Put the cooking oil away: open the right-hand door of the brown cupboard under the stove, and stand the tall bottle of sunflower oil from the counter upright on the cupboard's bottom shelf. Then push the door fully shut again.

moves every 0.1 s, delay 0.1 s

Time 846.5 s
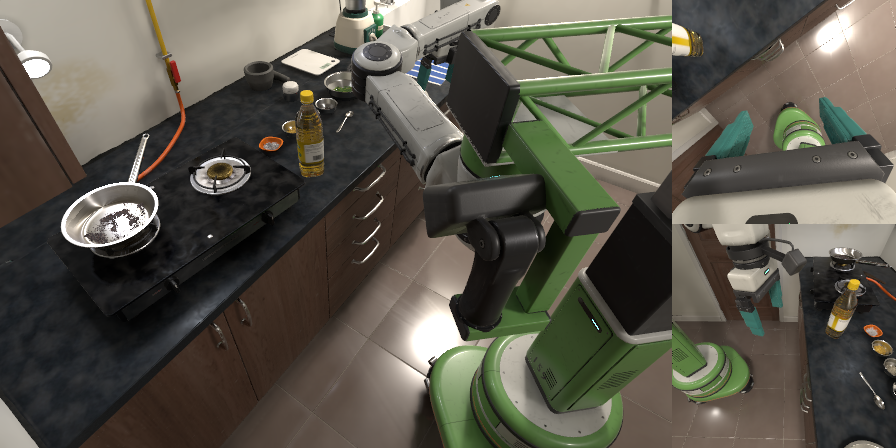C547 R566647522491599508585503553094e518601450

hold
R500497500
R500491500e500491500
R501483500e500483500
R501477500e500477500
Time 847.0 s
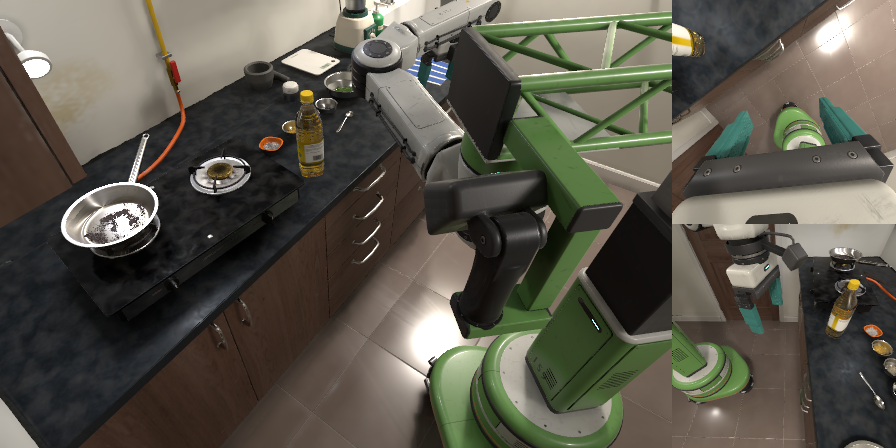C547 R566644522491599508585503553094e518600450

R500474500e501476500
R500476500e500478500
R500478499e500479500
R500480500e500480500
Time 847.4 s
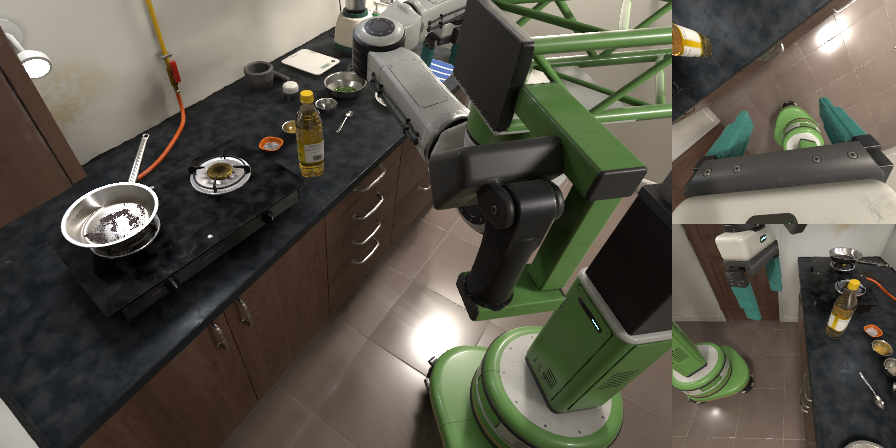C547 R566634522491599509585503553094e519590450

R500480500e500480500
R500482500e500481500
R500487500e499485500
hold
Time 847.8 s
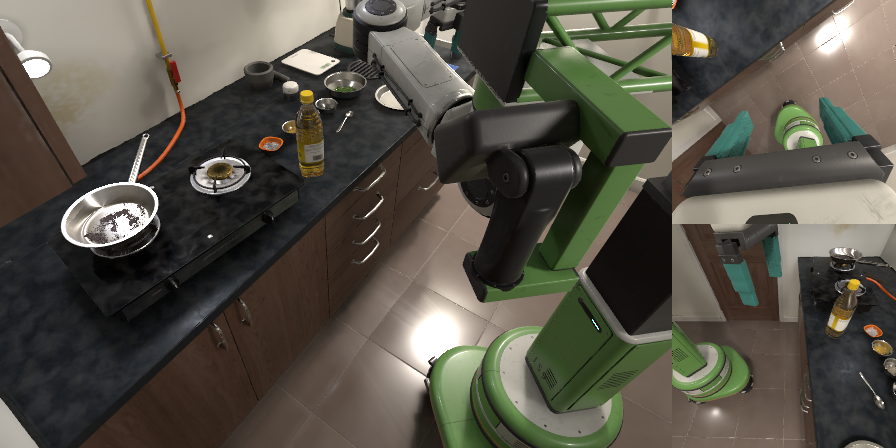C547 R566626522491599508585503553094e518581450

hold
hold
hold
hold
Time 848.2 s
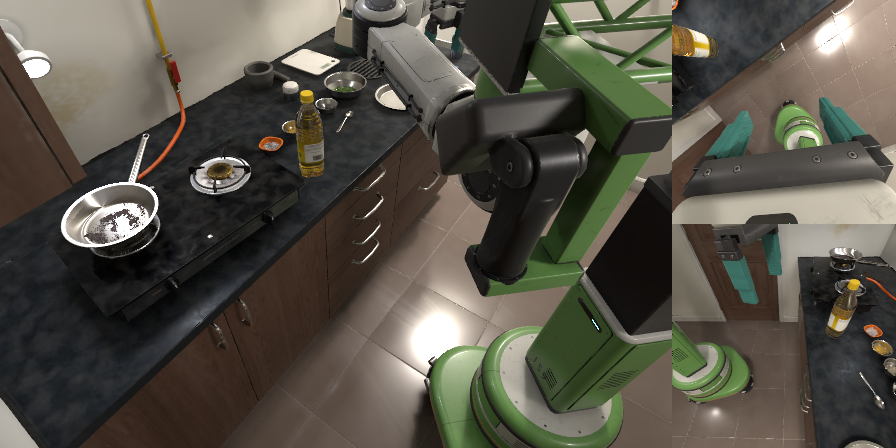C547 R566625522491599508585503553094e518579450

hold
R499501500
R498503500500501499500
R496507499500502499500e494510499
R494510499500503499500e493514499
R493513500500504498500e491517497
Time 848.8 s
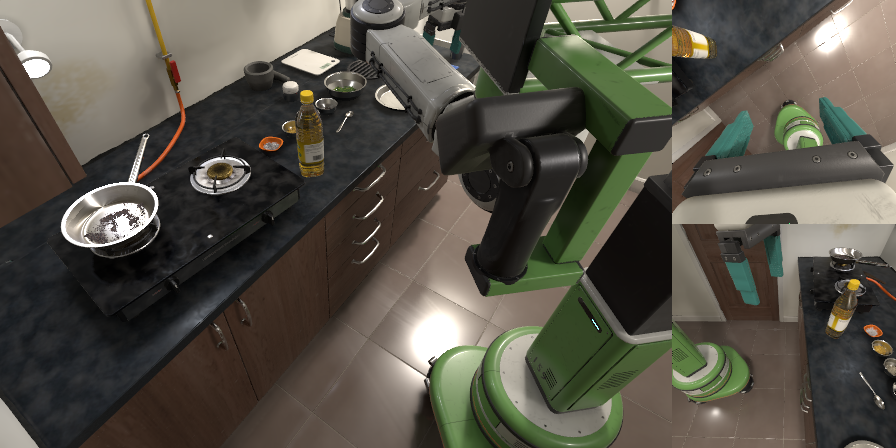C547 R565627522492599509586502551094e517581449

R491515500500505497500e489522496
R489517500500505496500e488527495
R487520499501506496500e486529494
R485522498502506496500e485534491
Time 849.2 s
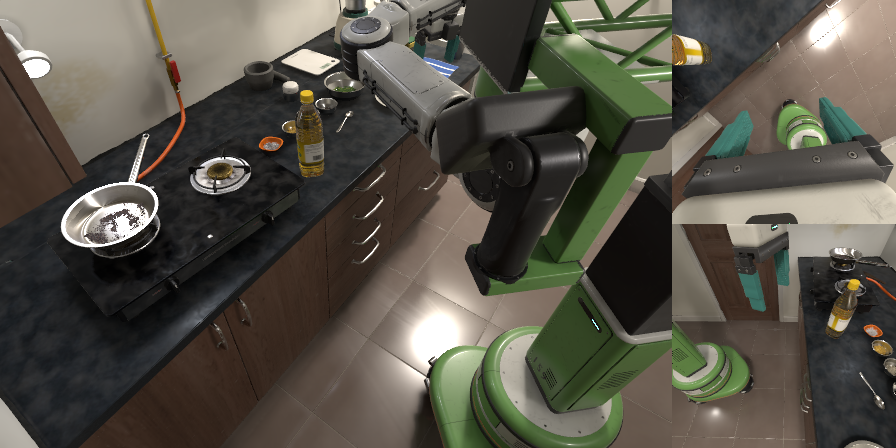C547 R561633522497600509589499545094e513591448

R484522498502506495500e485534489
R482524498502506495500e486539486
R480524497504506495500e486543483
R478523495505505494500e487544480
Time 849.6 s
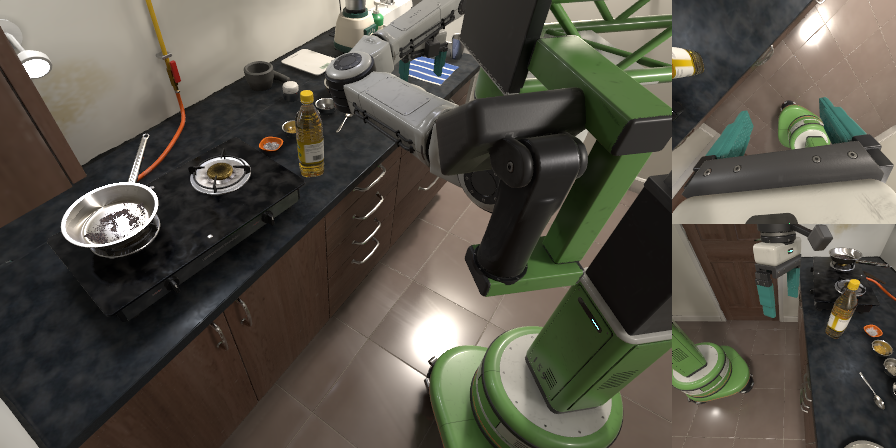C547 R554643521505599512593491537094e506606443

R476524494505504494500e489545477
R474524493505504495500e492545475
R472523492506503495500e495546473
R470522490507501495500e497546471
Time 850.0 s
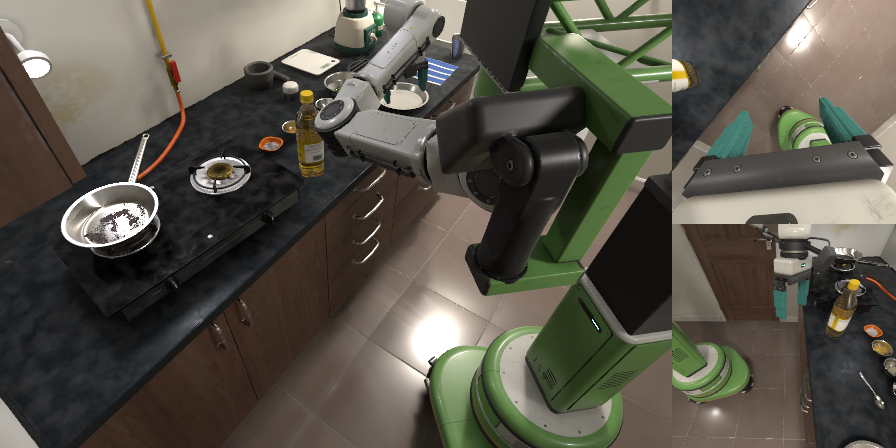C547 R543654518515597519594480529094e502626433

R468523488507500496500e500545469
R467522486508499497500e504544468
R466521484508498498500e508542467
R466522482507497498500e511539468
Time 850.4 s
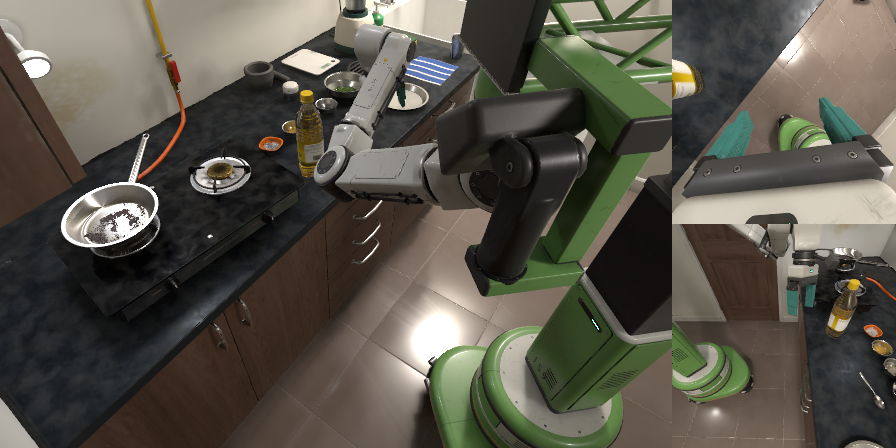C547 R529663513521593530592471525094e502645420

R466522480506496499500e514536468
R466522477506495500500e517533469
R468521475505495500500e519530471
R470521474504495501500e520527473
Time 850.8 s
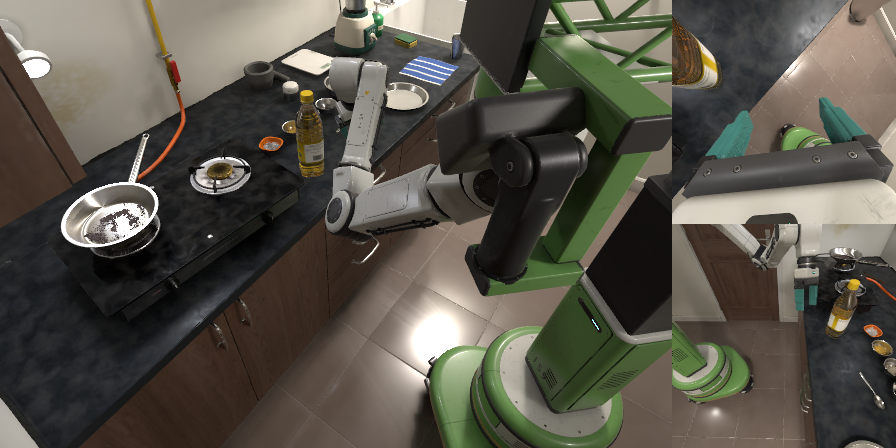C547 R514673504521589540590467527094e508662405

R472520473503494501500e520524475
R474519473502494501500e520521478
R477518473501494501500e520518480
R481517475501495502500e519515482
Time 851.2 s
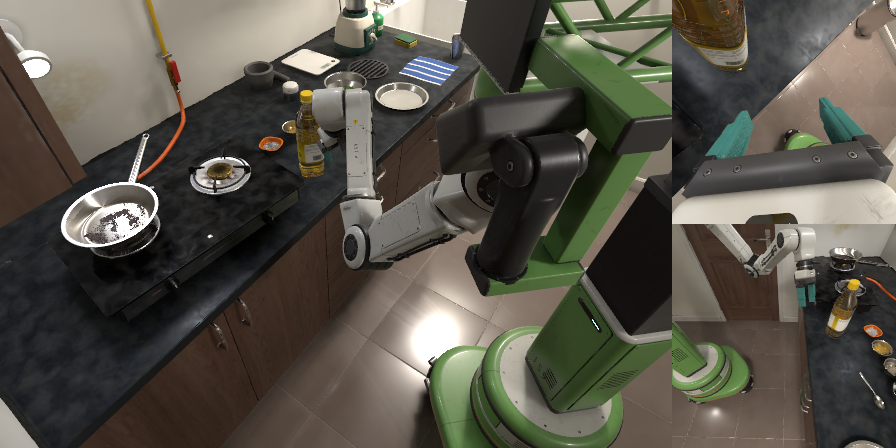C547 R502682492516587547588466533094e517672394

R484515477501496502500e518512485
R487513479500496501500e516510488
R489510482500496501500e513508491
R492508486500497501500
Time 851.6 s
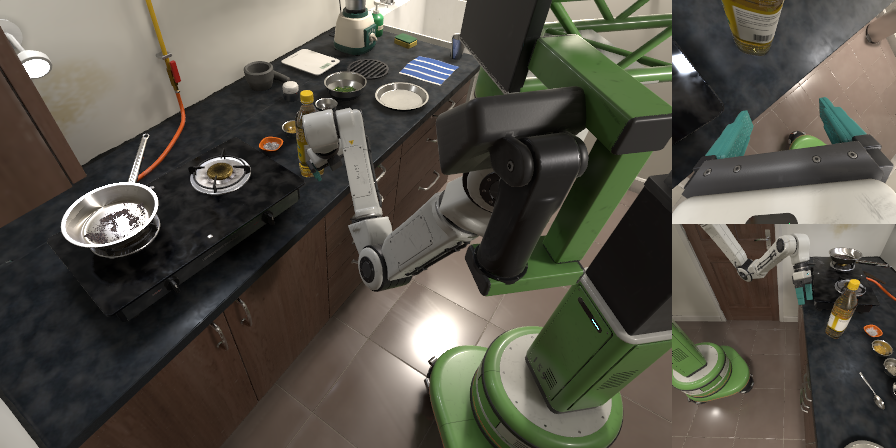C547 R494689481511587549586467539094e526679387

R495505490
R498503495499499500500
hold
R500500500
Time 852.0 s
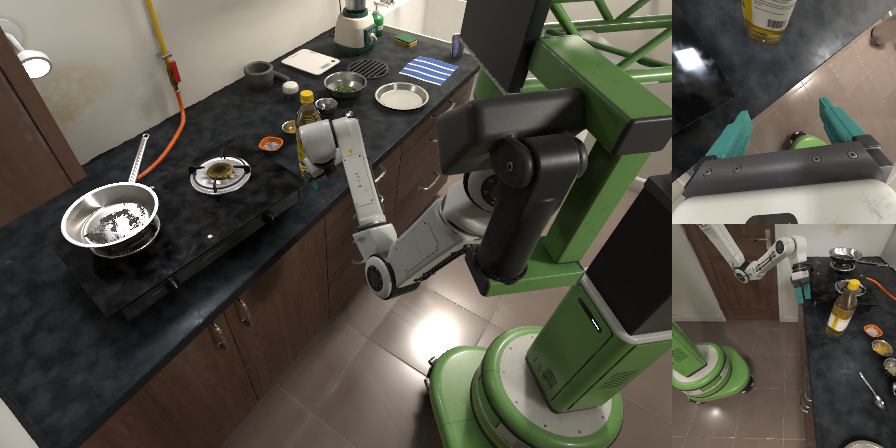C547 R492691477509587549585468541094e528680385

hold
hold
R497502491502500501495
R492505481503499502494
R488509469505498503500
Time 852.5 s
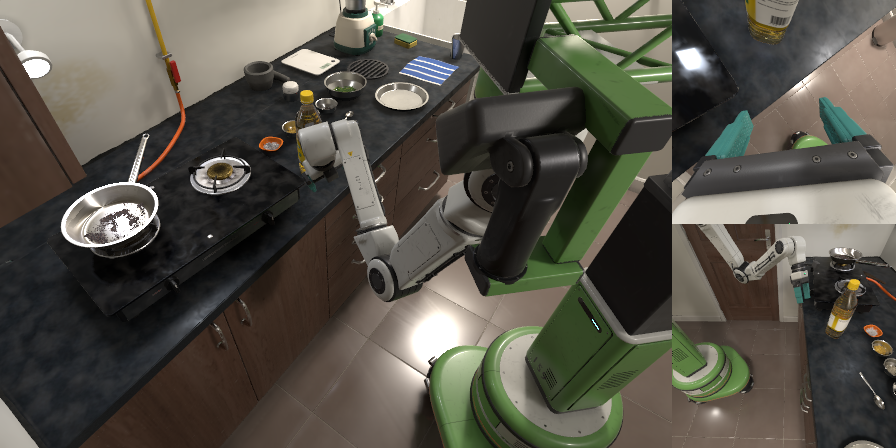C547 R491692474508586550585468541094e529681384

R484513461506498503500
R482516457507497504500
R481519456507496506491
R480521456506495507500
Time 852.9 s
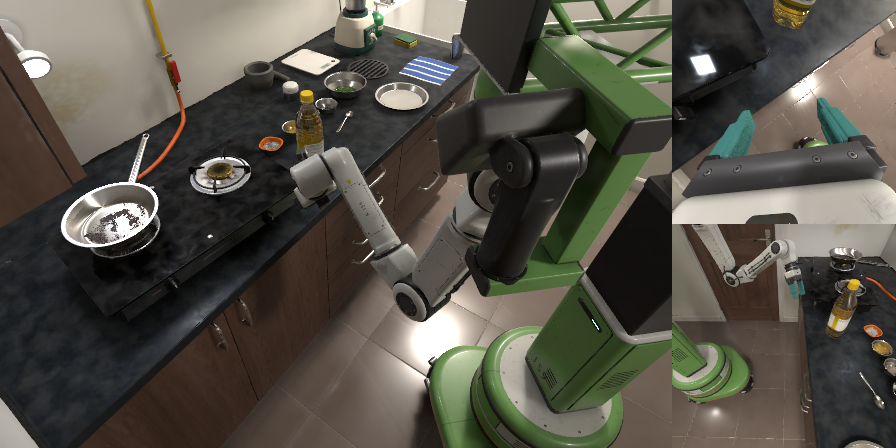C547 R484698457501581559586469541084e542685376

R480524456506493507495
R480526458506492508500
R480529460505492509494
R478531462504490509500
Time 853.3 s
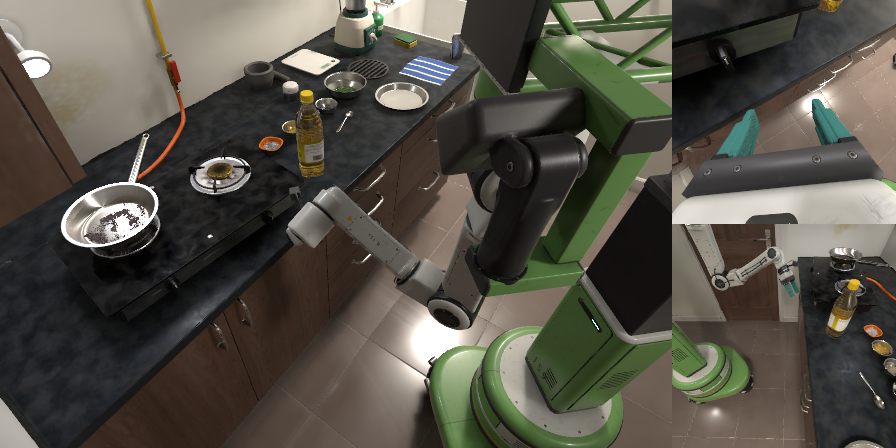C547 R475710436483574566584476548068e563687372

R478533463504489510494
R478535465504488511500
R477537467503487511495
R475538469502487512500
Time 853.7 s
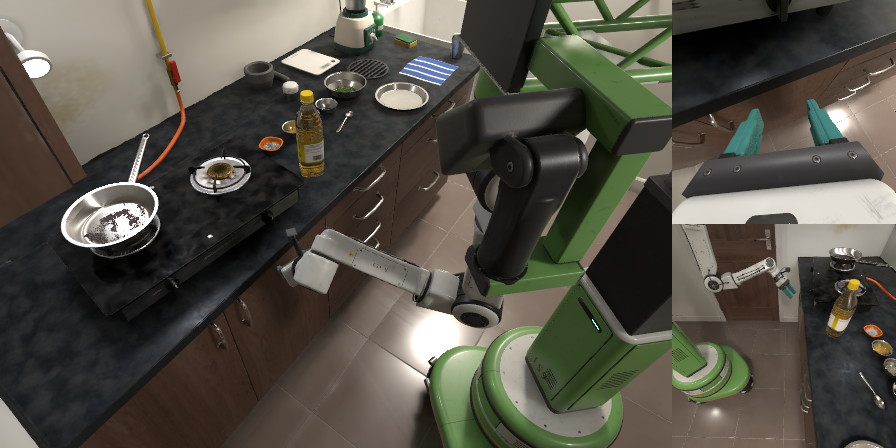C547 R466724423464567565579484560058e571686372

R474538471502487512500
R473539472502486511500
R472538474502486511500
R472535476502487510500
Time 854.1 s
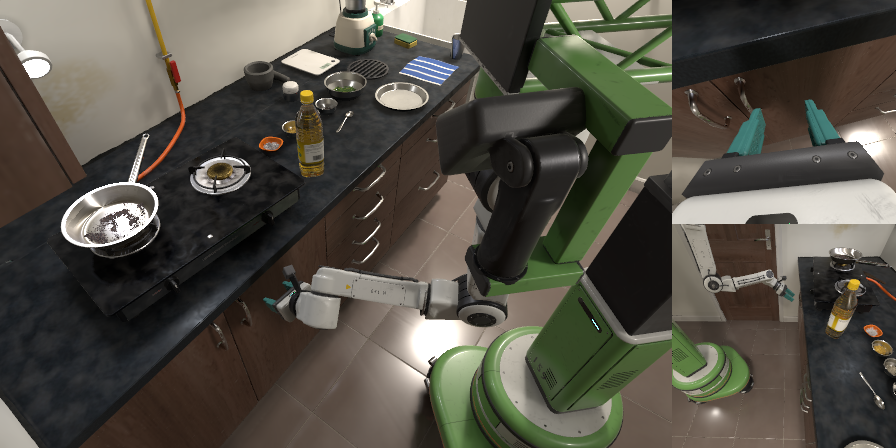C547 R455741410441557558567495574057e573686373

R474531479502488509497
R480523485502491506500
R486514491501495504500
R493506496501497502500
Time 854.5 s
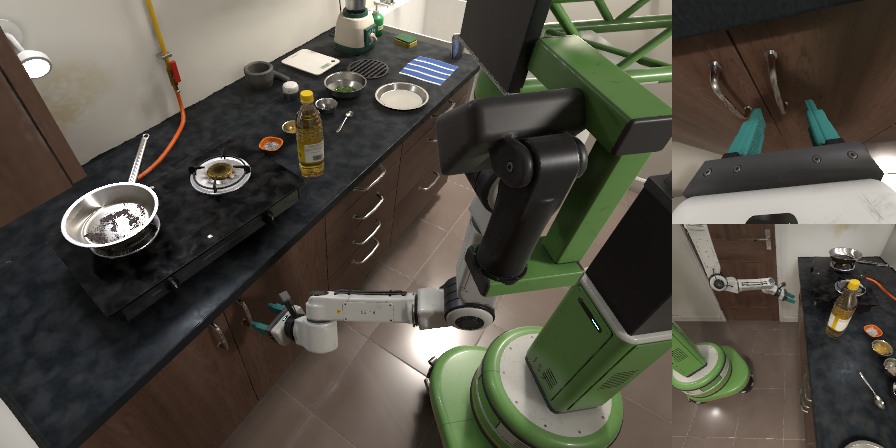C547 R445753402427548549556499583057e566687371

R498502499
R500500501500500500500
hold
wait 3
R496505503500499500484
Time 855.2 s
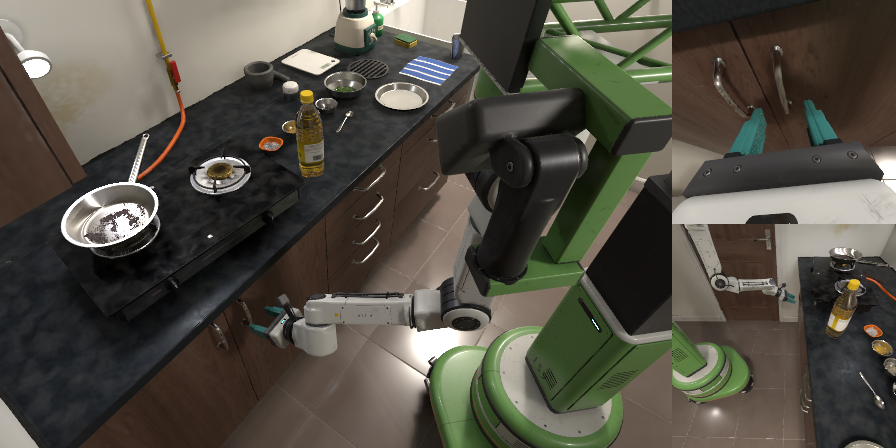C547 R444754401426547548554500584054e564687371

R491510506
R485514509500499500500
R482515511500498500500
R480515512
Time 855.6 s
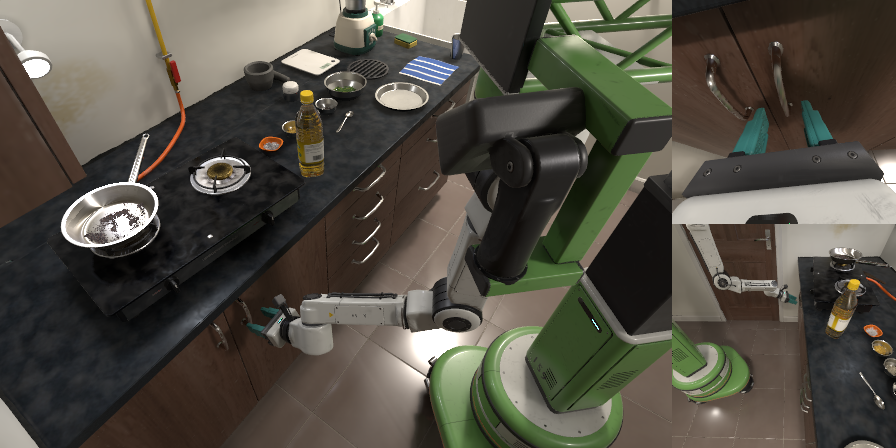C547 R440758403425547547553500585043e558687370

R481514512
R485511509
R490507506
R495503503
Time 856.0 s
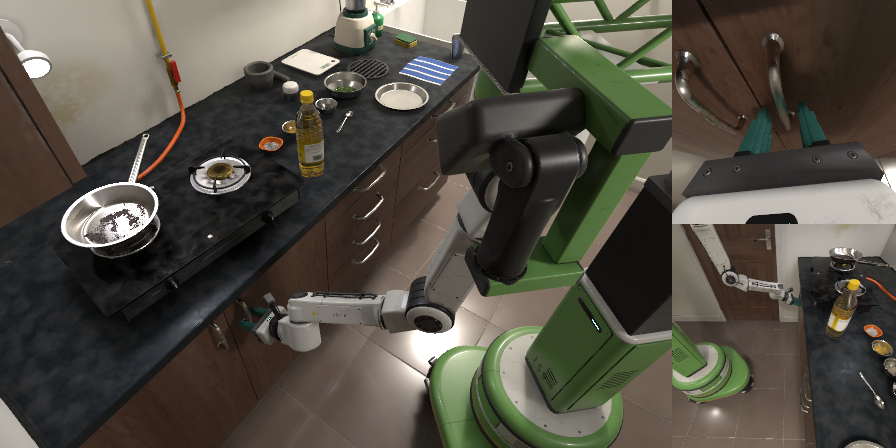C547 R432764408424546546552500585038e546686370

R498501501
hold
R500500500500500500462
hold
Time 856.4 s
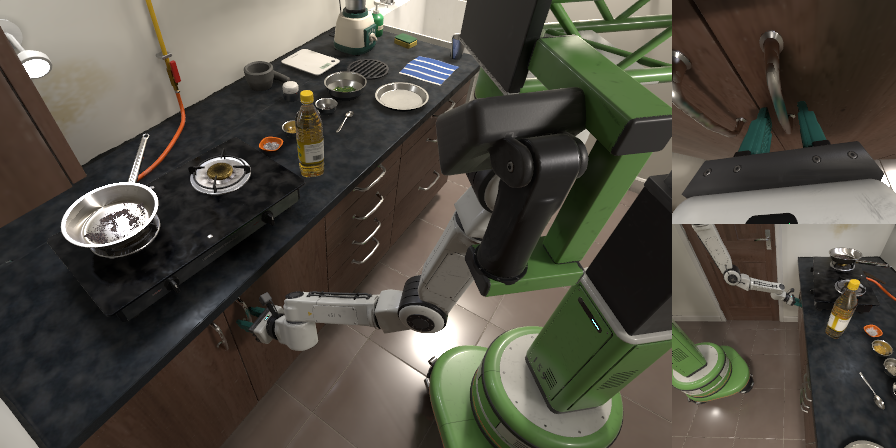C547 R431765409424547546552500585038e543686370

hold
hold
hold
hold
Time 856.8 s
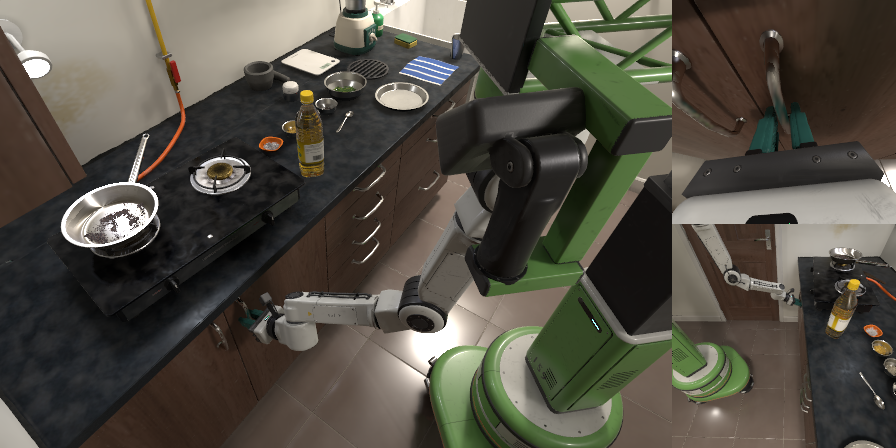C547 R431765409425547546552500585017e543686370

hold
hold
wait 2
R504499498
R509499495500499500500
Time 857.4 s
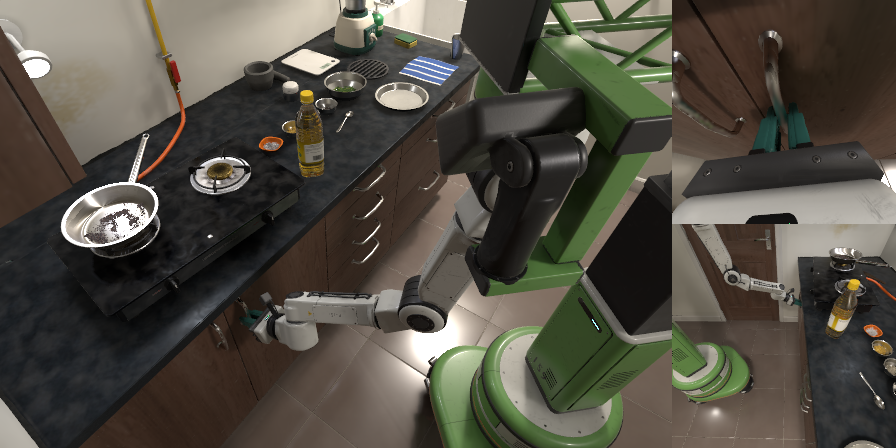C547 R431765409424547546552500585015e544686370

R516499491
R523499488500498500500
R533499485500497500500
R540499483500496500500
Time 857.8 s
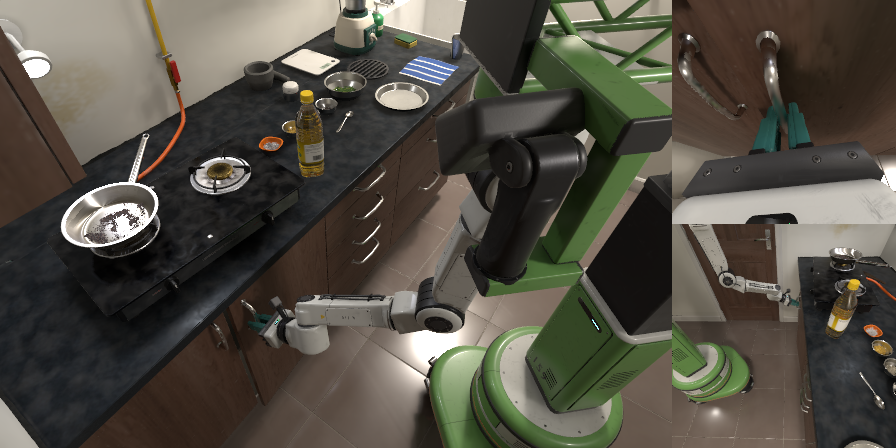C547 R439765405423547544549500587015e552687370

R545500483500495500500
R548500485500495500500
R550500488500495500500
R551500491500495500500
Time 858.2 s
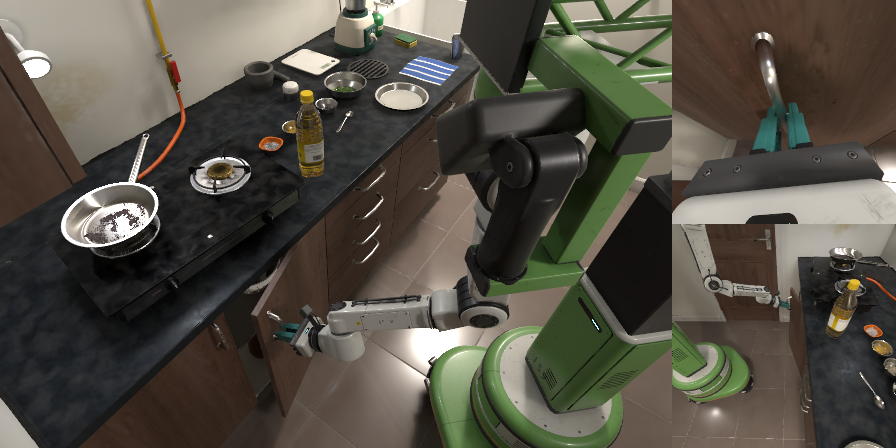C547 R462764396420547537542500591014e578685372

R552500494500494500500e546487504
R553501498500494500500
R552501502500494500500
R552501505500494500500
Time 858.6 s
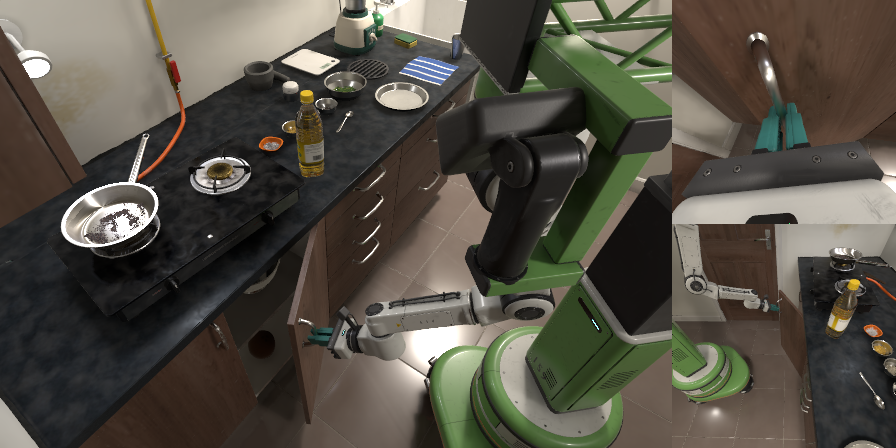C547 R482764394416546529533500595011e593681373

R548501508501495499500
R542501509500496499500
R542501511501495500500
R546501515501494500500
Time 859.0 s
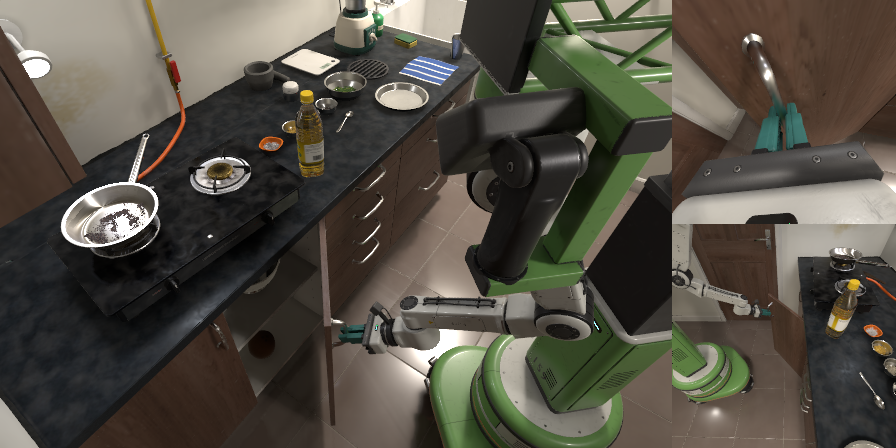C547 R502764395414547520523501597011e606675359

R549501518501493499500
R549501522501493499500
R548501524501492500500e510495511
R546501527501492500500e508497517
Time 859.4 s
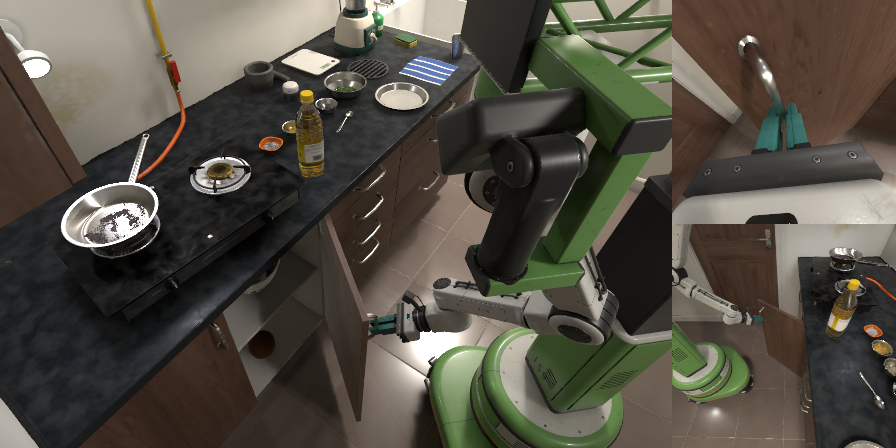C547 R524764401412547508510501600012e611671356

R544501530502492500500e504499521
R542501532502492500500
R540501534502491500500
R535501534502491500500
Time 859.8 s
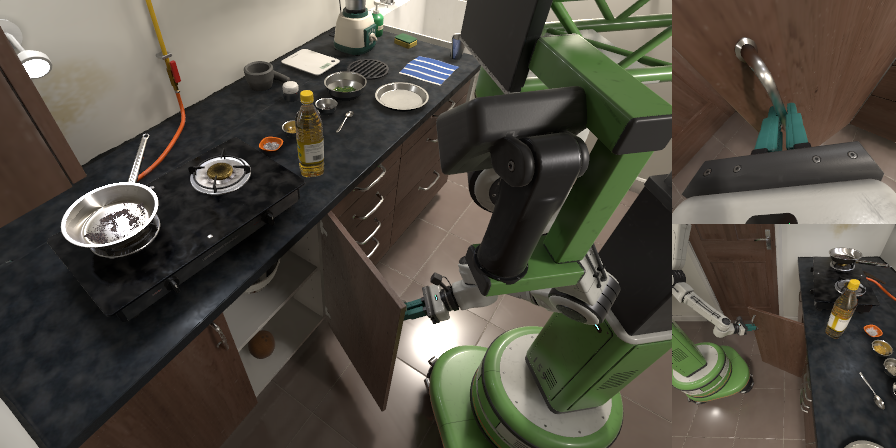C547 R544764413412547494494501600012e615669365

R529501532502493500500
R522501527502494500500
R515501522502496501500
R508501515502498501500
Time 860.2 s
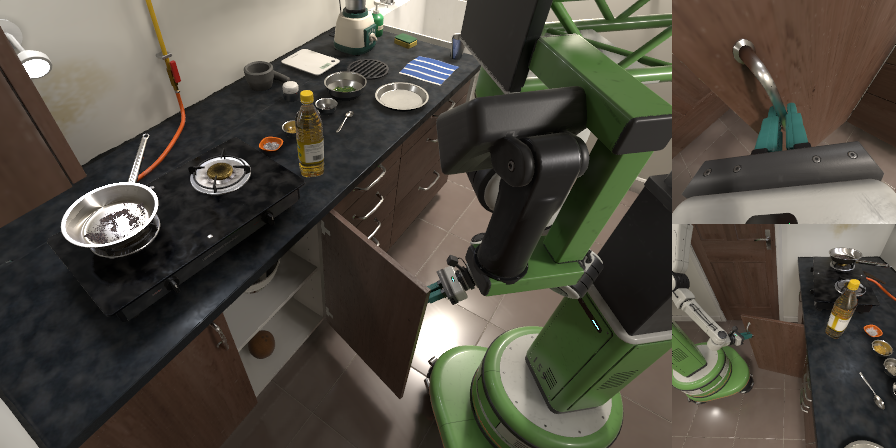C547 R557764424413547483481501598012e613669379

R503501510502499501500
hold
hold
hold
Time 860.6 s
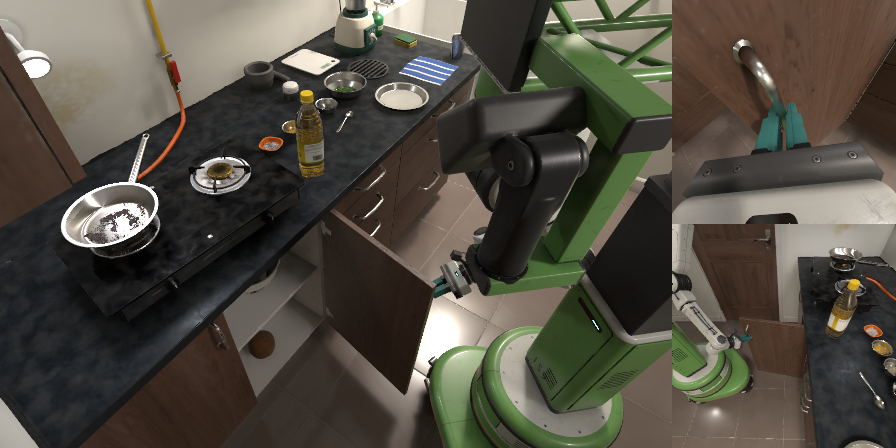C547 R560764427414547480479501598012e611669385

R500500500500500500500
hold
hold
hold
R500500500500500500524
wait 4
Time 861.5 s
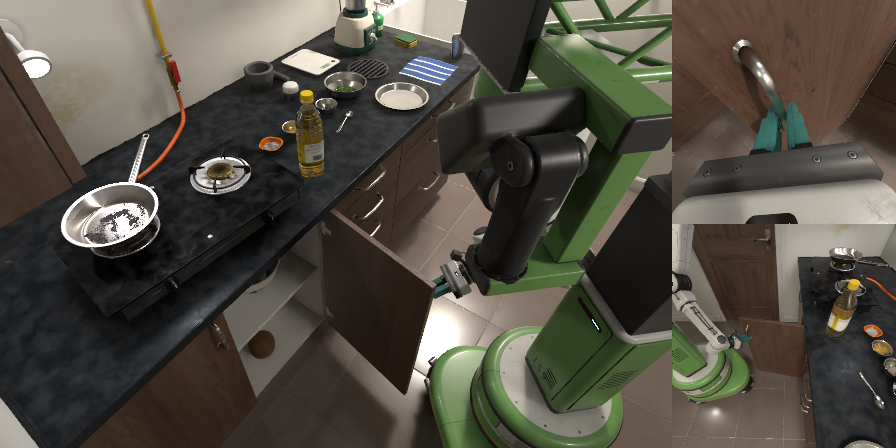C547 R560764427414547480478502598018e611669385

hold
hold
hold
R502498501501501500504
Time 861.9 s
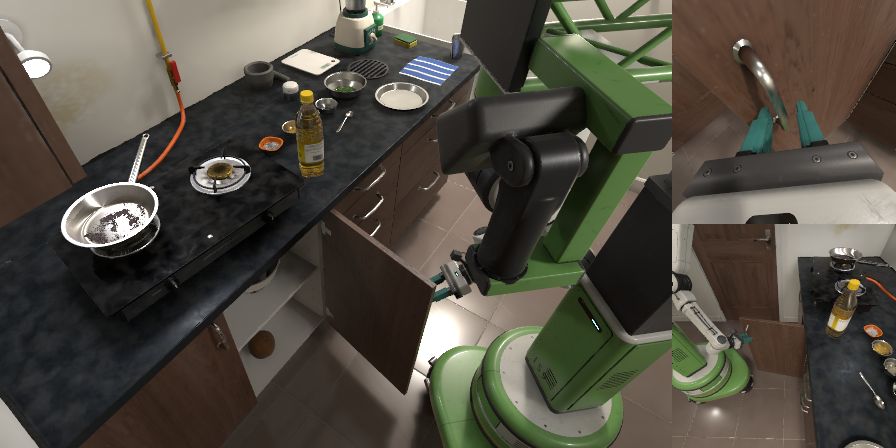C547 R560764427414547480478502598036e611669385

R508495504
R515491506501501501500
R520487507
R519485511501501499504
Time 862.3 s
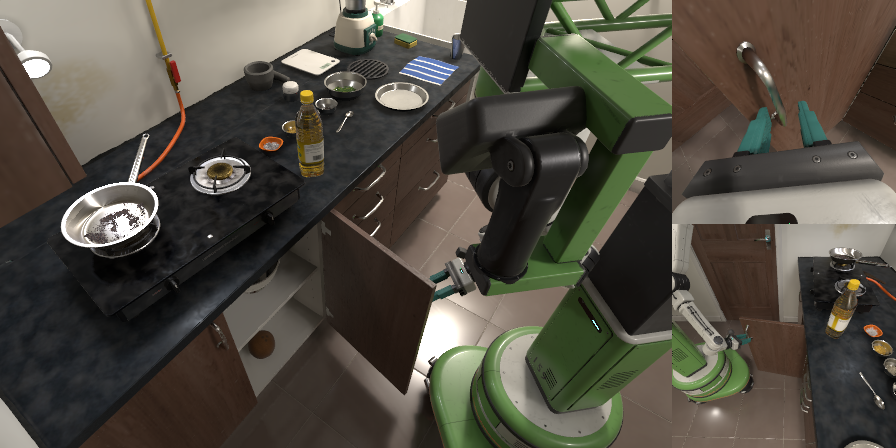C547 R564761429413546482480500598040e613668385

R509483523501501497500
R498482534501501496505
R491480542502502495500
R489478546502502495506
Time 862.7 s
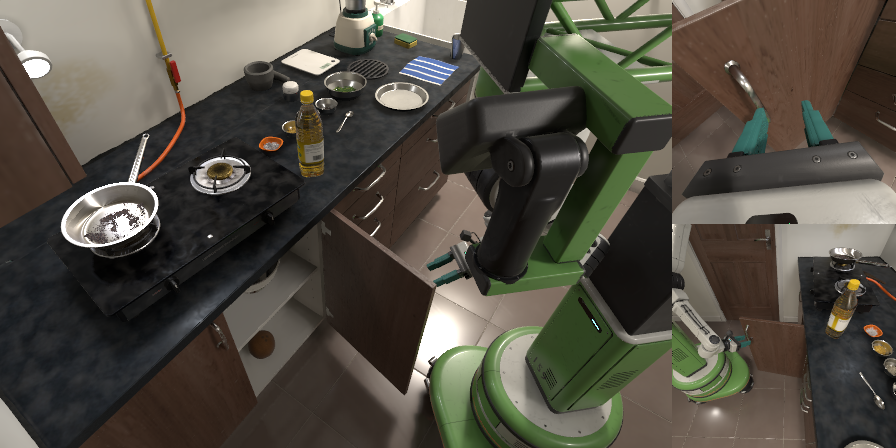C547 R566754440415551484481499598049e617664387

R487476548502503495500
R485476548503503494506e504486526
R483476547503503494500e503485527
R482475546502504495507e500486527
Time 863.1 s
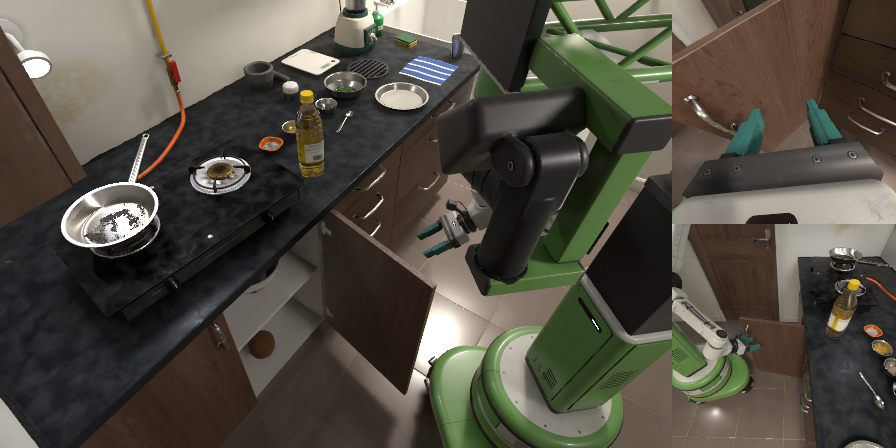C547 R560744461420559489485497599061e619659398

R478474543502505495500
R474474539502505496508
R468474531502506497500
R463474520502507498509
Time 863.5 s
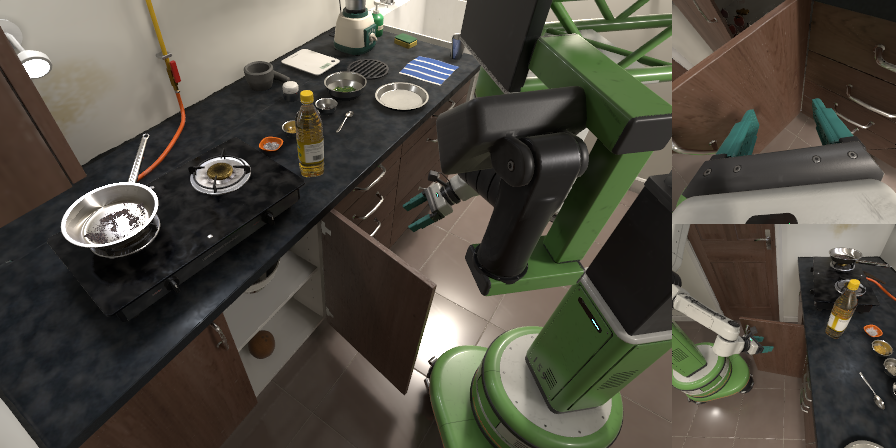C547 R550733479423564496491496600076e618653409

R458476505502508500500e500505492
R455480491502508502507e500513482
R454484479502508503500
R456487472501507504500
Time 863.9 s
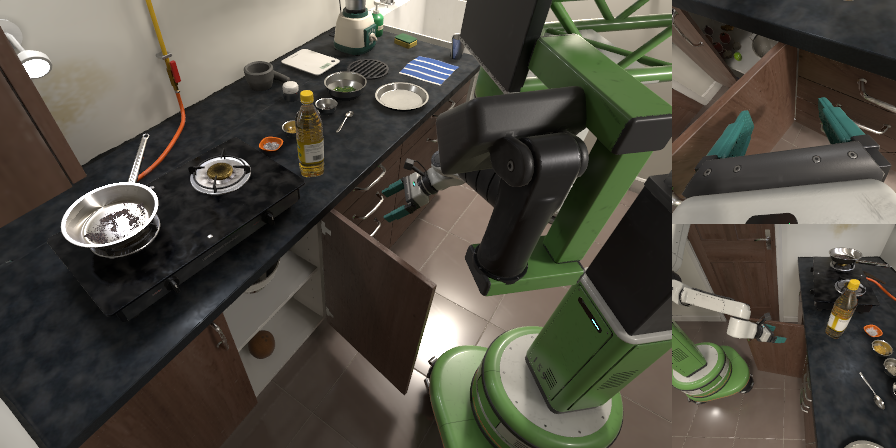C547 R531723479423564506502493600091e618654408

R457489467501507506500
R459491464501507506500
R460492462501506506500
R461493462501506506500
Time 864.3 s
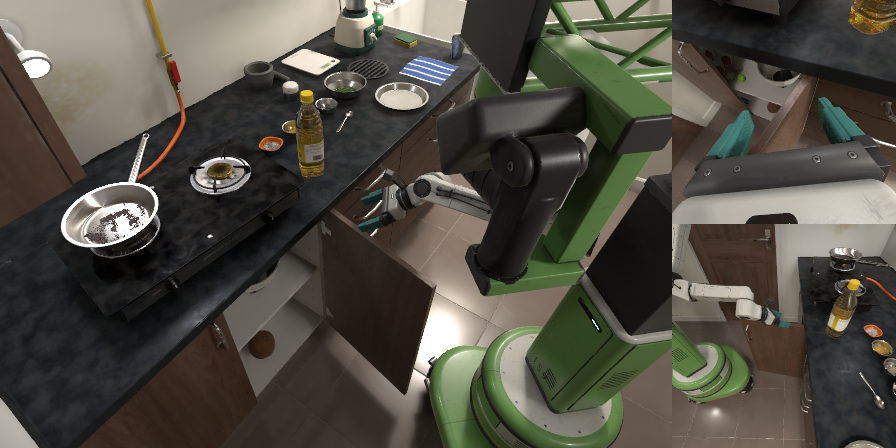C547 R513719464420558515513492599091e617661397

R463494463501505505500
R467494466502505505500
R474496473501504504500
R482497482501502503500
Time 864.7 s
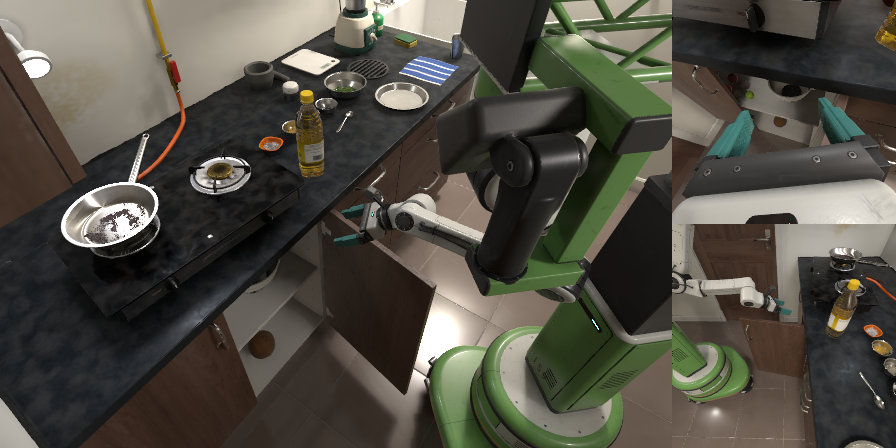C547 R498716449417551523522492597091e609672378

R492499491500501501500
Re500499500
hold
hold
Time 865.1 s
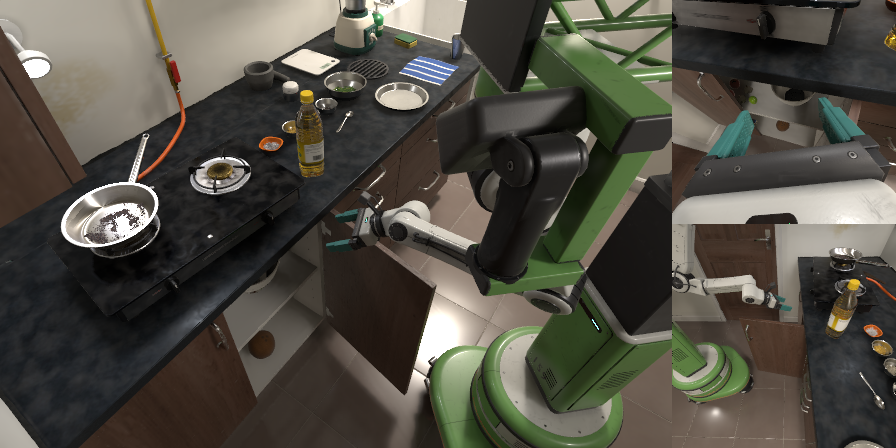C547 R495715445417550524523492597091e606675373

R500500500
hold
R497496504501502501500
R494492511501504503500
R490484519502507506500
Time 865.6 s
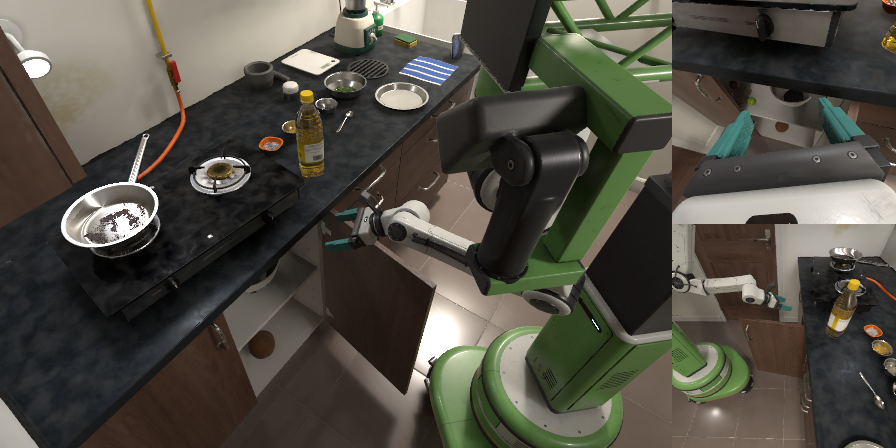C547 R494714447416548526525492596091e605675373

R487475527503510509495
R489467533504512510500
R492462537504513510492
R496458538504513509500
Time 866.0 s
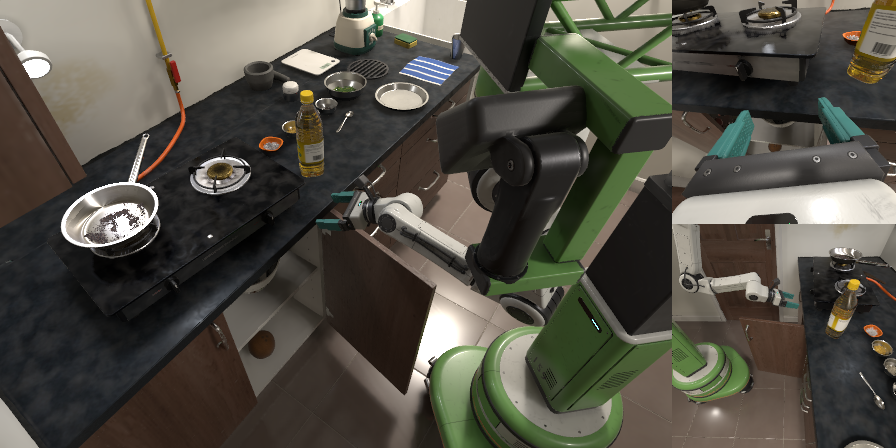C547 R489703459416536541541492591086e595680370

R499457538503512508497
R501457537503512508500
R502457537504511507497
R503457537504510507500
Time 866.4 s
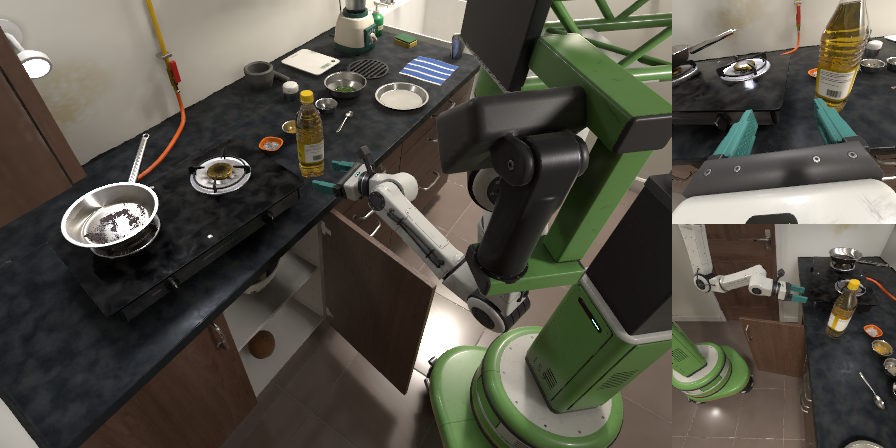C547 R488684475421523557557494582077e580685370

R502458538503510507500
R501459539503510506500
R499461540504510506500
R496467540504509506500
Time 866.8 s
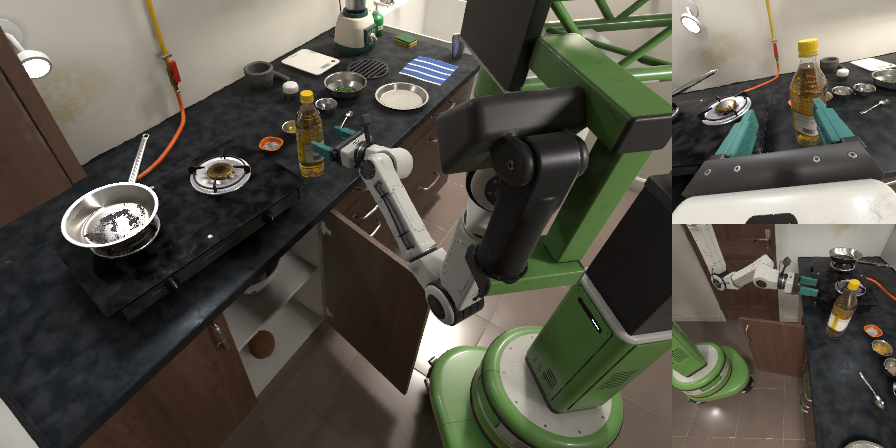C547 R489666492428513569569496572077e559687374

R492473538503508506497
R491482531502506505500
R492490521502504503500
R495496511501502502500
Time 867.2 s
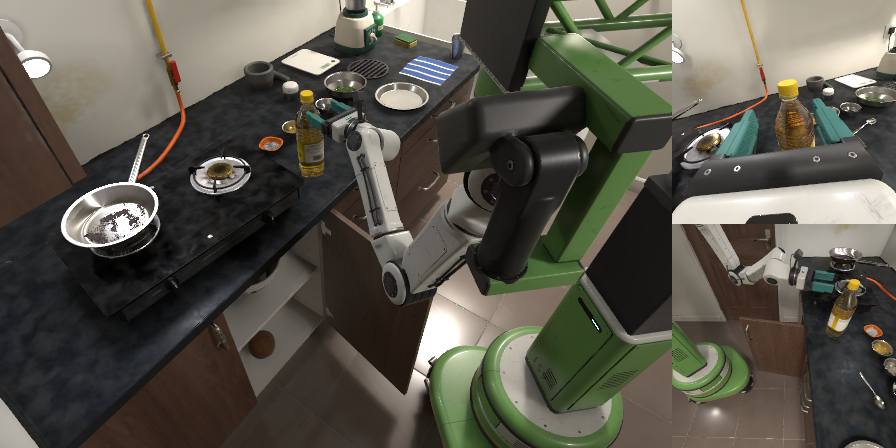C547 R486656507435504576576499565077e537683383

hold
R500499500
hold
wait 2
R495500507500500500497
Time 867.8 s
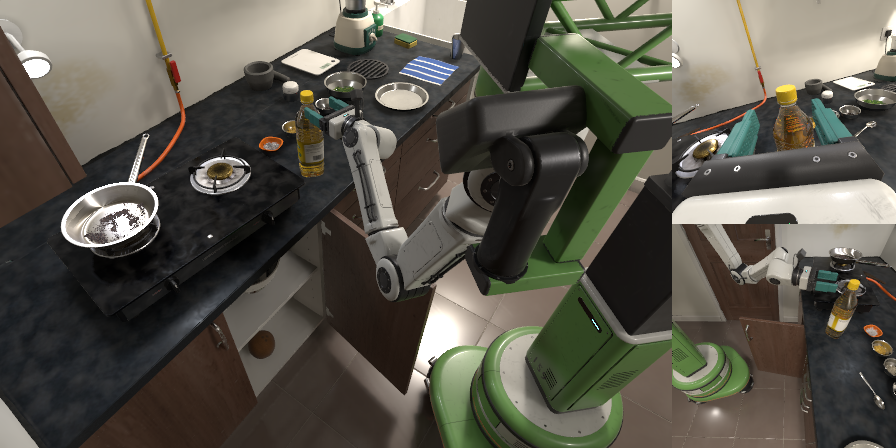C547 R485655509436503577577500564074e533682384

R490500514500501500491
R486500520
R484500523500501499489
R483500525
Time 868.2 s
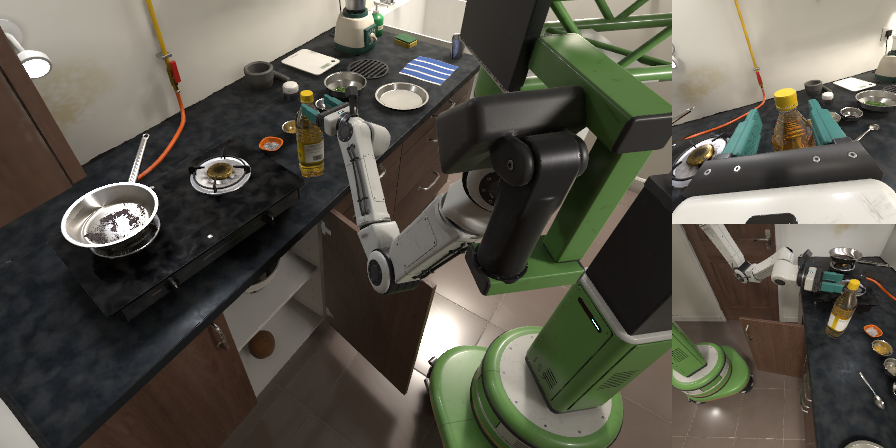C547 R481655514437503577577500564065e527679388

R484500523
R487500518
R491500512
R496500506500501500500
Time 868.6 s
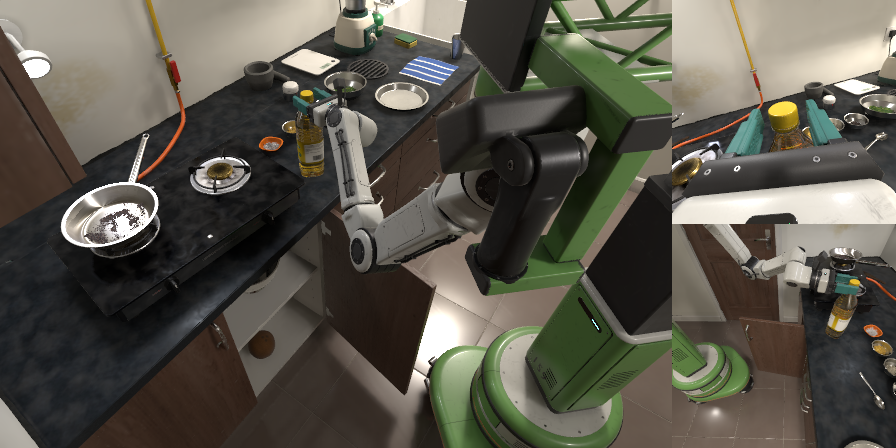C547 R474655524437504578578499563060e519673396

R499500502500501500497
hold
hold
R500499500500500500460
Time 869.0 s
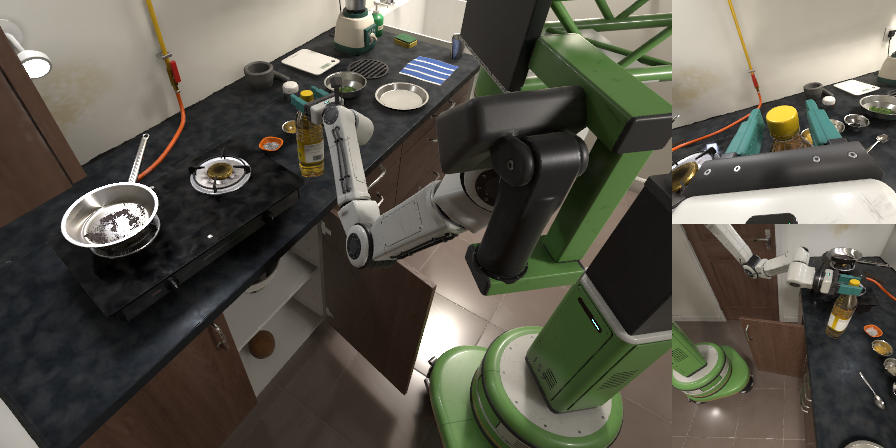C547 R473655525438504578578499562060e517672397

R500499500500500500460
R500500500500500500460
R500500499500500500460
R500500500500500500490
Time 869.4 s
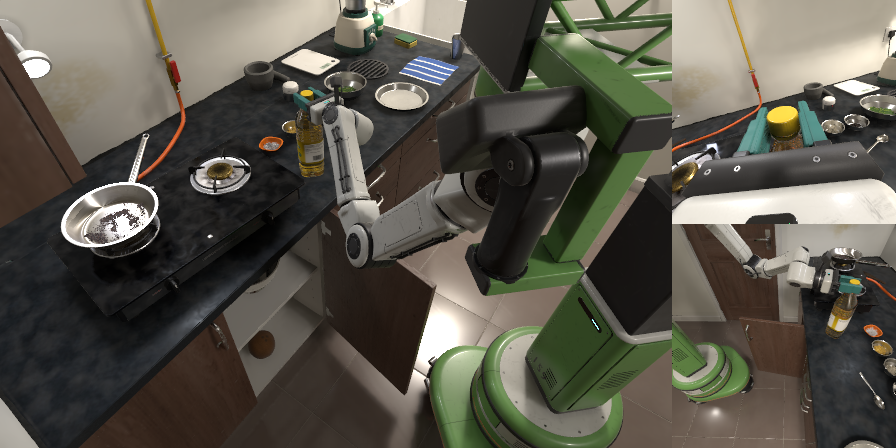C547 R473655525438504578578499562039e517671397

R501500500500500500490
R501500500500500500490
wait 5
R501494500
R502487499
R505478496500499501500
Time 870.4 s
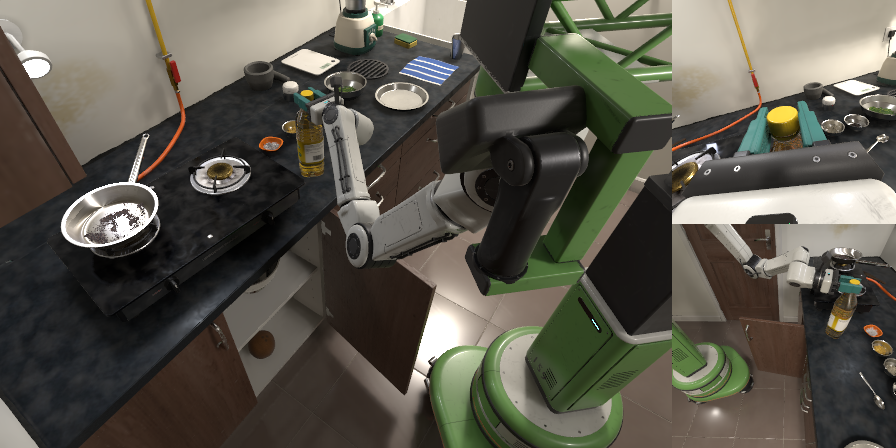C547 R473655525438504578578499562039e517671397

R511474492
R520479487500498500500
R527485481501496500500
R532489472501495500500
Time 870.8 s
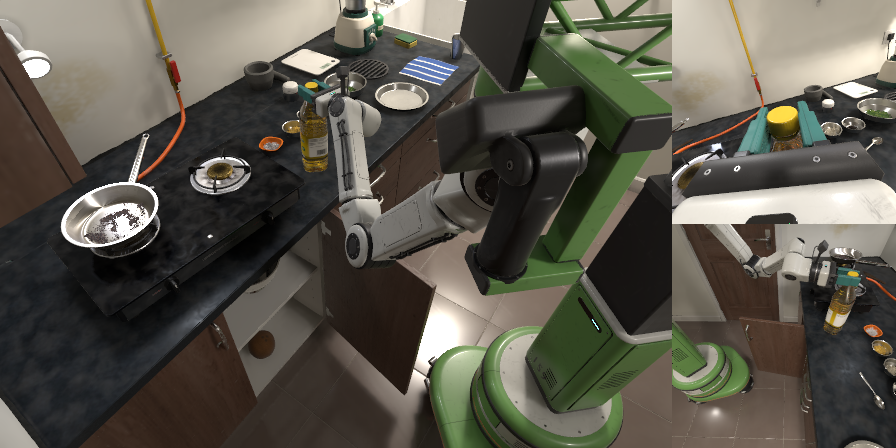C547 R479647521436504577577500564039e520673395

R533491464501494501500
R530493457500492501500
R525495453500491500500
R516498449500491500500
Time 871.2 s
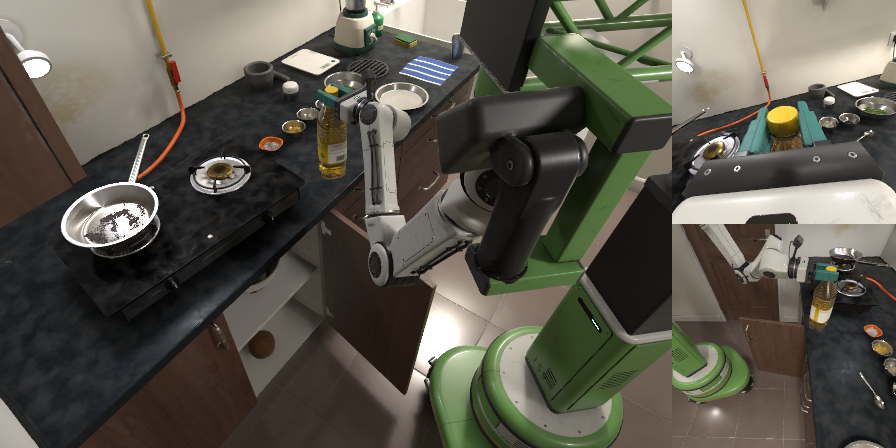C547 R492644508430504571571500570039e531680389

R509502446501491501500
R502507446501491501500
R497511447500491500500e571505468
R491516448500492500500e567498470
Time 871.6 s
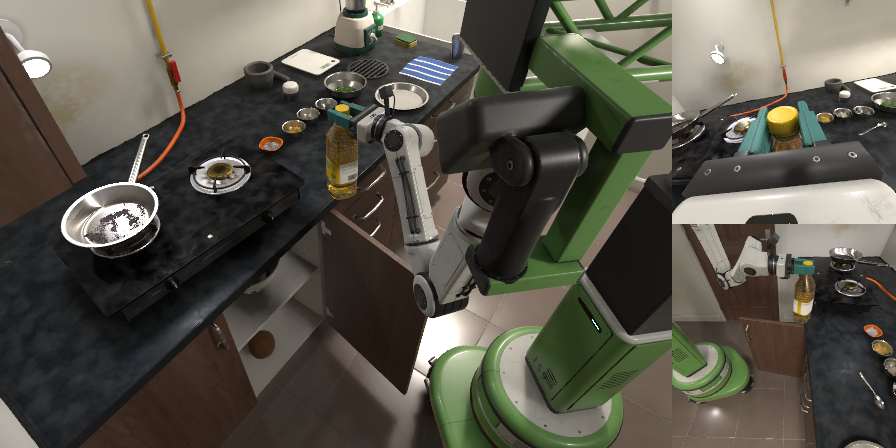C547 R496646485422504562562499579039e557687376

R489520451500493501500e559493471
R486525454500494501500e549491473
R484528457500495501500
R484532461500497500500
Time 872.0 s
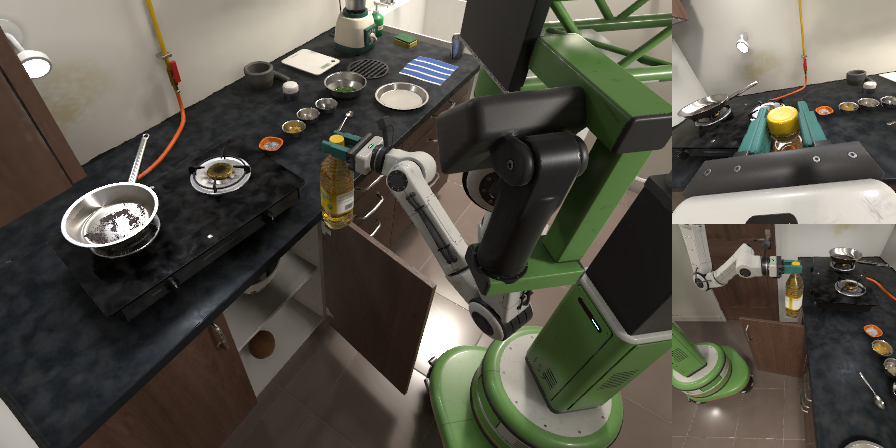C547 R492655464416504553553500585039e582684364

R484535465501498500500e514493475
R485539469e504495475
R486542474500500500500e498497475
R488545480500502500500
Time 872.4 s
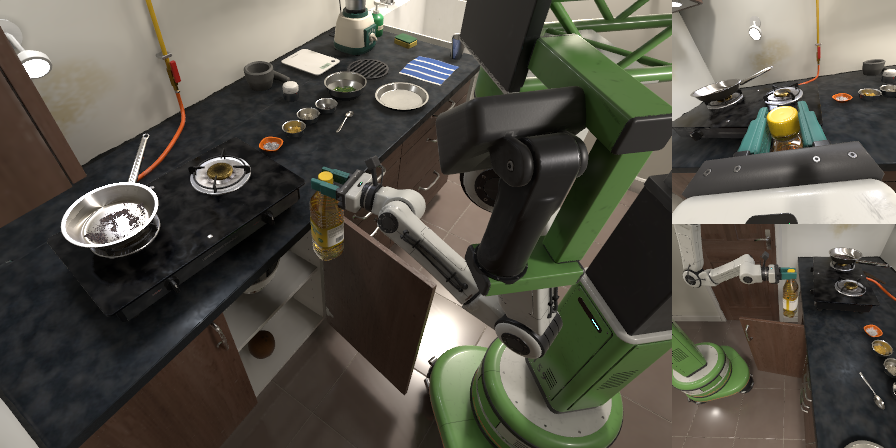C547 R485671448414503551551499586039e589681353

R490545484500503500500
R494541489500504500500
R496534494500504500500
R498524497500503500500
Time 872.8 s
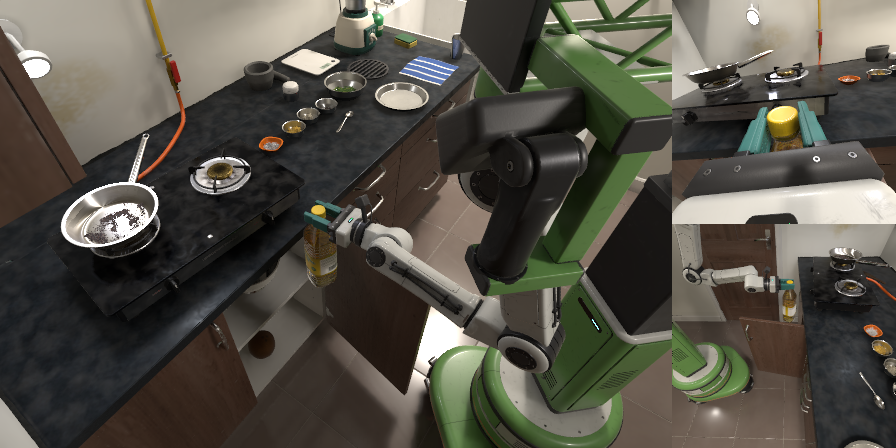C547 R481691441416503554554500584039e588680347

R499515499
R500507499500501500500
hold
hold
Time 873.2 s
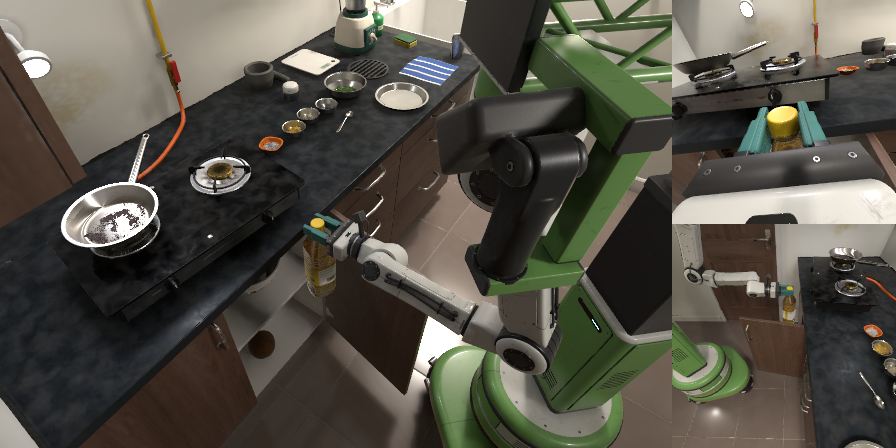C547 R480699440418503557557499582039e586681346

hold
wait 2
R500499500
R500501500
R500504500e500506500
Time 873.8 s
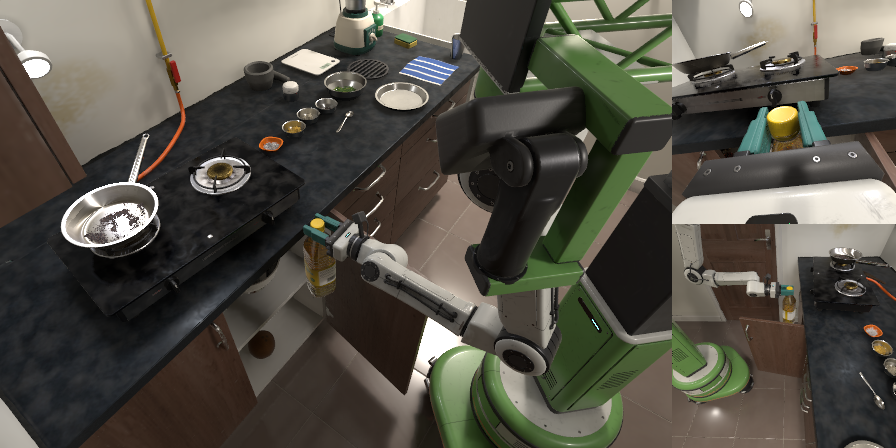C547 R480699440418503557557499582039e586681346

R501508501e500511499
R501511501e500515499
R501513500e500516499
R500517499e500519499
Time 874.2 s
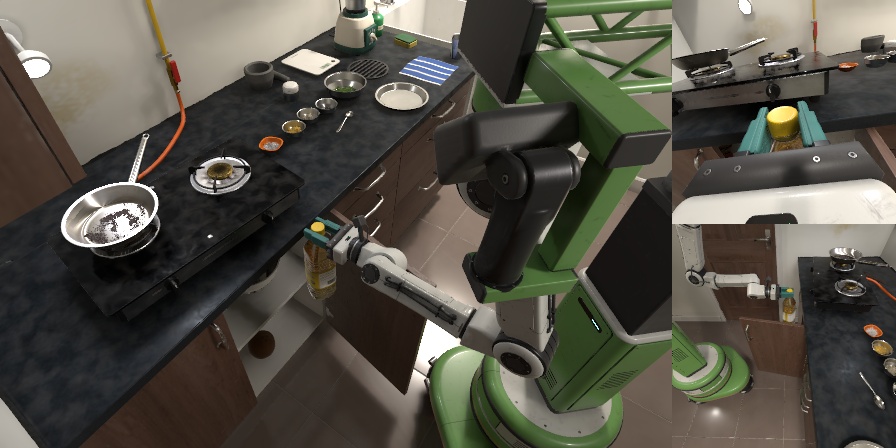C547 R480704440418503557557499582039e586685346

R500519500e500521500
R500522501e501522502
R500525500e501521503
R500522500e501520501
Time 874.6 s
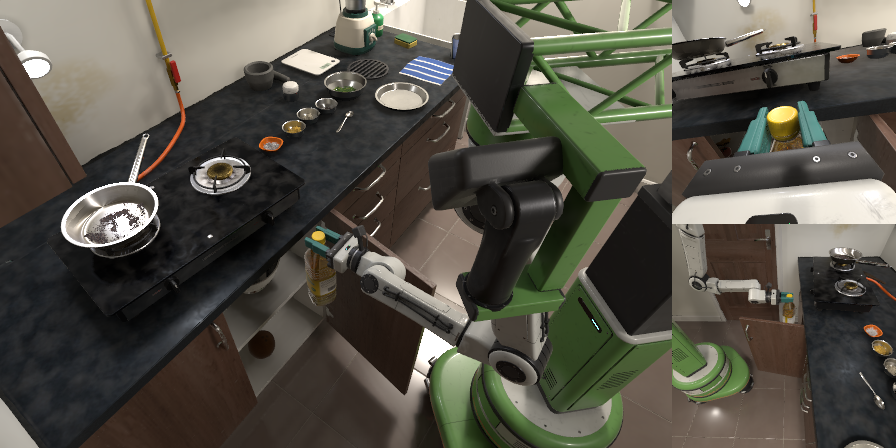C547 R480713440418503557557499582039e587693346

R500517500e500520499
R500517500e500520499
R500518500e500520499
R501518500e500520500
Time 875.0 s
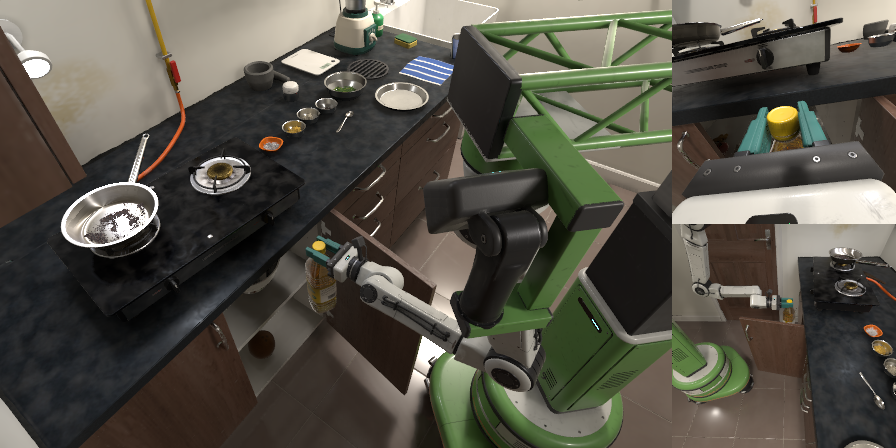C547 R480723440418503557557499582039e587702347

R501518500e500520500
R500518499e500520499
R500518500e500520500
R500518500e500520500
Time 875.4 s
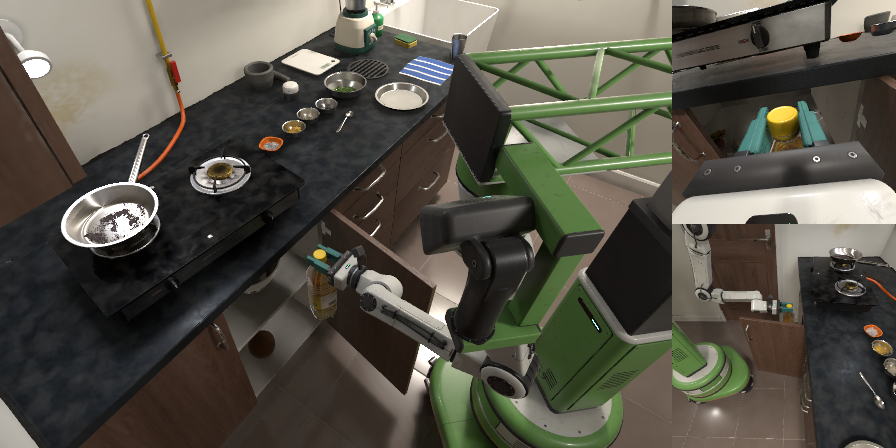C547 R480732440418504557557499582039e587711347

R500517500e500520500
R500517500e500520499
R500520500e500520500
R501519500e500520500
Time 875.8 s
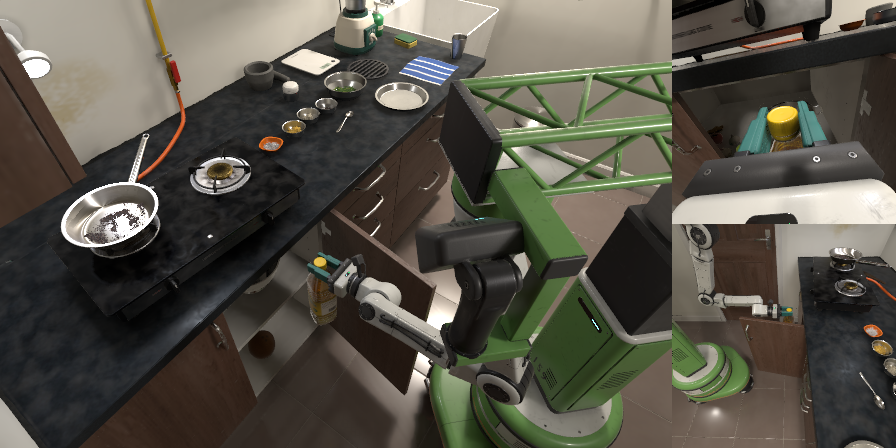C547 R480740440418504557557499582039e587720347

R500518500e500520500
R500517500e500520499
R500518500e500520499
R501518500e500520499
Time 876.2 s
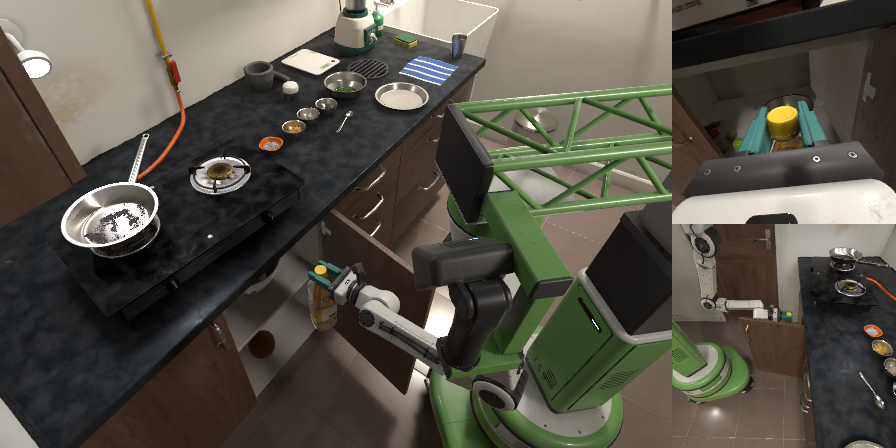C547 R480750440418503557557499582039e587731347

R500517500e500520499
R500517500e500520500
R500517500e500520500
R500519500e500520500
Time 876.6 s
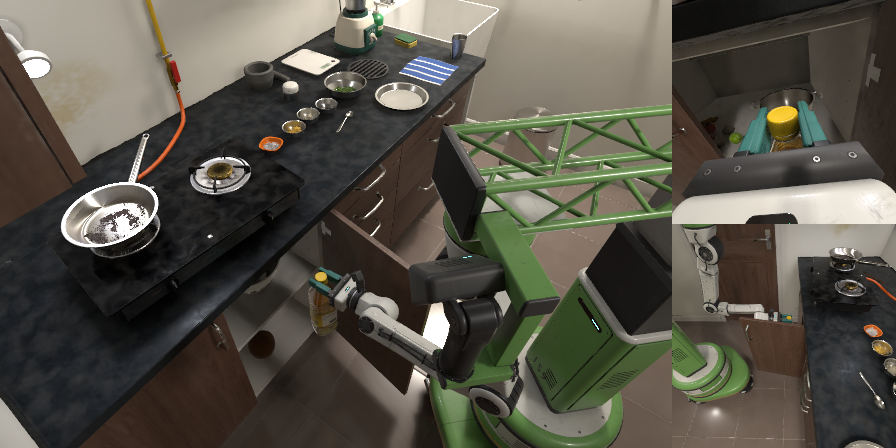C547 R480758440418504557557499582039e587738347

R500519500e500520500
R500518500e500520499
R501518500e500520499
R501519500e500520500
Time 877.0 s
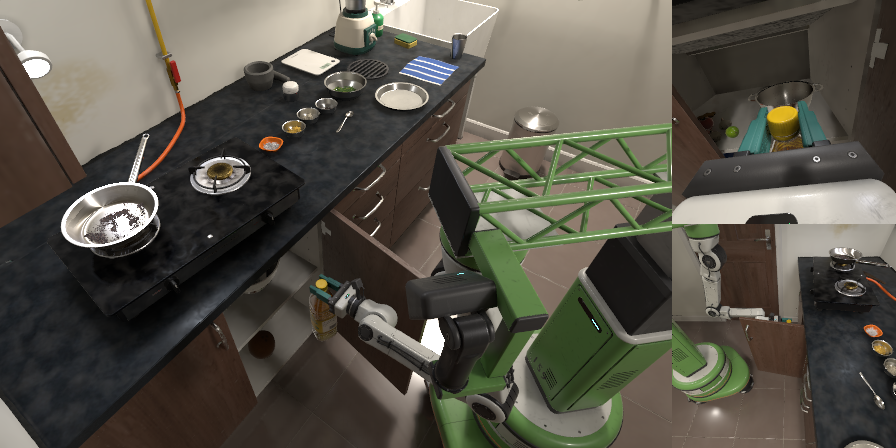C547 R480768440418503557557499582039e587749347

R500517500e500520500
R500517500e499520499
R500519500e500521500
R500519501e500521500
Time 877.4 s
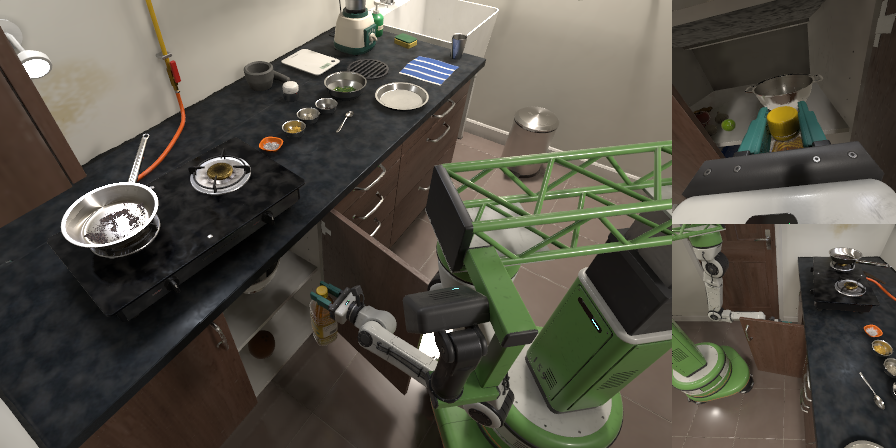C547 R480776440418503557557499582039e587755347

R500518500e500521500
R500518500e500521500
R500520499e500521500
R500519500e500521499
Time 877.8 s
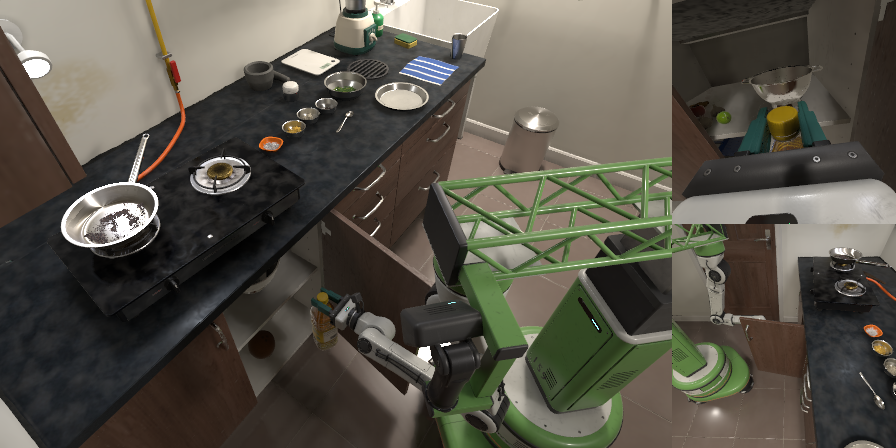C547 R480786440418504557557499582039e587767347

R500519500e500521499
R501518501e500521499
R501515500e499521498
R500512500e498520497
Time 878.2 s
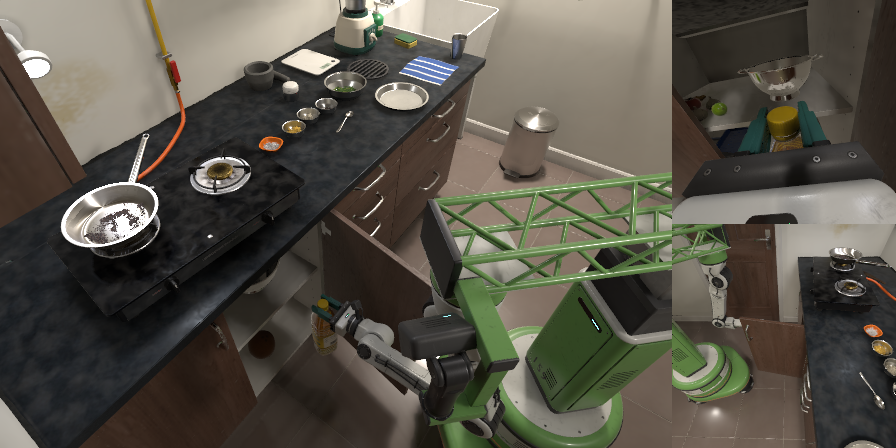C547 R480795440418503557557499582039e587776347

R500509500e498514498
R500506501e500508500
R500503500e500504501
hold
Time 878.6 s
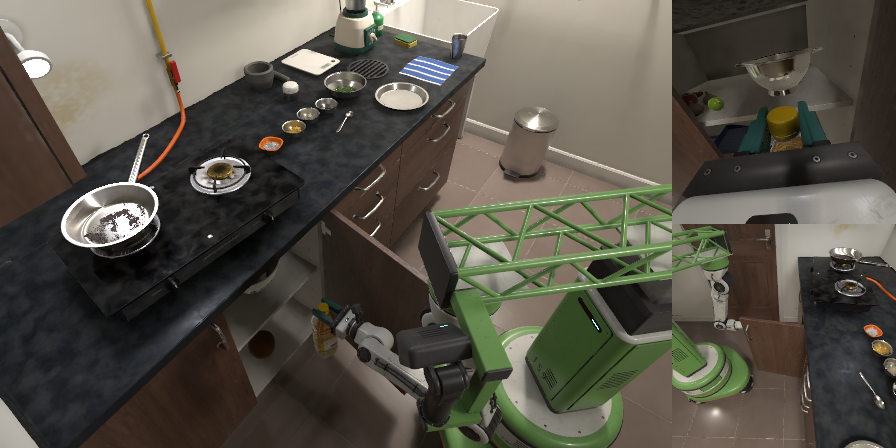C547 R480799440418503557557499582039e586780346

hold
hold
R498507500500501500500
R496515499500503500500
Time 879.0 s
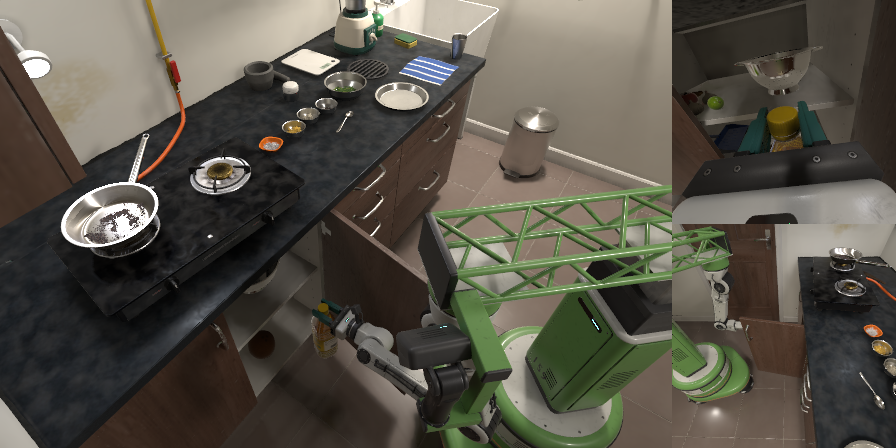C547 R480799440418503557557499582039e586781346

R494523499500505501500
R491529501500507500500
R486536504500508500500
R481539507500508500500
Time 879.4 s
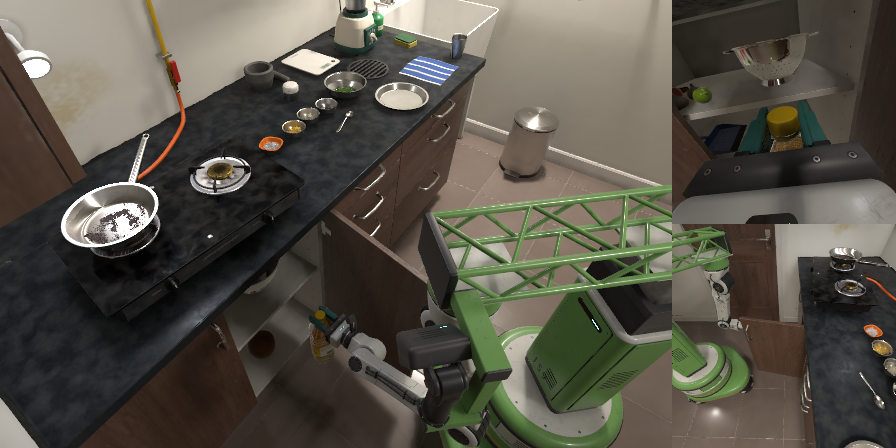C547 R476814440424503565565499576039e576783345

R476538512500508500500
R472534518499507500500
R470529525499506500500
R470523529500505500500
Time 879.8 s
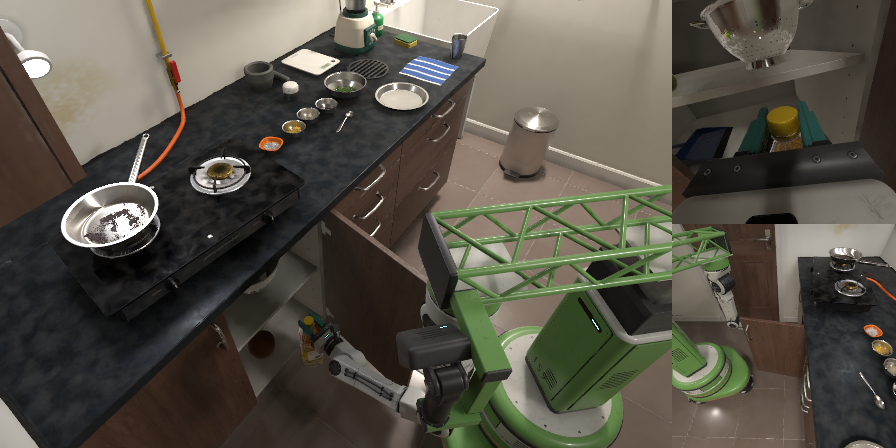C547 R465828446431503572573500569039e564786351

R472516534500504500500
R473511536500503499500
R476506535
R480504532499501500500
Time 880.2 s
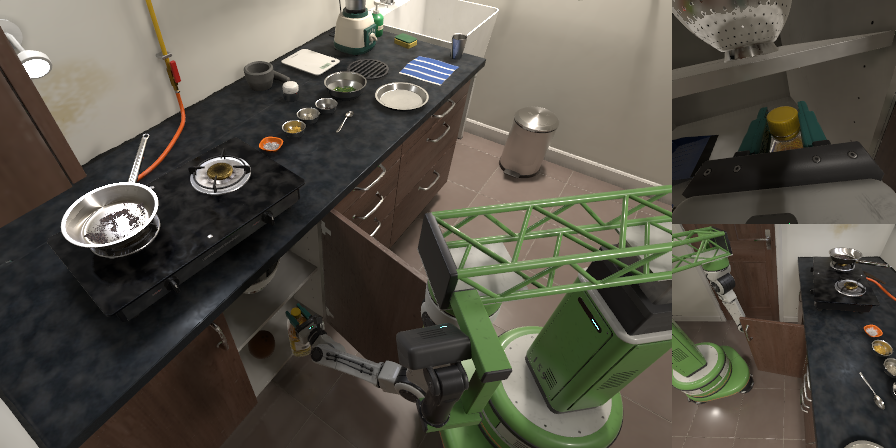C547 R453835461436503577577499564039e551787372

R484501530
R487500528
R490499525
R491499523
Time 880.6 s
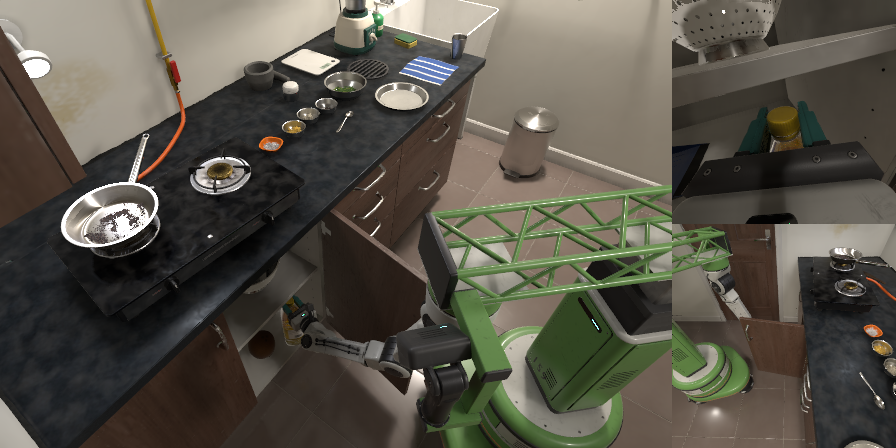C547 R446837474436503577577500564039e541783388

R493499519
R495498514
R498498507
hold
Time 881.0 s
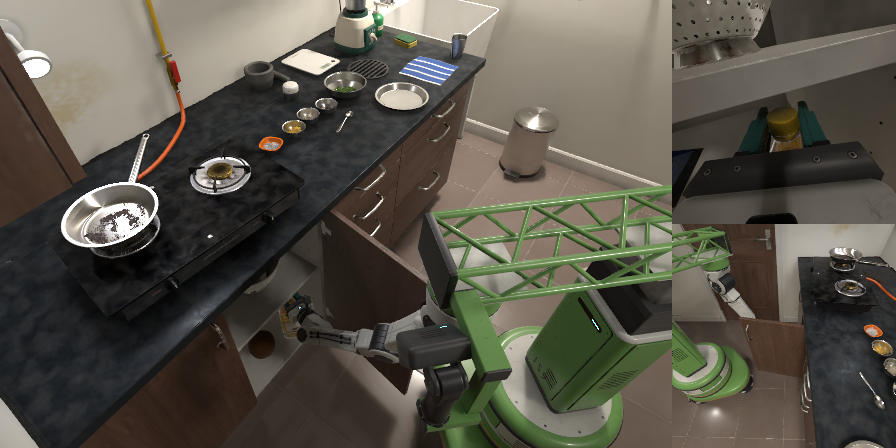C547 R444837481436504577577500564039e533779396

R500499500
hold
R500498500
hold
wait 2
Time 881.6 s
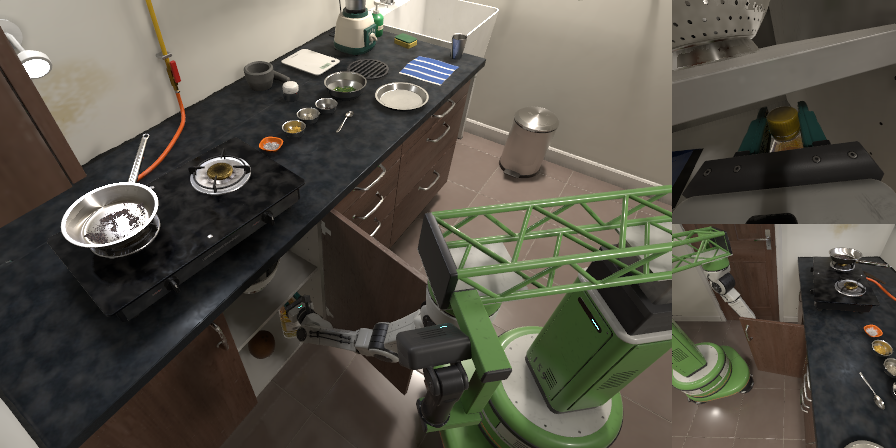C547 R444837481436504577577500564039e533778397

R500499500
R500500500e500502502
R500501500e500504502
R500501501e500504501
R500501500e500505501
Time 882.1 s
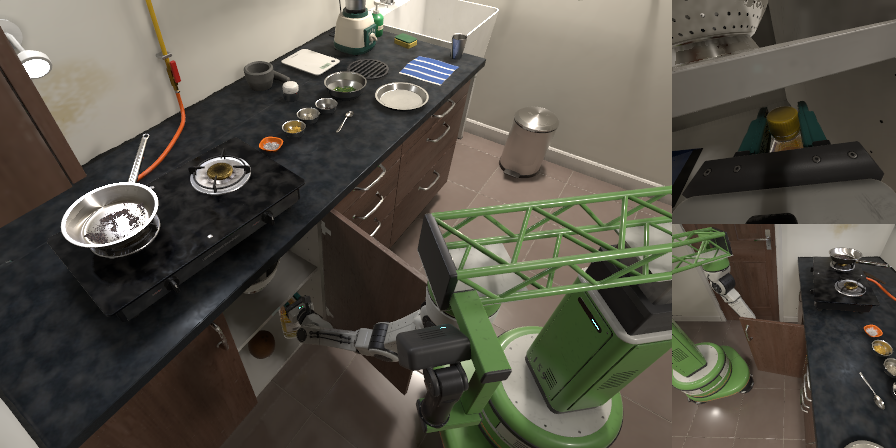C547 R444838481436504577577500564039e533779397

R500502500e500505500
R500503500e500506500
R500503500e500506500
R500502500e502506499
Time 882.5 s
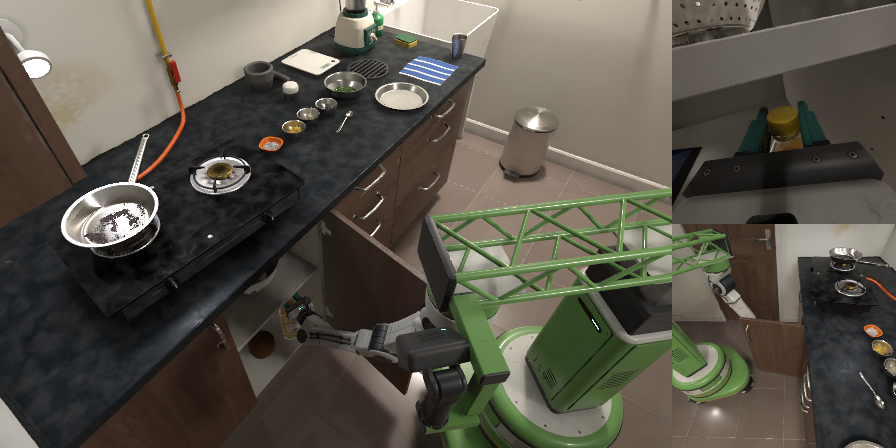C547 R444840481436504577577500564039e533780397

R500502500e500507500
R500503500e500506501
R500503500e499506501
R500498500500500500500e500500500
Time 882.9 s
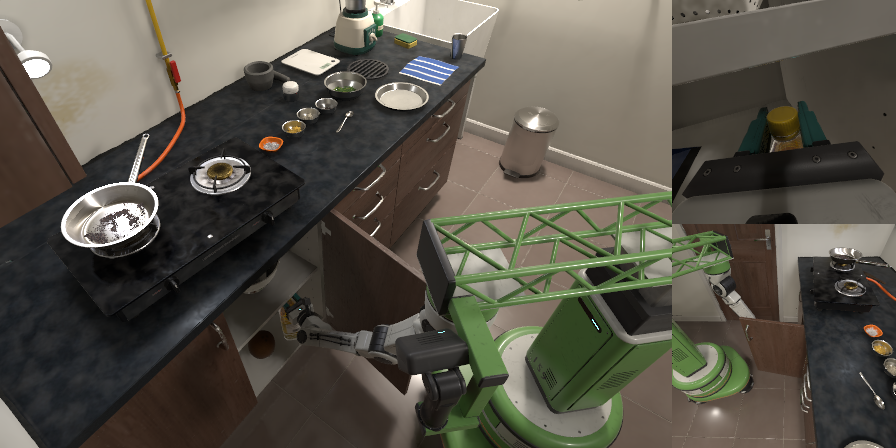C547 R443841481436503577577500564039e533783397

Re500498500
hold
hold
hold
R500499500
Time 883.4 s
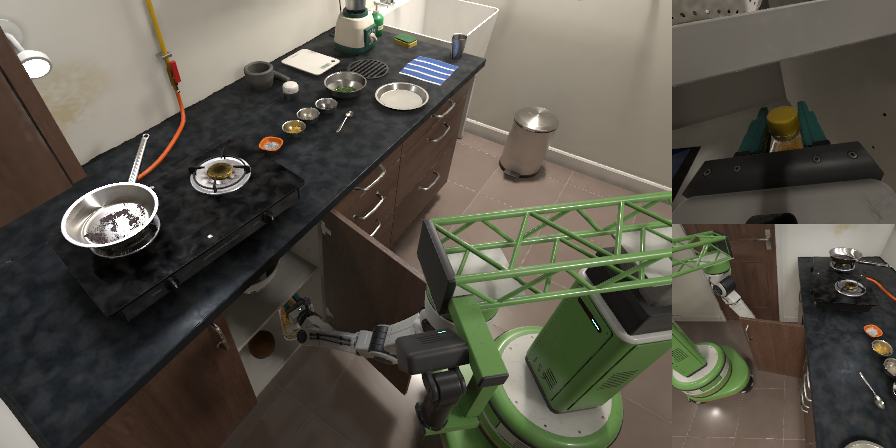C547 R443841481436504577577500564039e533782397

R500501500500500500519
hold
hold
hold
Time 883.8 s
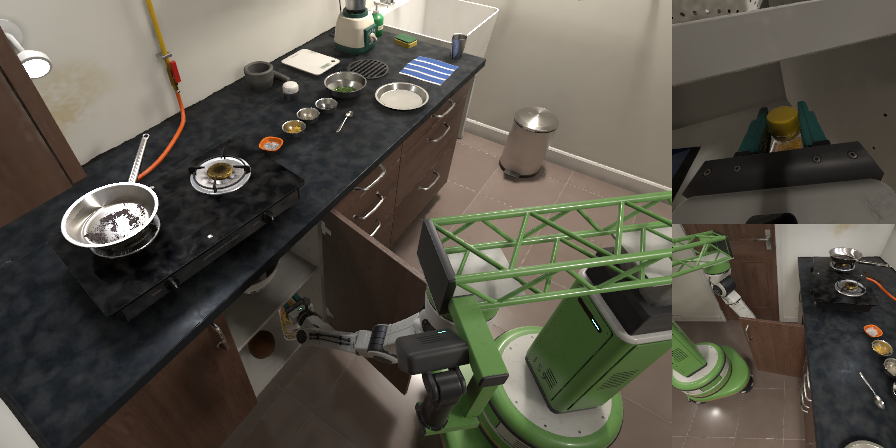C547 R443841481436503577577500564039e533782398

hold
hold
hold
hold
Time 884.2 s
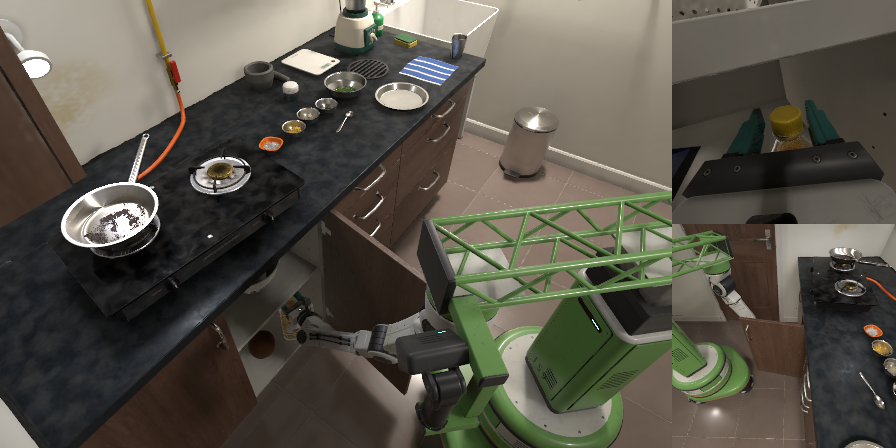C547 R443841481436504577577500564058e533782398

R501500499500500500512
R507500492
R514499482
R523499471
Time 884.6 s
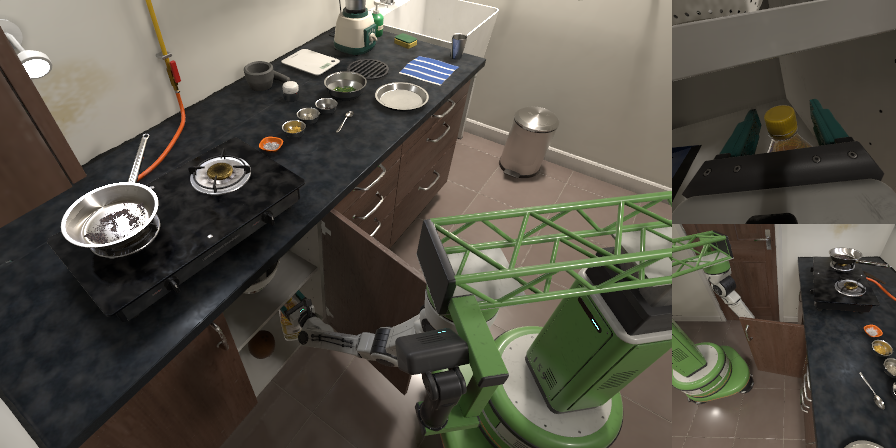C547 R445841479436504577577500564070e535783396

R530499464500500500500
R534500460498499498500
R535500461496498496500
R531501469495499495500
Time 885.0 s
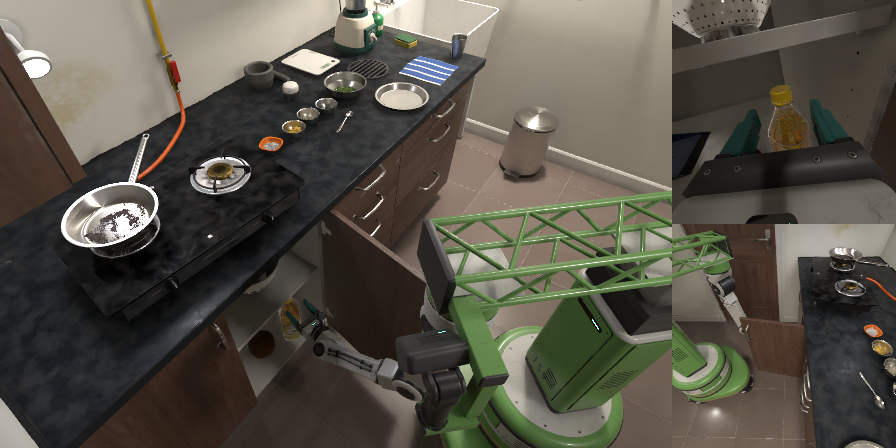C547 R461841461435509576576499565070e553791368

R526502477494499494500
R522501480494498494500
R521500479494497494500
R523500478493497492500e474487448
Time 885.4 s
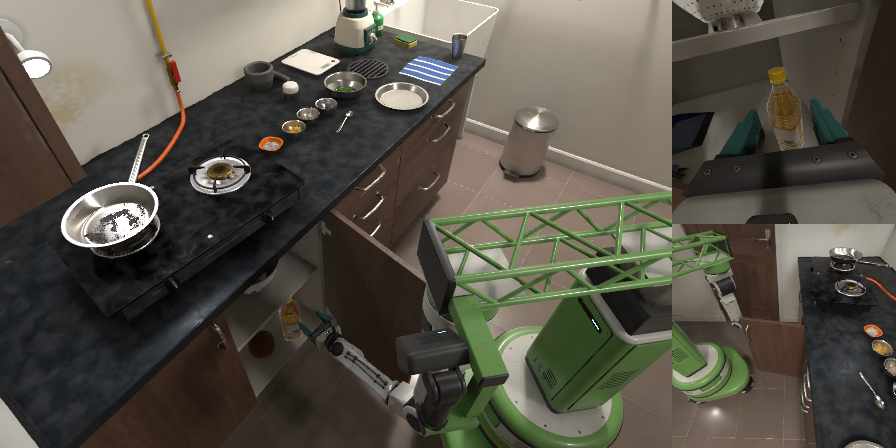C547 R470842453435520573574498567070e556790353

R526501477491498491500e471484452
R525502478491498491500e477484463
R522501482493498492500
R514501489496499495500
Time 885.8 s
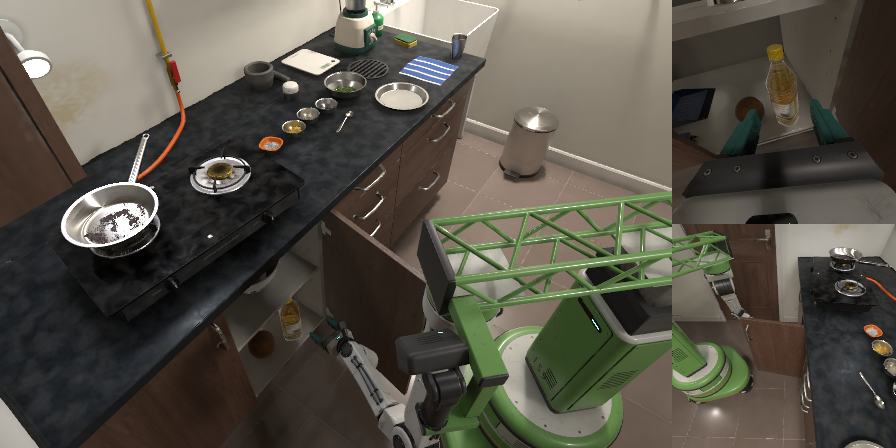C547 R481842444436537567572497570070e546784333

R505501496
hold
hold
R508501491498499499500
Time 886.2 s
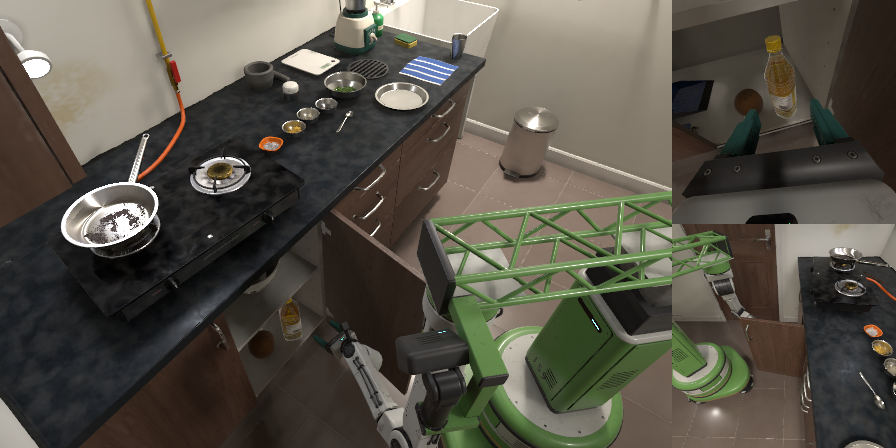C547 R484843442437541566571496570070e544782329

R518501480496498497500
R526502469494497496500
R532503463492496495500
R536503460492496495500
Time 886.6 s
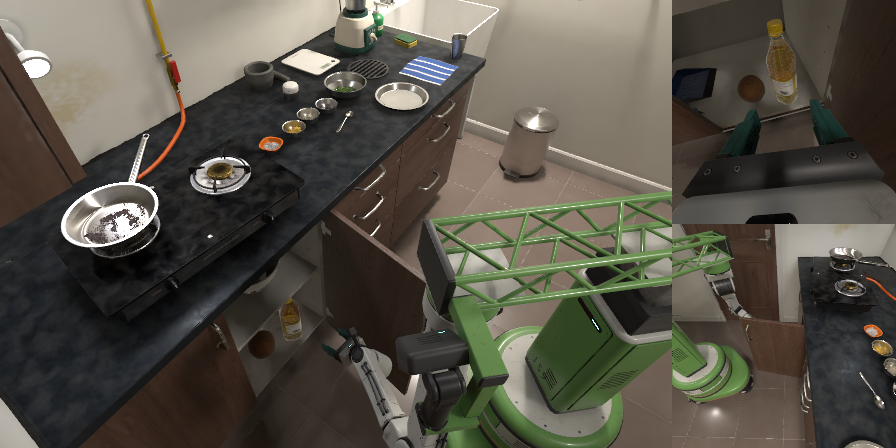C547 R492843432437548561569498573070e546779323

R537503460492496495500
R538503460492495494500
R539502461492495494500
R540501462492495494500
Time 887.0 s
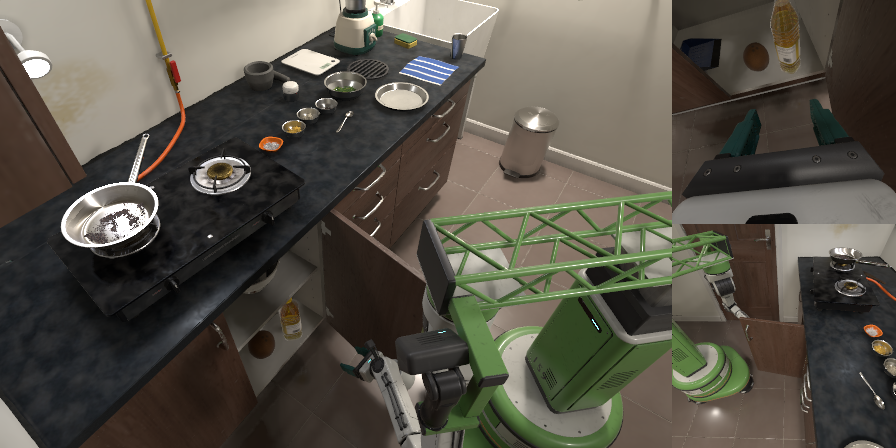C547 R509845414438560550563501577070e553772311

R541500463492495493500
R543498466492495493500
R545497469493495493500
R548494474493495493500e521486488
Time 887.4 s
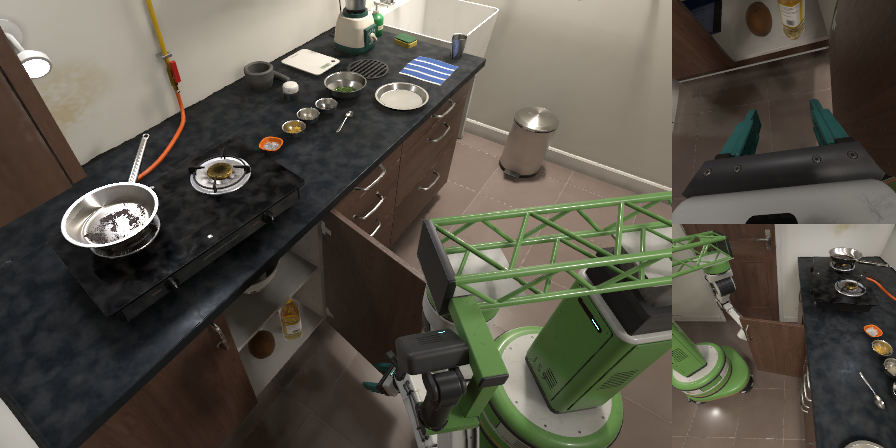C547 R528844399441571538558504581070e562764302

R550491479494494493500e522488491
R550488489495494493500e525492497
R551485498496494493500
R549482508497495494500
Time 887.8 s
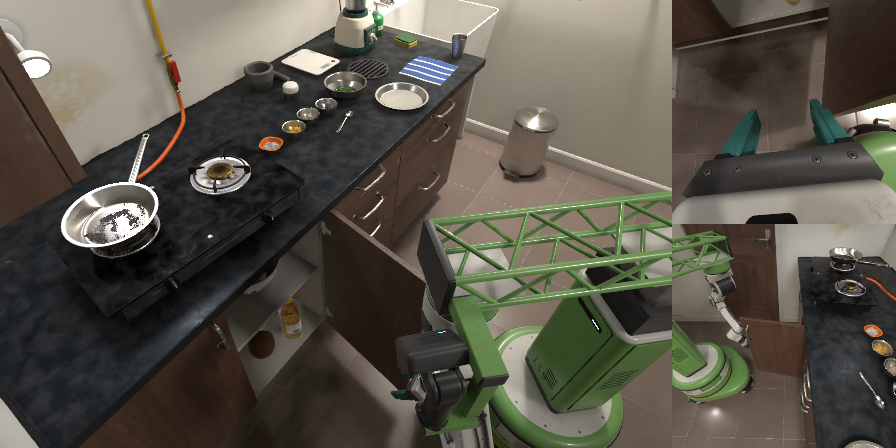C547 R550840392447580527551505586070e573759298

R546480516498495495500
R541479526500495496500
R536479533501495497500
R529480539502495499500
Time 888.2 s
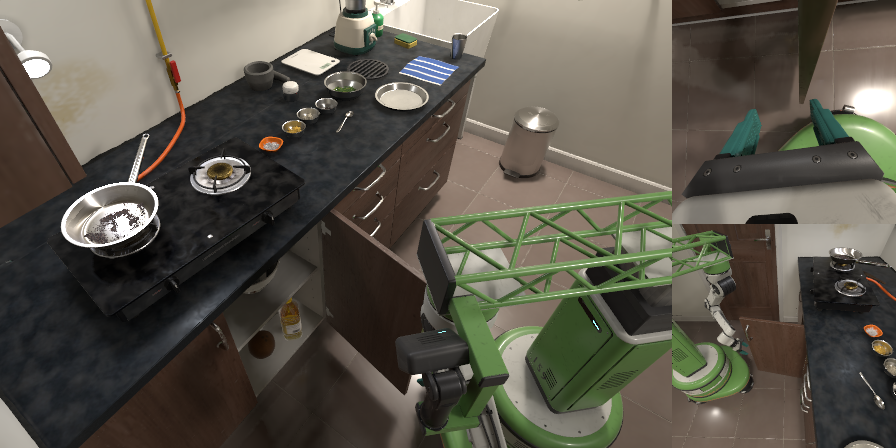C547 R569831400451584522545503589070e585761303

R522482544502495501500
R510486549503494504500
R498491551504493507500
R486498550504493509500
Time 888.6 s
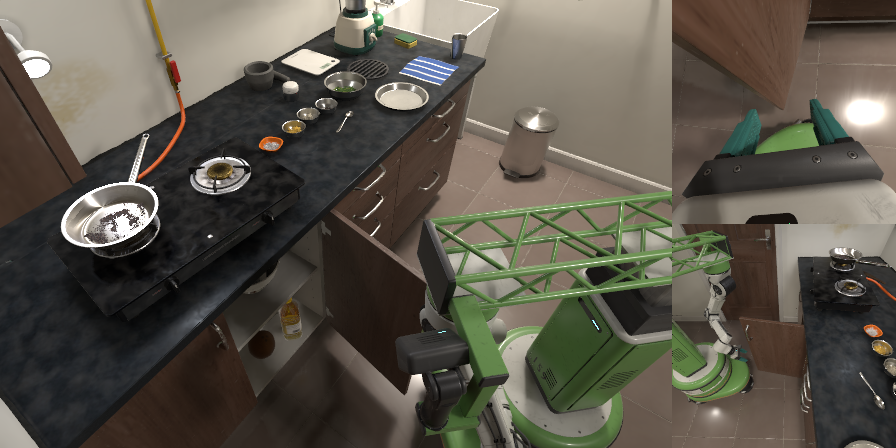C547 R575824423444580520535501594070e595774326

R476503548504494511500
R469506544503494512500
R465508540503494512500
R464510537502495512500
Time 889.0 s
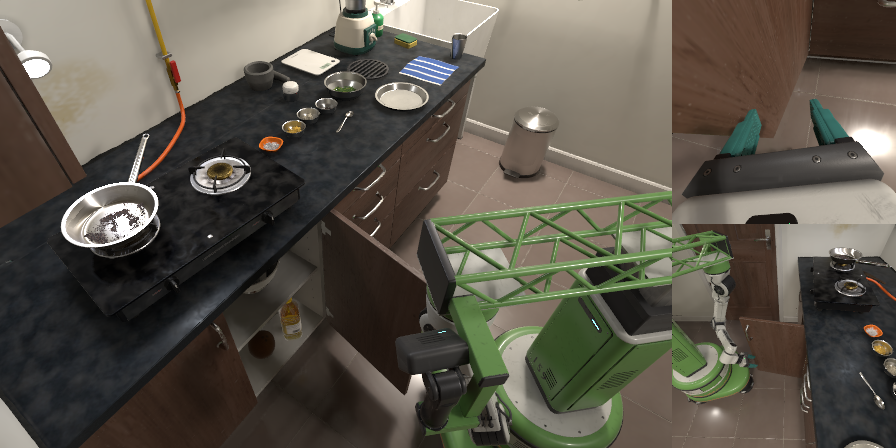C547 R563826442429568517526503597070e590784348

R465511534502496511500
R472509526501496509500
R480506518501497506500
R490503509501499503500
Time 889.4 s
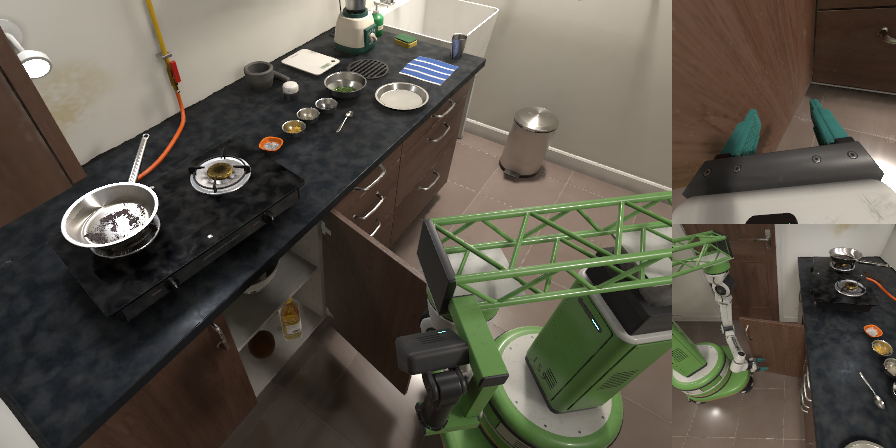C547 R551830453419558513520504598070e582788360

R497500503
hold
hold
R495500495
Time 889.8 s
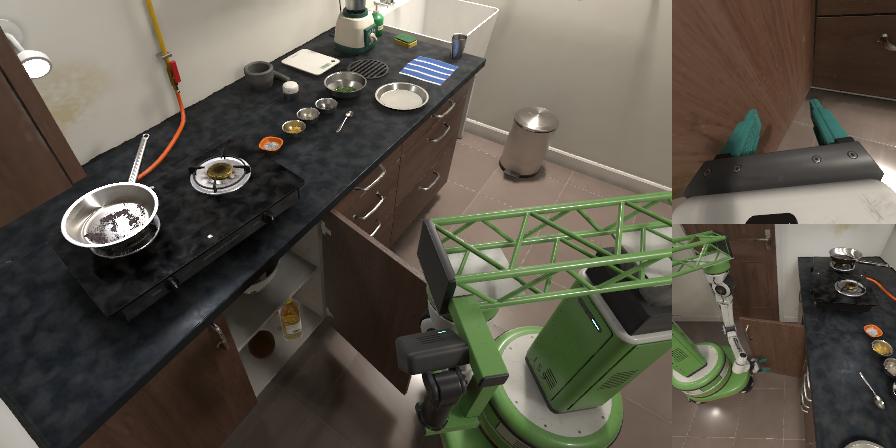C547 R549830455418556514519504598070e579789363

R489500489
R486500485
R484500483
R482501480500501501500
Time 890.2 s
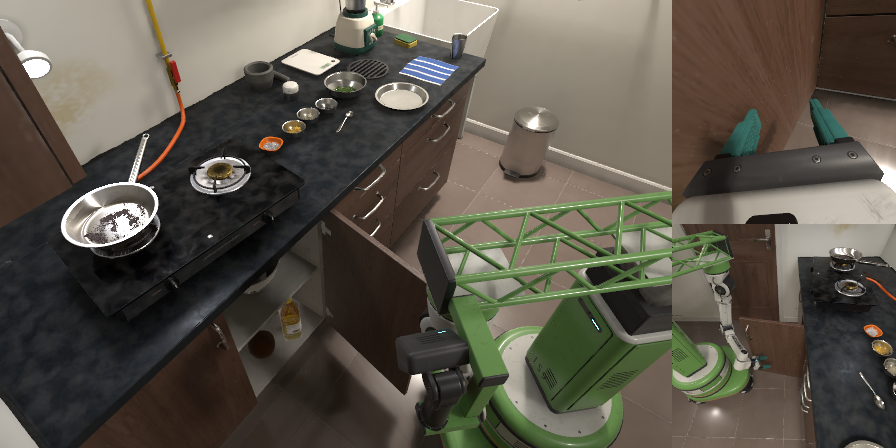C547 R544830450419557514519504598070e583788358

R480501478
R475501473
R471500472500501500500
R467501471
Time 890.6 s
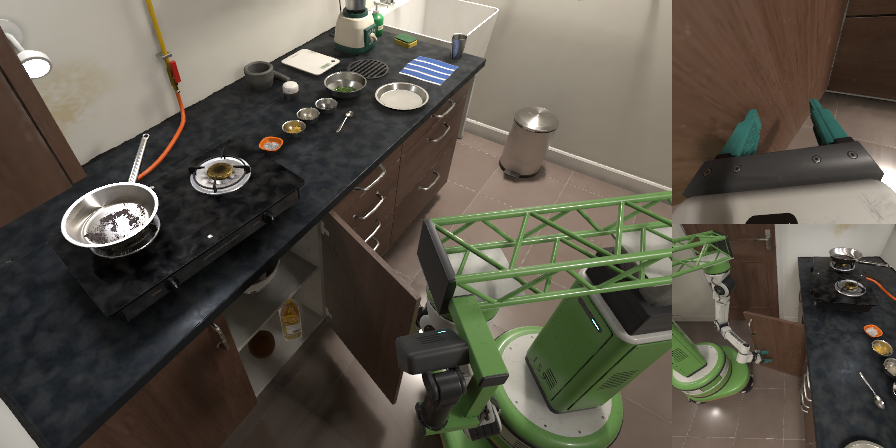C547 R535831439419556515521504598069e588784348

R465501472
R462501474500501500500
R461501477
R459500479
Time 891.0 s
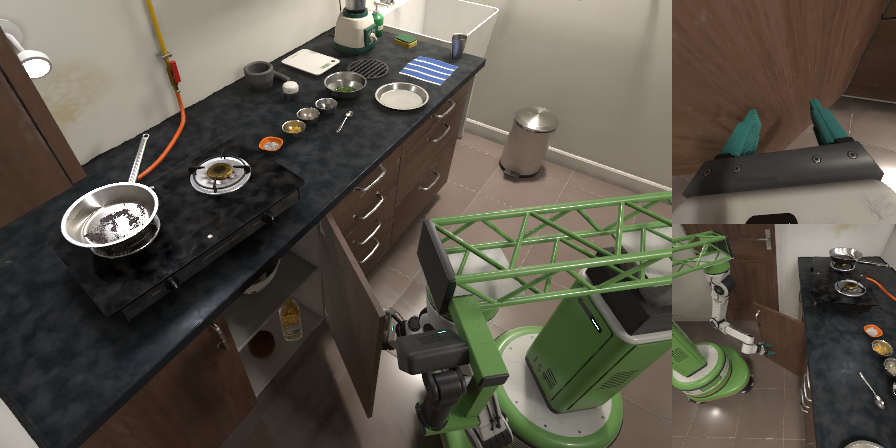C547 R517831426419556516522504597070e591780337

R458500483500501500500
R457501485
R457501488
R456501491500501500500
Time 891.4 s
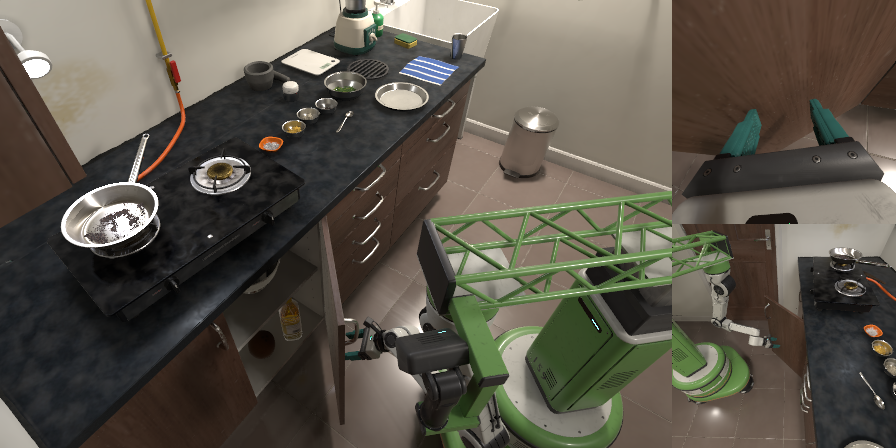C547 R501832420419556517523504597069e588781336

R455501493
R455501496500501500500
R455500500
R455500503501501500500
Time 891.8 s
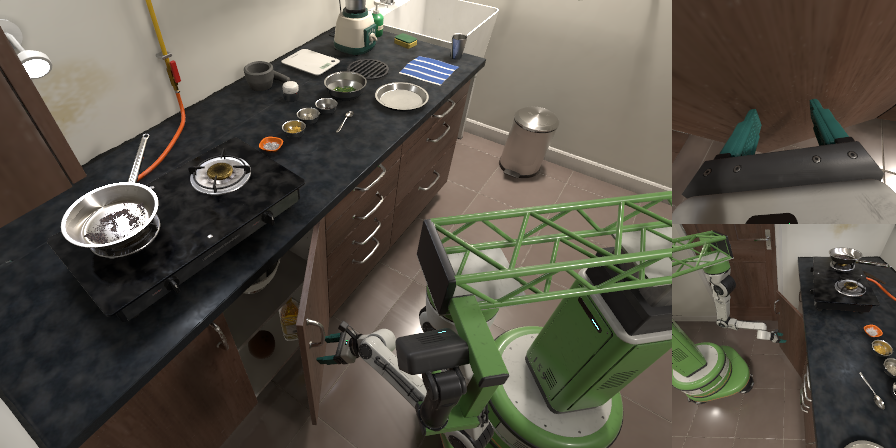C547 R481832418419556518524504597070e580784339

R456501504
R459501506500501500500
R463500508
R469500508500501500500
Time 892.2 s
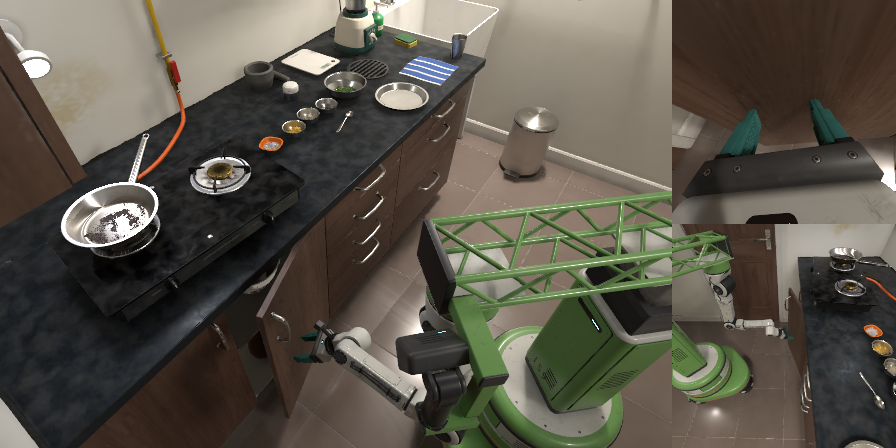C547 R462833420420556519526503597070e570788347

R475500507
R480501507
R483501507500501500500
R484500507
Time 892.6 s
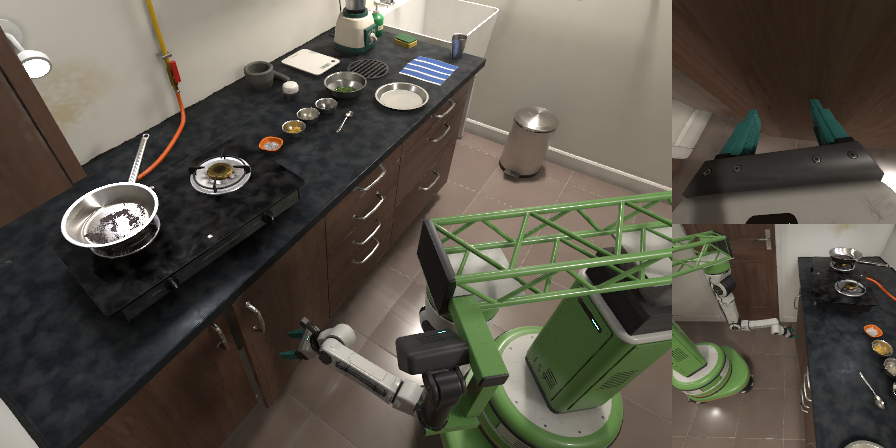C547 R451833423420556520526503596070e563790355

R485499506
R489500504
R492500503
R496500502
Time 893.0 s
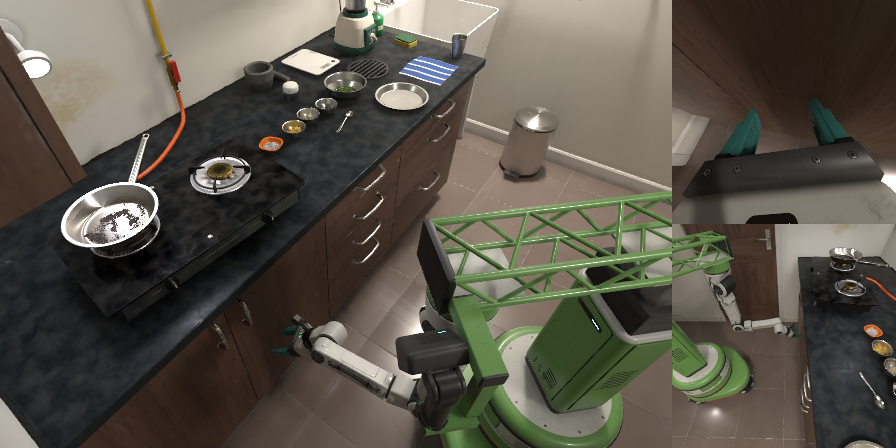C547 R446833425420557521527503596070e559791360

hold
hold
hold
R507500494
R516500487500500500509
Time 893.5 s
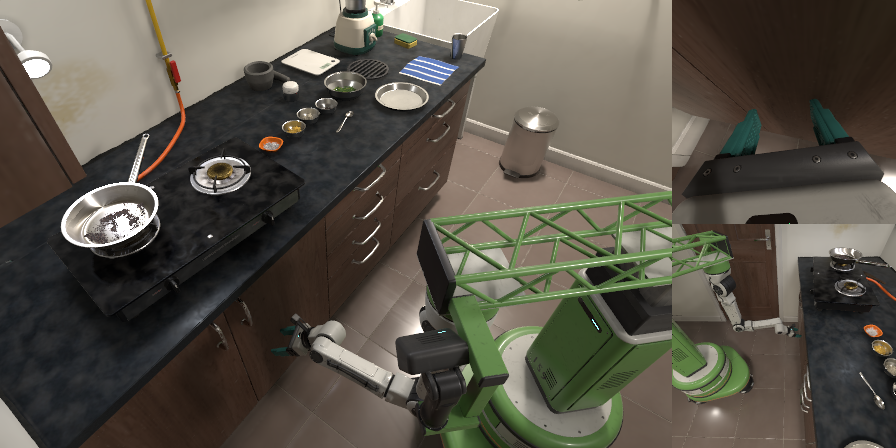C547 R446833425420556521527503596070e559791360

R526500480501500500500
R533500476501500500520
R535500474502500499500
R533500476502500499524
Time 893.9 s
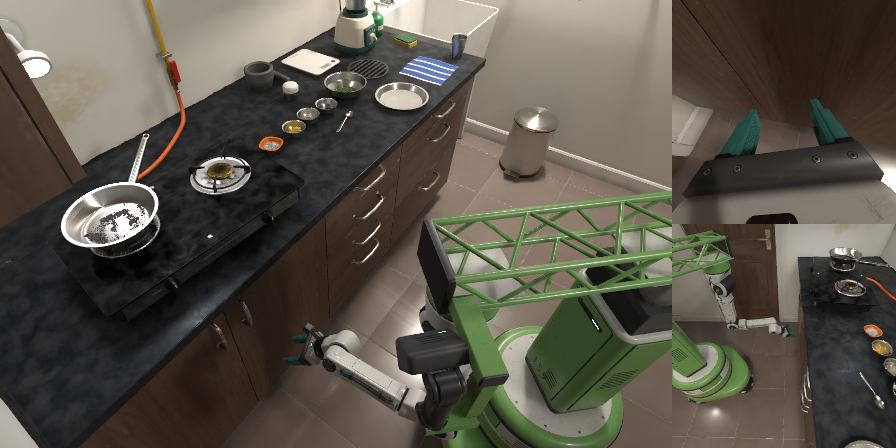C547 R458833416420556521527502596071e567789351

R525500482
R515499489501500500500
R507500495
R502500498
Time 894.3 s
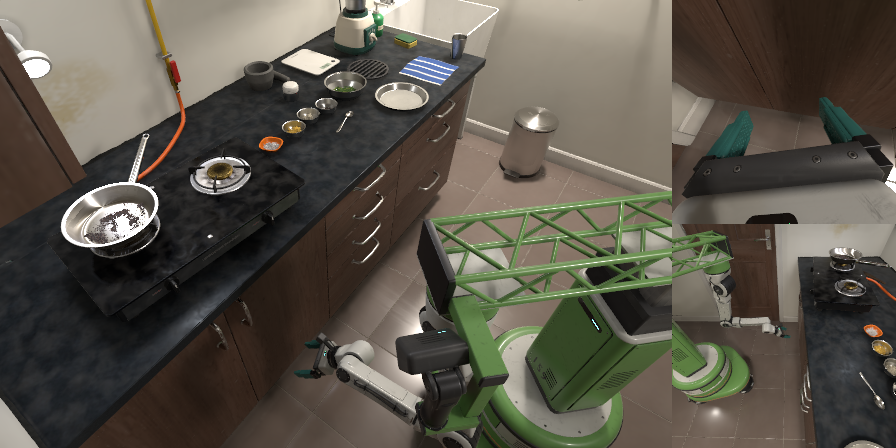C547 R467833410421556523527500596094e575786340

hold
hold
hold
hold
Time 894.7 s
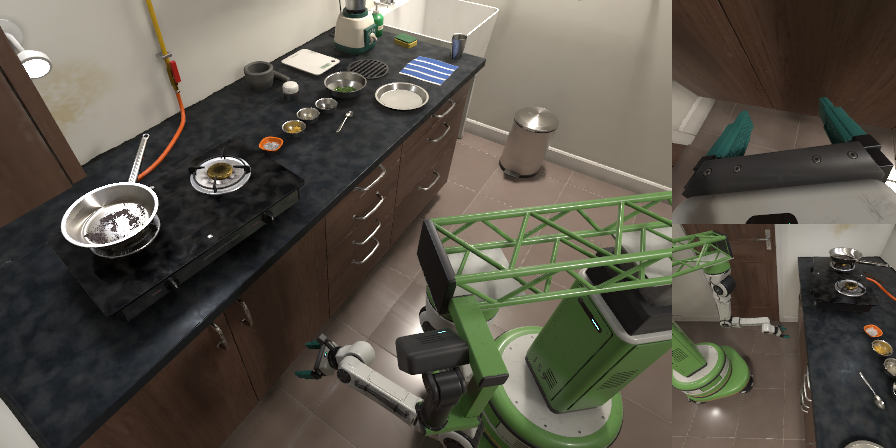C547 R467833409421557523527500596094e576786340

hold
R500500500
hold
hold
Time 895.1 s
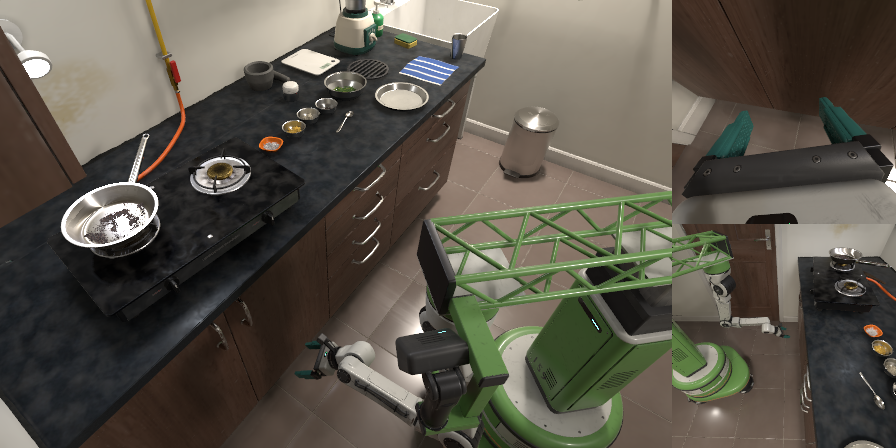C547 R467833409421557523527500596094e576786340

done
